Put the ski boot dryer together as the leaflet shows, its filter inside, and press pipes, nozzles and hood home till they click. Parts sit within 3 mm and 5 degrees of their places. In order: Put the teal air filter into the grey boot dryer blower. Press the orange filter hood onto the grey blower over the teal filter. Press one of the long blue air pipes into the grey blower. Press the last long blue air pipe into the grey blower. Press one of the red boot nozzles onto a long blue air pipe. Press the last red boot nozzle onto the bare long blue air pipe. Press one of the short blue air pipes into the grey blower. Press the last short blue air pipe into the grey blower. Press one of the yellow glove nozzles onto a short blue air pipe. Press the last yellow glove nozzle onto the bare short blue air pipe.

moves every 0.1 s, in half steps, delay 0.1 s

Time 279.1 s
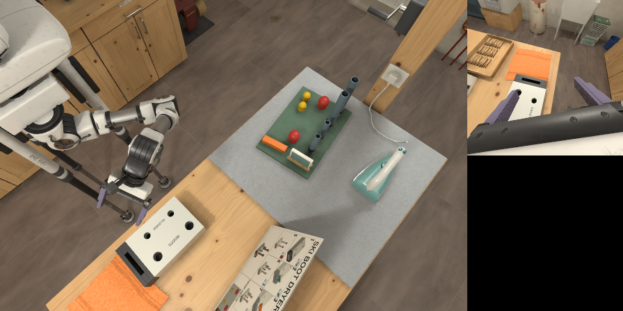C566 R413703291454568443412472538110e433719396

hold
B500501500
B501504500
B502508500
B502512500
B503516500
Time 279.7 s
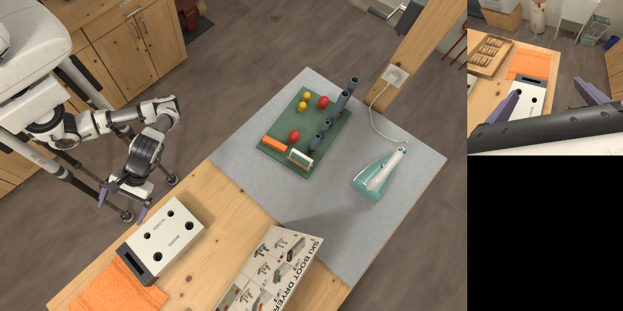C566 R414703292454568443412472538110e434719397

B504520500
B505524500
B505527500
B506530501
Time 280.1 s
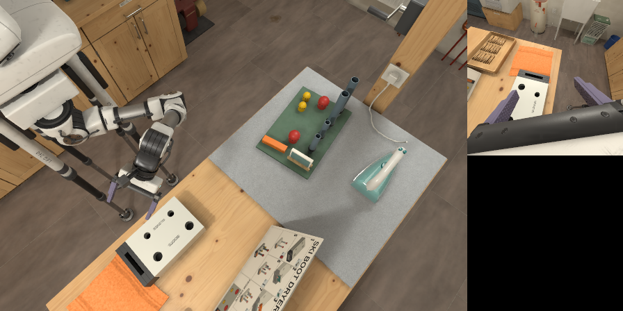C566 R420703296454568443412472537110e441719401

B506533501
B507536500
B507539500
B508541500
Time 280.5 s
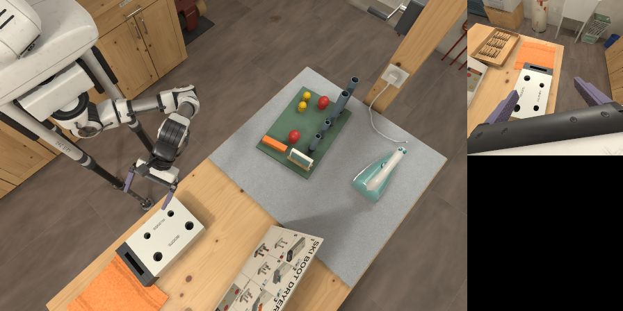C566 R432703304454568443412471537110e452719409

B508542501
B509544500
B509545500
B509547500
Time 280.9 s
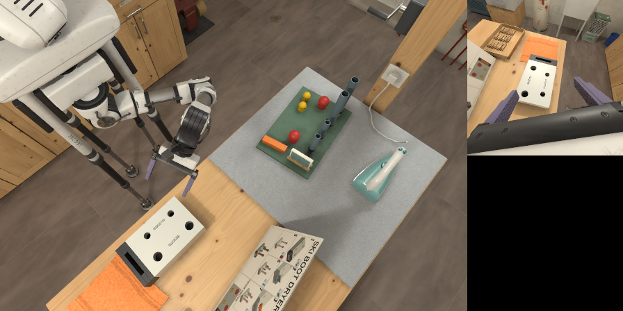C566 R447703314454568443412471537110e467719419

B509547501
B509547501
B509547500
B509546500
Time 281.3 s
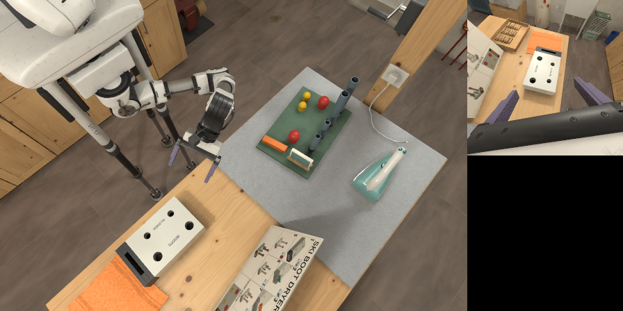C566 R463703325454568443412471537110e483719430

B509545500
B508544501
B508543500
B508541500
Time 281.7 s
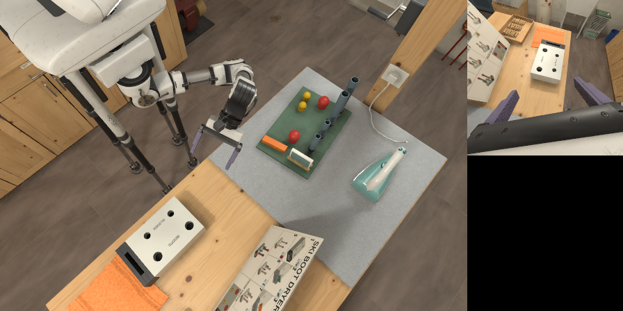C566 R479703336454568443412471537110e499719441

B507538500
B507536501
B506533501
B506530500
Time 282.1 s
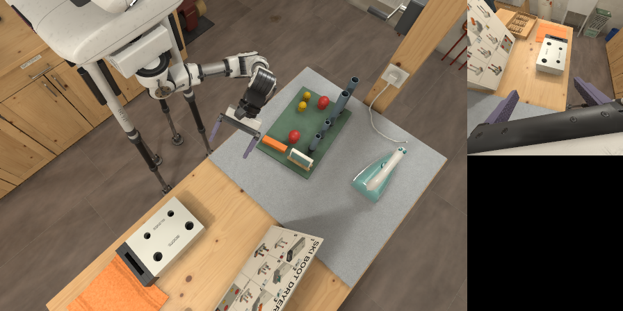C566 R493703345454568443412471537110e512719450

B505527500
B505523500
B504519500
B503515500
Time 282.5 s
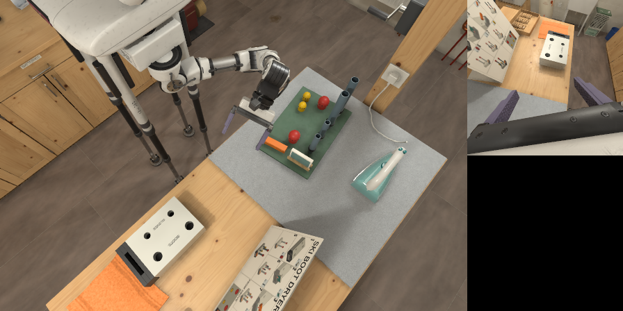C566 R503703352454568443412471537110e522719456

B502512500
B501508500
hold
hold
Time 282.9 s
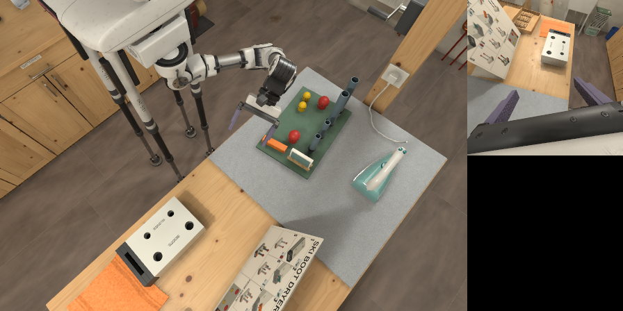C566 R507703355454568443412471537110e526719459

hold
R506504500501496498500
R518510504501490496500
R531520507502482494500
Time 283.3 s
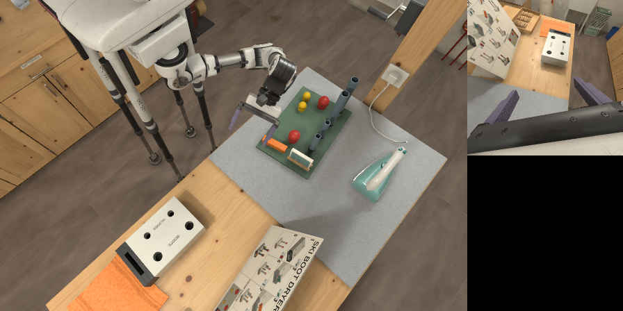C566 R507703355455568443411472536110e526719460

R543530510505474493500
R550538510507468492500
R552544509508464490460
R553548507508464490460
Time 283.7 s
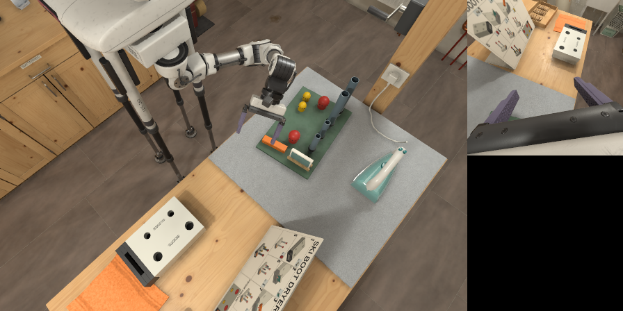C566 R515709356468572438405475520110e524719466

R550550508508464490460
R552550509509464493500
R552548509509464493460
R553548507509464493462
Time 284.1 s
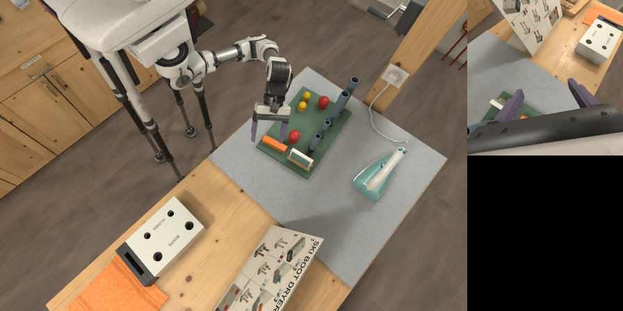C566 R526719358489577437402481494080e521720473

R554546510512464492500
R556544510511464493500
R556542510510464495500
R556542510510464495500
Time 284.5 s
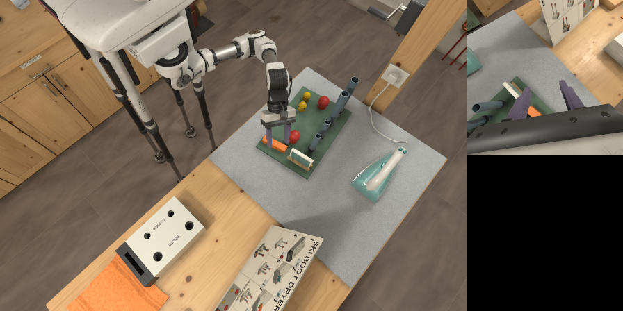C566 R537728360508582443406487468049e519718476

R557542513512464496500
R555542512512464496500
R554542510511462498500
R552544509511464498500
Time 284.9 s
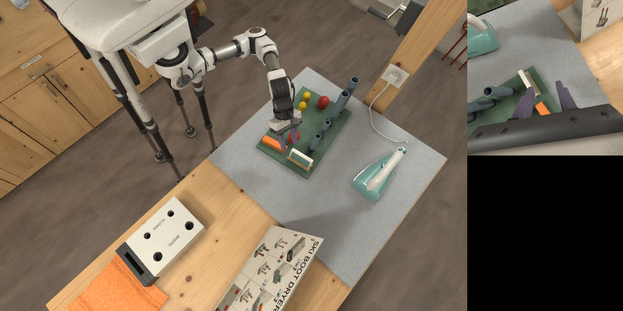C566 R549737362524585453417493444042e520715475

R550544510513466500500
R538540506511470500500
R529534502508474501500
R517526500506482500500
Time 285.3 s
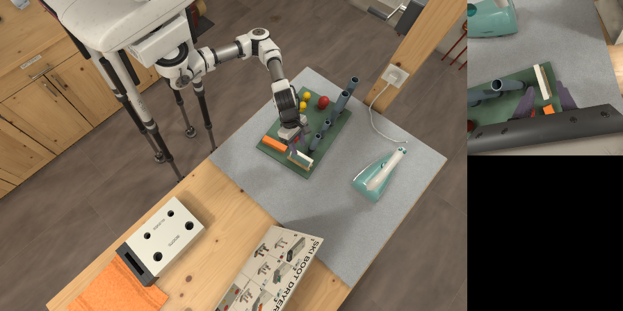C566 R559746364533589468433498426042e522713470

R509516499504490500500
R503508499
R502502501500498500500
hold
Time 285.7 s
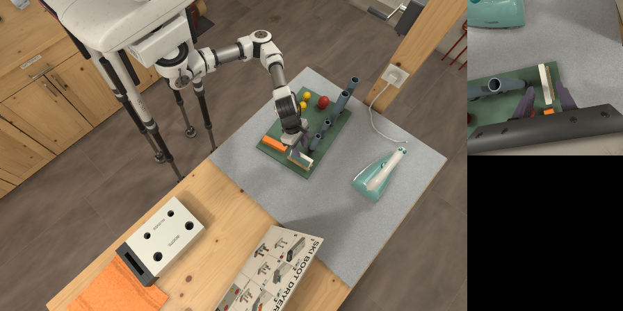C566 R561750364536590474440501420042e524713468

hold
R503512499
R505526498
R508540495500502500500
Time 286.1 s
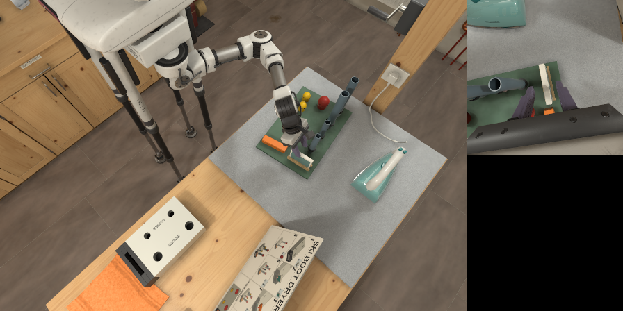C566 R561751364536589474440500420042e524713468

R509544493
R509536493
R508522496
R505510498
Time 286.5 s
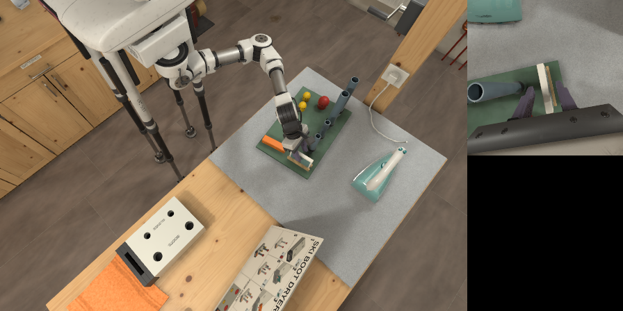C566 R563759363536590473440500420042e524717467

hold
hold
R499500502500500500460
R499500502500500500460
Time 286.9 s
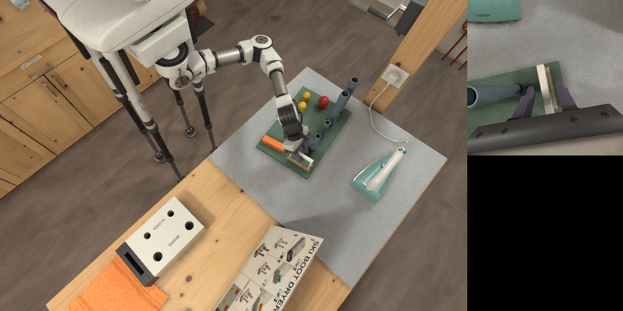C566 R564760362536589473440500420042e524718467

R500500500500500500460
hold
R500500500500500500460
hold
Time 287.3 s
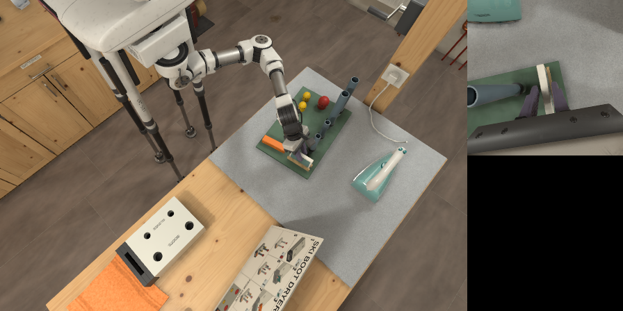C566 R564760362536589473440500420018e524718467

hold
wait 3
R500490500
R498478499
R495464496
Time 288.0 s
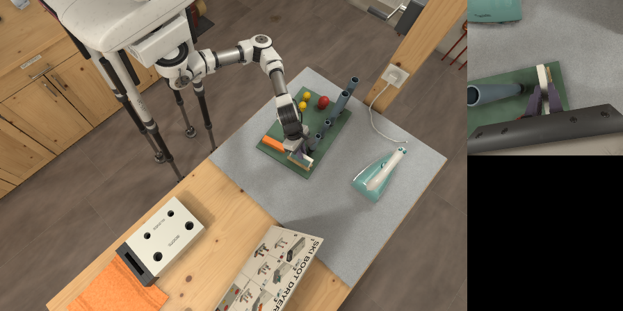C566 R564759363536589473440500420013e524718467

R490454492
R475458482
R462470475
R464484476e508496479
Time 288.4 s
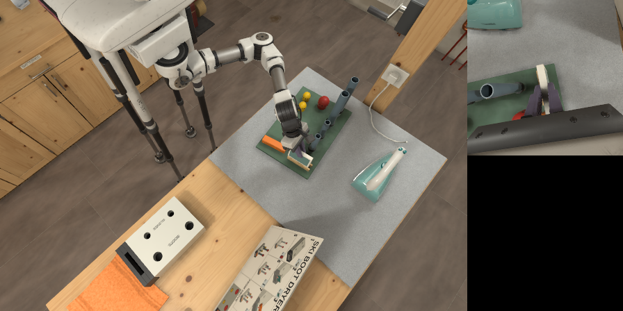C566 R560751360536589473440500420013e525713465

R474492484
R488498491
hold
R500500500
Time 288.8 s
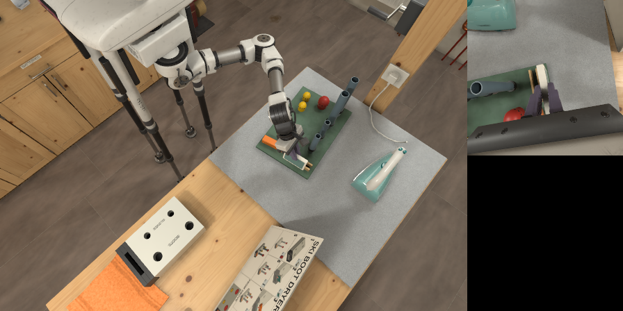C566 R556749357536589473440500420013e526713462

hold
R498500499
R488498491
R474496484
R448492468
R426490453500502500500
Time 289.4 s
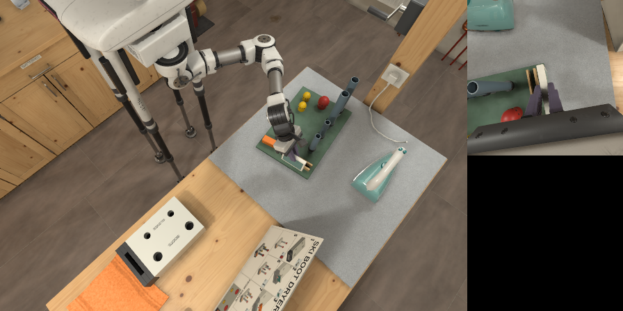C566 R553749356536589473440500420013e527712461

R410490443502504501500
R405492441
R401492439503502503500
R399490439502504505500
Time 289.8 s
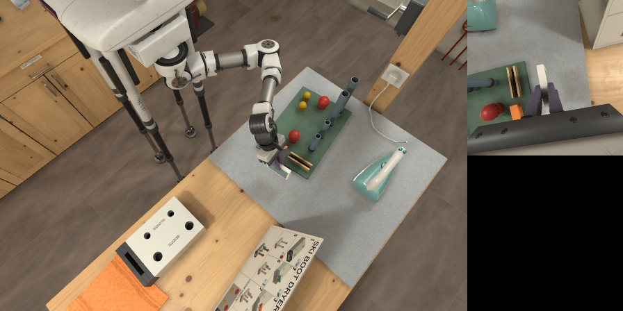C566 R536747345535590473439501421013e530709449

R399488439
R402488438
R402488438500504500500
R402486436501504503500
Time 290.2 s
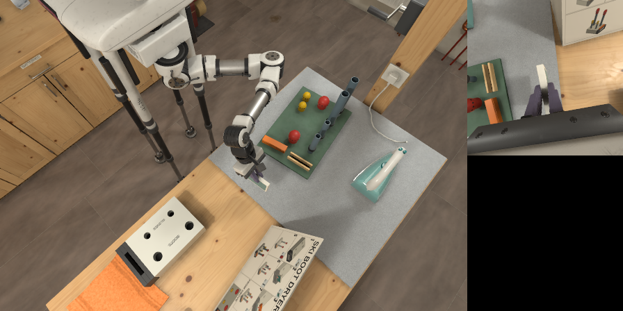C566 R516745333533591474437500422013e533706430

R402486436
R402486436499502502500e477488389
R402488436500504500500e469468394
R402488436e462452401
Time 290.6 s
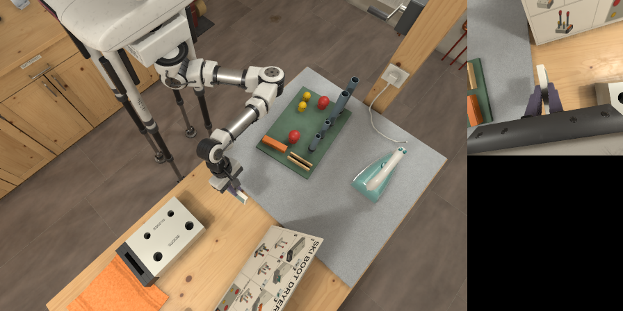C566 R496742319532591474436500423013e530702408

R404486436498504499500e454456401
R402488436
R402490436
R402492436500504500500
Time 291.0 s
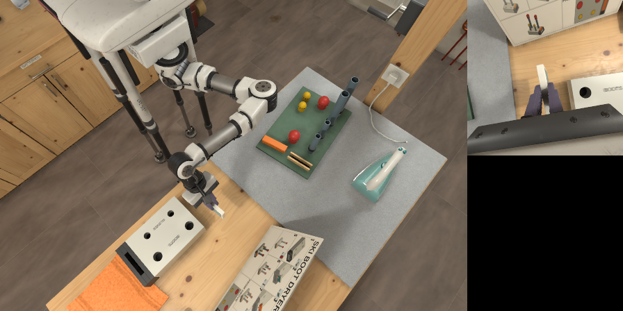C566 R476740306532591473434500425013e521694387

R404490436
R404490436498504499500
R402492436
R402494438498504499500
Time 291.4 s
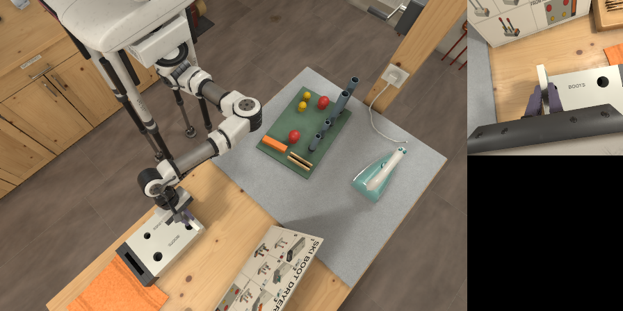C566 R456738293531591472433501426013e507691368

R402494438496504499500
R402494436
R402496436496502499500
R404498436497504497500
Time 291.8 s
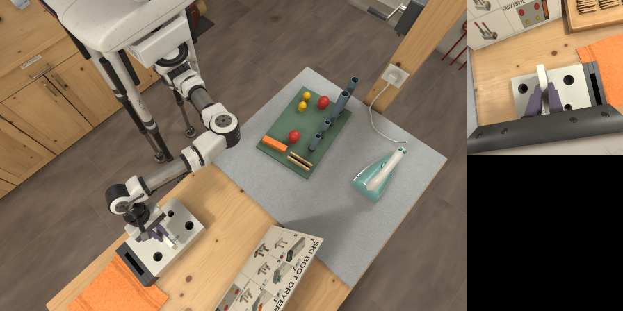C566 R436736280532590470431500427013e488690353

R404502436
R407506440
R421516449
R442524461
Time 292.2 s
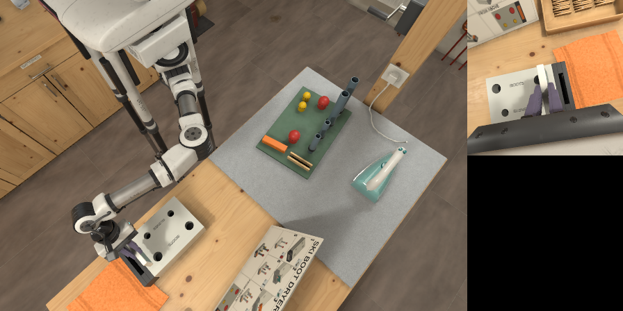C566 R416737267533589469430501428013e466691344

R468528477
R488526491
R501516498
hold
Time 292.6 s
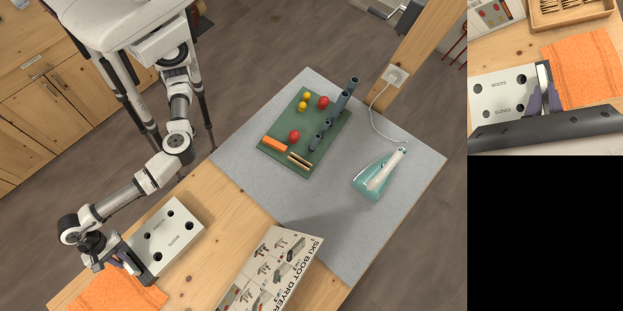C566 R407742262533589469430500429013e456694341

hold
hold
R499508502
R500514504
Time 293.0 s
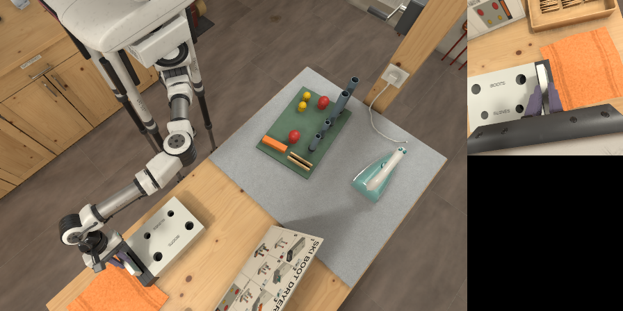C566 R408742261532589468430500429013e456694341

R500514504
R501510503
R500508500
R500510500501500498500
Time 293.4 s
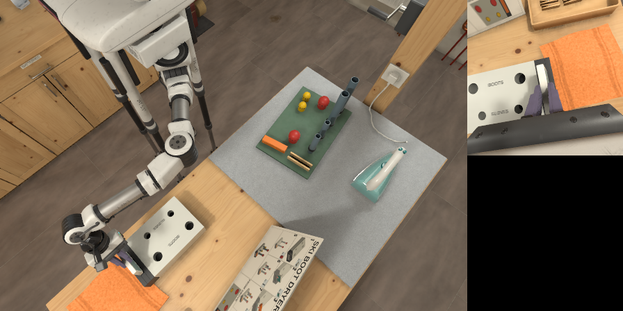C566 R408745262532589468430500429013e457695341

R500516500
R500524500
R500536500
R500544500e505530498
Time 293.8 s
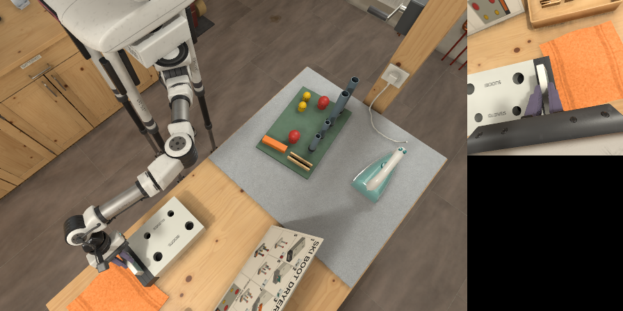C566 R408749262533589469430501429013e457697341

R500546500
R500542500
R500532500
R500520500
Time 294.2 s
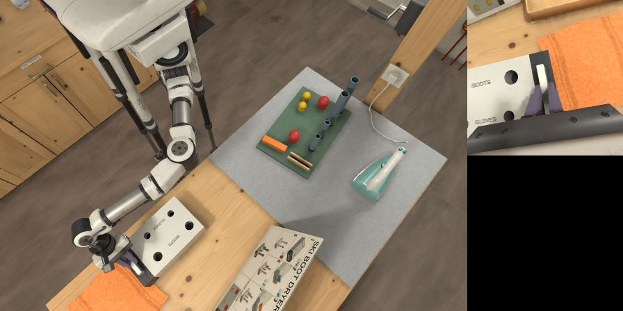C566 R408758262533589469430501429013e457702340

hold
hold
R500502500500500500525
hold
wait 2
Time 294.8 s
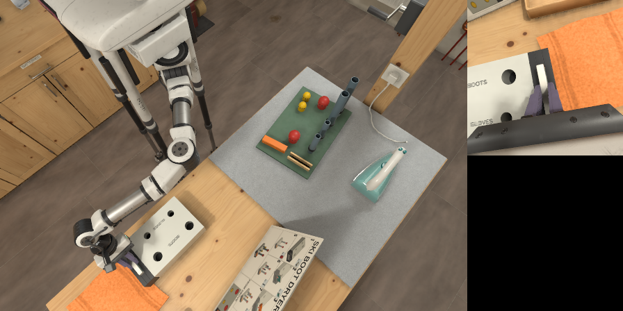C566 R408759262533589469430501429013e457703340

R498500499
hold
hold
hold
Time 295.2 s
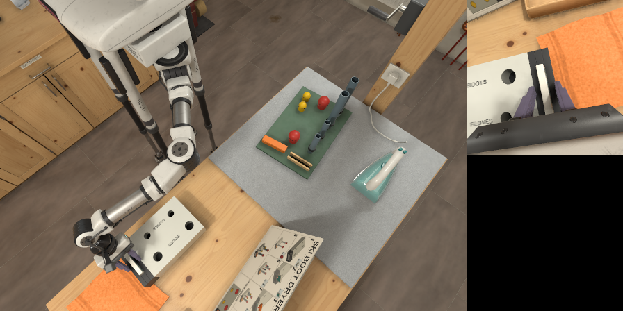C566 R408760262533589469430501429038e457703340

R497488503
R496474511
R507462528
R525462548500500500518
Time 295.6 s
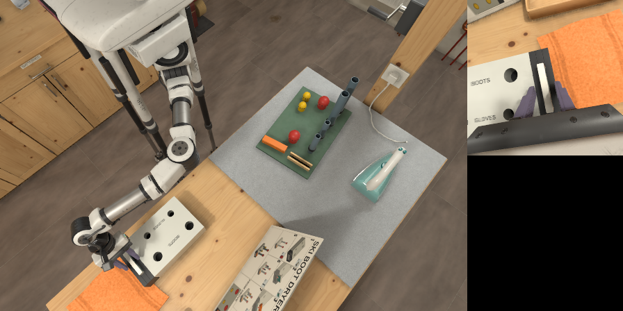C566 R407756264533589469430501429038e457702340

R550474566502498501500
R570488575502496501500
R584498578503496503500
R589502576503496503500
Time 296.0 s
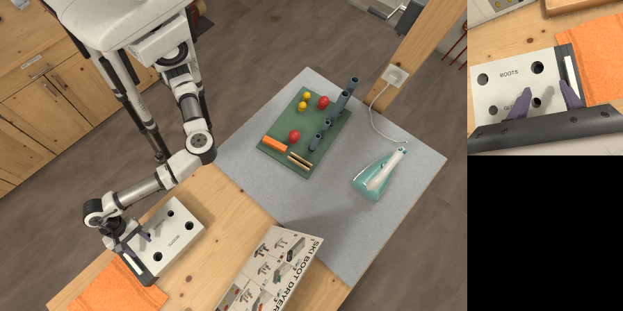C566 R418752277533589469431501428056e472698344

R593504571503494503500
R592504568504494501500
R594504567504494501500
R594504567
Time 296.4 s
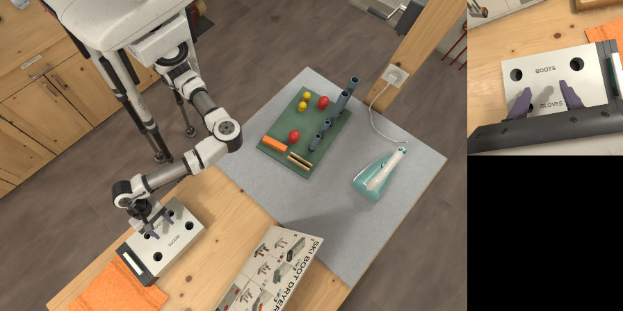C566 R436752292532590472433500426056e493698355

R597504566502496501500
R597504566502496501500
R597502566502494501500
R595502565502494501500
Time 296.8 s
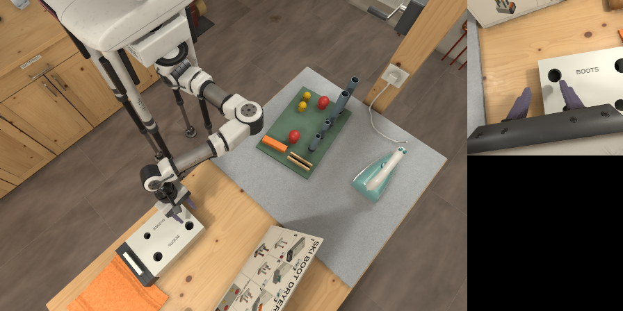C566 R456753305532591473435500424056e510698370

R593502567
R592502568502496501500
R591500570502494501500e551510609
R590500572e543508614
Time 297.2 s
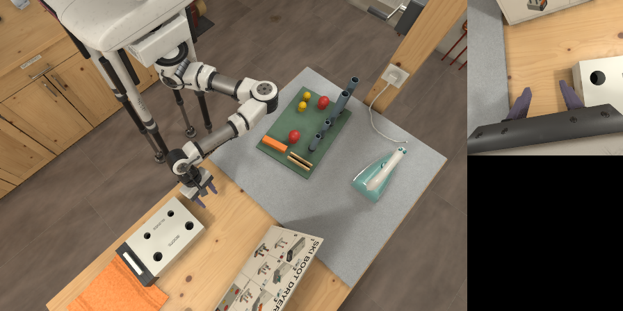C566 R475753319532591475438500422056e524698391

R588502573501496498500e534506615
R587502575501496498500
R585502576500494500500
R583502580
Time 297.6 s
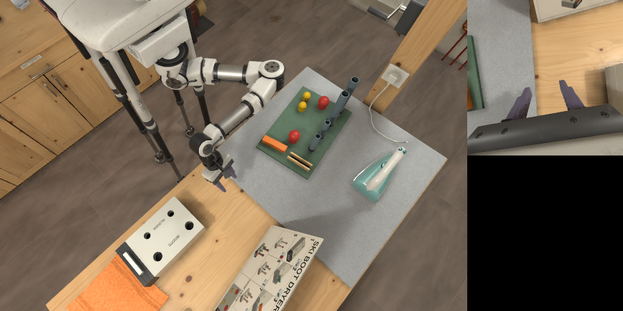C566 R493753335533591476440500420056e531700415

R581504581500496500500
R578506583501496498500
R575506586501494498500
R574508587
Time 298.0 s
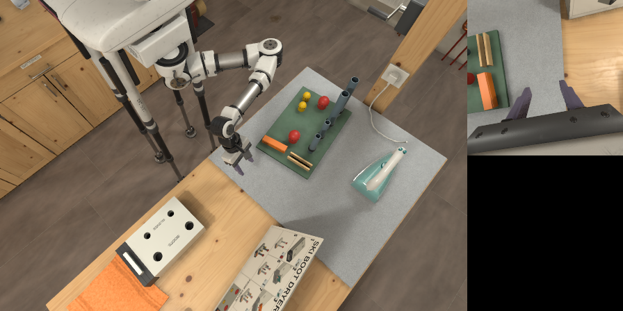C566 R509754352534591476442500418056e531701443

R571510589501496498500
R571512591501496498500
R566516591499494497500
R563520588
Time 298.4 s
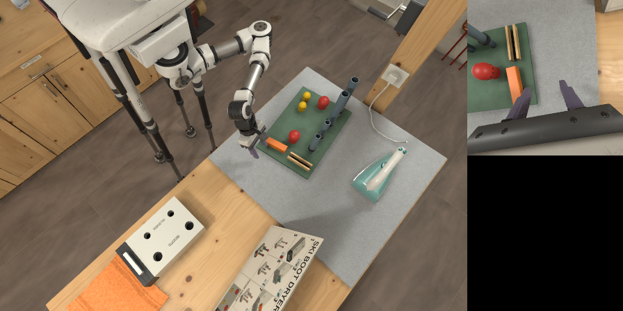C566 R524756370535591477445501417056e523703469

R553526575500496500500
R544526559
R529526536
R519520518
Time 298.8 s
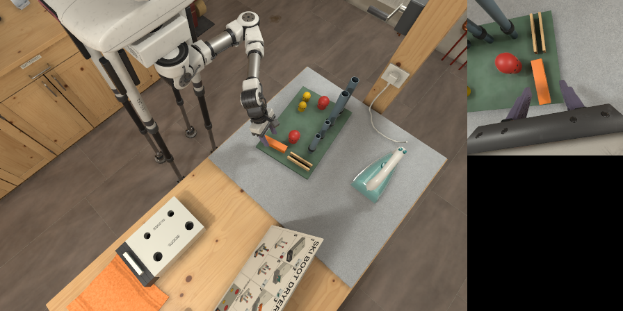C566 R534761384536591478447500415056e512707487

R509512505
R504504501
hold
hold
R504512495
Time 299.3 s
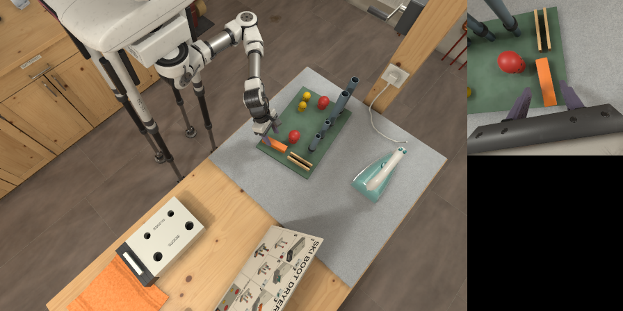C566 R536764386536591478447500415056e510709489

R507526492
R512540490
R514542490
R512536492
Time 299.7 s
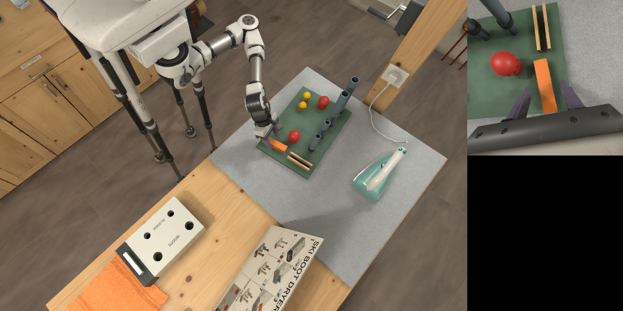C566 R538769384536591478447501415056e511711488

R507522494
R503510499
hold
hold
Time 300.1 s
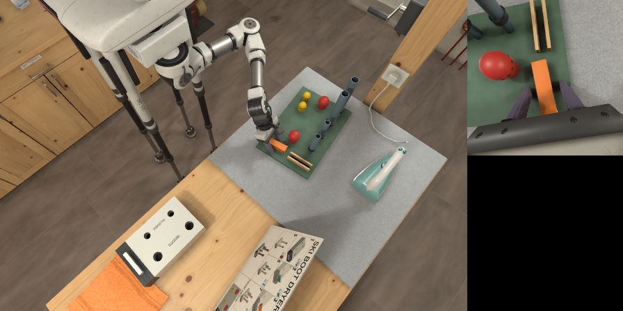C566 R539774383536591478447500415056e512714486

R500500500500500500460
R500500500500500500460
R500500500500500500460
hold
R500500500500500500460
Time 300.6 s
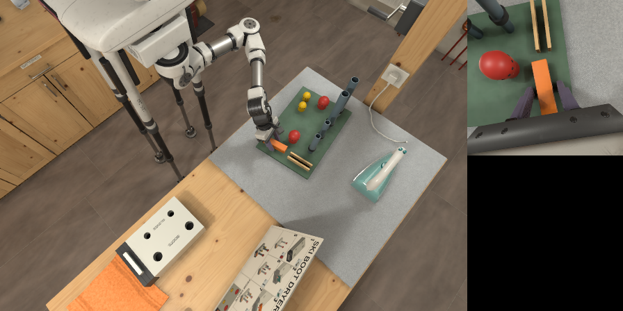C566 R539774383536591478447500415039e512714487

R500500500500500500468
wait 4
R499486497
R493474491
R476466474
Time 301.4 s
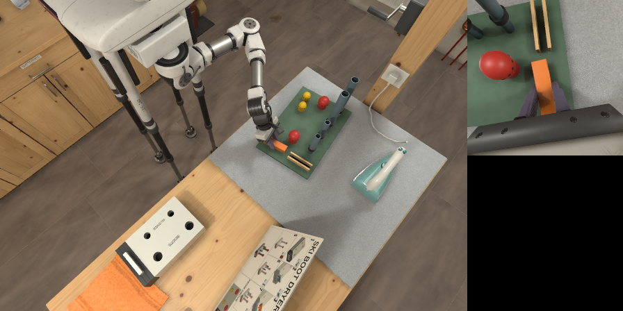C566 R539773383536591478447500415027e512714487

R459468457502502501500
R459476455
R470488467500502500500
R485496484
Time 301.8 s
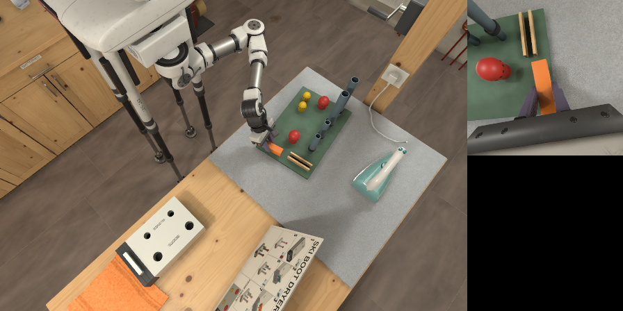C566 R532767376536591478446501416027e517711479

hold
hold
hold
R491496490
R477494476
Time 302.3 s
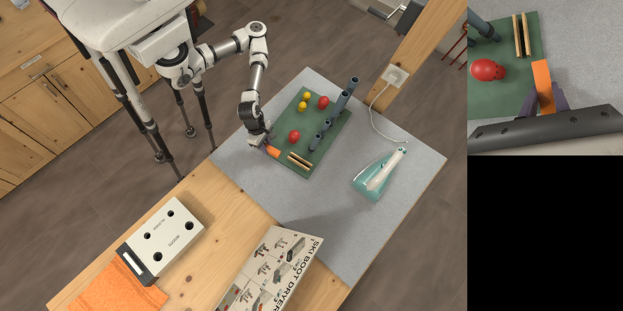C566 R530766374536591478446501416027e519711477

R455490455500502500500
R435486439
R420482428501504503500
R416482422501504503500
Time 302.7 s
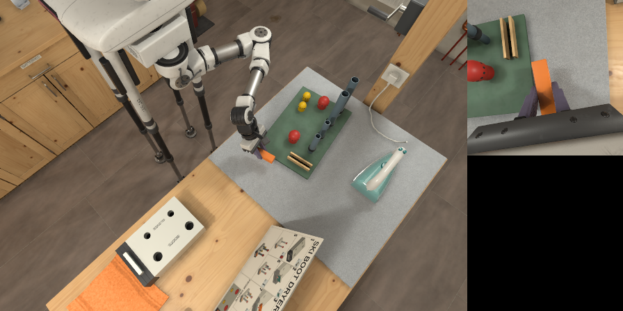C566 R522764366536591477445501416027e524710467

R412484420501506503500
R412484420501504503500
R412484420501504503500
R413484418501504503500
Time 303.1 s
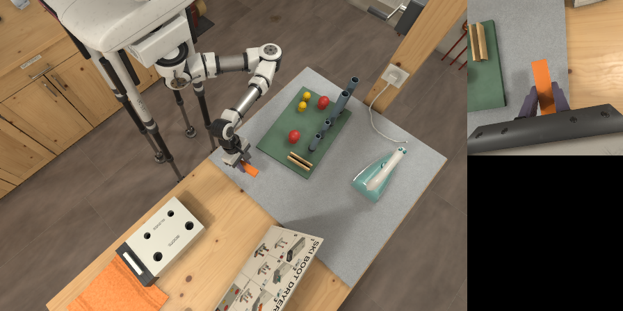C566 R504761350533592477443501418027e532709441

R413486418499506502500
R414486421
R414486421500504500500
R412486420500506500500e460470372
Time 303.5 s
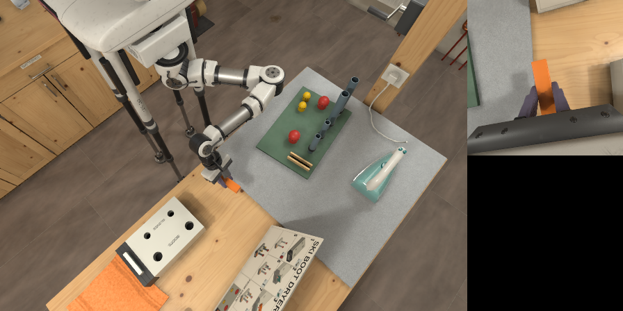C566 R487758333532592477440500420027e531707413

R413486418e454454383
R414484421498504499500e447460390
R414482421498504499500e439480394
R412482422498506499500
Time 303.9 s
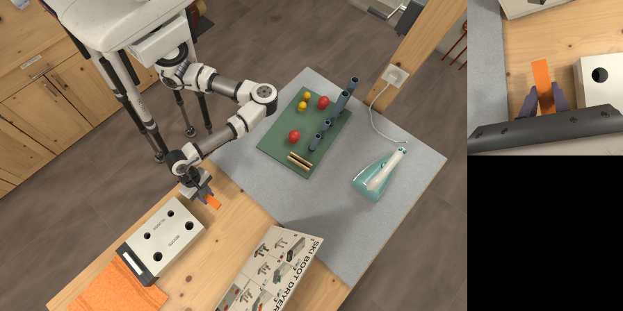C566 R469755317532592476438501422027e522699387

R412482422
R412482422497506501500
R414482421
R414482421498506499500
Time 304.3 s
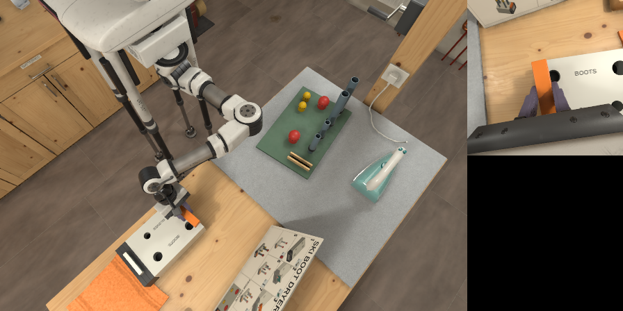C566 R451751301531592475435501424027e507697367

R414484423
R412484422498506499500
R412486422498506499500
R414488423496506499500
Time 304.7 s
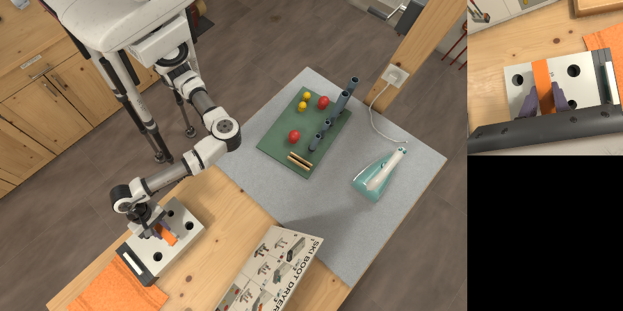C566 R433748284531591473433501426027e489696353

R414492423496504499500
R417496426496504499500
R429508437498504499500
R447520453
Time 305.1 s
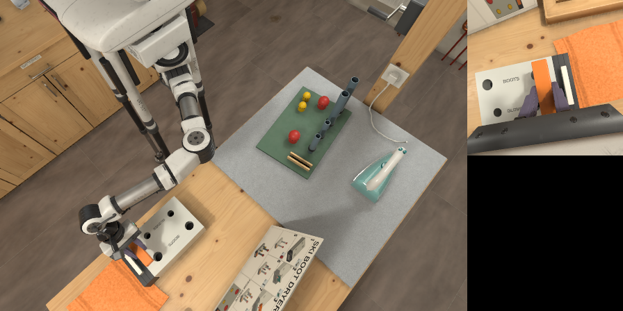C566 R415746269531591471431501428027e467695343

R472526472498502499500
R492526488
R503516497
hold
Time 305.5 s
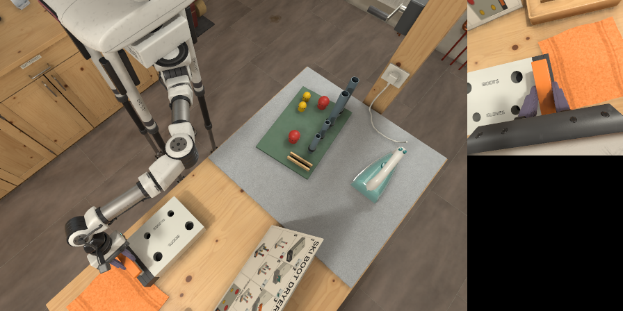C566 R407750262531590470430501429027e457698341

hold
hold
R500510500
R500518500
R500522500
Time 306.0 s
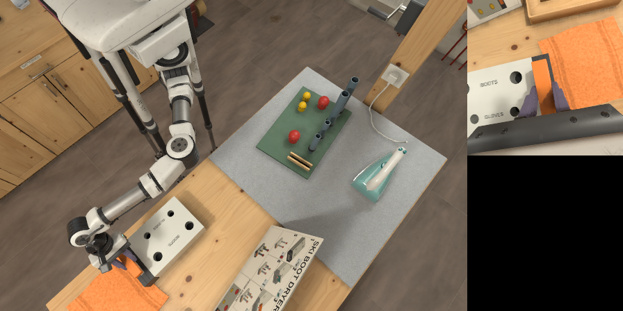C566 R408751262531590470430500429027e457699340

R502520501
R502522501
R500526500
R500526500
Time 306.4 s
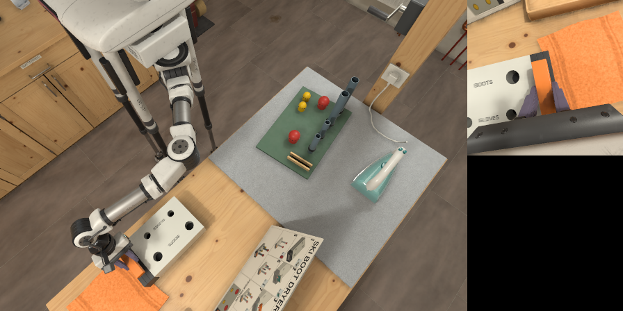C566 R408756262531590470430500429027e458701340

R500524500
R500516500
hold
hold
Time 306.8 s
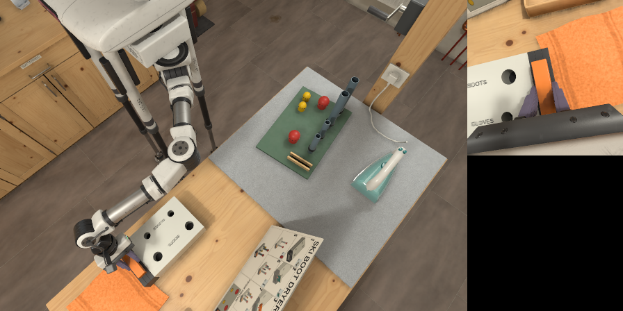C566 R408759262531590470430500429027e458702340

R500506500
R500500500
R500498500
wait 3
R500502500502500501525
R500504500
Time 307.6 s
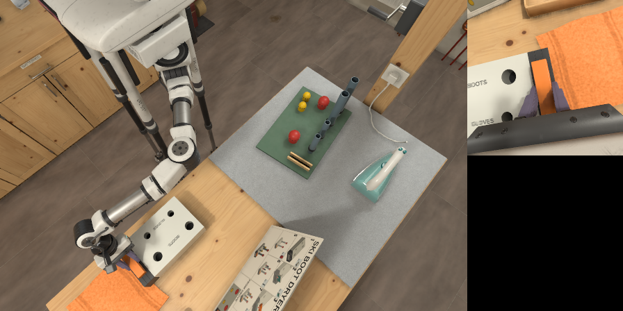C566 R408759262531590470430500429027e458702340

hold
hold
hold
hold
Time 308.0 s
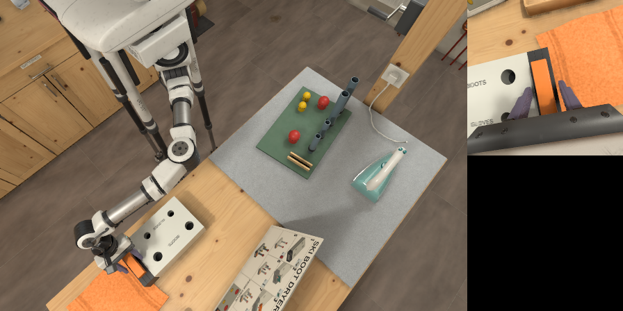C566 R408760262531590471430501429052e457703340

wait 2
R496486505
R494470511
R505454526
R527448542500500500508
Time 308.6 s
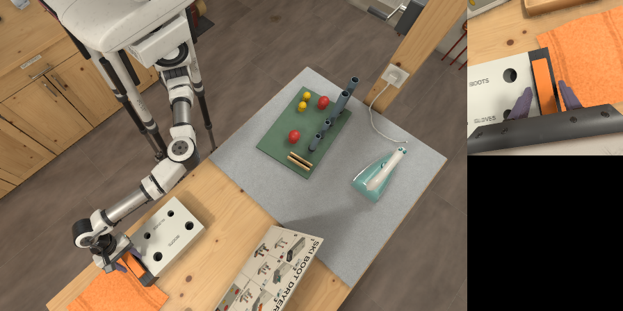C566 R407757263531590471430501429052e458701340

R555454559e581478522
R577464569
R590472572500496500500
R594478574502494501500
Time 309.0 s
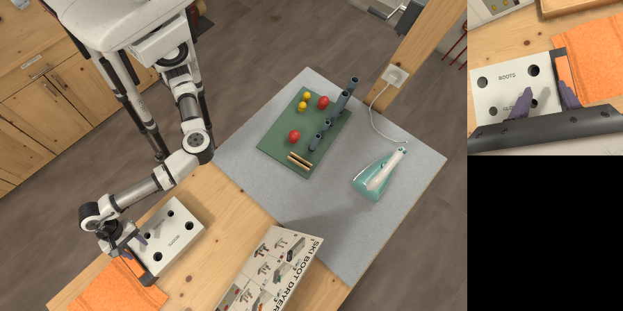C566 R417748274531590470430500429056e473696345

R594482574504492501500
R595484572504490501500e593462565
R595484572504490501500e589458572
R596486574505490504500
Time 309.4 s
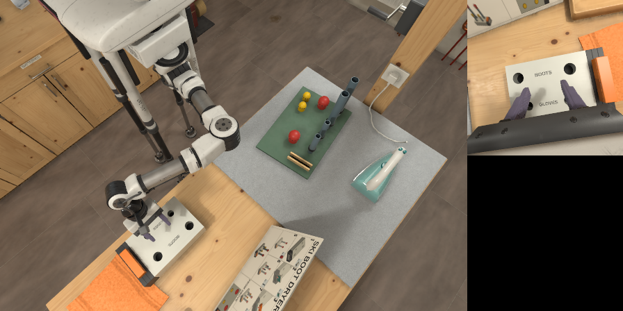C566 R436744289531591472433500426060e493692356

R594486574505492504500
R597486572503492503500
R595486572504492501500
R597486572502490501500
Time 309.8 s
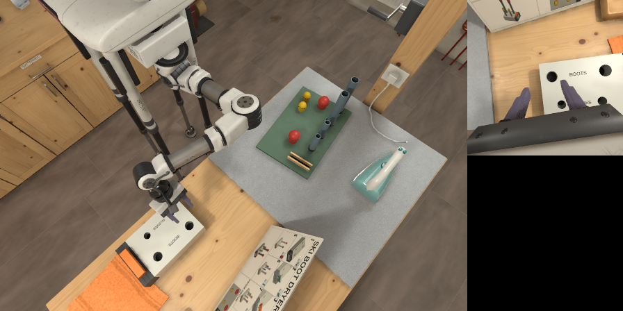C566 R455741304530592476437500422060e510688373

R595484572502490501500
R595484572502490501500
R595482572502492501500e547504607
R595482572502492501500e542508612
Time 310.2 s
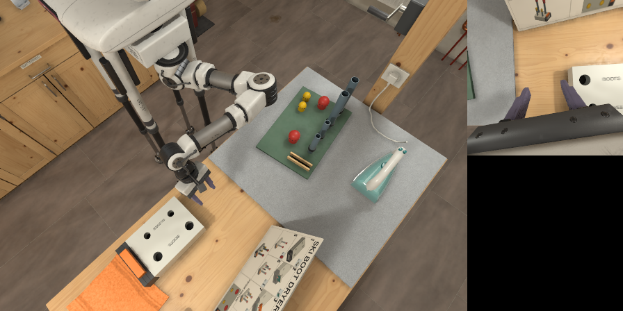C566 R474737319531593479443500418060e523687393

R595482572500492500500e530500614
R595480572501490498500e520472625
R592478573501492498500e508470622
R592478573503492499500e503488617
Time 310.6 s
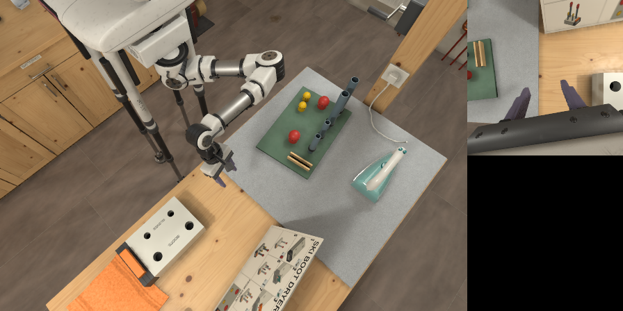C566 R494734334532593480448500415060e529686418

R592480573500492500500
R592480573500490500500
R592478573501490498500
R592476573501492498500
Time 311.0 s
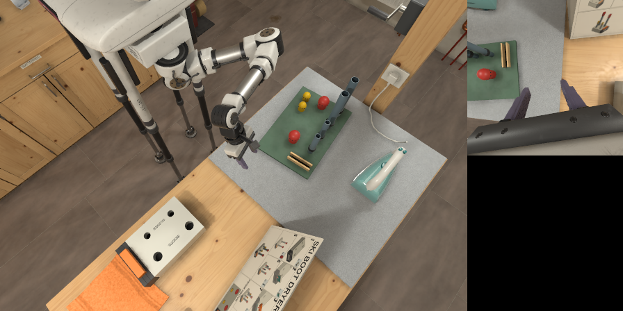C566 R513729349533593482453500412060e529686442

R592476573499492497500
R592478573499490497500
R592478573499490497500
R592478573501492498500
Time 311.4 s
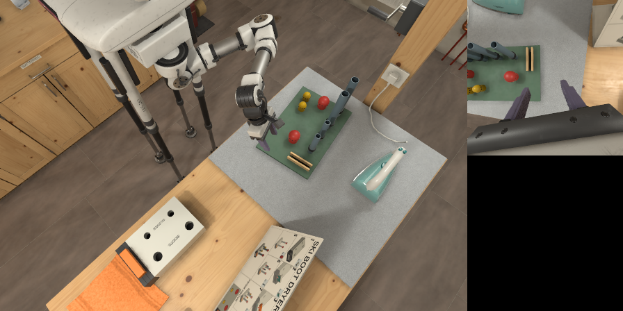C566 R532724364535592484458500409060e524688461

R592478573501492496500
R592478573500492496500
R592478573498492495500e476516547
R592478573498492495500
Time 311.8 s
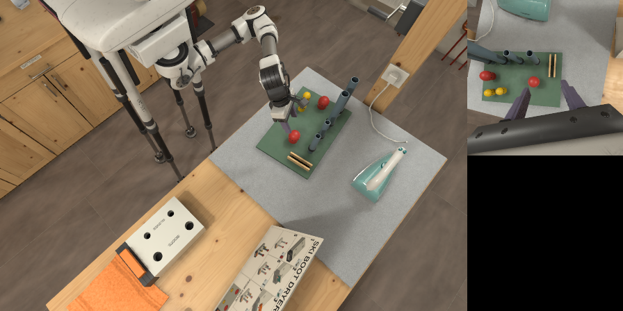C566 R551720379538591486463501407060e519690474

R593480571498490495500
R593480571498490495500
R596484570500492496500
R594486567500492496500
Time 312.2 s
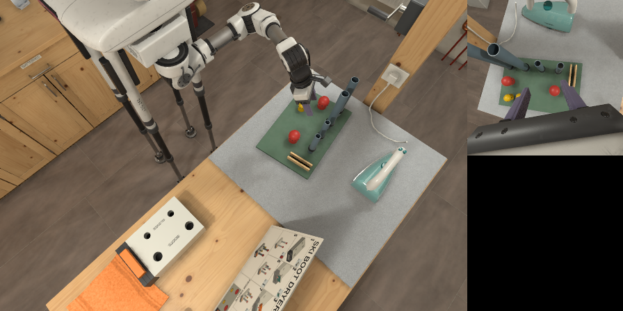C566 R570715394542590487469500405060e514692482

R583492557500492496500
R571496546
R551504530501498498500
R533508514
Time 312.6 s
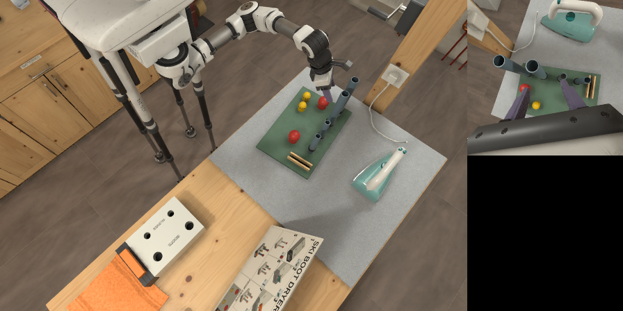C566 R587713406544589489474500403060e513693483

hold
R504502501
hold
R500500500
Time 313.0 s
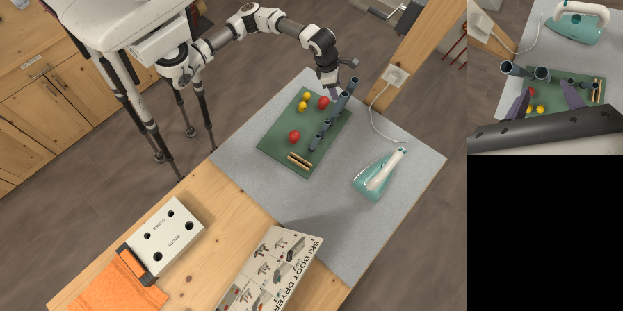C566 R592715408544589489474501403060e514694482

R501502498
R508508496
R517520496
R530538494
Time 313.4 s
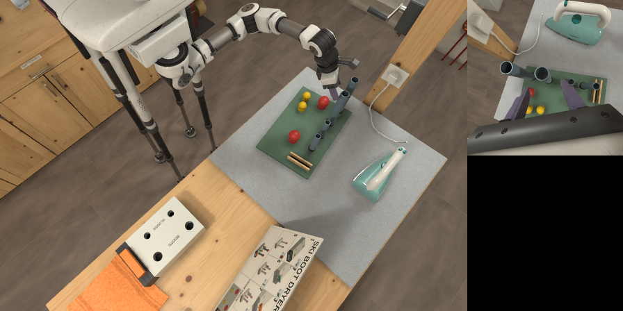C566 R593716407544589489474501403060e514694482

R540550491
R538550491
R533540491
R523528496
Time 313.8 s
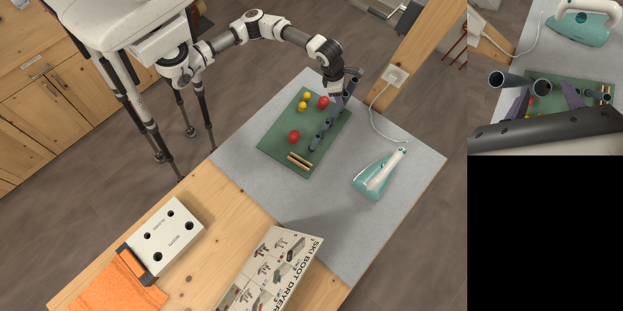C566 R600725406544589489474501403060e517698479

R514516497
hold
R502502501
R500500500500498500460
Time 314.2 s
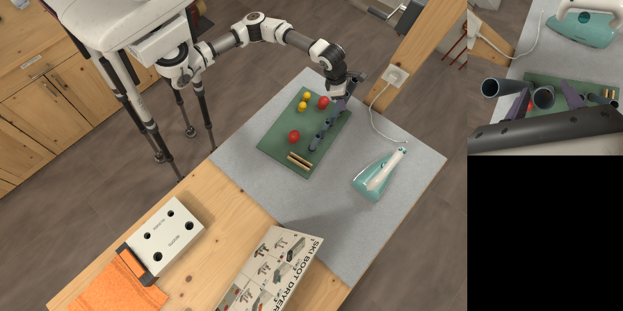C566 R603728405544589489474501403060e518700477

R500500500500498500460
R500500500500500500460
hold
R500500500500500500460
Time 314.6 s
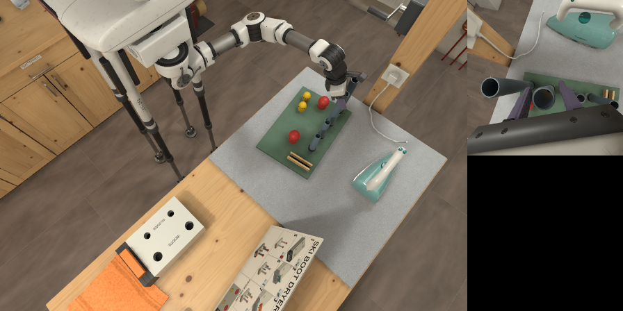C566 R603728405544589489474501403045e518700477

R500500500500500500462
hold
hold
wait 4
R500490500
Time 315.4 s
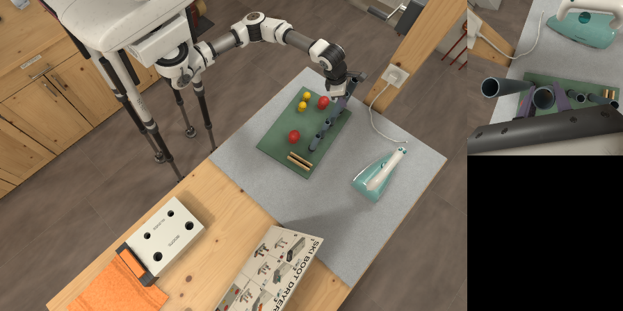C566 R603728405544589489474501403031e518700477

R498476499
R498454499
R500440500
R500444500500502500500
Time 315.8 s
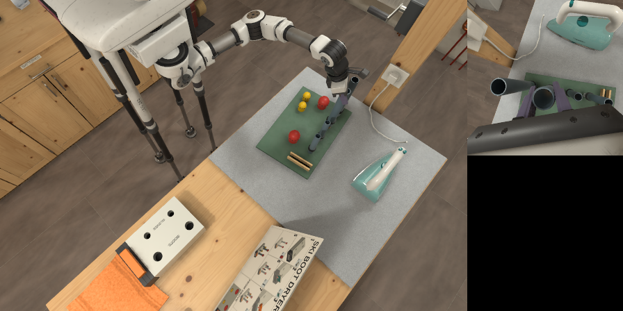C566 R602722405544589489474501403031e518697477

R499464497
R501482498
hold
hold
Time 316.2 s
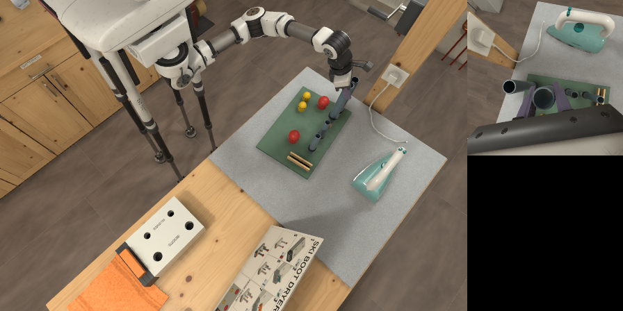C566 R603715405544589489474501404031e519693475

hold
R498486499500502500500
R496466499500506500500
R489436494500510500500e499476491
R481412489500514500500e499464485
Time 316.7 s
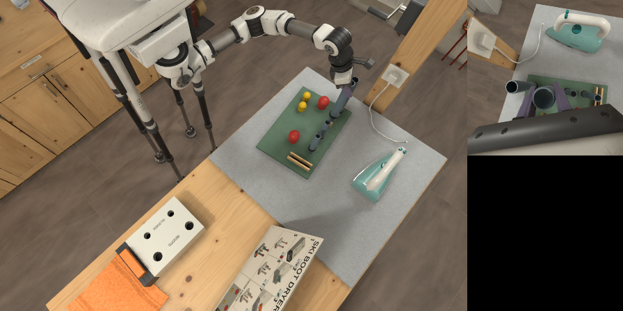C566 R602711405544589488471501404031e519691475

R463400480500516500500e497454484
R447402471502518501500
R430420459501518503500
R416440450501518503500
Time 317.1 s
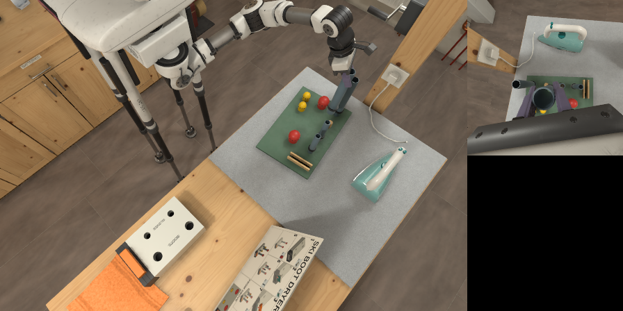C566 R594691400542589483460501408031e518683472

R407462442500518504500
R402478438502518505500
R401494433502518505500
R401504429501518503500
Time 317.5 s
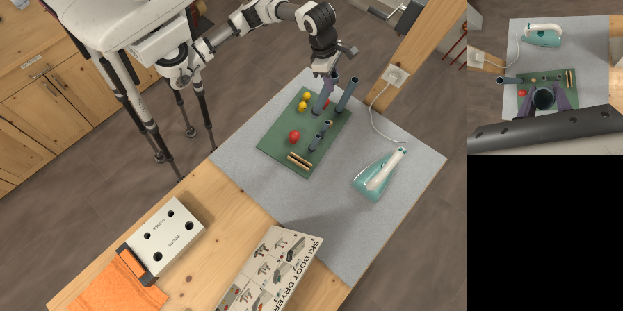C566 R574684388537590479449501414031e517677470

R403512429501518503500
R403516428501520503500
R406518426501520503500e516502468
R407520424501518503500e519502460
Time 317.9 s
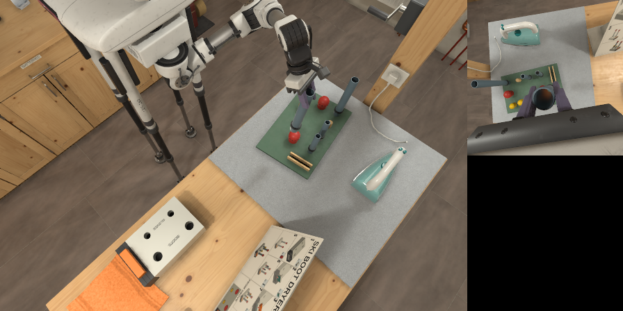C566 R554686373533591475438501422031e518676467

R408522425501518503500
R409522423501518503500
R410520421499518502500
R410520421500518500500
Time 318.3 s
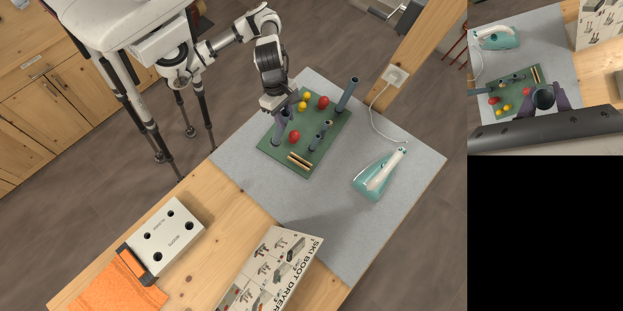C566 R535691358528592472428501430031e522675458

R412520422500518500500
R412520420500520500500
R412518420499520502500
R411516420499518502500e506490417
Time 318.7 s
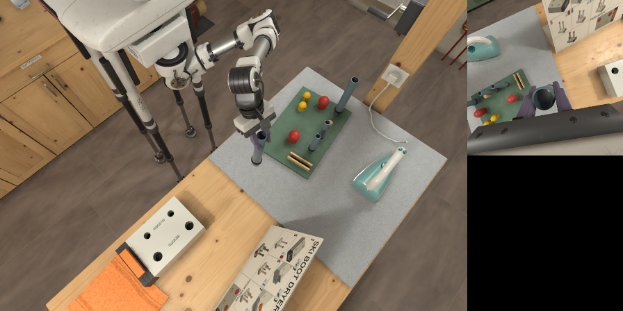C566 R517695341525592469420501440031e524672445

R412516420500518500500e504496410
R413514418498518499500e507516396
R413512418498518499500e501518394
R411512418498518499500
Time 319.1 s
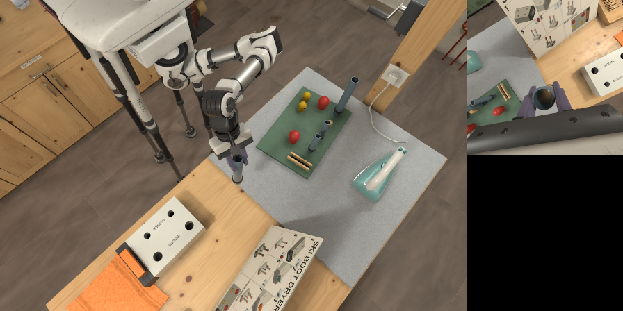C566 R499698325520592466413501451031e525671426

R411510420498518499500
R411508420498518499500e474496405
R411506420497520501500e473522394
R411506420497518501500e469526394
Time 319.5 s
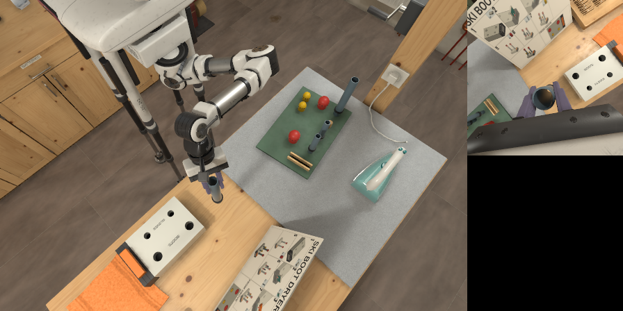C566 R481700308516591463407501463031e521671405

R411506420496518500500e458510405
R410502421496518499500e451498415
R407502423496518499500
R407502423496518499500
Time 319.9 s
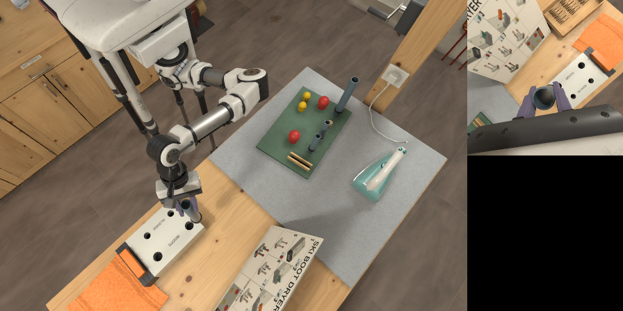C566 R462701291511591459403501475031e513674384

R407504423494520500500
R407502424494520500500
R405506428496518500500
R408510432498516499500
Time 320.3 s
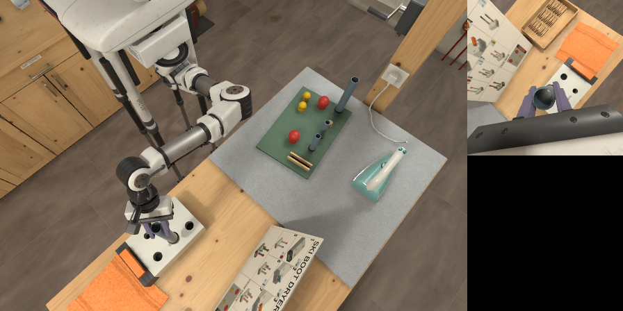C566 R443702276506590456401501488031e500674369

R423522443498516499500
R441530459497512501500
R470532478497508501500
R490528492
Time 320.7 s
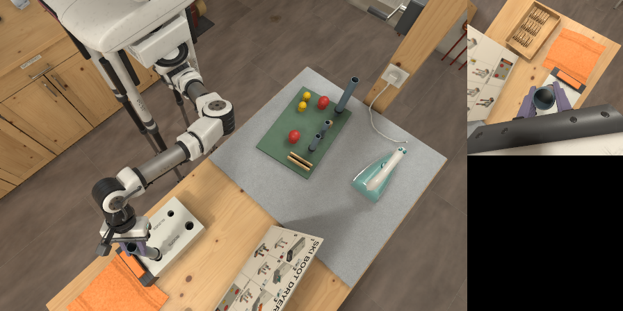C566 R428707265502589455400501498031e487676357

hold
R502506501
hold
R500500500
R500500500
R500508500
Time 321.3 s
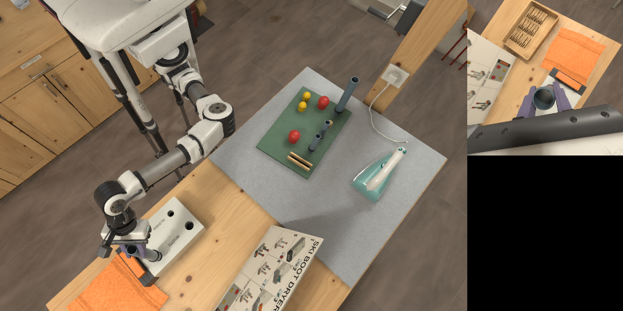C566 R427710265501589454400501499031e487678357

R501516503
R502518501
R502514501
R500510500
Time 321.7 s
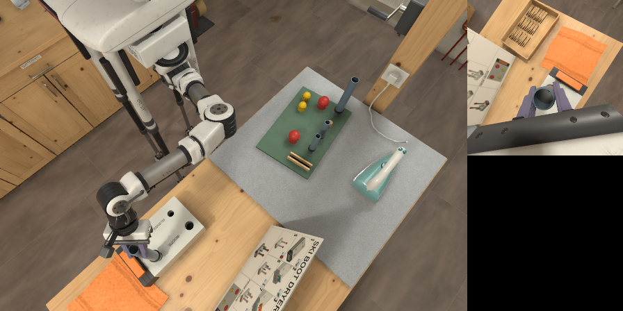C566 R428713265501589454400501499031e488679357

R499510502
R500516500
R500522500
R500528500e506520496
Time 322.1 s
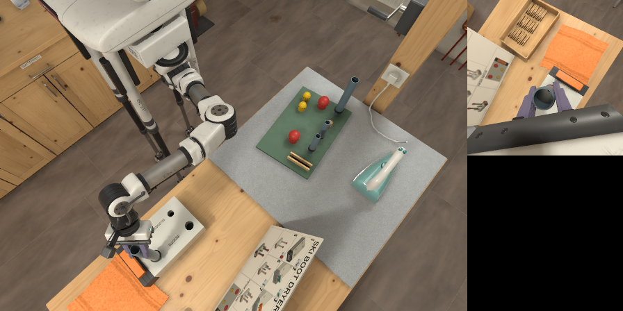C566 R428716265501589454400501499031e489680357

R500532500
R500530500
R500524500
R500516500
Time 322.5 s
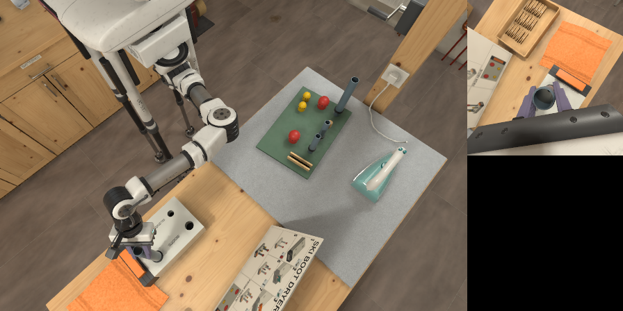C566 R428721265501589454400501499031e490684356

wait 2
R501506498
R501500498
R500498500
hold
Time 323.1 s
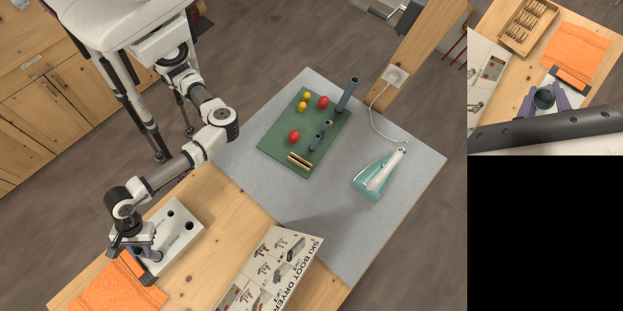C566 R428721265501589454400501499031e490684356

hold
hold
R500500500502500501525
R500502500
R500504500
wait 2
R500500500
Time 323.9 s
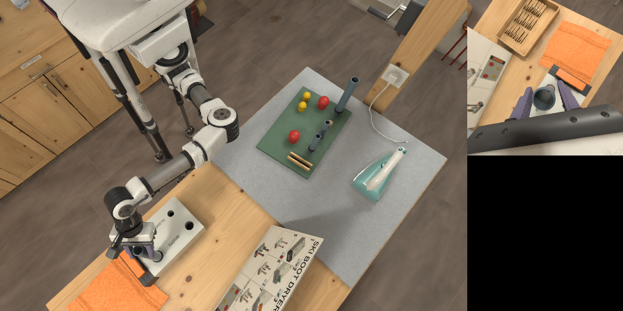C566 R428722265501589455400500499055e490684356

hold
hold
R499488508
R500474522
R502454539
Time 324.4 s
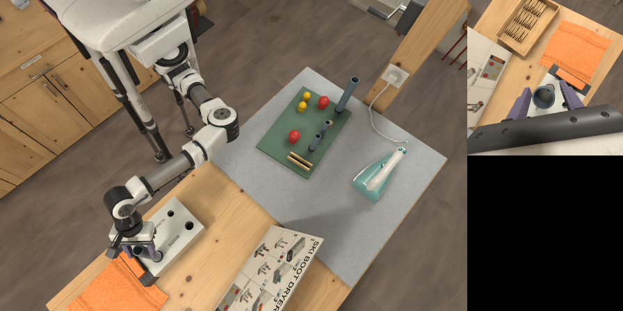C566 R427720266501589455400500499056e490684356

R507442556500500500504
R529446571
R556464579
R579482581
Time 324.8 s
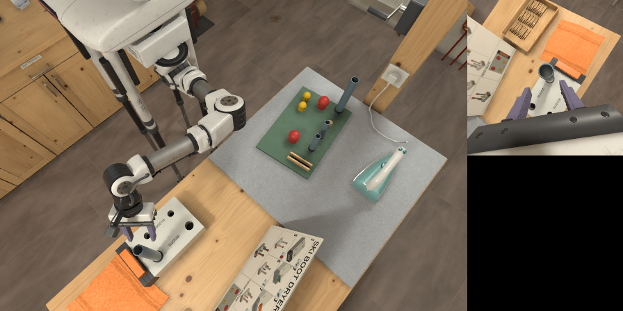C566 R431710278501589454400500499060e496678362

R586492577501498498500
R589500576503492499500
R591504577504484500500e562510579
R595506576506478500500
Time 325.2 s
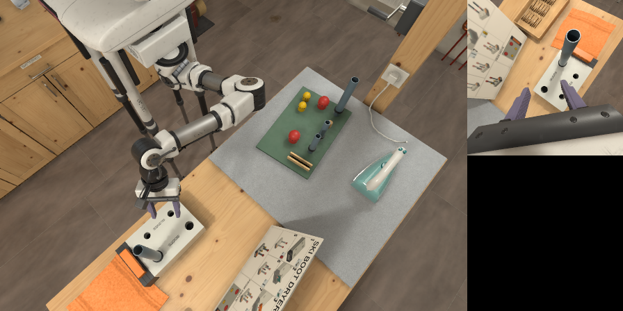C566 R449708294503589455400501496060e511677379

R598508575506476500500
R598510575508474501500
R595510576508474501500
R595510576506474502500
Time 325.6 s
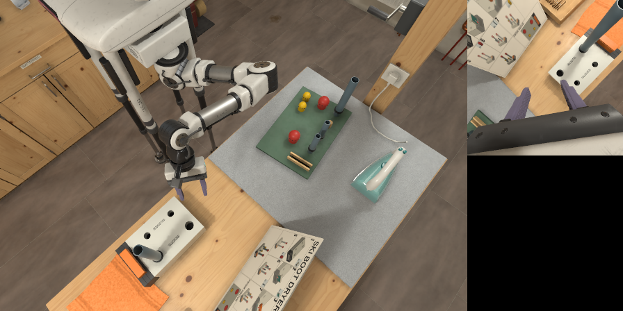C566 R468710310510591460402501479060e521679396

R596508574504474501500
R593506576504474501500e525520593
R593506576504474500500e521522593
R592506575503476499500
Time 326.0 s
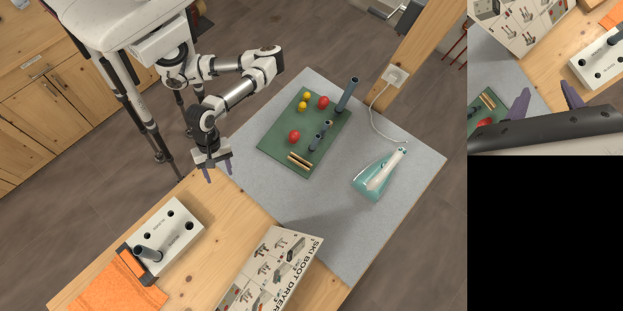C566 R487711326515592464408500461060e528682416

R593504576502476501500
R591502577502474501500
R592500579502474501500
R590500579503474499500
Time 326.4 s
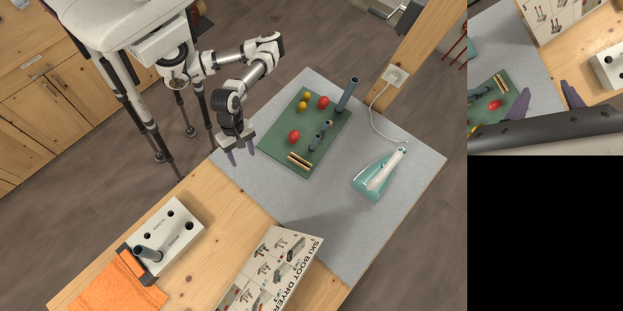C566 R506712341521592468416501445060e530686436

R590500579500476500500
R590500579501476498500
R590500579501474498500e471492589
R590498579501474498500e467486584
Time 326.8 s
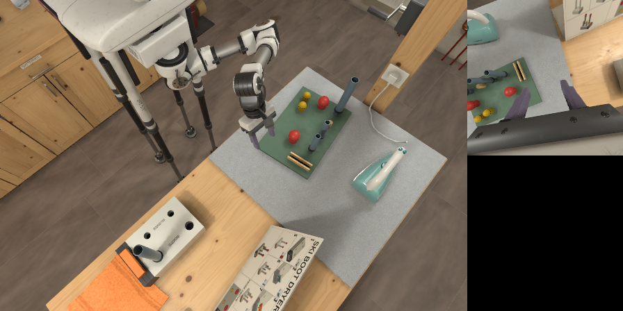C566 R525712357527592473427501432060e527690455

R590498579500474500500
R590500579500476500500
R590500579498476499500
R590498579499474497500
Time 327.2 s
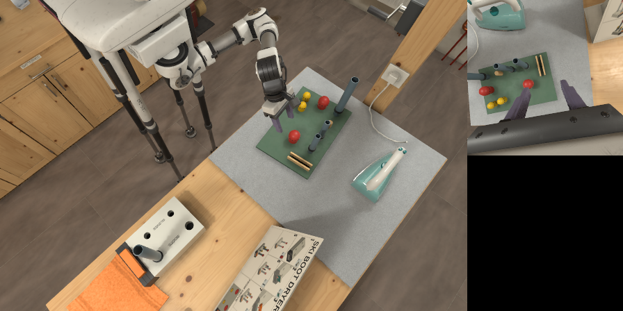C566 R544712374531592478440501420060e521689470

R590498579499474497500
R590498579499474497500
R590500579500476496500
R590500579500474496500
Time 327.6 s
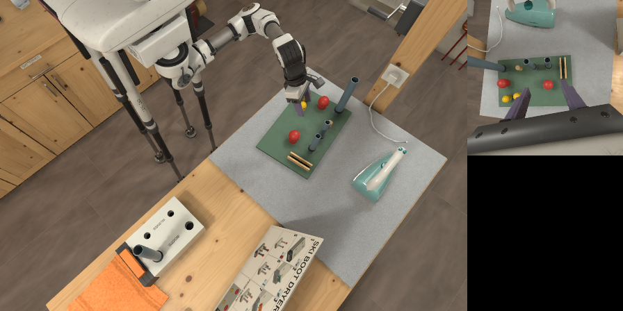C566 R562711390536592482456500410060e516692480

R588500578500474496500
R590500579498474495500
R591502577500476496500
R591504577500476496500e499508504
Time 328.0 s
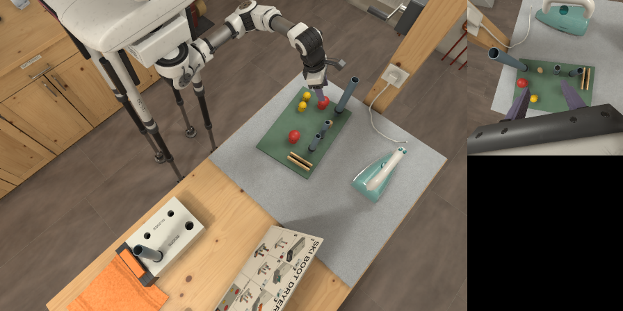C566 R581712406541590488473500404060e512693484

R589506572500478496500e503508499
R579510562e507508494
R568510547501496498500
R547510528
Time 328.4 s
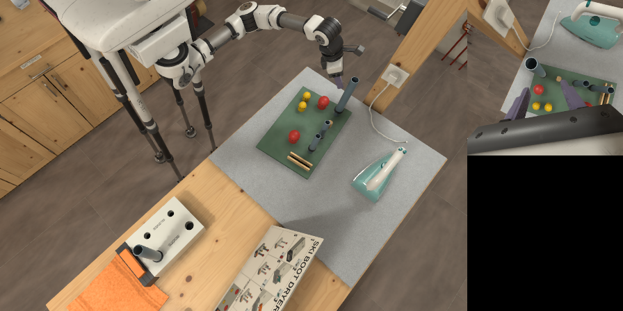C566 R598713420544590493484500401060e513694484

R529508515
R513506505
hold
hold
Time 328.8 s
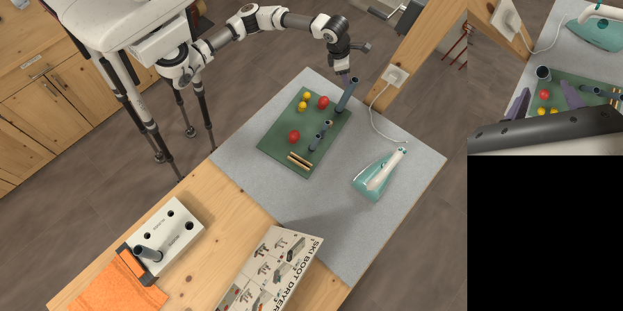C566 R604715423544590494484501401060e514695483

hold
R507510498
R518522498
R532538495
R540548491
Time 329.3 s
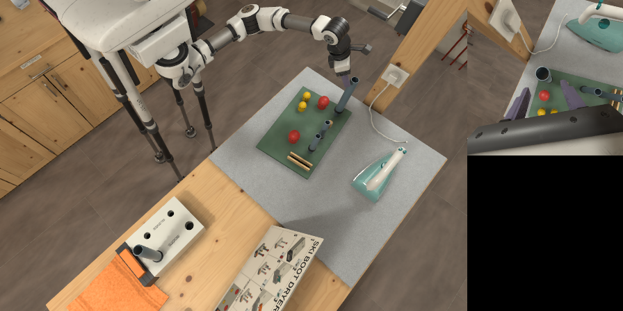C566 R605717423544589494484501401060e514696482

R539550493
R534542496
R522528498
R514516497
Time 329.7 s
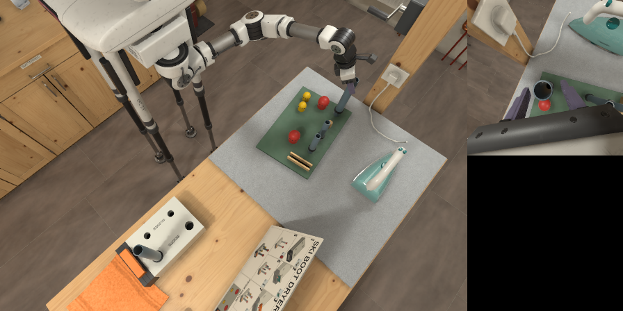C566 R613726422544590494484501401060e518700478

R507506498
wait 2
R499500502500500500460
R500500500500500500460
R500500500500500500460
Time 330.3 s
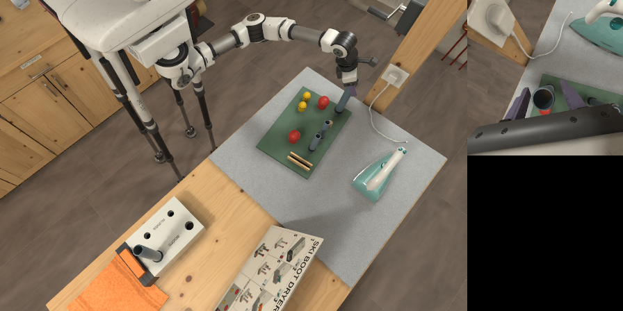C566 R615728422544589494484501401060e518701477

hold
hold
R500500500500500500460
R500500500500500500468
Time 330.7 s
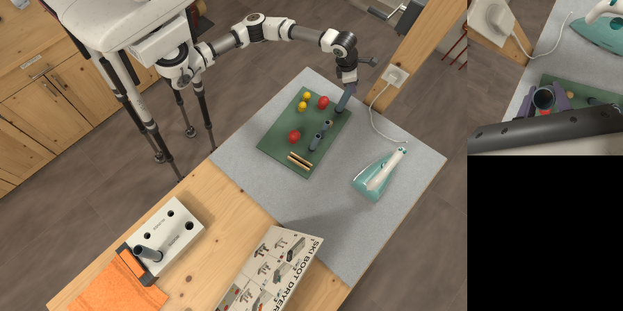C566 R615728421544589494484501401032e518701477

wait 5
R500488500
R500472500
R500450500
R498438499
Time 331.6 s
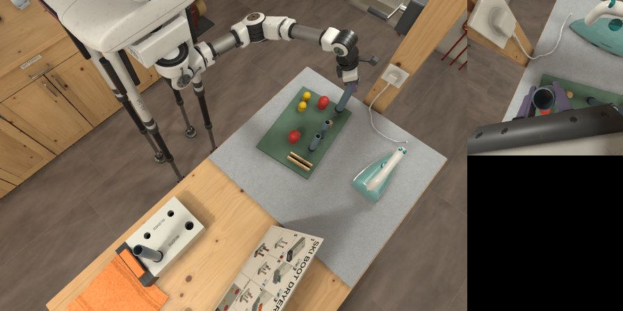C566 R615726421544589494484501401031e518700477

R495446496
R491464495
R493484495
hold
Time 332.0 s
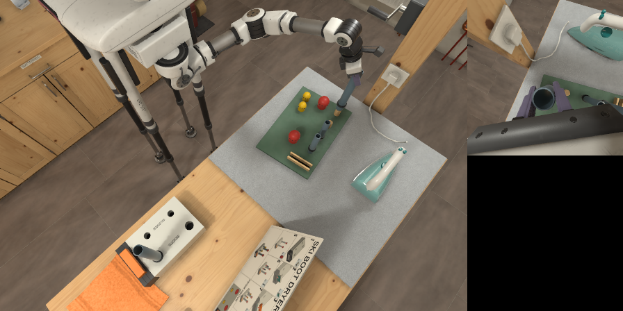C566 R614716421544589494484501401031e519694475

R500500500
hold
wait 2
R489494494
R474486484
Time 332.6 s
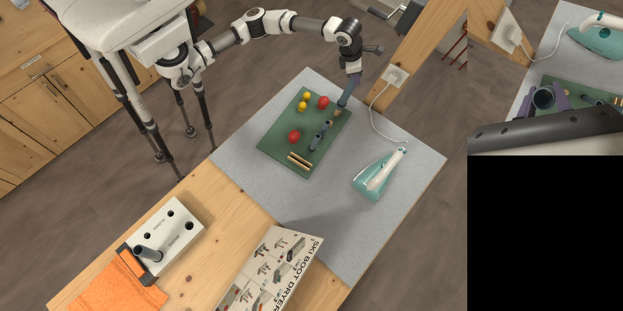C566 R613715421544589494484501401031e519694475

R448478468500504500500
R428474454499510502500
R412474444501516503500
R403478438501518503500e491498514
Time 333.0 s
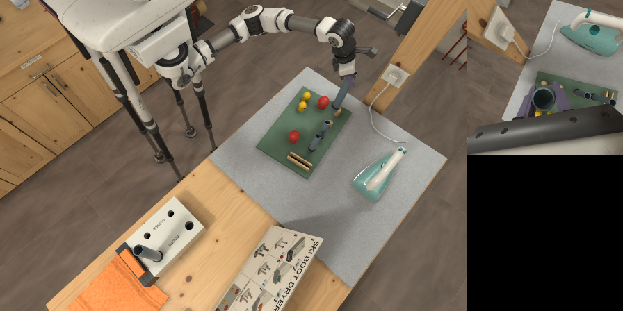C566 R604711415544589492481501402031e517692478

R400482435500520504500
R401486433500520504500
R402488431502520505500
R401490429502520505500
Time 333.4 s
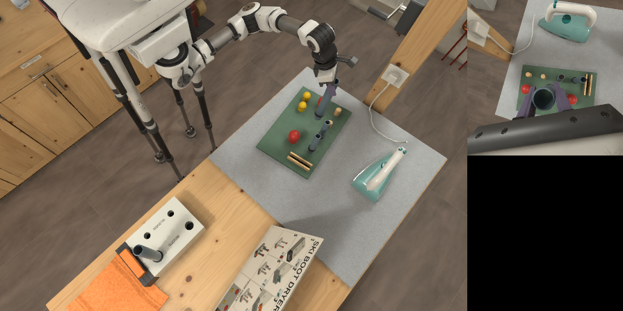C566 R584708402541590487468501405031e515691480

R401490429500520504500
R403492428501520503500
R406494426501520503500
R407496424501518503500
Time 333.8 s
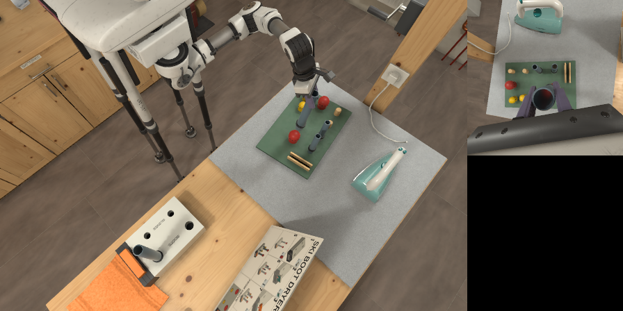C566 R564706387537591483455501410031e517688477

R407496423499518502500e521488456
R408496421499520502500e523490449
R408498421499520502500
R411498420499520502500
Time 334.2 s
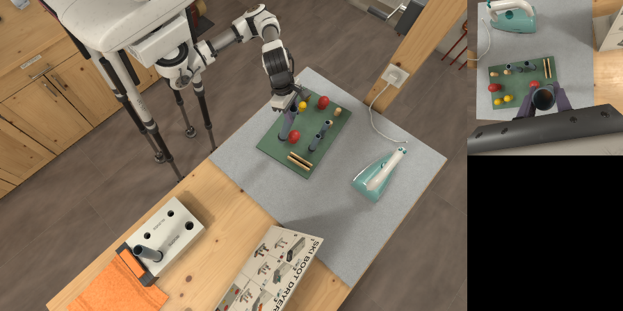C566 R545705372533592479444501417031e521685468

R411498420500520500500
R411498420500520500500
R413496418500520500500
R413496418500520500500e514480416
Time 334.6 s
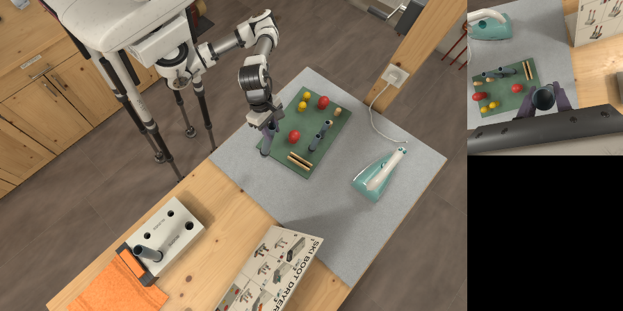C566 R527705355530592475433501426031e524680455

R413496418498518499500
R411496418498518499500
R413496418498520499500
R411496420497520501500
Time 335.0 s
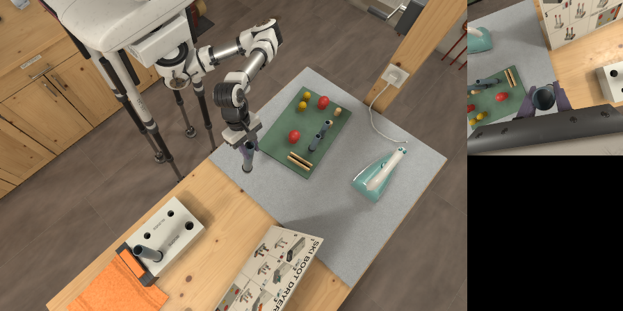C566 R509704338527592470424501435031e526675436

R411496420497520501500
R411496420498520499500e484490400
R411494420496520499500e486516388
R410496421496518499500e481518390
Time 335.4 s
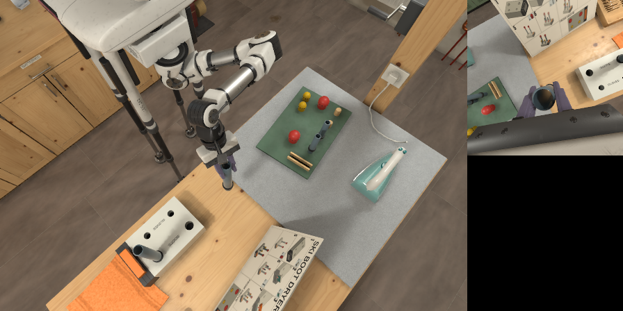C566 R490703322522591466415501447031e524671417

R412498422496518499500e469502401
R409500423496520499500e461492411
R407502424496520499500e458494414
R411508428496518499500
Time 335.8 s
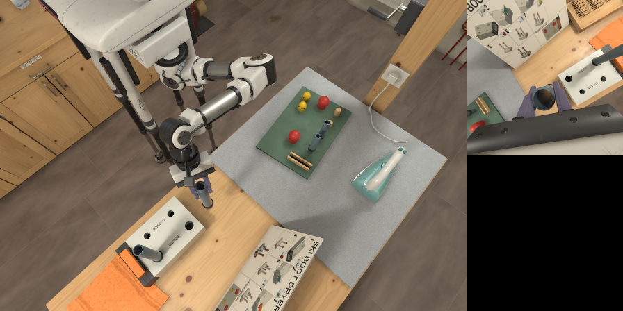C566 R472703305518590461409501459031e518672395

R424520440498516499500
R444530456497514501500
R469530475497508501500
R490526492
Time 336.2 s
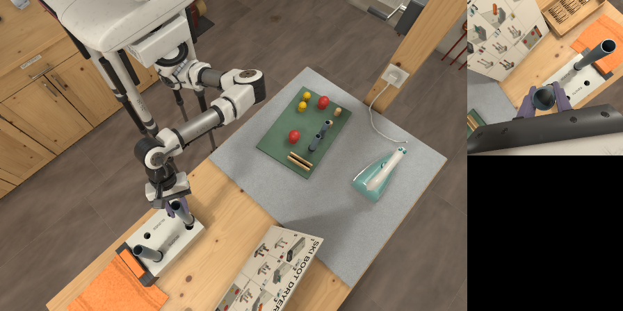C566 R456706293514590458405501469031e510672381

R498514499
hold
hold
hold
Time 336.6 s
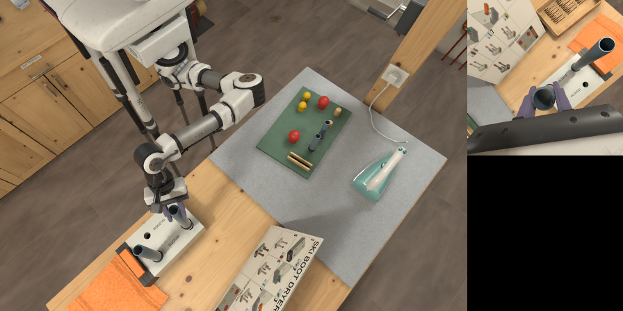C566 R454710292514589457404500471031e510674380

R502500501
hold
R504500501
hold
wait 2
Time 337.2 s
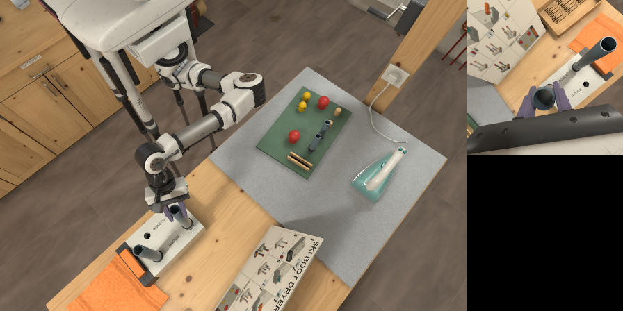C566 R455710292514590457404500471031e510674380

R497510501
R497518503
R499520504
R499514502
R500510500
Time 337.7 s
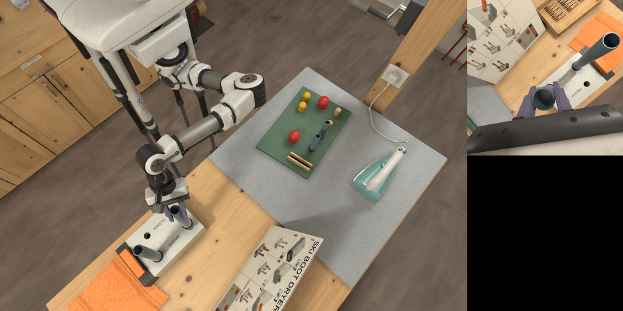C566 R455713292514590458404500470031e511675380

R500510500
R500516500
R500522500
R500528500
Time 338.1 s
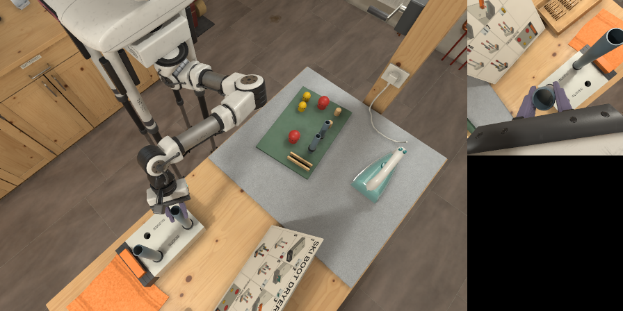C566 R455716292514589457404500471031e511676380

R500532500
R500530500
R500524500
R499514502
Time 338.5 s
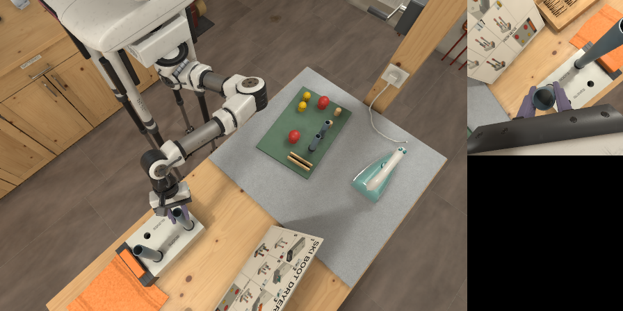C566 R455722292514590458404500471032e512679380

hold
hold
R500506500
R502500501
R502498501
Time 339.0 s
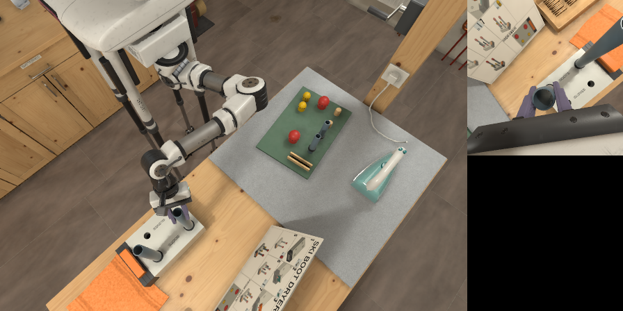C566 R455722292514589457404500471031e512679380

hold
R500498500
hold
R500498500500500500524
R500500500
R500504500
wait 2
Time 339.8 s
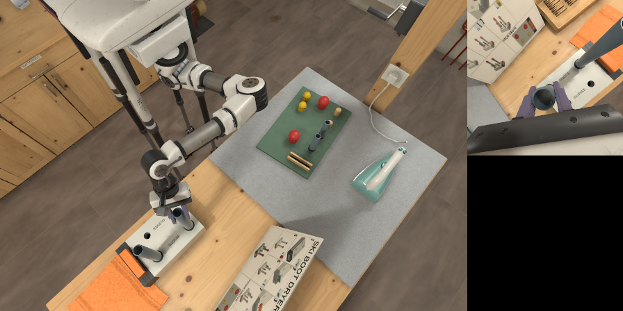C566 R455722292514589457404500471040e512679380

hold
hold
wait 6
R496488509
R492474521
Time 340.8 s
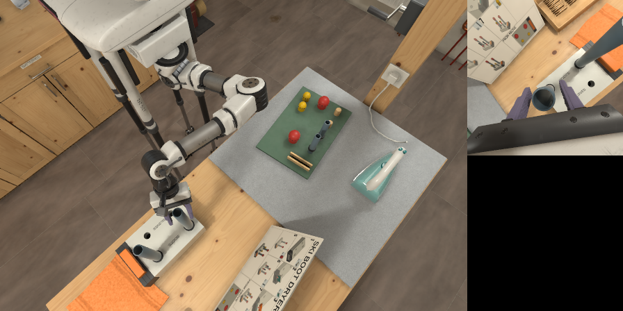C566 R455722292514589457404500471055e512679380

R488452538
R491442552501500498520
R516458566
R547486573e542508569
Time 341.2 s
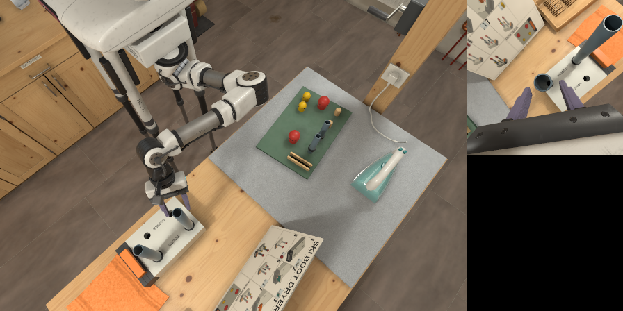C566 R453714299514589457404501471055e513674383

R574512577502494501500
R585526576503486503500
R590534574506480502500
R590538572506478502500
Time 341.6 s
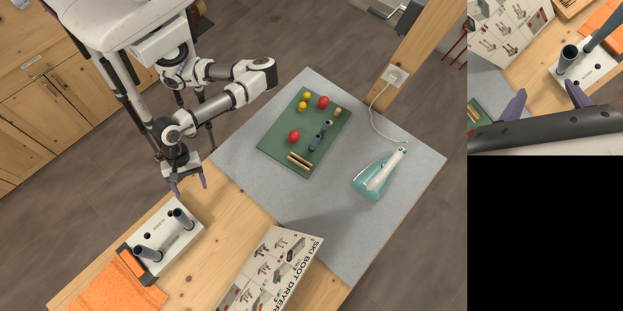C566 R465714315515590458406501466075e522677400

R594542569506476502500
R594544569504476501500
R592544568502476501500e519538597
R589542570502476501500e514540599
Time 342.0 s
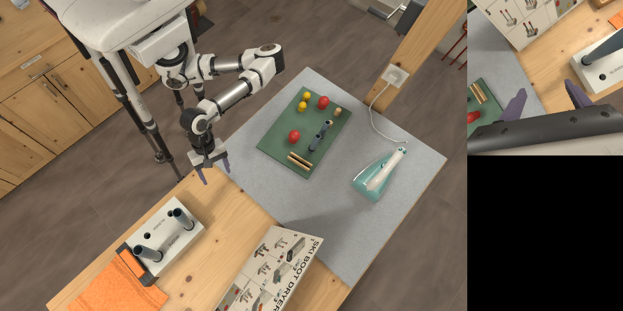C566 R484722329520591464412500452075e529683420

R589542572503476499500e507538601
R587540575503476499500
R586536577500476500500
R586534579500476500500
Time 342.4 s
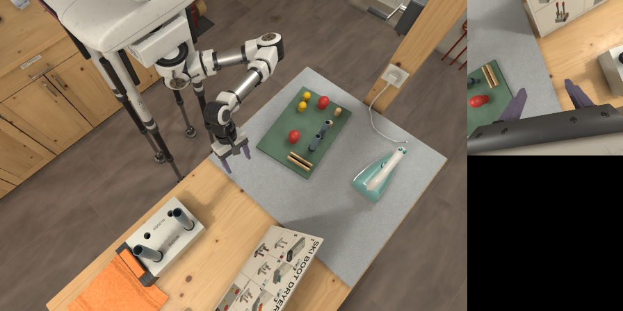C566 R502731344526591469422501438075e530691441

R586534579500476500500
R586534579501476498500
R586534579501476498500
R585534581501476498500
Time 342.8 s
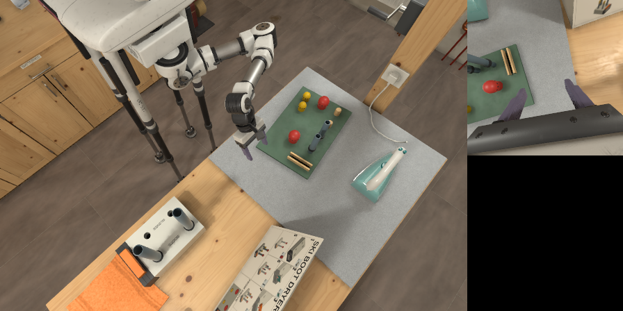C566 R520738360531591473433500425075e526698463

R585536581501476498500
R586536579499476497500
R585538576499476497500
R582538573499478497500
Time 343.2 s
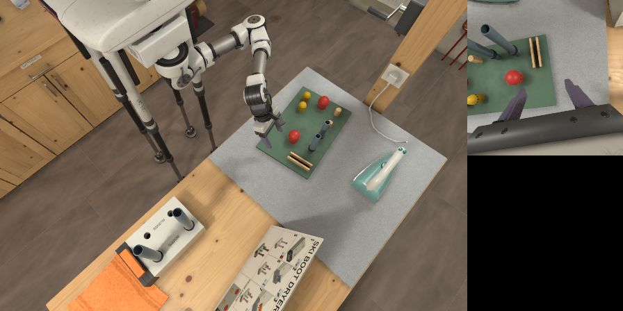C566 R538745377536591478447501415075e517704480

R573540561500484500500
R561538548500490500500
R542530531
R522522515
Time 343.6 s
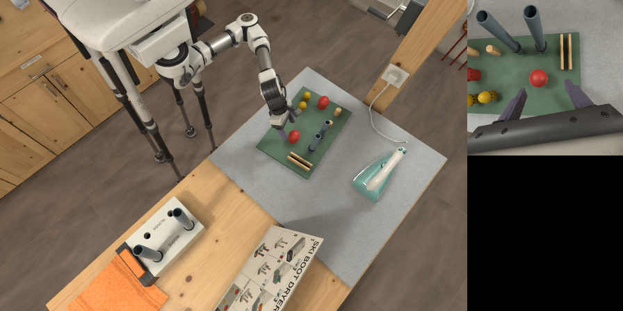C566 R553753390538591482457500410075e510710488

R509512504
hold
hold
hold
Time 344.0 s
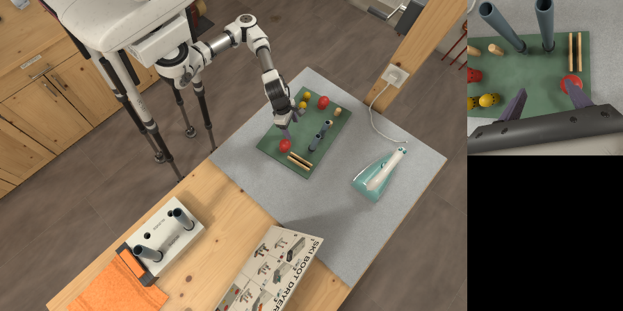C566 R556756392539591482458500409075e510712489

R493496495
R485492488
R473494475500506500500
R462496464500512500500
R459500461500514500500
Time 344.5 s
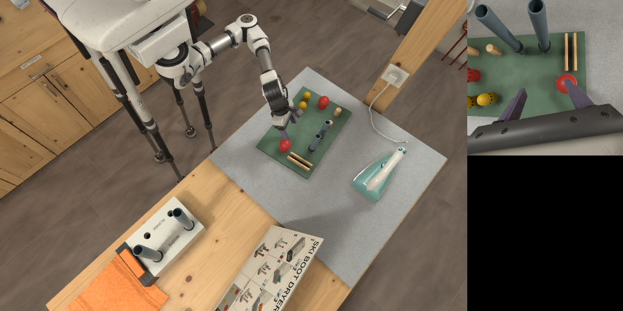C566 R553755389539590482457500410075e511711488

R464502465500512500500
R477506476500510500500
R487508484
R495506492499504502500
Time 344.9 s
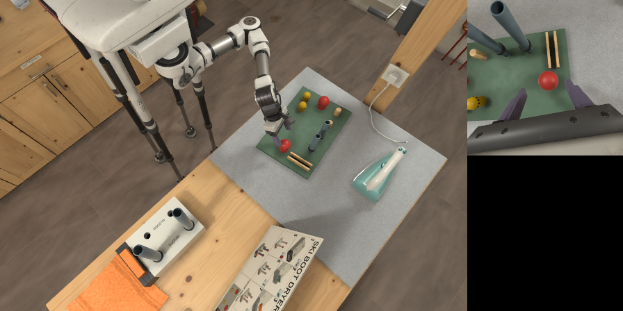C566 R546756382537590479449501414075e513711485

R499502497
R502500501500500500500
hold
hold
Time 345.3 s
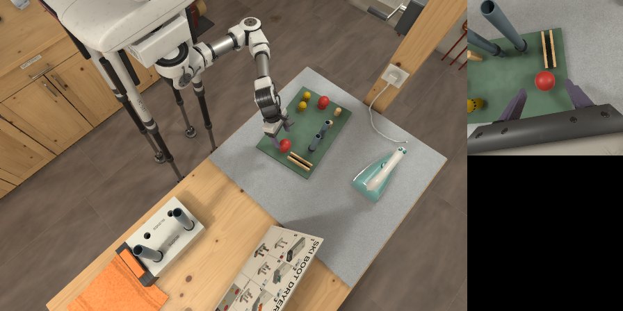C566 R545757381536591478448500415075e514711484

R503508499
R506520496
R512536492
R516546491
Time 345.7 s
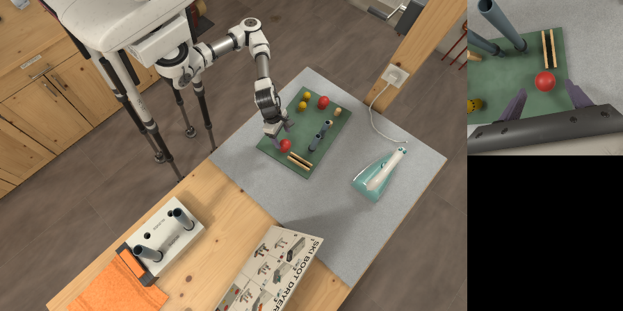C566 R546758381536591478448500415075e514712484

R516546491
R514538492
R508526495
R505516498
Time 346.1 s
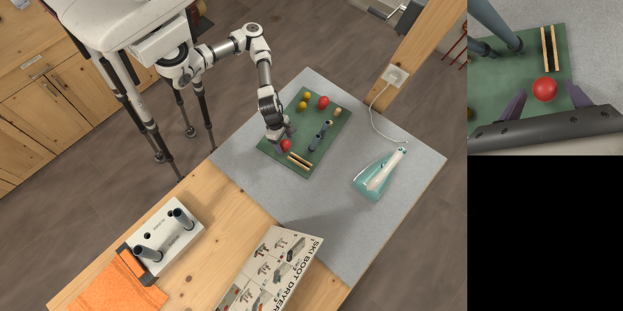C566 R549767379536591478448500415075e515717482

R503506499
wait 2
R500500500500500500460
R500500500500500500460
R500500500500500500460
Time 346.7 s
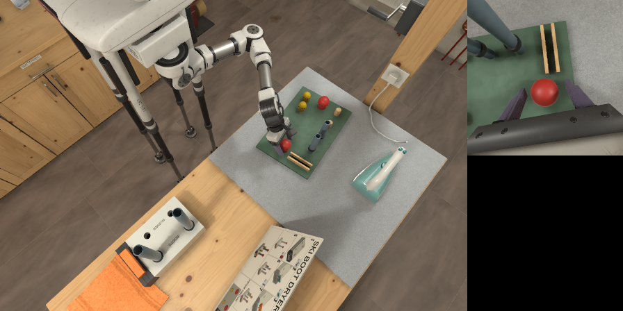C566 R550769379536591478448500415075e515718481

hold
R500500500500500500460
R500500500500500500460
R500500500500500500490
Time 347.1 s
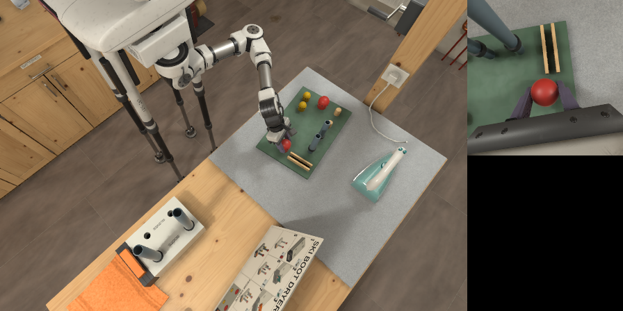C566 R550769379536591478448500415046e515718481

R500500500500500500490
R500500500500500500490
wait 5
R498488499
R495474496
R482460485
R469456474
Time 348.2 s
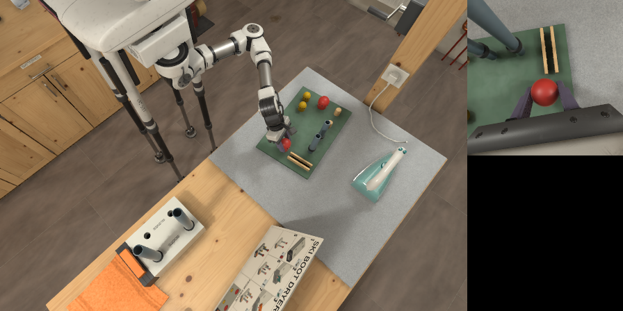C566 R549766378536591478448500415046e515716481

R468464471
R476476478
R487490489
hold
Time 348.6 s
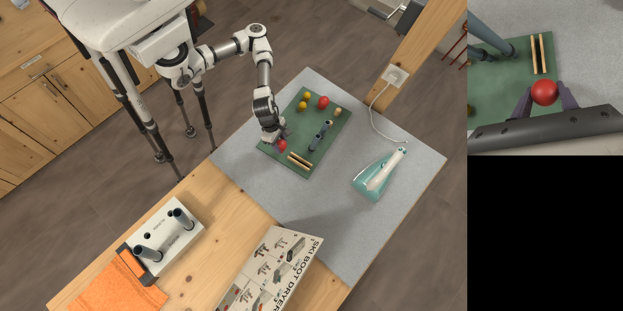C566 R543759373536591478448501415046e519713477

R500500500
hold
R498498499
R490494492
R479486482
R462472464500506500500e520492465
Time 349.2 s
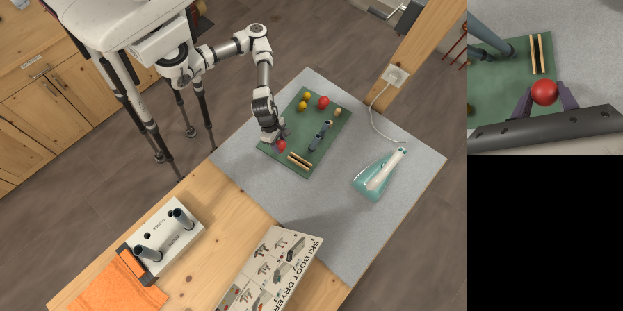C566 R542759372536591478448500415046e519712476

R445460447499514502500
R433450434501518503500
R430446431502520501500
R429442428502522501500
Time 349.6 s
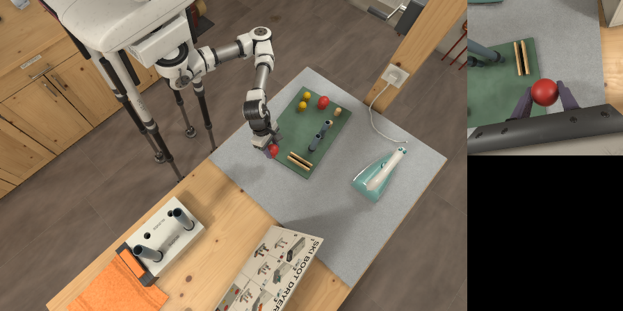C566 R532751363534591476441500419046e524709467

R430442429501522503500
R431440427501520503500
R433440428501520503500
R434438426500522500500
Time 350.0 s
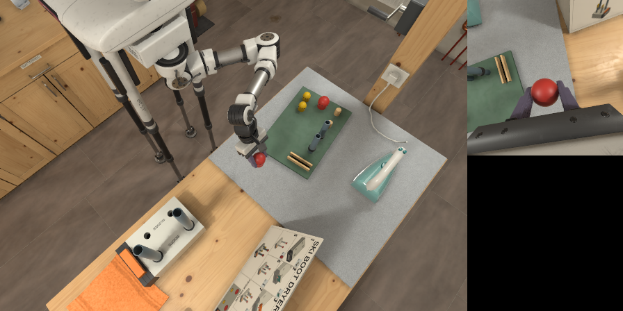C566 R518739348529592472430501429046e530700449

R434438426500522500500
R433438428500522500500
R433438428499520502500
R433438428499520502500
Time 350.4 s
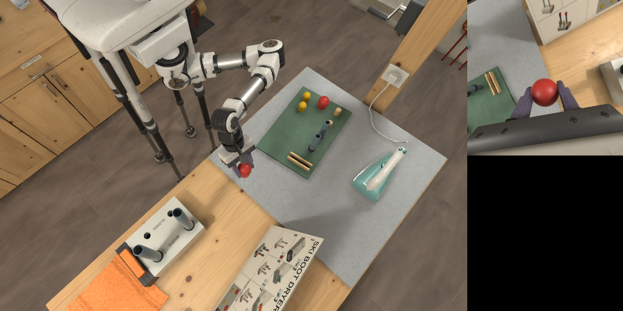C566 R504726333525592469420501440046e531691430

R433440428500522500500e483468408
R431442427500522500500
R431444427498520499500
R429446427498520499500
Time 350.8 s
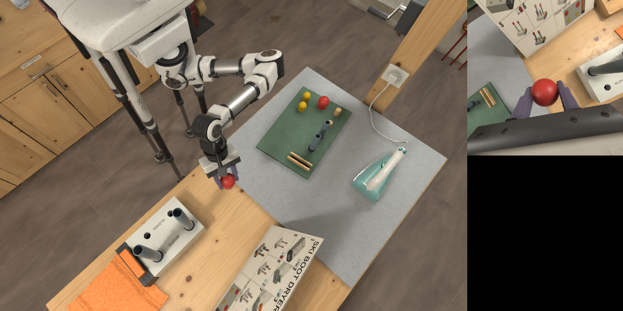C566 R490714318519592466412501453046e528684411

R427448428498522499500
R423452426498522499500
R420456428498520499500
R418458429498520499500
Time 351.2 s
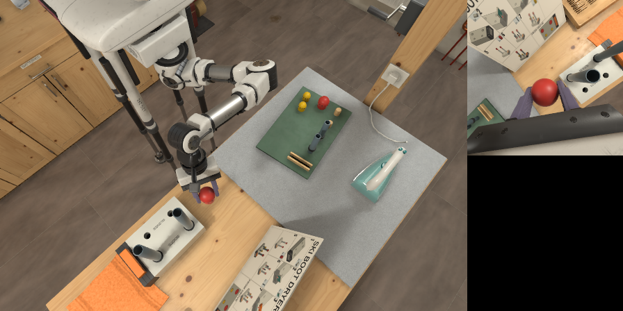C566 R475703303514592463406501466046e520676394

R417462431497522501500e442486421
R413468429497522501500
R411474428497520501500
R408480432496520499500
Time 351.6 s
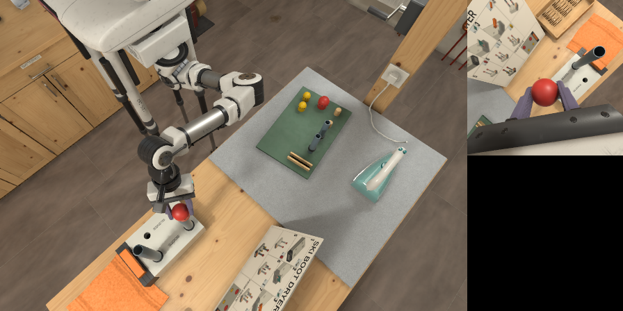C566 R458696288508592461402501481046e508673377

R407488433496520499500
R407496435496518499500
R411506437497516501500
R426522451
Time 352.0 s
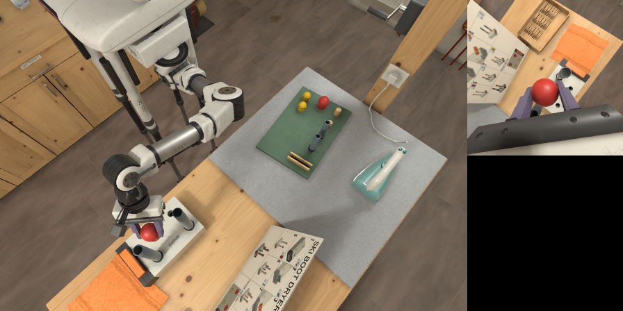C566 R439693274504591459400501494046e492670364

R449534466
R475536482
R491530495500500500500
R500516500
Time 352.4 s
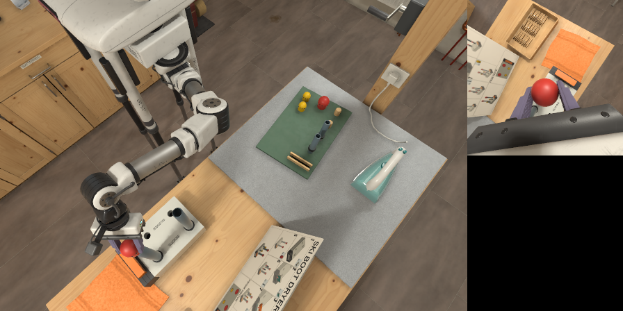C566 R427698267502591458400501498046e483673357

hold
hold
hold
R502508501
R501516503
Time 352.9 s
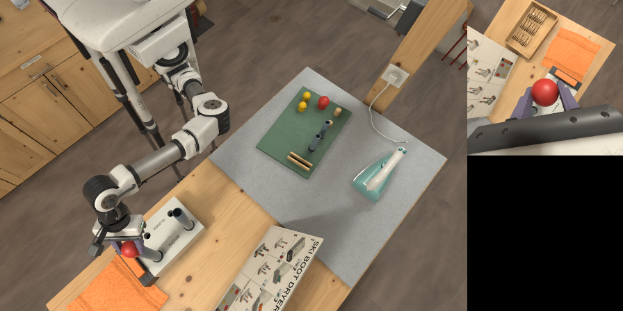C566 R427700267502591458400501498046e484674356

R501520503
R502518501
R500522500e506516496
R500526500
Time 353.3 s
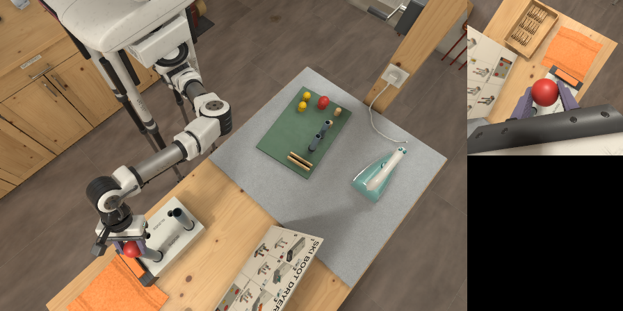C566 R428704267502591458400501498046e485675357

R500528500
R500528500
R500524500
hold
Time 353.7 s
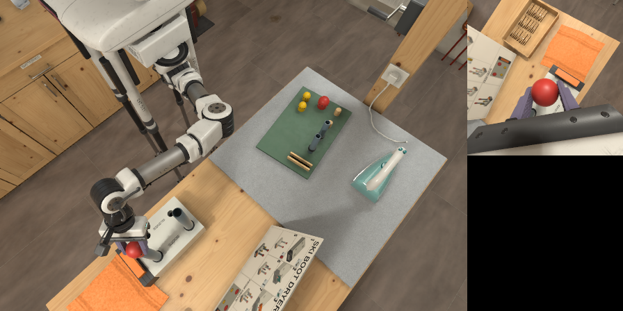C566 R427707267502590457400501498046e487678356

R500514500503500499500
hold
R500514500503500499526
R500512500
hold
R500510500
hold
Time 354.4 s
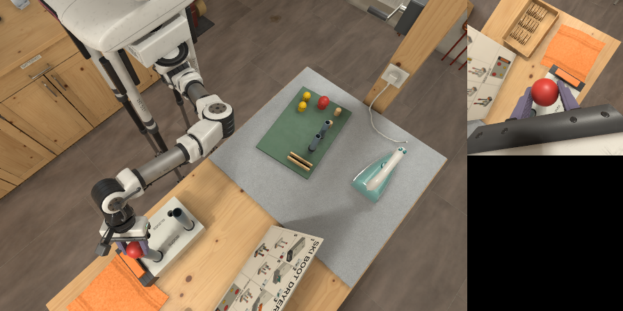C566 R427709267502590457400501499054e487678356

hold
hold
hold
hold
R500488504
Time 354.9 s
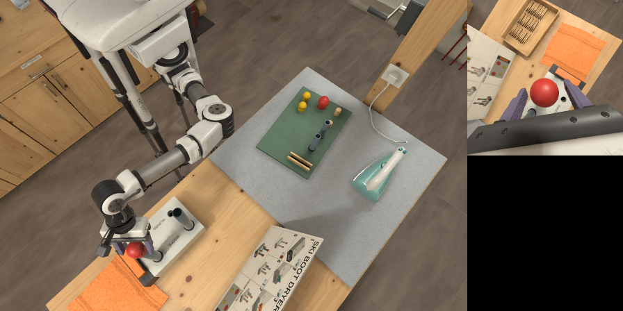C566 R427709267502591458400502499072e487678356

R500470513
R500446523
R506434534500498500504
R529446554500490500500
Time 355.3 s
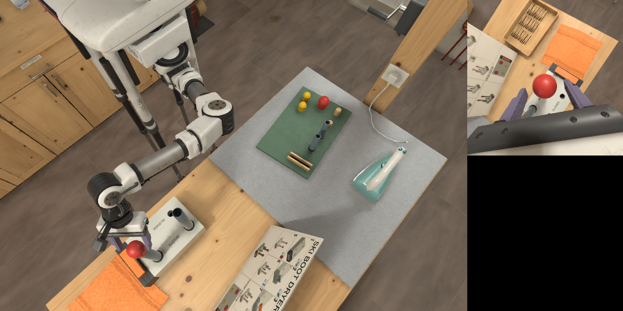C566 R428702270502591458400502498072e487675357

R553472569502484501500
R572496580502480501500
R580510583503480499500e574504564
R582520584504478500500
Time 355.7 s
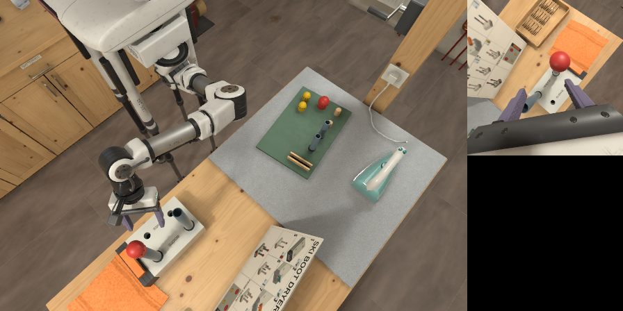C566 R439697285507591458401501487076e496671367

R582526582506478500500
R582528582506478502500
R583532580506480502500
R583532580506480502500
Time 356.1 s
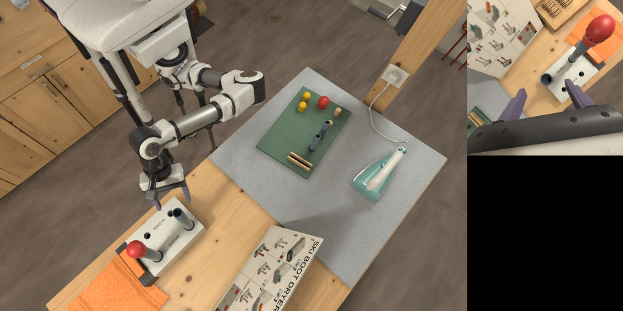C566 R455702301512592462404501472076e510673381

R583534580504478500500
R583534580504478500500e549528585
R582536578504478501500
R582536578502478501500
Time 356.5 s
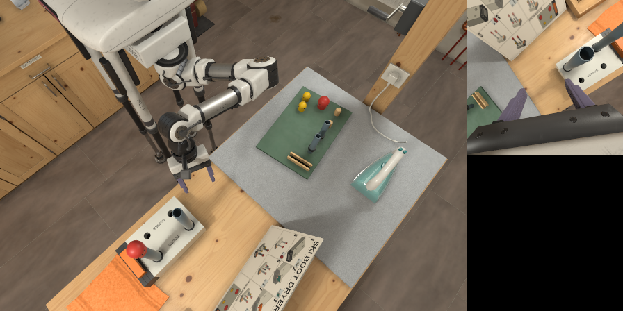C566 R472708318517593467409501459076e522677399

R582536578502478501500
R582534578502480501500
R582536578502480501500
R582536578502478501500e515540602
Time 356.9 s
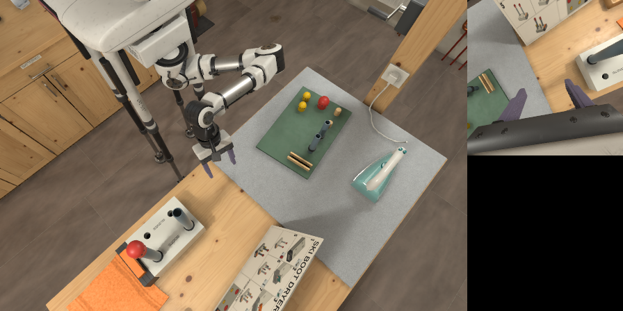C566 R489716334521593470416501446076e529683419

R582536578502478501500e507540601
R582534578502478501500e499536604
R582534578501480498500e484508616
R582532578501480498500e476502615
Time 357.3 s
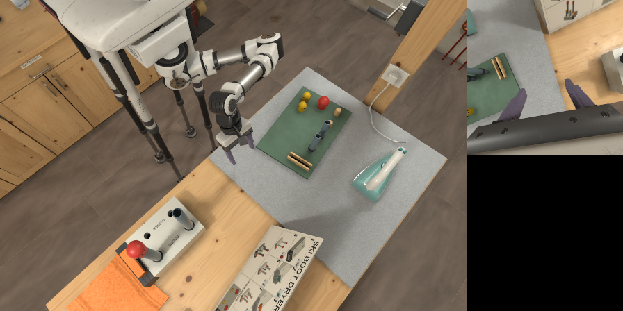C566 R506723350524593474426501433076e530692441

R581530580501478498500
R581530580500478500500
R581532580500480500500
R581530580500480500500
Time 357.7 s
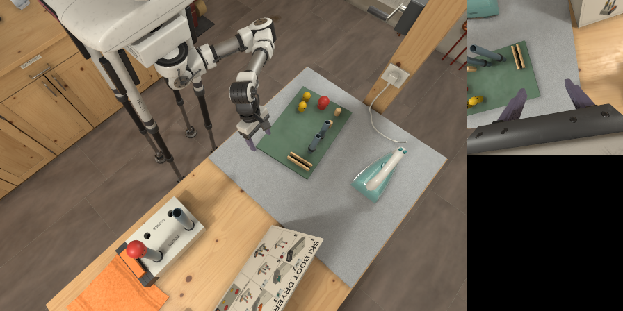C566 R523729366529593478436501423076e525695463

R581528580501478498500
R581528580501478498500
R581528580499478497500
R581528581499480497500
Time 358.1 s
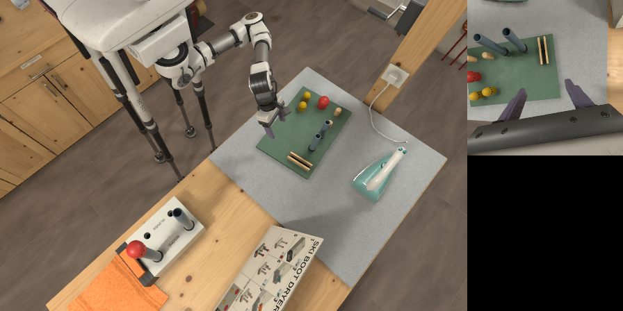C566 R539735382532593482448501414076e517702480

R581526581499480497500
R581528580499478497500
R583526580500478496500
R583526580500478496500e469528531
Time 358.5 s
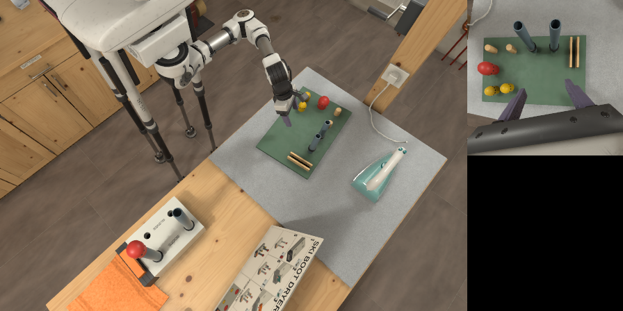C566 R556741399536592486462501408076e508707491

R581526581498480495500
R581528580498480495500
R581528580500478496500
R581528580500478496500
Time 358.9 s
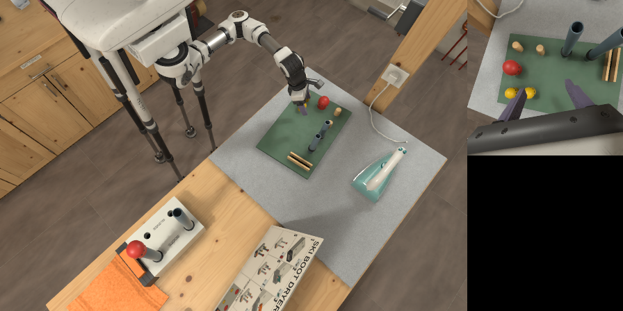C566 R573747416540591490475500403076e502712496

R578530576500480496500
R570530565501484498500
R556528549500486500500
R540524530
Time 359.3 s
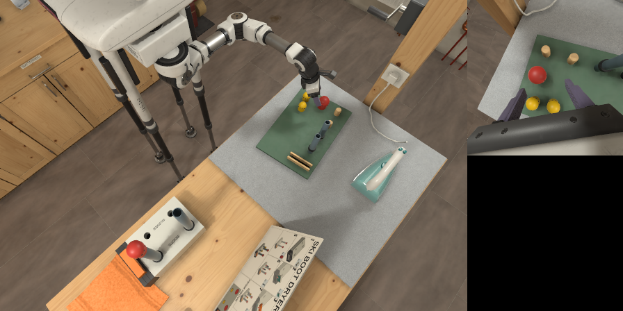C566 R588753430542590496489501401076e501715497

R522520517
R509510505501500498500
hold
R500500500
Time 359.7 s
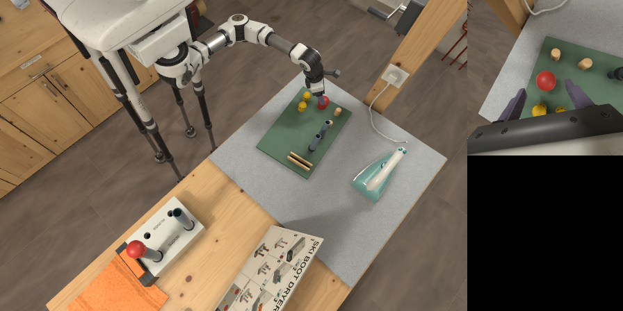C566 R593756433543590497491501400076e501717497

hold
R500502500
R503508497
R508520496
R514536497
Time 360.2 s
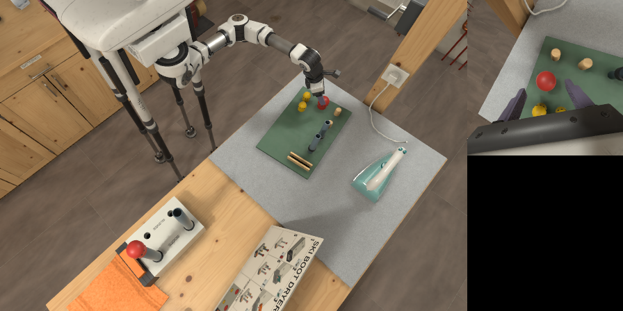C566 R593757433543590497491501400076e502717497

R518546498
R518546498
R515538499
R510526497
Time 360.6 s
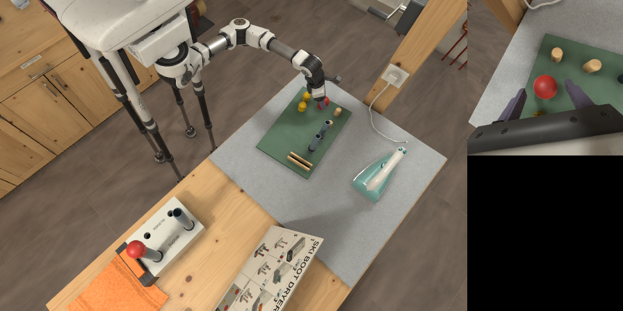C566 R596765433543590497491501400076e503721495

R505516498
R503508499
R502502501
hold
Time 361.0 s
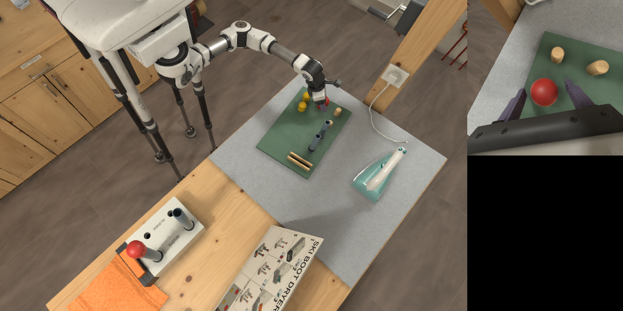C566 R598769432543590497491501400076e503723494

R500500500500500500460
R500500500500500500460
R500500500500500500460
R500500500500500500460
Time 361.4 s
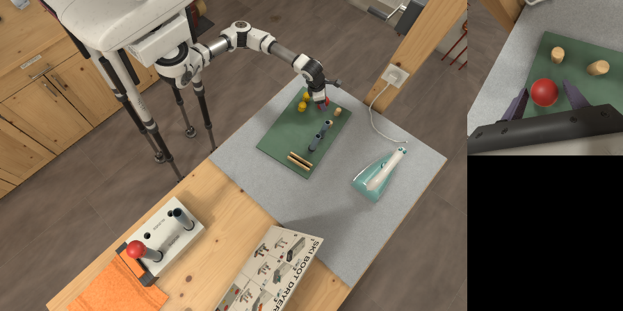C566 R598769432543590497491501400061e503723494

R500500500500500500460
R500500500500500500490
R500500500500500500490
R500500500500500500490
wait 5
R498486499
R494472493
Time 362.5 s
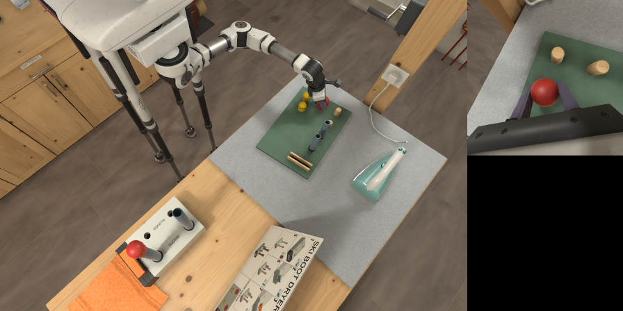C566 R598769432543590497491501400046e503723494

R479458477500502500500
R463456461500504500500
R465464461500506500500
R474478471499506502500
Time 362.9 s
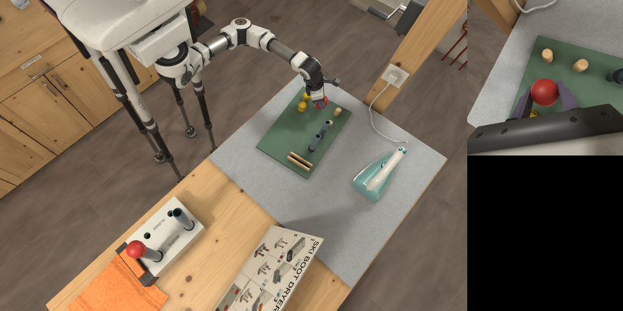C566 R593761427543590496489501401046e504719494

R487490484
R494498493500502500500
R500500500
hold
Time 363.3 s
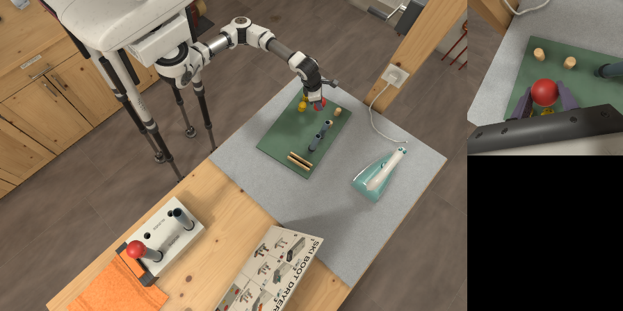C566 R590759424543590495487501401046e504718494

hold
hold
R491494490
R480488480
R462478460500502500500
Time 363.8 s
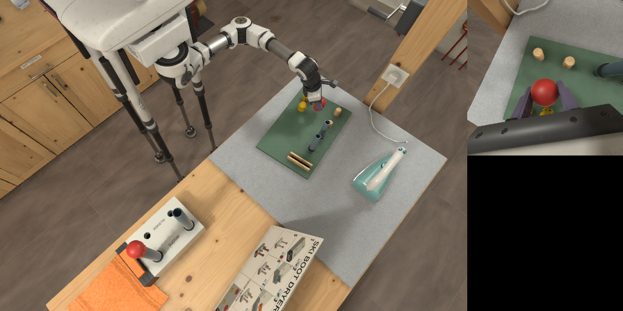C566 R589758423543590495487501401046e504718494

R444468443500506500500
R430462429501512503500
R425460425501518503500
R424460424501520503500
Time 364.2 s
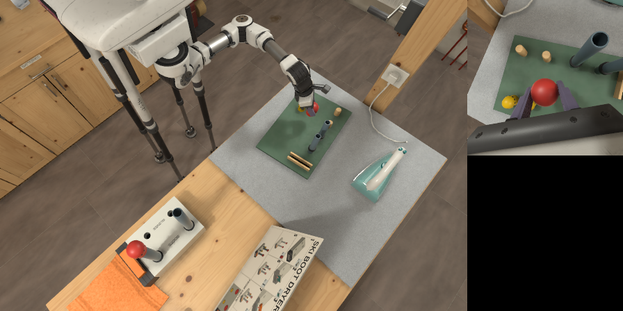C566 R577752411542590493481501402046e506715493

R422460424500522504500
R421462421500522504500e528486470
R422464422500520504500e530484464
R421468421500520504500
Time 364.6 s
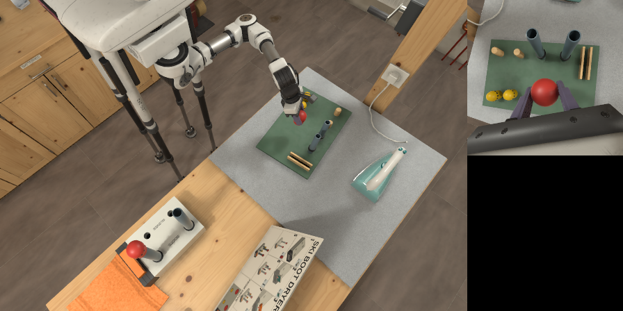C566 R561744396539591487466501406046e510711488

R421466421501522503500
R420468423501522503500
R421466421499520502500
R420466423499520502500
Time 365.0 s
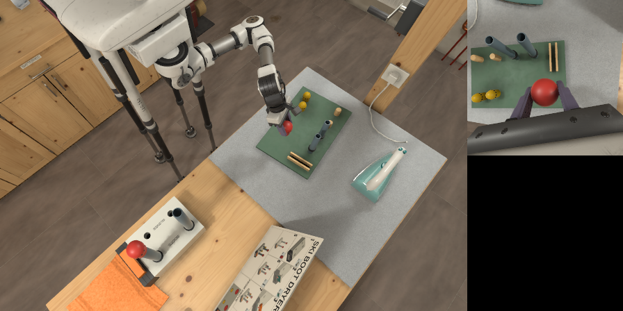C566 R545737380535592483453501412046e517705479

R420466423500522500500
R420464423500522500500
R420464423499522502500
R421462426499520502500
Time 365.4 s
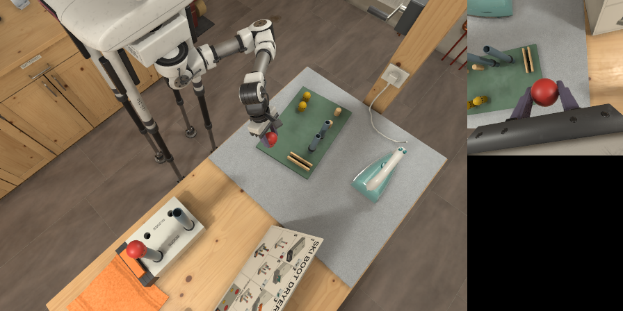C566 R528730364532592478440501420046e524699466

R421462426500520500500e523470410
R422460424500520500500
R420462423500522500500
R419460425500522500500
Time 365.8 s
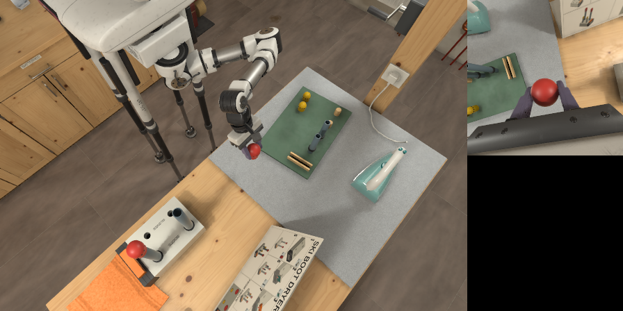C566 R512722348528592474429501429046e529692447

R421460426498522499500
R421458426498520499500
R421460426497520501500
R421460426497522501500
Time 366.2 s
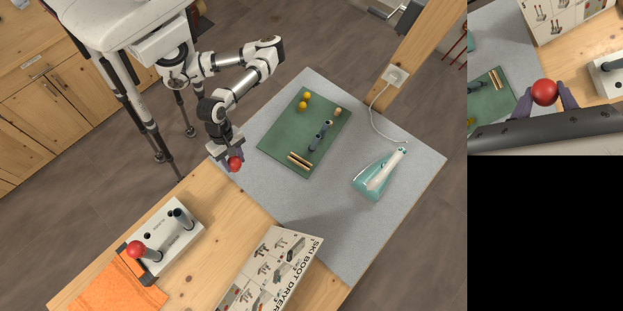C566 R496713333525592469420502440046e529683428

R421460426498522499500e477474406
R419460425496520499500
R420462423496520499500
R420462423496522499500
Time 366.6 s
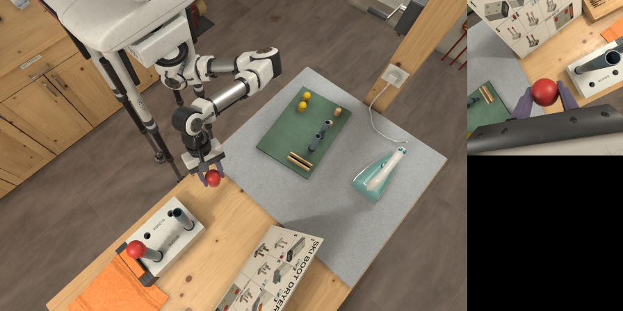C566 R479705317520591465412501453046e524676408

R419464425496522499500
R421466426496520499500
R422472428496518499500
R433486439497514501500e456494434
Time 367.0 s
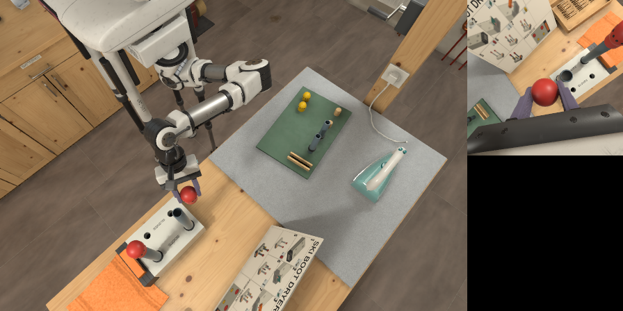C566 R463698302515591461406501467046e515670391

R449502453e466502449
R474514473e483508470
R491520490498500499500
R500514500
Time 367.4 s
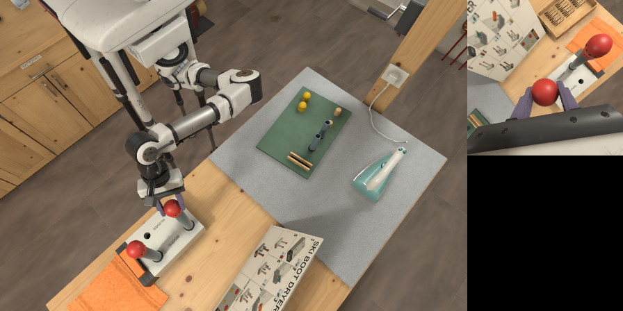C566 R454699293513590459404501471046e508670380

hold
R500500500
hold
R500502500
R502508501
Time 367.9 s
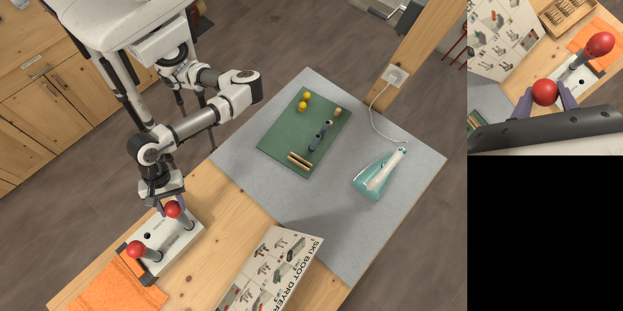C566 R454700293513590459404501471046e508670380

R503516503
R501520503
R502520501
R500524500
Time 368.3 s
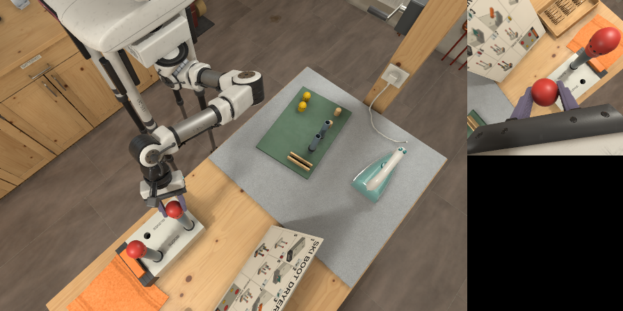C566 R454703294513590459404501471046e509672380

R500526500
R500528500
R500528500
R500522500
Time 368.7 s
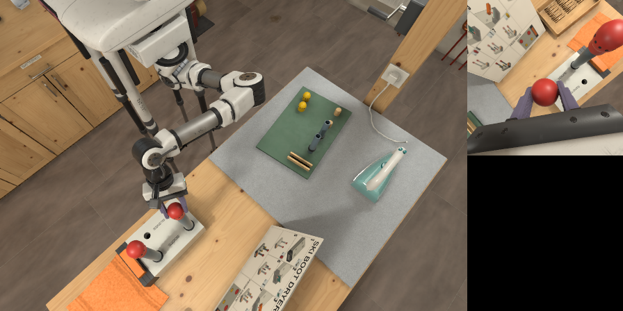C566 R454707294514590458404501471046e510673380

hold
R500514500
hold
R500514500502500501526
R500512500
hold
R500510500
R501506498502500501500
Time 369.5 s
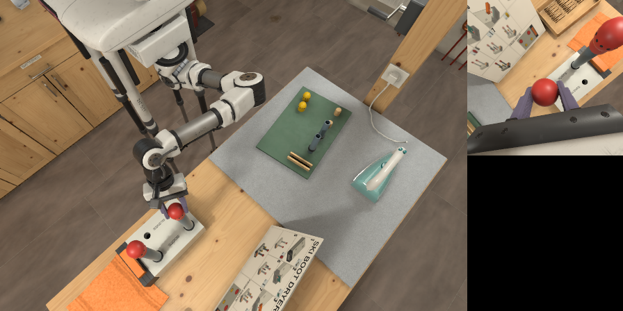C566 R454709294514590458404501471051e511674380

hold
hold
hold
hold
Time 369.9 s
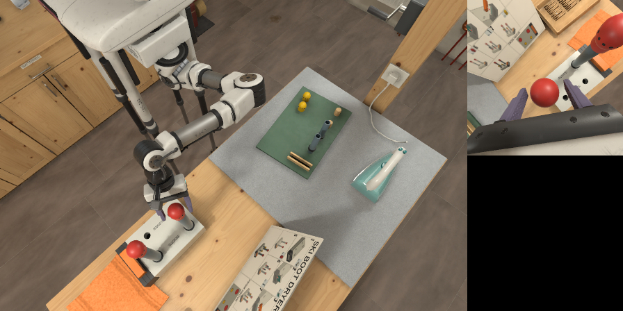C566 R454710294513590459404501471072e511674380

R498488506
R496472511
R494448521
R498436529500500500480
R521448542500496500500
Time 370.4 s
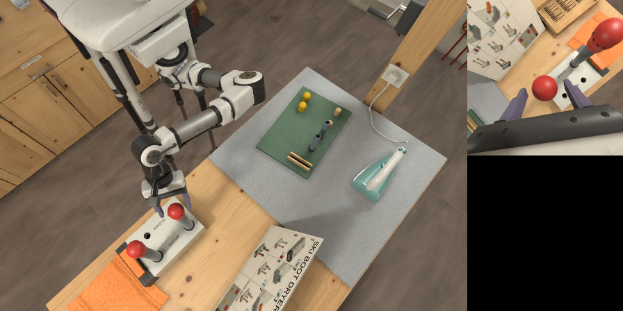C566 R453704296513590459404501471072e510672381

R548474554500492500500
R572500563502488501500e544514566
R584518566504484501500
R589528563504482501500
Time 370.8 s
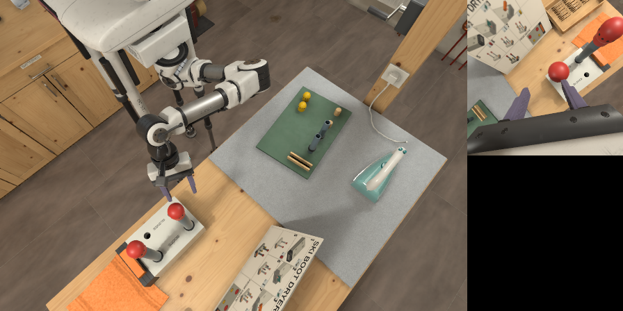C566 R462697307515590459406501466055e515670391

R592532562504482500500
R592534562504482500500
R591536560504482501500
R592538558502482501500e531540584
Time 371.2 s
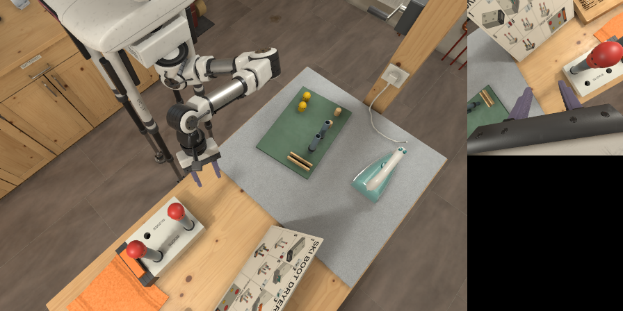C566 R480704320519591464411501455052e524675409

R592538558500482500500e526544584
R591538560500482500500
R591538560500482500500
R592538558502482501500
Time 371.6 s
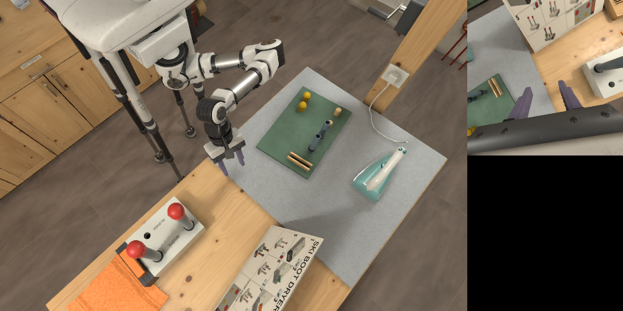C566 R499711332523591467417500444052e529684426

R591536560503482499500
R591534560501482498500
R590534561498482499500
R589534563500482500500
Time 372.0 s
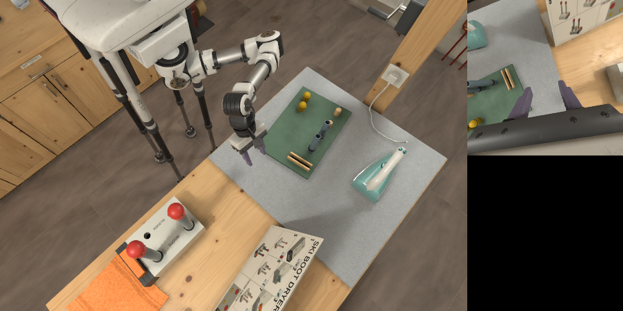C566 R518719344527591470425501434052e530691444

R589532563500482500500e487540568
R589530565501482498500e484534566
R589530565499482497500e480530565
R588528567499482497500e479528563
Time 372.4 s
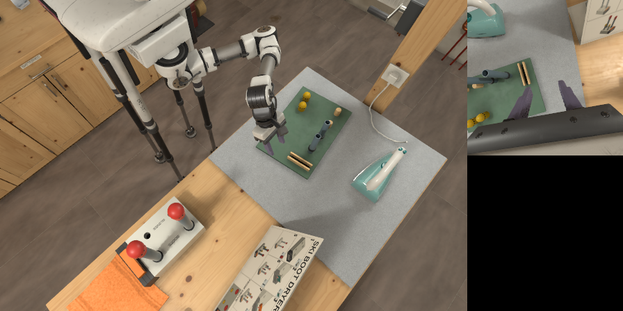C566 R536726357531591473434500425052e527699459

R588526567499482497500
R588528567499482497500
R586530562499484497500
R575530551499486497500
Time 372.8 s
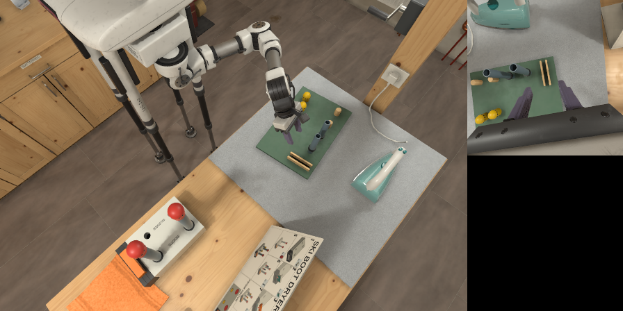C566 R554731371535591477444500417052e522704471

R561528536501488498500
R542526520500492500500
R526518505500494500500
R513510500
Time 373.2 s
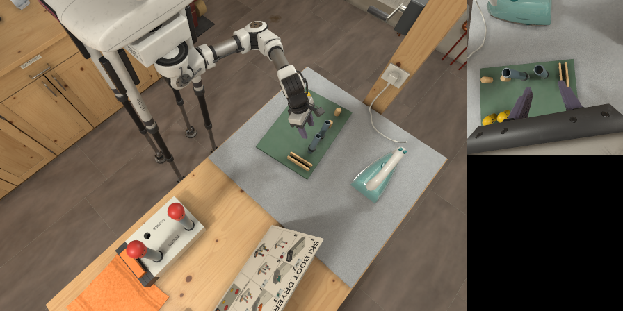C566 R567737379538590479451500413052e520708475

hold
hold
hold
R506510496
R515520493
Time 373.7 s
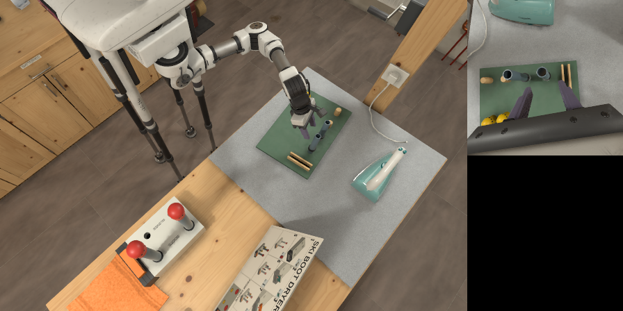C566 R569739379538590480452501412052e520709475

R526536486
R535548481
R536550479
R530540483
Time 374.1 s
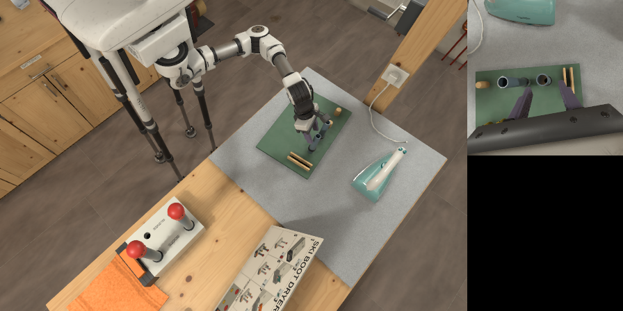C566 R574745376538590480452501412052e522712472

R521526489
R513516494
R505508498
hold
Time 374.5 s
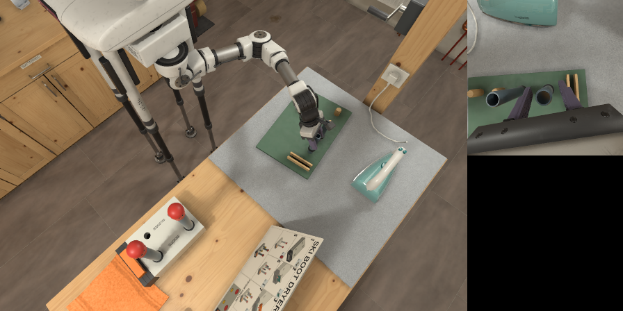C566 R579752374538590480452501412052e523714469

hold
R500500500501500498460
R500500500501500498460
R500500500500500500460
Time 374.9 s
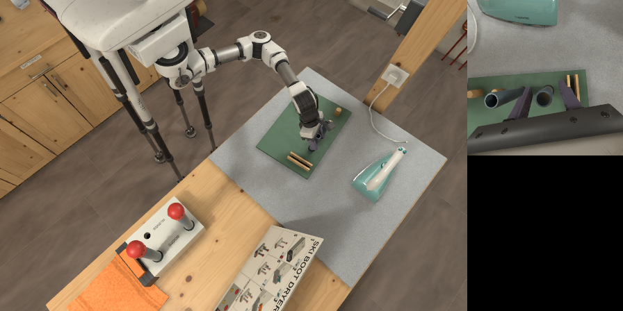C566 R579752374539590480452501412052e523715469

hold
R500500500500500500460
R500500500500500500465
hold
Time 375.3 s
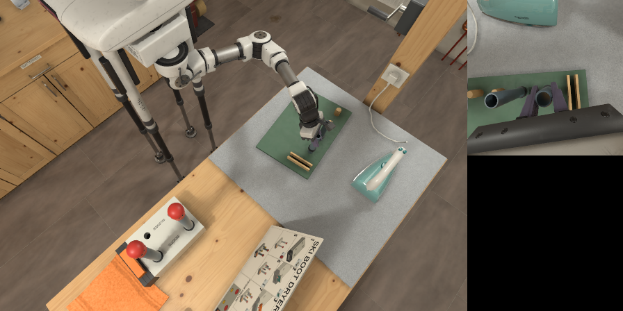C566 R579752374538590480452501412023e523715469

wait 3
R500488500
R500474500
R500456500
R498444499
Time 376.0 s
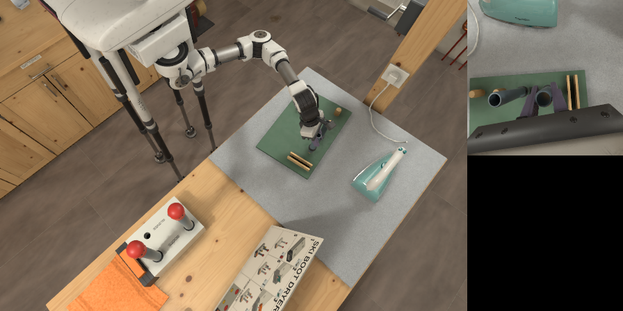C566 R579750374538590480452501412023e523713469

R497448497
R495466496
R497484497
hold
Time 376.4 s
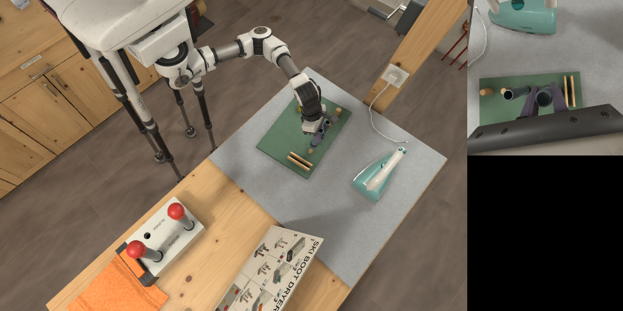C566 R578740373538590480452501412023e524708468

hold
hold
R489496494
R473492486
R446488473
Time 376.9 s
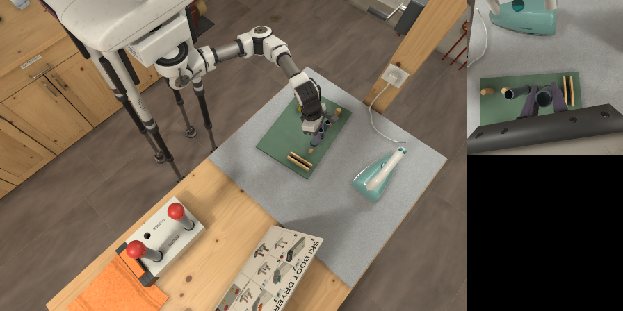C566 R577739373538590480452501412023e524708467

R423488465500502500500e507500488
R405490456500506500500e509498482
R398494453501512503500
R394496452501516503500
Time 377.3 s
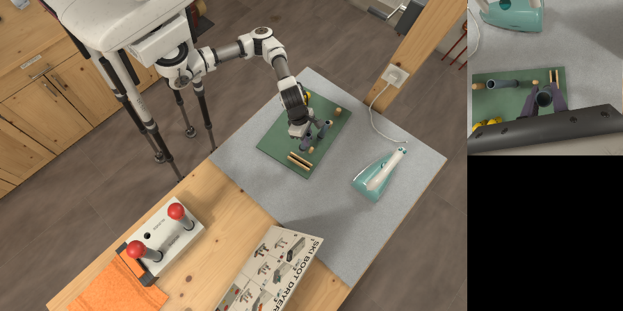C566 R563737366538590479451501413023e525707465

R392498453501520503500
R391500455502522505500
R391500455504524506500
R391498455502524505500
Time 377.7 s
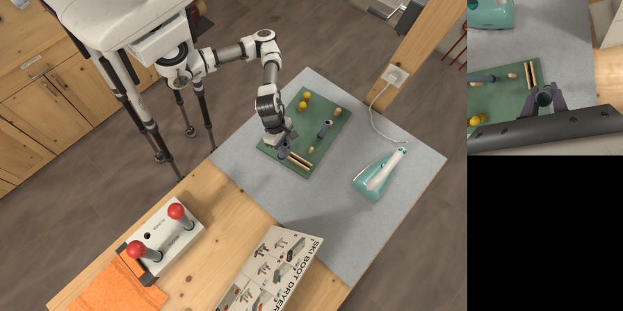C566 R541736356534591476440501420023e528705459

R391498455501522503500
R391498455501522503500
R391496455502524501500
R391494455502524501500e510490421
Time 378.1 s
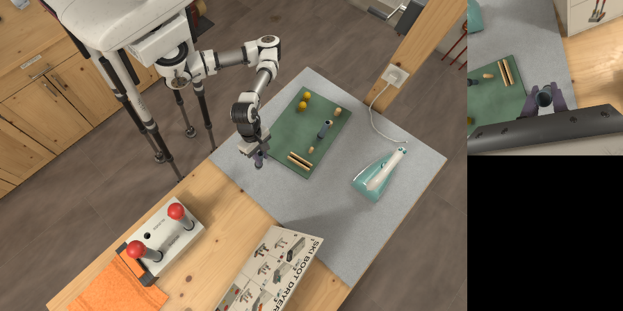C566 R518736347528592472428501431023e531702448

R391494455501522503500
R392494453501522503500
R394492452500522500500
R392492453500524500500
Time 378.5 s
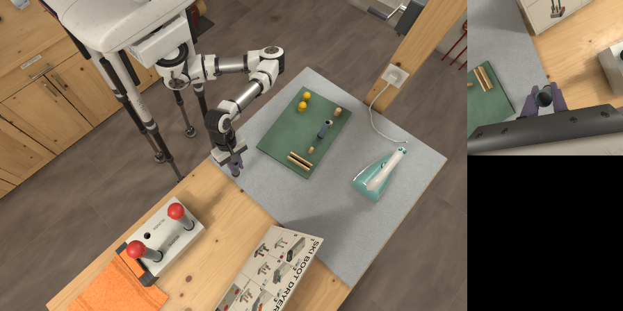C566 R496735338522593469417501444023e532699430

R392490451499524502500
R395488450499522502500
R396488448499522502500e471482395
R396486448500522500500e465484395
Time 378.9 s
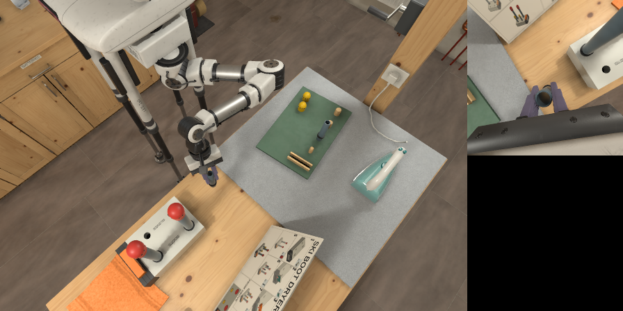C566 R474733328517593466409501458023e529694409

R397486444498524499500e457482398
R398484443498524499500e451482403
R401484439497522501500e447486408
R402484436496522500500e441490412
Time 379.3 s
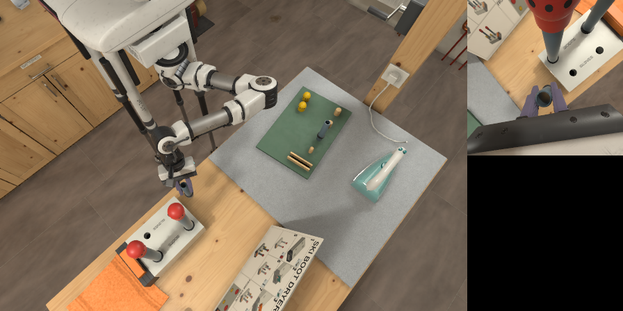C566 R453730317511592464404501473023e521690388

R406484433496522500500
R407486429496524500500
R411488424494524500500
R418494418494522500500
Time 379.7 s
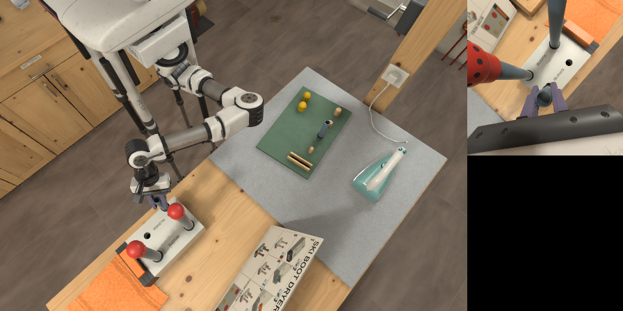C566 R433727303505592461401501489023e508688370

R426504419496522500500
R444522432497520501500
R463536450497514501500
R485538473497508501500
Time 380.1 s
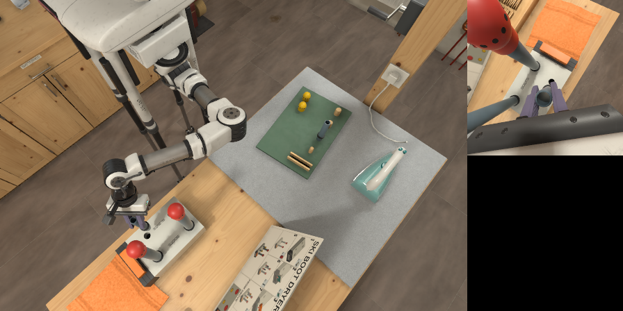C566 R418728287499591458400501504023e495688358

R495530490
hold
R502504501
hold
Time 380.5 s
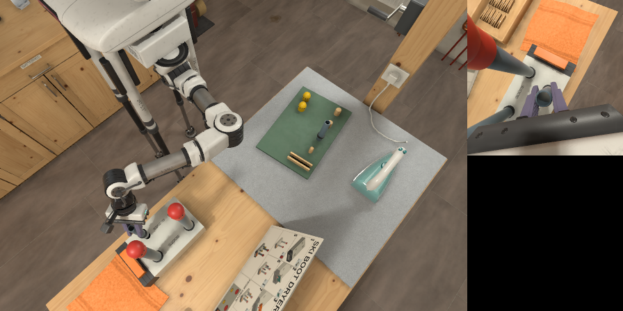C566 R415734284497590457400501508023e494692357

hold
R502510501
R501518503
R501522503
R500522500
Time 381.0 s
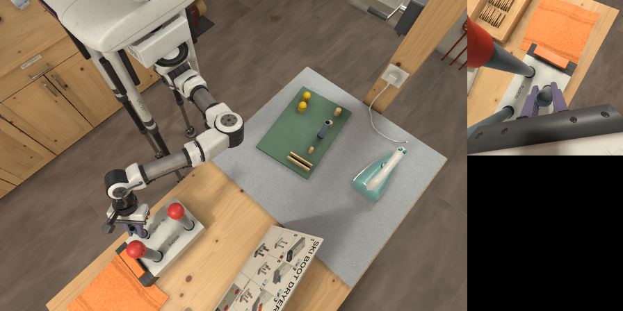C566 R416736284497590457400501508023e494693357

R501524498
R500526500
R500528500
R500530500
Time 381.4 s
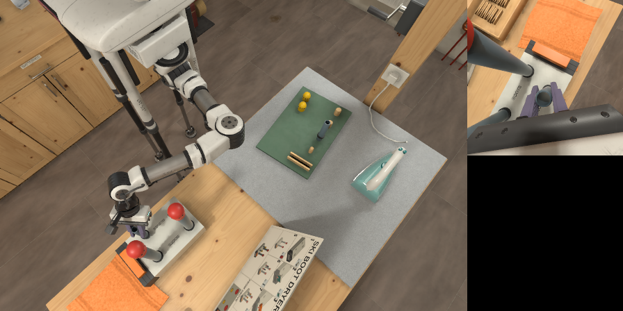C566 R416741284497590457400501508023e495695357

R500528500
R500524500
R500516500
R502514501
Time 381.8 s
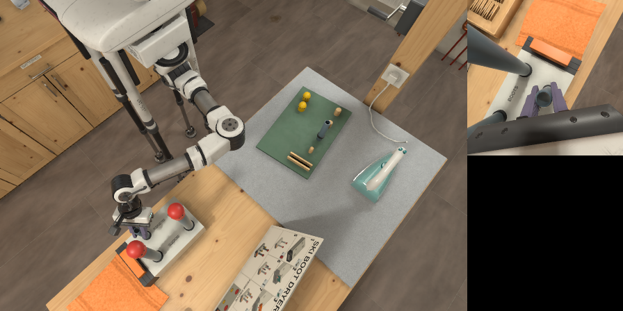C566 R416745284497590457400500508023e495697356

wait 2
R500506500
R500500500
R500498500
hold
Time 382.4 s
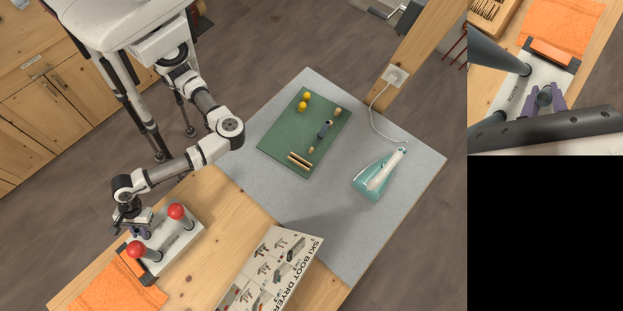C566 R416745284497590457400500508023e495697356

hold
R500500500500500500525
R500504500
hold
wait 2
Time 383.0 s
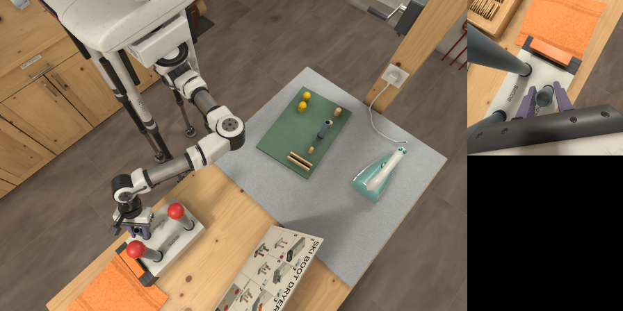C566 R416746284497590457400500508041e495697356

hold
R500488511
R500476522
R505454538
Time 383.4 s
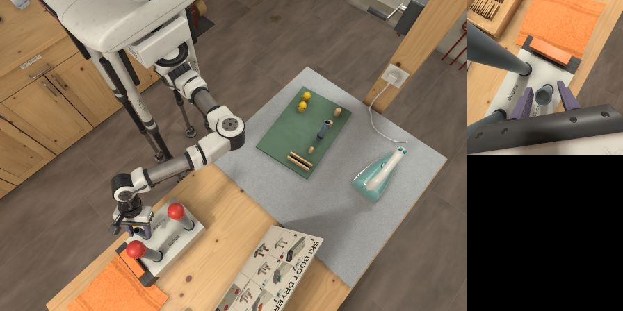C566 R416744285497590457400500508048e495697357

R510442553500500500504e522476521
R536446563
R562462568
R586480568
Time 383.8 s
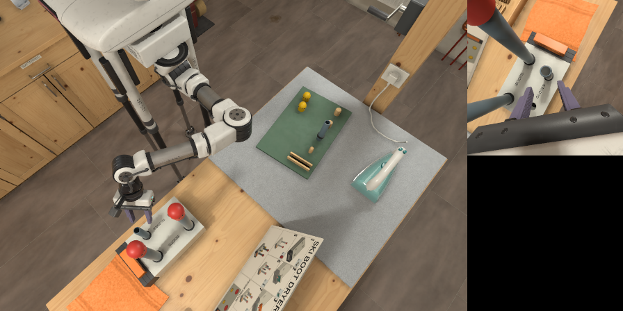C566 R420734296497590456400500508049e501693362

R595492565
R601502561503492499500
R604506560504482500500
R604510558506476500500
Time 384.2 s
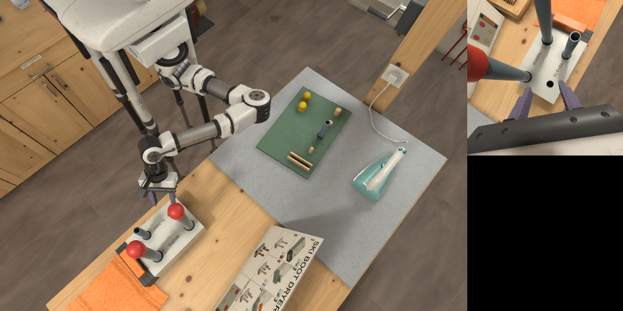C566 R440732309499590457400501504052e516693379

R606512559509474499500e549514591
R606512559509472499500e544516593
R604510560506470500500e538514598
R604508560504470500500e532512602
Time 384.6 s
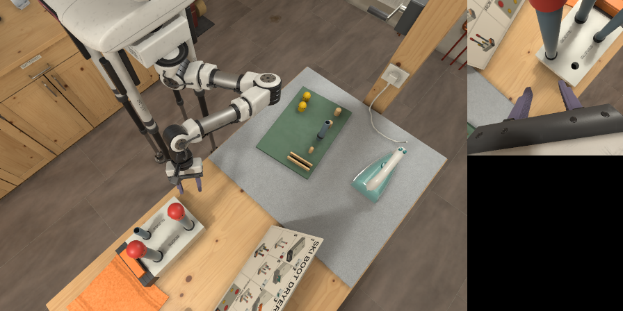C566 R461735322506592462401500485052e526696398

R603506562503472499500
R603504562503472499500
R600502563502472501500
R600500563502470501500
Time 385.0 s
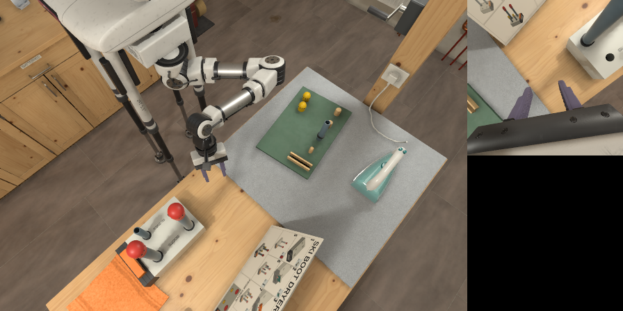C566 R482736334514593465406501466052e532698420

R600500563502472501500
R600500563501472498500
R602500564501472498500e488520596
R601500566500472500500
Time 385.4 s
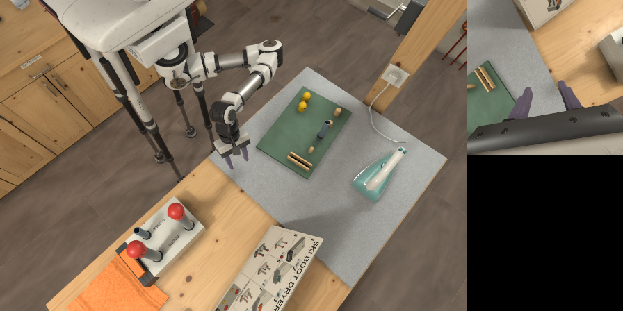C566 R503736347520593469415501447052e531701442

R600500563500472500500
R600500563501470498500
R600498563501470498500
R600498565499472497500
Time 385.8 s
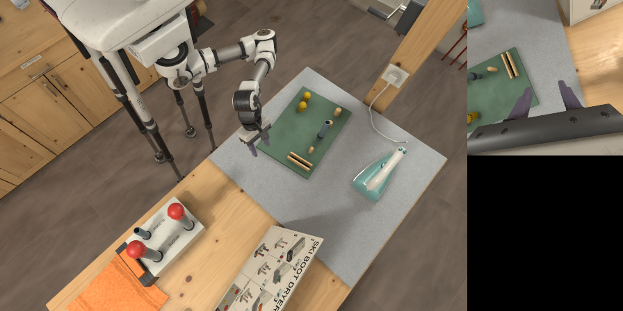C566 R523735360526593473427501431052e527705460

R601500566499472497500
R602500564499472497500
R601500561497472497500
R601500561498472495500
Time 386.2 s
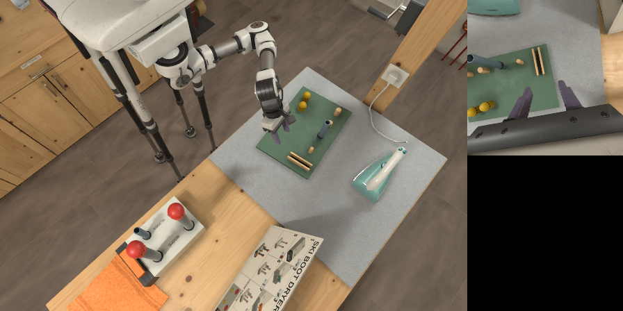C566 R544735374532592478442500418052e521706473

R601502561498472495500e482510525
R601502561499472497500
R598506558499476497500
R587508547
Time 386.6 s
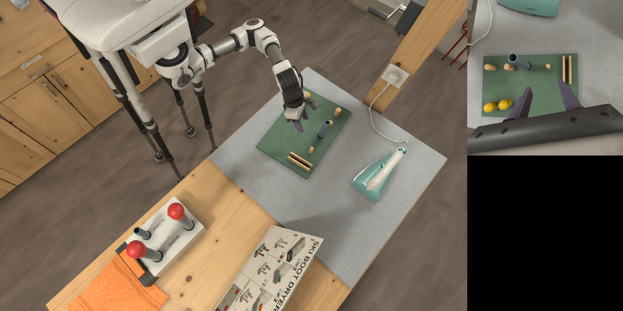C566 R565736386538591484460500408052e518708479

R571512537501494498500
R551512523
R531510509
R515506501
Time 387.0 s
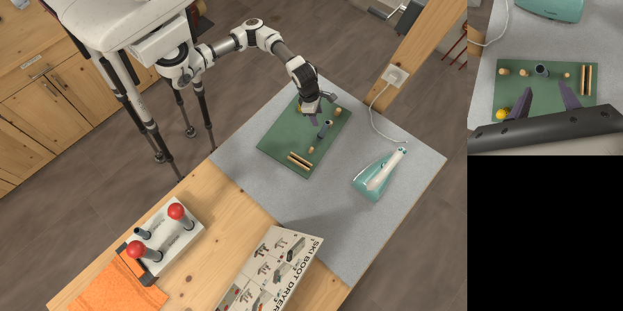C566 R579738393539591485464501407052e517709480

R504502500
hold
hold
R508508496
R515520493
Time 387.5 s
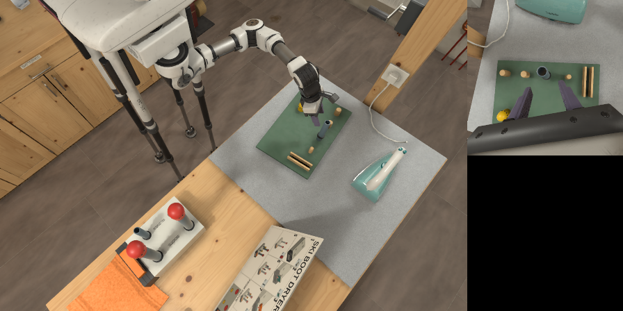C566 R580739393539591485464501407052e517709480

R528538489
R537548486
R538548484
R530540488
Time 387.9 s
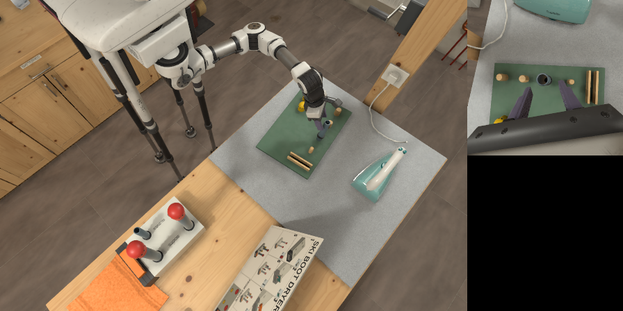C566 R585745391539591485464501407052e519712477

R520528492
R514518497
hold
R503502499
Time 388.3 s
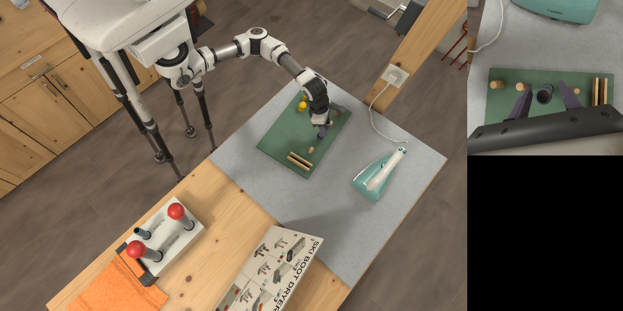C566 R590752389539591485464501407052e520715474

hold
R500500500500500500460
R500500500500500500460
R500500500500500500460
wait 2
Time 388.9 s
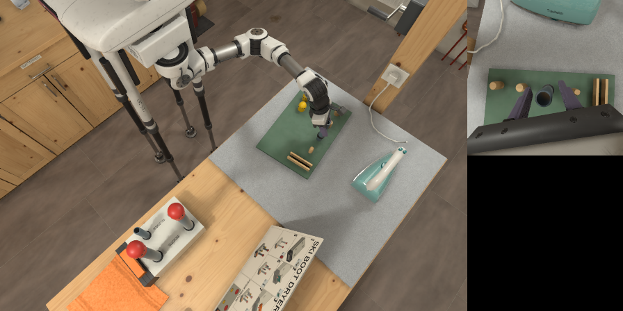C566 R590752389539591485464501407047e520715474

R500500500500500500460
hold
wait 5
R500488500
R500472500
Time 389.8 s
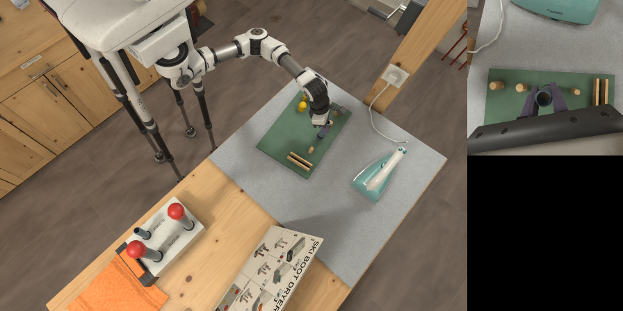C566 R590752389539591485464501407023e520715474

R498450499
R496438499
R493446495
R488466491
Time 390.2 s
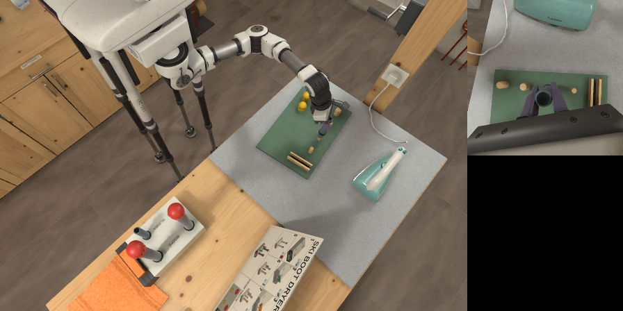C566 R590743389540591485464501407023e521711474

R489486494
hold
R500500500
hold
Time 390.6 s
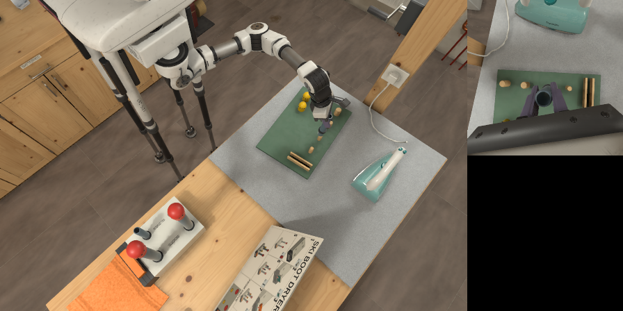C566 R588739388539591485464501407023e521708473

R499500497
R489498494
R473494486500502500500
R448490472500506500500
R428488458500512500500e502502494
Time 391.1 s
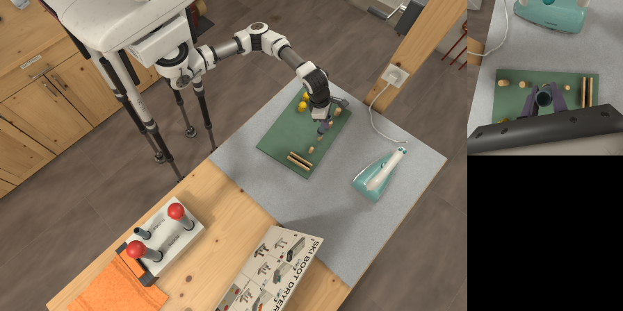C566 R586738387539591485463501407023e521708473

R410488449501518503500
R403490445501520503500
R399490445501522503500
R400492443503524503500
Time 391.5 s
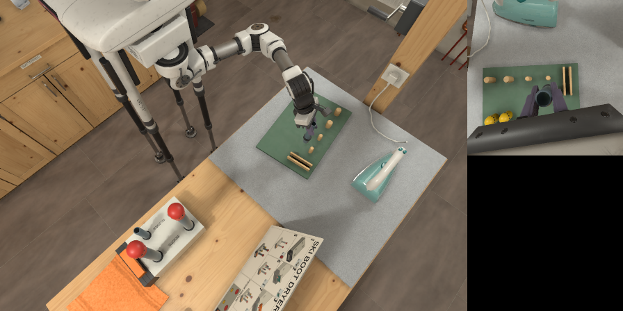C566 R569736377537591481453501412023e522707472

R398492443502524505500
R400494443501524503500
R399494445501524503500
R399496445501524503500
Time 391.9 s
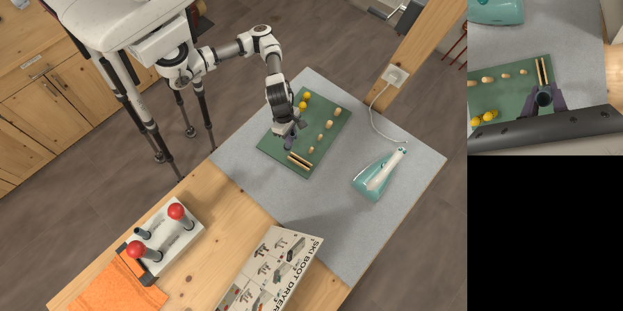C566 R548734365532592477439501421023e525705466

R397496444501524503500e520496448
R398498443499524502500
R397498444499524502500
R399498445500522500500
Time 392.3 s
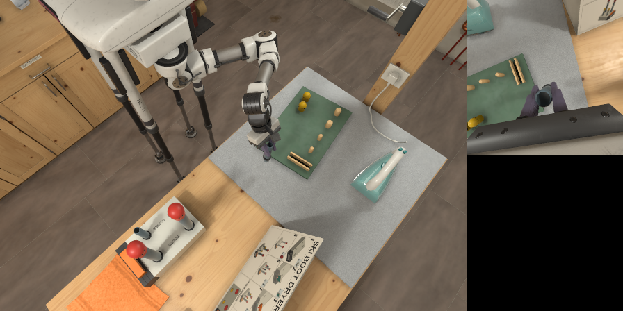C566 R527733354527592472427501432023e528704456

R399498445500522500500
R399498445502524501500
R399496445499524502500
R397492444500524500500
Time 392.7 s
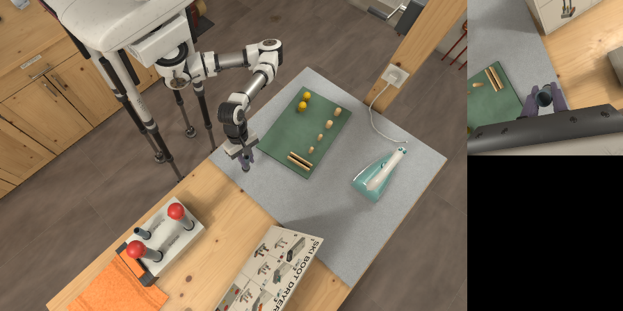C566 R506733343522593469417501445023e532700440

R397490444498524499500e499488401
R399488445500524500500e493486399
R399488445499524502500
R400488443497524501500
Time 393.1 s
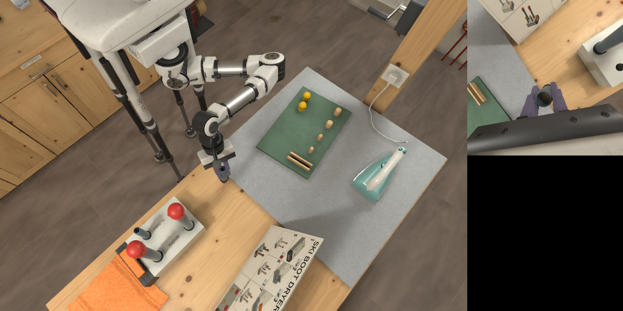C566 R485731331517592466408501460023e531696420

R400490443496524500500
R400490443496524499500
R400490443496524499500
R398492443496522500500
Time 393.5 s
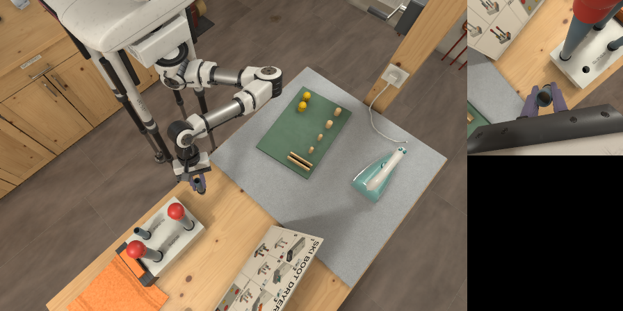C566 R464729320511592462403501476023e526692400

R399496445497522501500e453496410
R404502447497522501500
R421514455497516501500
R442522468
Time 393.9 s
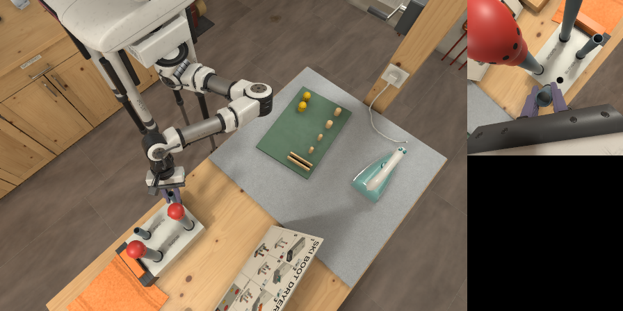C566 R443728308504591459400501491023e516690381

R470526484500502500500
R489524494
R500516500
hold
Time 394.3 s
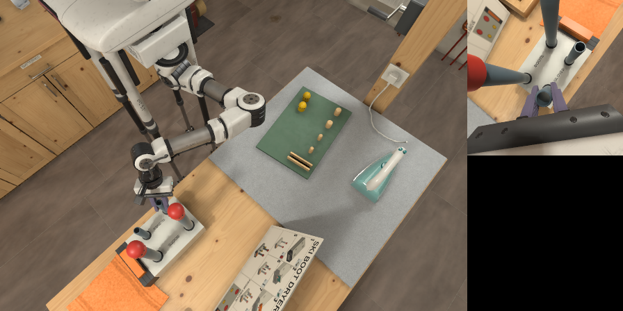C566 R435733304503591459400501495023e512691374

hold
hold
R500508500
R499516502
R499520502498500499500
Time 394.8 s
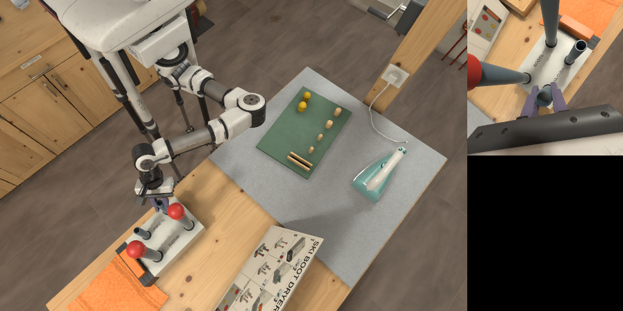C566 R436735304503591459400501495023e512692374

R502520501
R502522501
R500526500
R500530500
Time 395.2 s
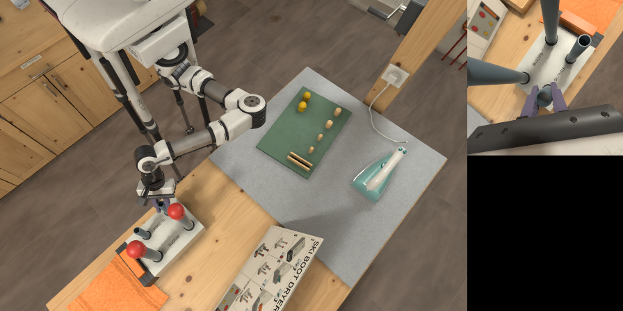C566 R436739304503591458400501495023e512694374

R500532500
R500530500
R500524500
R500514500
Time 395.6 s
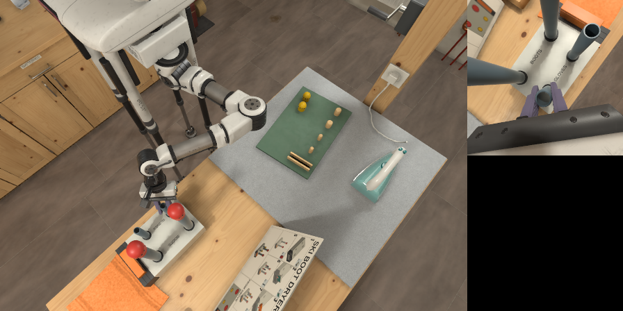C566 R436745304503591458400501495023e513696374

hold
hold
R500506500
R500500500
R500498500
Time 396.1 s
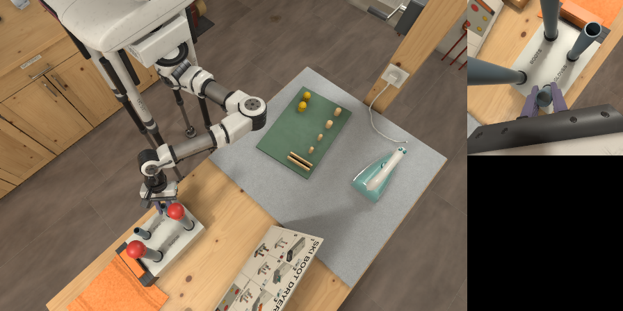C566 R436745304503591458400501495023e513697374

hold
hold
R500500500500500500525
R500502500
R500504500
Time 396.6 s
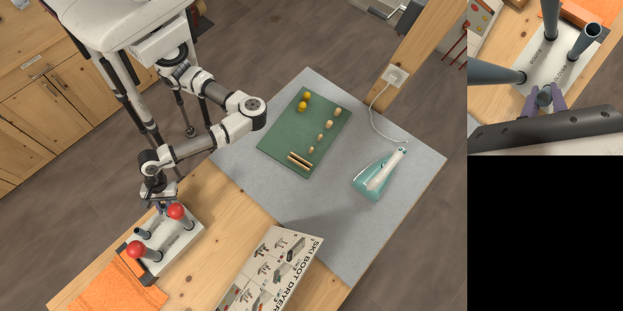C566 R436745304503591458400501495023e513697374

hold
hold
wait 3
R498488510
R499474521
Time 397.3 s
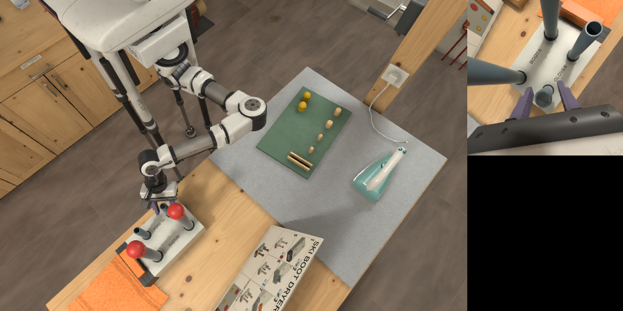C566 R436746304503591458400501495048e513697374

R500452540
R506440553500498500516
R534446562502488501500
R567462559503474499500e539486562
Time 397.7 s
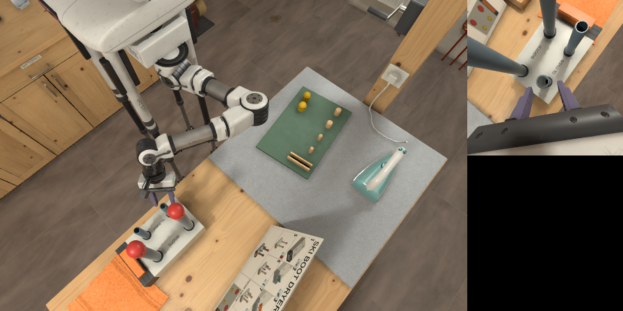C566 R436737312503590458400501494048e515692378

R595480555504464500500
R607492551504460501500
R614498549504460501500
R614502549504460500500
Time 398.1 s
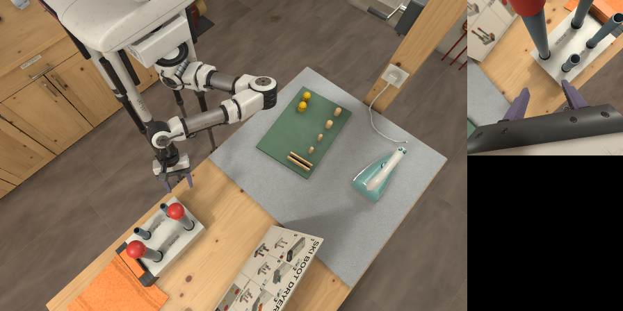C566 R453732323512591461404500473064e523690392

R612504548504460500500
R612508548502458501500
R611508552500460500500
R609510556501460498500e517520598
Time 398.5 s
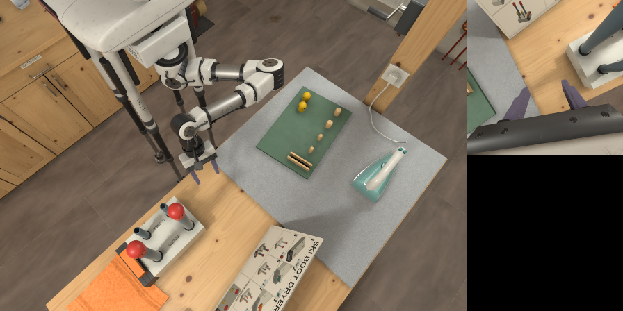C566 R476733333521592467415501447064e530692413

R605510561501460498500e509520595
R602514564500460500500
R600514569500460500500e491488605
R594514574500460500500e482472606
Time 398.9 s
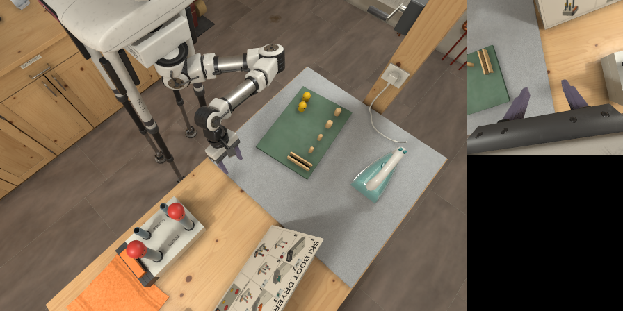C566 R498735345530592474434501425064e532696434

R592514579501460498500
R589516580501460498500
R586518583501460498500
R583520587500460500500
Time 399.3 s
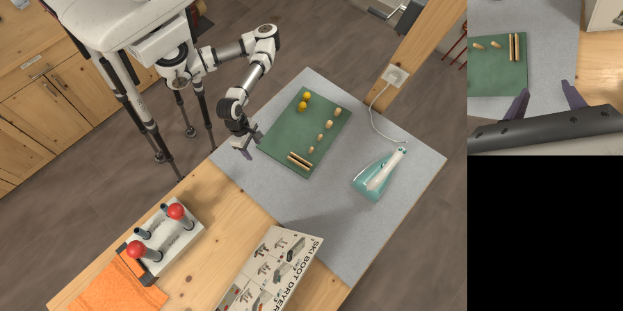C566 R517738361536592484458501409064e528693455

R580520590500460500500
R579520591501460498500
R576520593501460498500
R575522592501460498500
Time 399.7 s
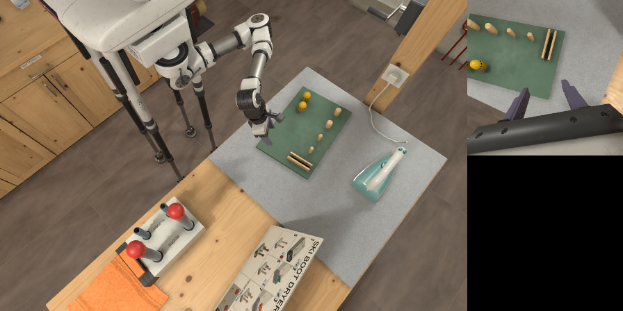C566 R534742379539592494485501401064e521697472

R572522593501460498500
R569524594501460498500
R569524596501460498500
R567526595501460496500
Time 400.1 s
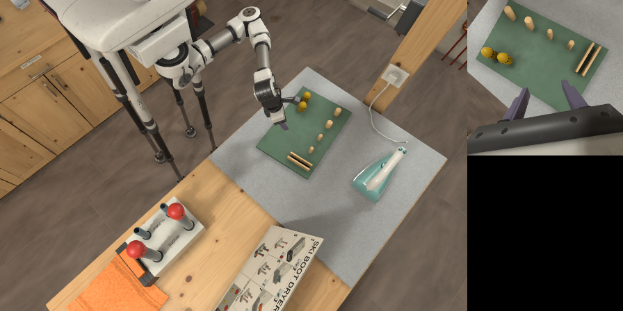C566 R549747398540591506513501401064e513699485

R565530595501460496500
R561534593501462498500
R555532582501470498500
R545530564501478498500
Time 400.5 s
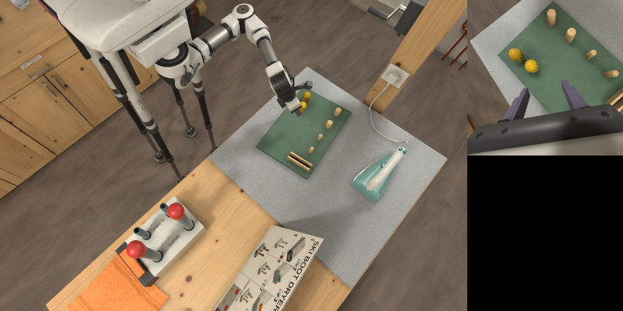C566 R562753418538591517540501409064e506702493

R530526541
R519520522
R507512509
hold
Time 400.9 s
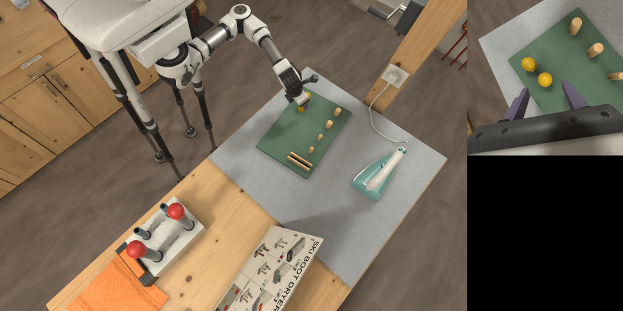C566 R569758428537591521549501413064e504705495

hold
hold
hold
R504508501500498500500
R507520503
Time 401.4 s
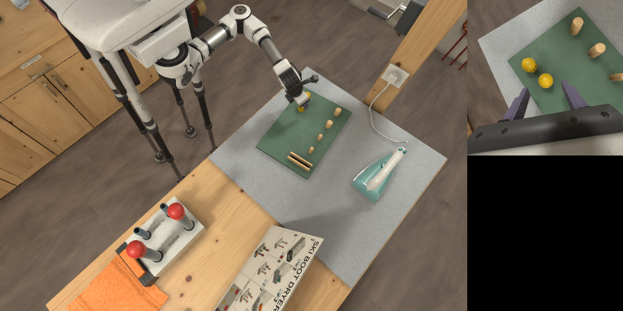C566 R569759428537591521549501413064e504705495

R512536507
R515546510
R515546510
R512538507
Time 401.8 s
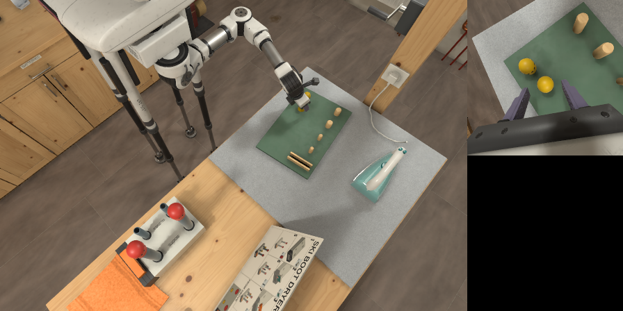C566 R571765429537591522550501413064e504708495

R511526506
R505516504
R502508501
hold
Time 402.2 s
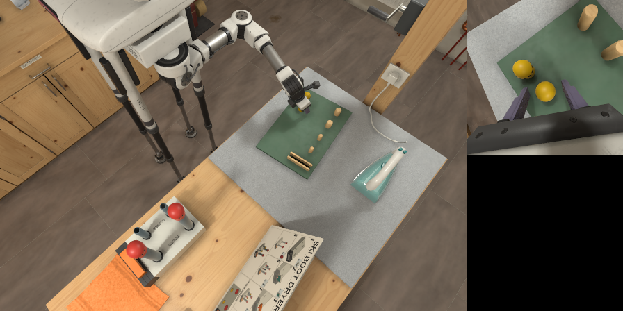C566 R573771431536591522550501413064e504711495

hold
R500500500500500500460
R500500500500500500460
R500500500500500500460
hold
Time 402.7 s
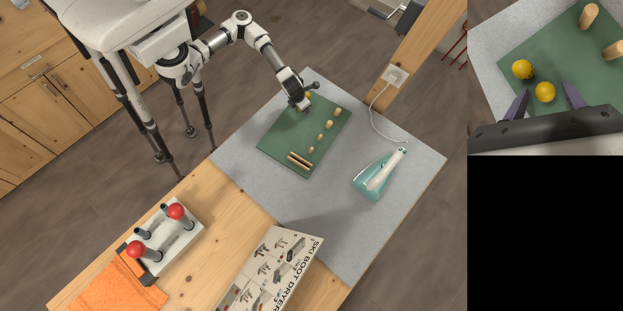C566 R574772431537591522550501413063e504711495

R500500500500500500460
R500500500500500500460
hold
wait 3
R500488500
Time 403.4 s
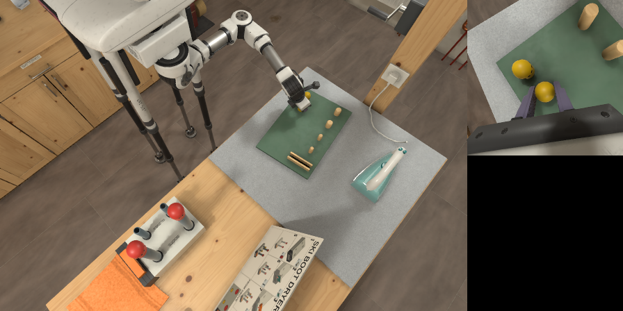C566 R574772431537591522550501413034e504711495

R498476495
R486466475500506500500
R476468457500512500500
R476476457500512500500
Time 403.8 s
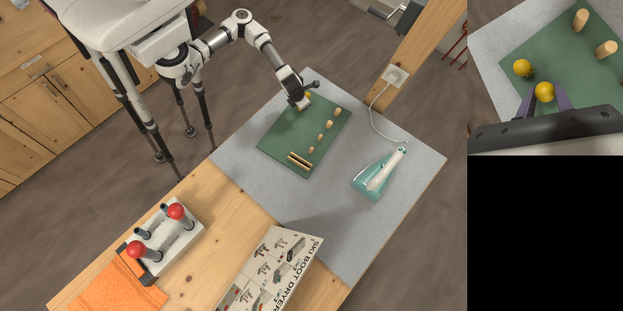C566 R572767427537591520547500412034e505710495

R482486468500508500500
R489496483499506502500
hold
R500500500
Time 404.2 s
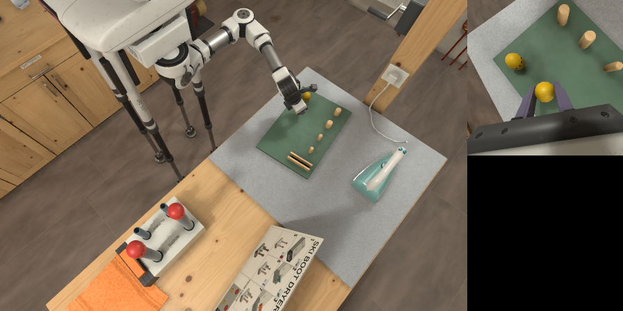C566 R568764422538591518542501409034e506708493

hold
R499500497
R493498489e505506493
R484494475
R470488450500504500500
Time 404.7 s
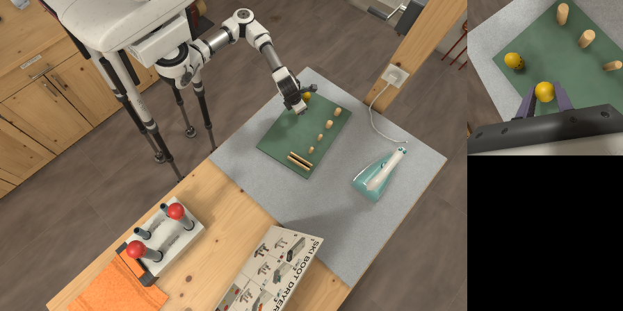C566 R568764421538591518542500409034e507708492

R456482428500510500500
R445478413500522500500
R440478409499530502500
R434476407499534502500
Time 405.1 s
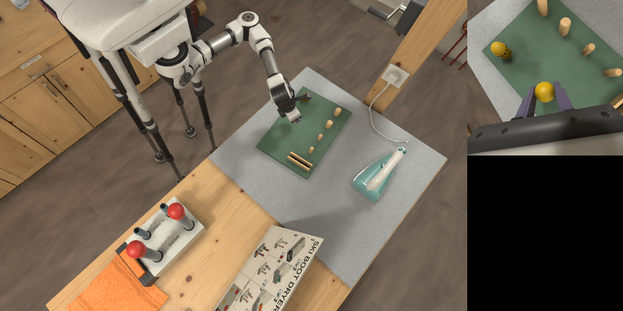C566 R560761408539591515535500406034e512707486

R432476408500534504500
R429476409500534504500
R429474411499536504500
R425472414499536504500
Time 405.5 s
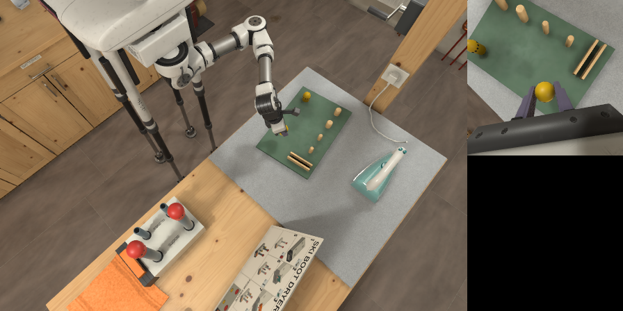C566 R546756389540592506512501401034e519704476

R422472417499534502500
R419474420501534503500
R418472422499534502500
R417470424499534502500
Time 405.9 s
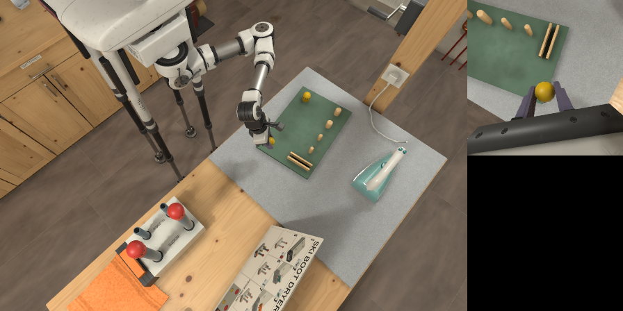C566 R530750372539592496487501401034e526701463

R415470425499536502500e521488416
R412472427501536503500e518488411
R411472428499536502500e513486409
R411468430500534500500e510480405
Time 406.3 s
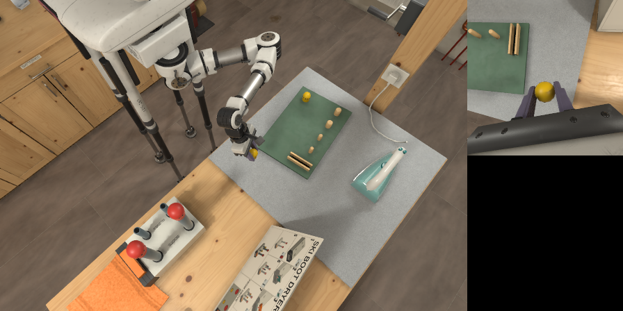C566 R512744357535593487463501407034e530698446

R409470434500534500500e503478405
R409470434499534502500
R409470434499536502500
R407470435499536502500
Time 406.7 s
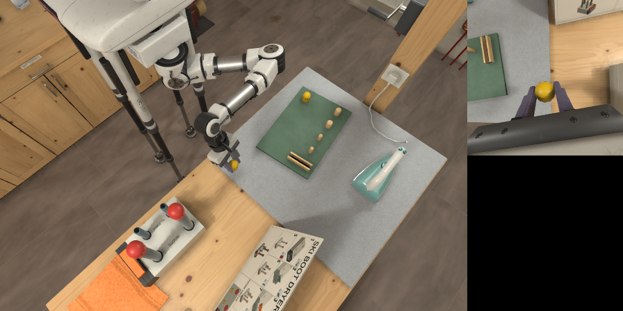C566 R494738343531593479441501419034e531693426

R406470437500534500500
R404472436500534500500
R404472436498534499500e469484405
R404472436498534499500e466488408
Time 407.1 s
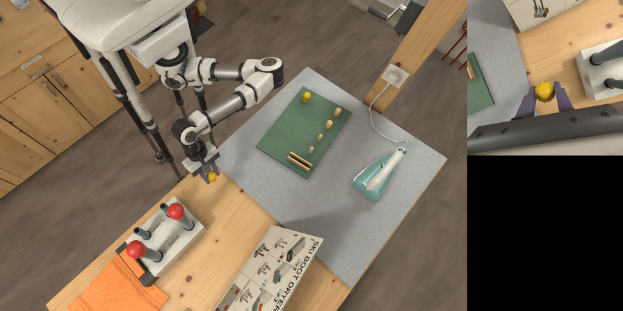C566 R475732329525593472423501436034e527688406

R406472437498536499500
R407474435498536499500
R405476435496534500500
R406476433496534500500
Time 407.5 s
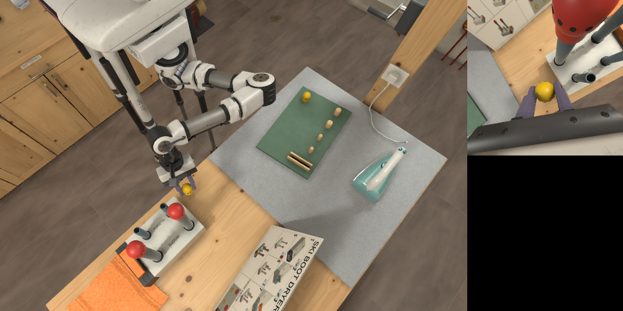C566 R455726316518592466410502457034e519685387

R407478433496536500500
R408480432496536500500e443502430
R409484430496534500500
R410490428496528500500
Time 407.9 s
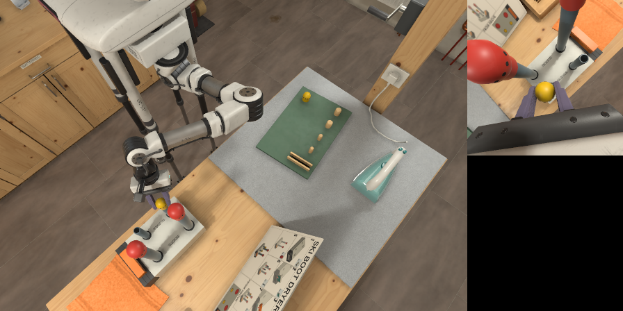C566 R436722302508592461402501481034e508683372

R416498428496522500500
R433514441498514499500
R452528457
R475530476
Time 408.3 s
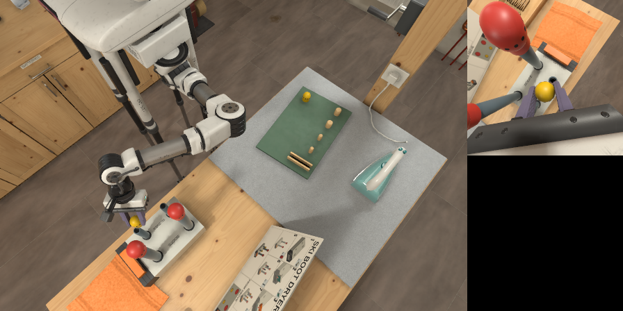C566 R419721288502591458400501497034e494683359

R493526491
R501514498
R502506501
hold
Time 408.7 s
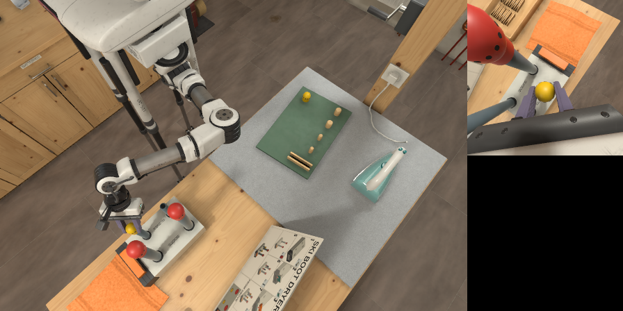C566 R415726285502591458400501498034e491686357

hold
R502508501
R502516501499500502500
R502522501
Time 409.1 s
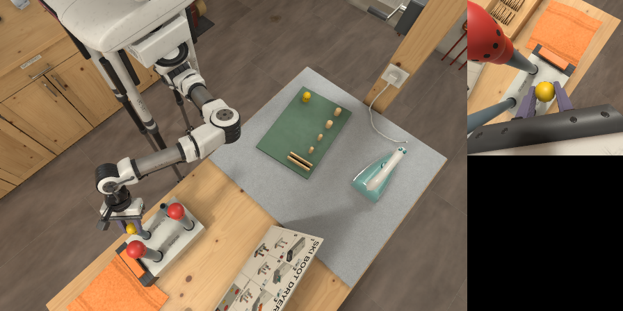C566 R416728285502591458400501498034e492686357

R502520501
R500522500
R500526500
R500530500
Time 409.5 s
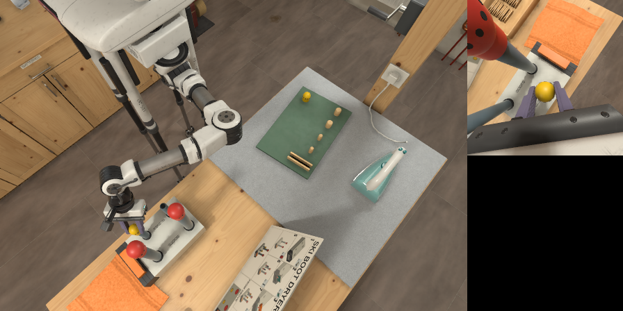C566 R416732285501591458400500498034e493688357

R500530500
R500524500
hold
hold
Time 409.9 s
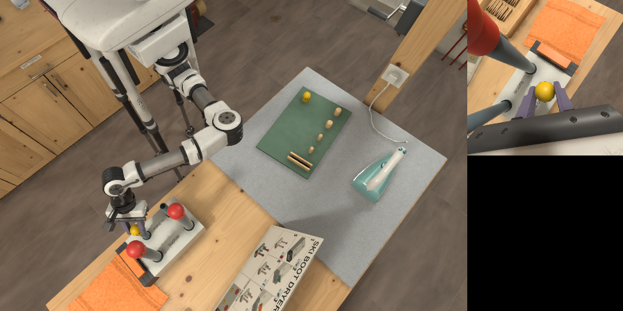C566 R416735285501590457400500498034e493690357

R500514500503500499526
R500512500
hold
R500510500
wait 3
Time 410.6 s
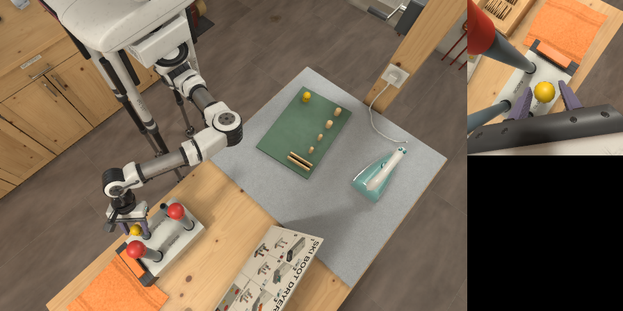C566 R416736285502590457400501498059e493690356

hold
hold
R500488506
R500472513
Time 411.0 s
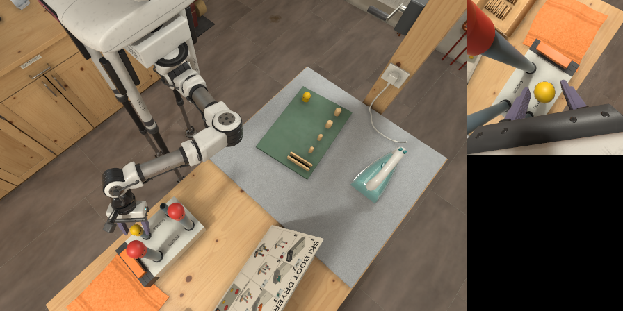C566 R416736285502591458400501498060e493690356

R504448523
R513436533500498500504e515474518
R543448546500492500500
R573472557502486501500
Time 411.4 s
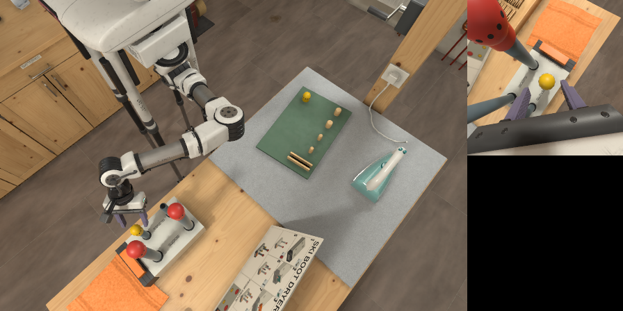C566 R417725291502590457400501497060e495686359

R595490561502480501500
R600496563504478500500
R602500564504478500500
R601502566504478500500e566510580
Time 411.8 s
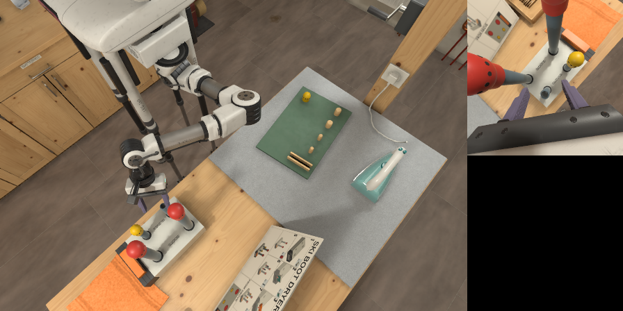C566 R436723303507591459401501483064e507684371

R601504568504478501500
R599504567506478500500
R598502569506478500500
R598500569504478500500
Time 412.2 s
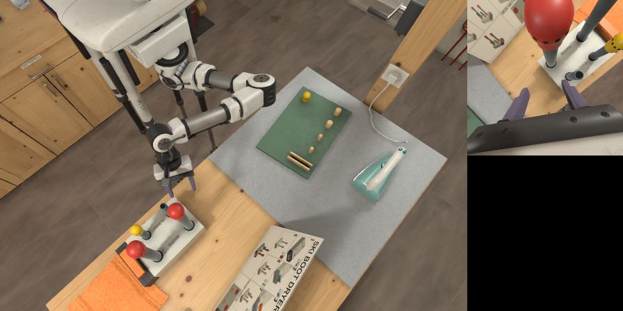C566 R457723317513592463405501468064e520686389

R597500571502478501500
R597502572502478501500e535526605
R594502574502478501500e528524609
R592502575502478501500e519518614
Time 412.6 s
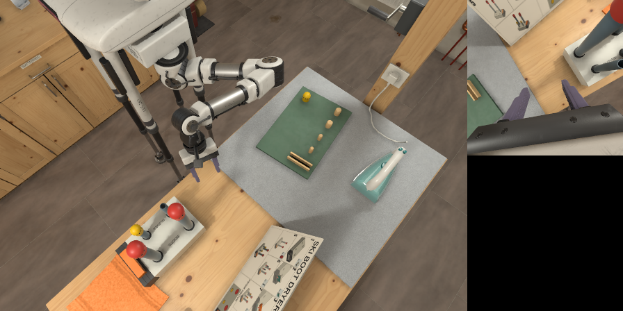C566 R476723332517593467411500454064e529689410

R591502577503478499500e507490629
R590502579503480499500e498492630
R589504580502480501500e492508625
R588504580502478501500e489526615
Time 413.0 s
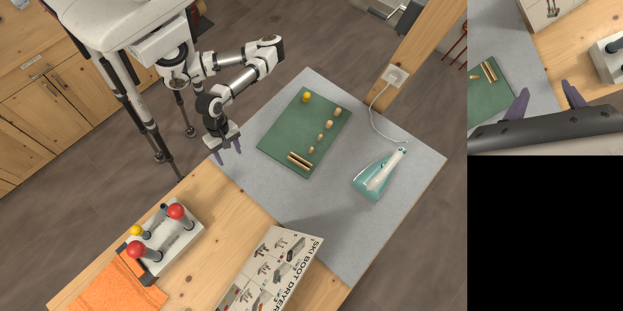C566 R495724348522593471419501442064e531690436

R587506582502478501500
R584508585500478500500
R583508587501478498500
R581510586501478498500
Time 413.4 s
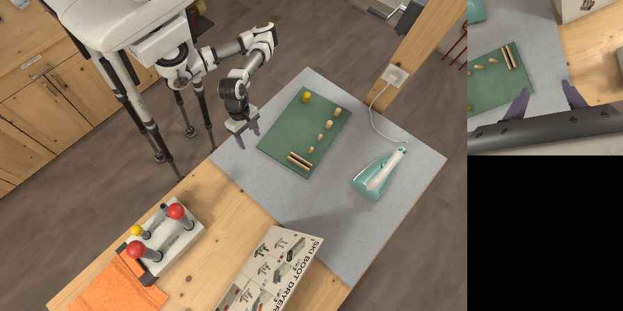C566 R513725365525593474429500430064e527696459

R579512585500478500500e448504598
R578516587500478500500e441500600
R577516591501478498500
R575520592501480498500
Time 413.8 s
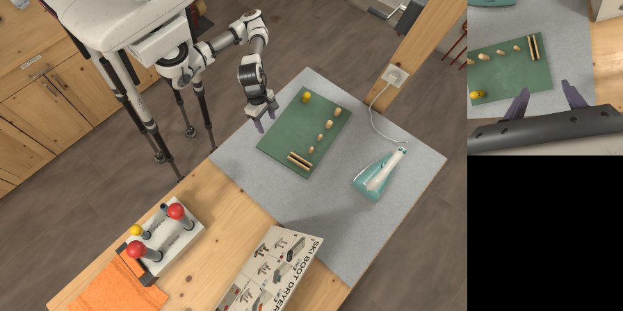C566 R529728383529593478441500420064e516699480

R573524589501480498500
R573526591501478498500
R571528591499478497500
R568532592499478497500
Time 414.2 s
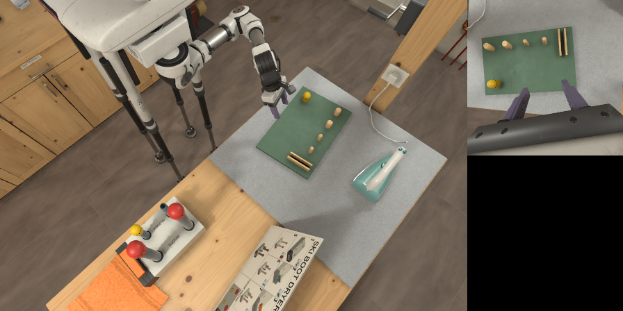C566 R544733401533593483453501412064e505705494

R566536591499478497500
R566538591499478497500
R564544590500478496500
R563548590501478496500
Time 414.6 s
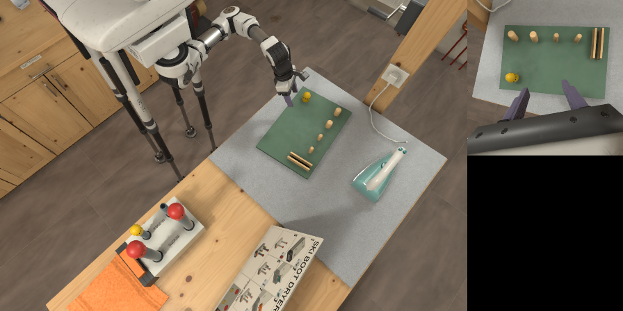C566 R558740420537592487467500406064e495712503

R560554586501478498500
R555556582501480498500
R548556567499482497500
R539550551501484498500
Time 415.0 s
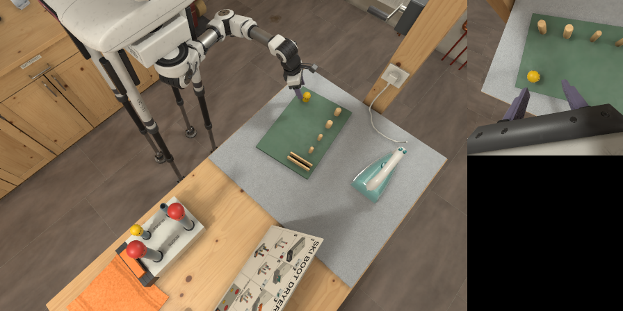C566 R570751438540592493481501402064e487718507

R527540531501490498500
R517528517501494498500
hold
R502504501
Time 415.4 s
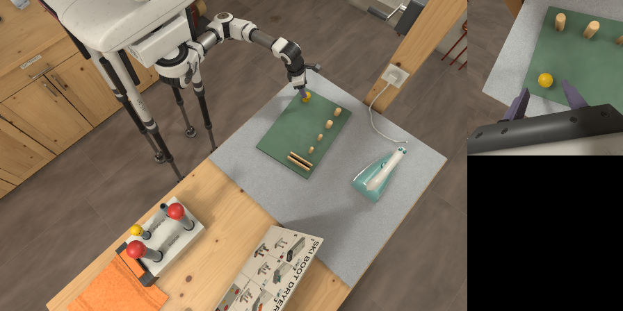C566 R575759444541591496488501401064e486723507

hold
hold
R503508499
R507520498
R514536497
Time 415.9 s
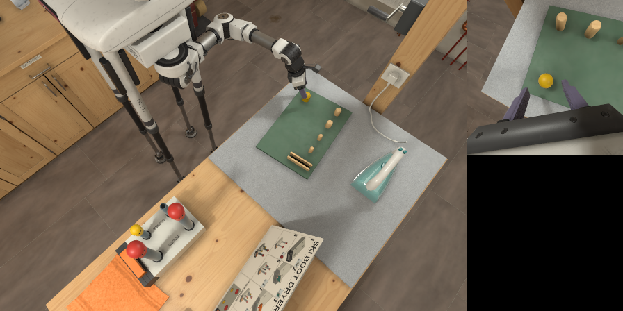C566 R575760443541591496488501401064e486723507

R518546496
R518546496
R516538497500500500500e506524489
R511526498
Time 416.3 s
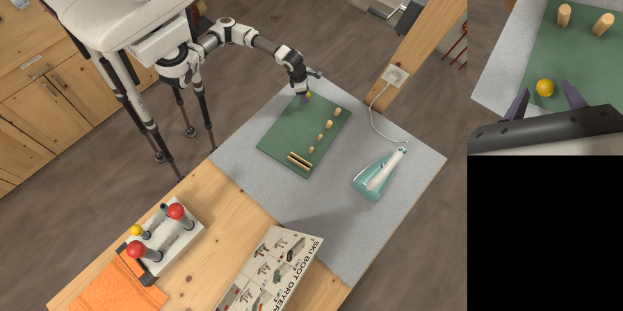C566 R579769443541591496488501401064e487727505

R506516500
R502508501
hold
hold
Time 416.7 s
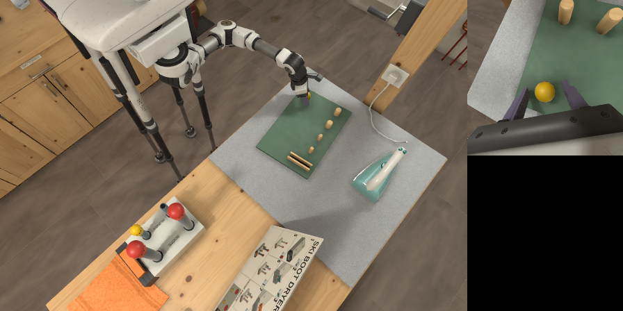C566 R580772443541591496488501401064e488730504

R500500500500500500460
R500500500500500500460
R500500500500500500460
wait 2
R500500500500500500460
R500500500500500500465
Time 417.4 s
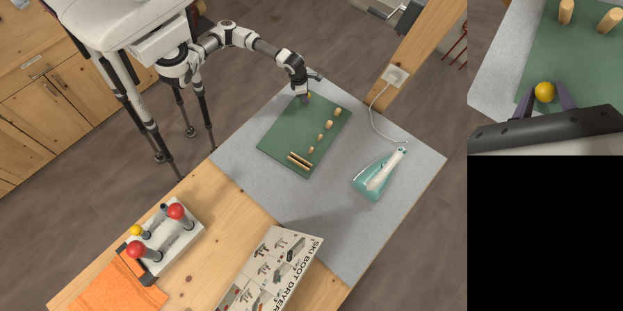C566 R580772443541591496488501401035e488730504

hold
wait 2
R499486497
R496472492
R484458475
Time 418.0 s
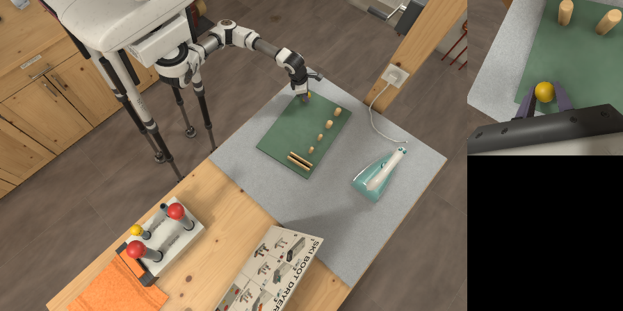C566 R580770442541591496488501401034e488729504

R470456459
R471464457
R480478469
R489492483
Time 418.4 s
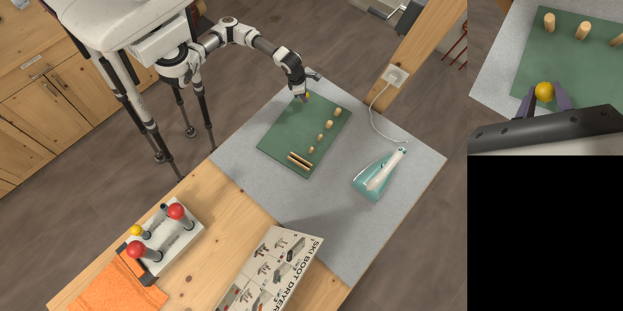C566 R575762435541591496488501401034e490725504

hold
hold
hold
R493494489500502500500
R482488474500504500500
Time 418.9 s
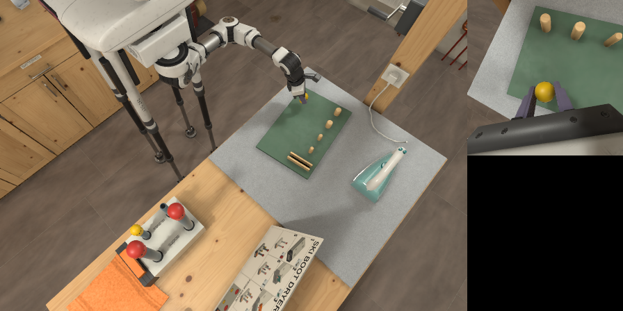C566 R574762434541591496488501401034e491725503

R465476451500510500500
R449470430499516502500
R440464414501522503500
R436464408501524503500
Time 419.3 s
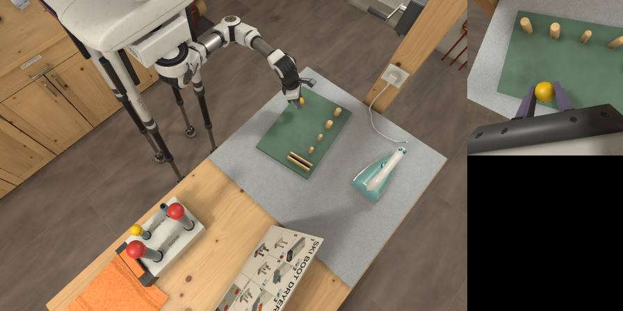C566 R566757422540591492480500402034e493723502

R432466406501524503500
R431466406500524504500
R431468406500522504500
R431468406499522502500e553482449
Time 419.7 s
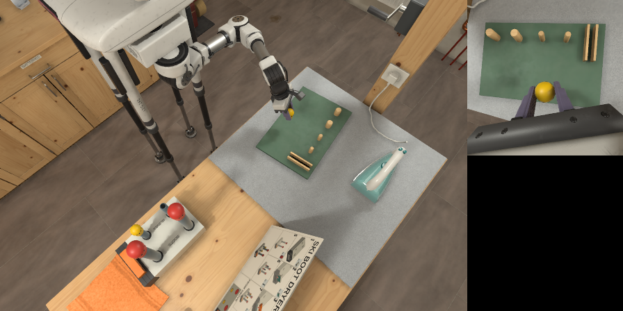C566 R552749403536592487463501407034e502718496

R428470407499524502500e553484443
R426470406499524502500e555482439
R425472408500524500500
R425474410500524500500
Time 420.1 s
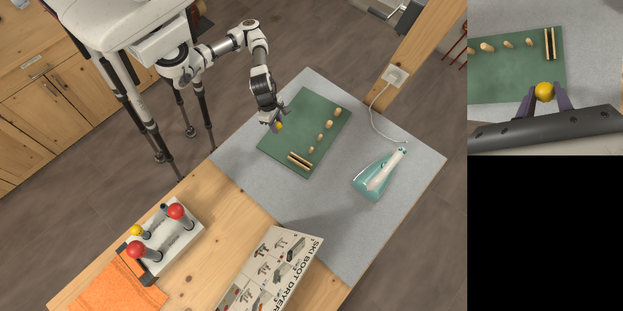C566 R537743384533593481449501414034e513714485

R422474411501524503500
R420478412501524503500
R419478414500524500500
R416480417498524499500
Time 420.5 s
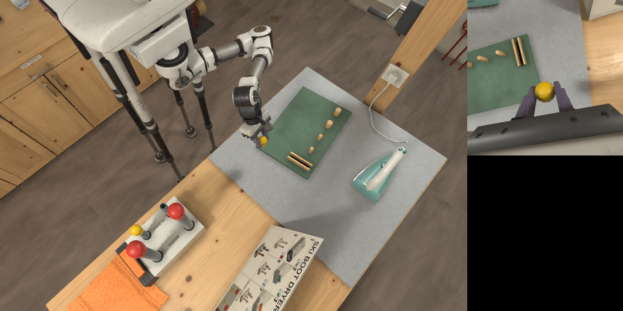C566 R521738366529593477435501424034e524707467

R411480420497524501500e528474395
R407480423499524502500e525474394
R406480426500524500500e518474389
R403480429500522500500e510472386
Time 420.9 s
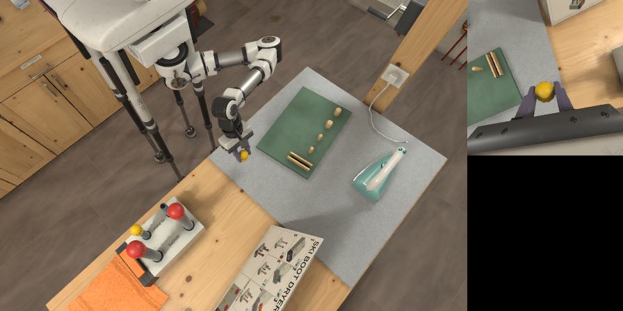C566 R503734350524593472423501436034e531701446

R401480433500522500500
R400478435497524501500
R400478435497524501500
R400478437498524499500
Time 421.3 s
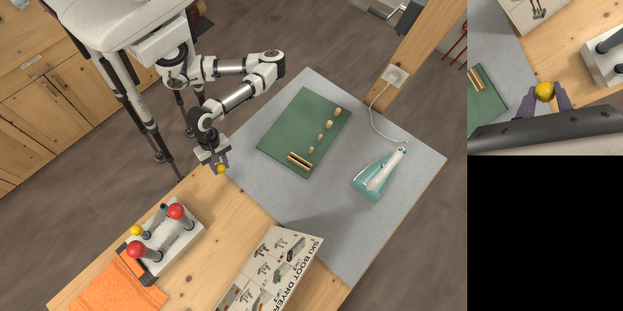C566 R482730336520593468414501450034e531694423

R400478437498524499500
R398478436498524499500e465478393
R399476434496524500500e456484394
R400478435496524500500
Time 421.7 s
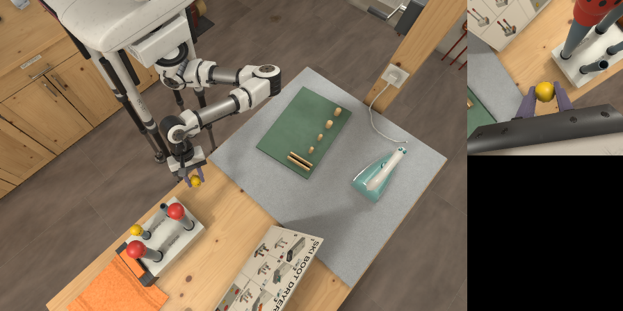C566 R462725323515592464406501465034e526688400

R400482435496524499500
R404486436498522499500
R418500446497518501500
R441516459497514501500
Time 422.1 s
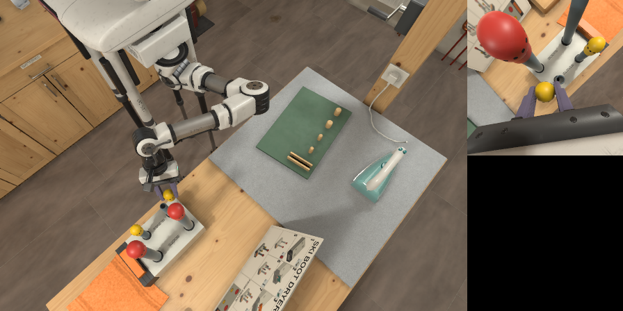C566 R442722309509592461402501480034e514684380

R468524477
R488524493
R498516499
hold
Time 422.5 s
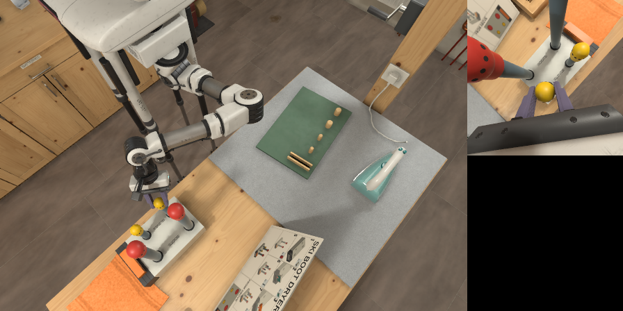C566 R435726305507591460401501484034e510685373

hold
hold
R499508502
R501516503
R502520501
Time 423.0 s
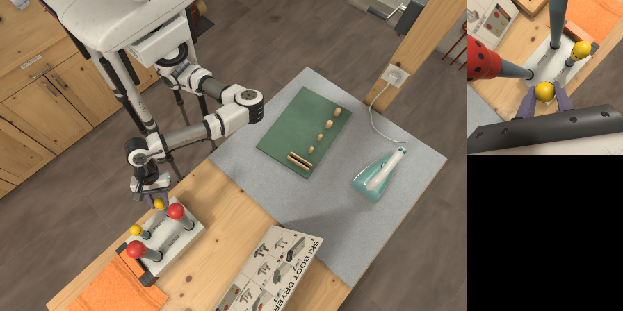C566 R435728305507591460401501484034e510685373

R503520499
R500524500
R500526500
R500528500
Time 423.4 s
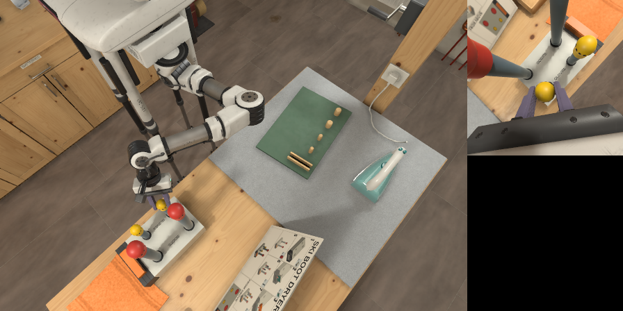C566 R436732305507591459401501484034e511688373

R500530500
R500524500
R500516500
hold
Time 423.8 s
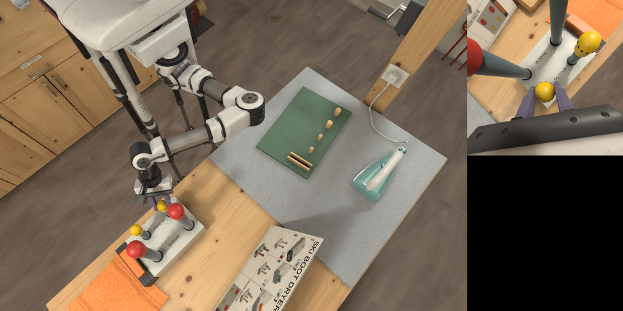C566 R436735305507591458401501484034e511689373

hold
R500512500504500500526
hold
hold
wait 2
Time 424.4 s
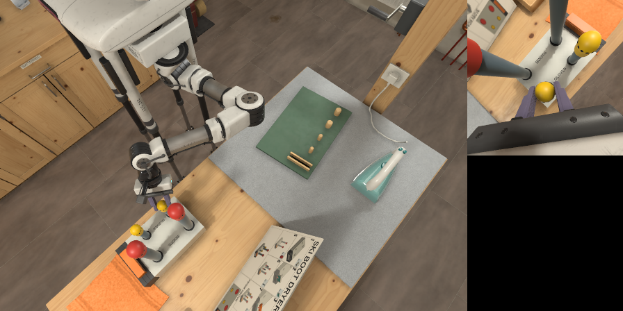C566 R436735306507591460401501484038e511689373

R500502500500500500500
hold
hold
hold
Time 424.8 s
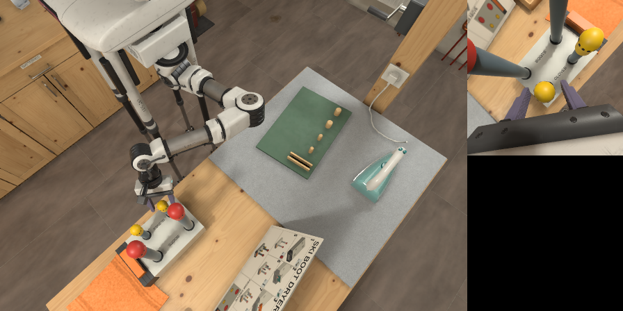C566 R436736306507591460401501485060e511689373

R499488504
R498474510
R497448520e500482506
R496430533
R496424552
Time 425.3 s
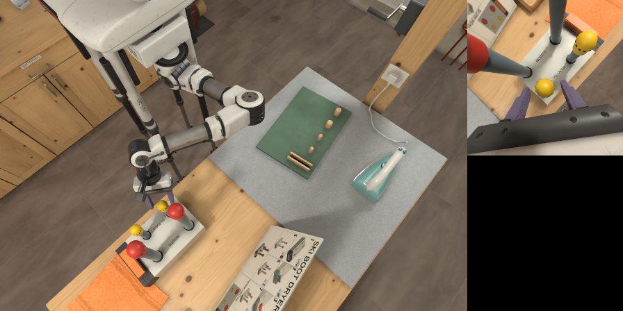C566 R435731308507591460401501484060e511687374

R499430566
R501442566
R502454556
R501470539
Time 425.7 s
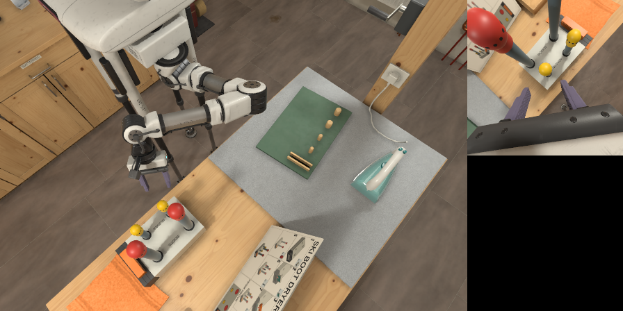C566 R435716320507591459401501484060e512680379

R501484526
hold
R500498504
hold
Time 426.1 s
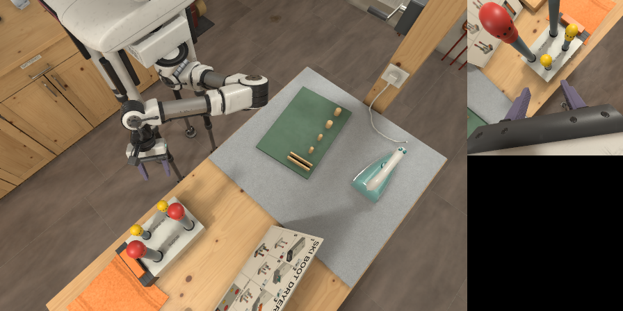C566 R435712326507591460401501484060e513678382

hold
hold
hold
hold
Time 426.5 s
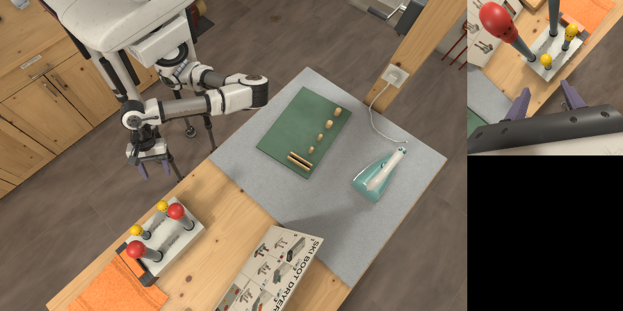C566 R435712326507591460401501484060e513678382

hold
hold
hold
hold
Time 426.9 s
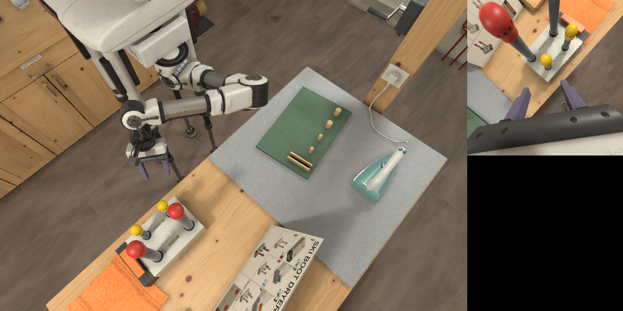C566 R435712326507591460401501484060e513678382

done
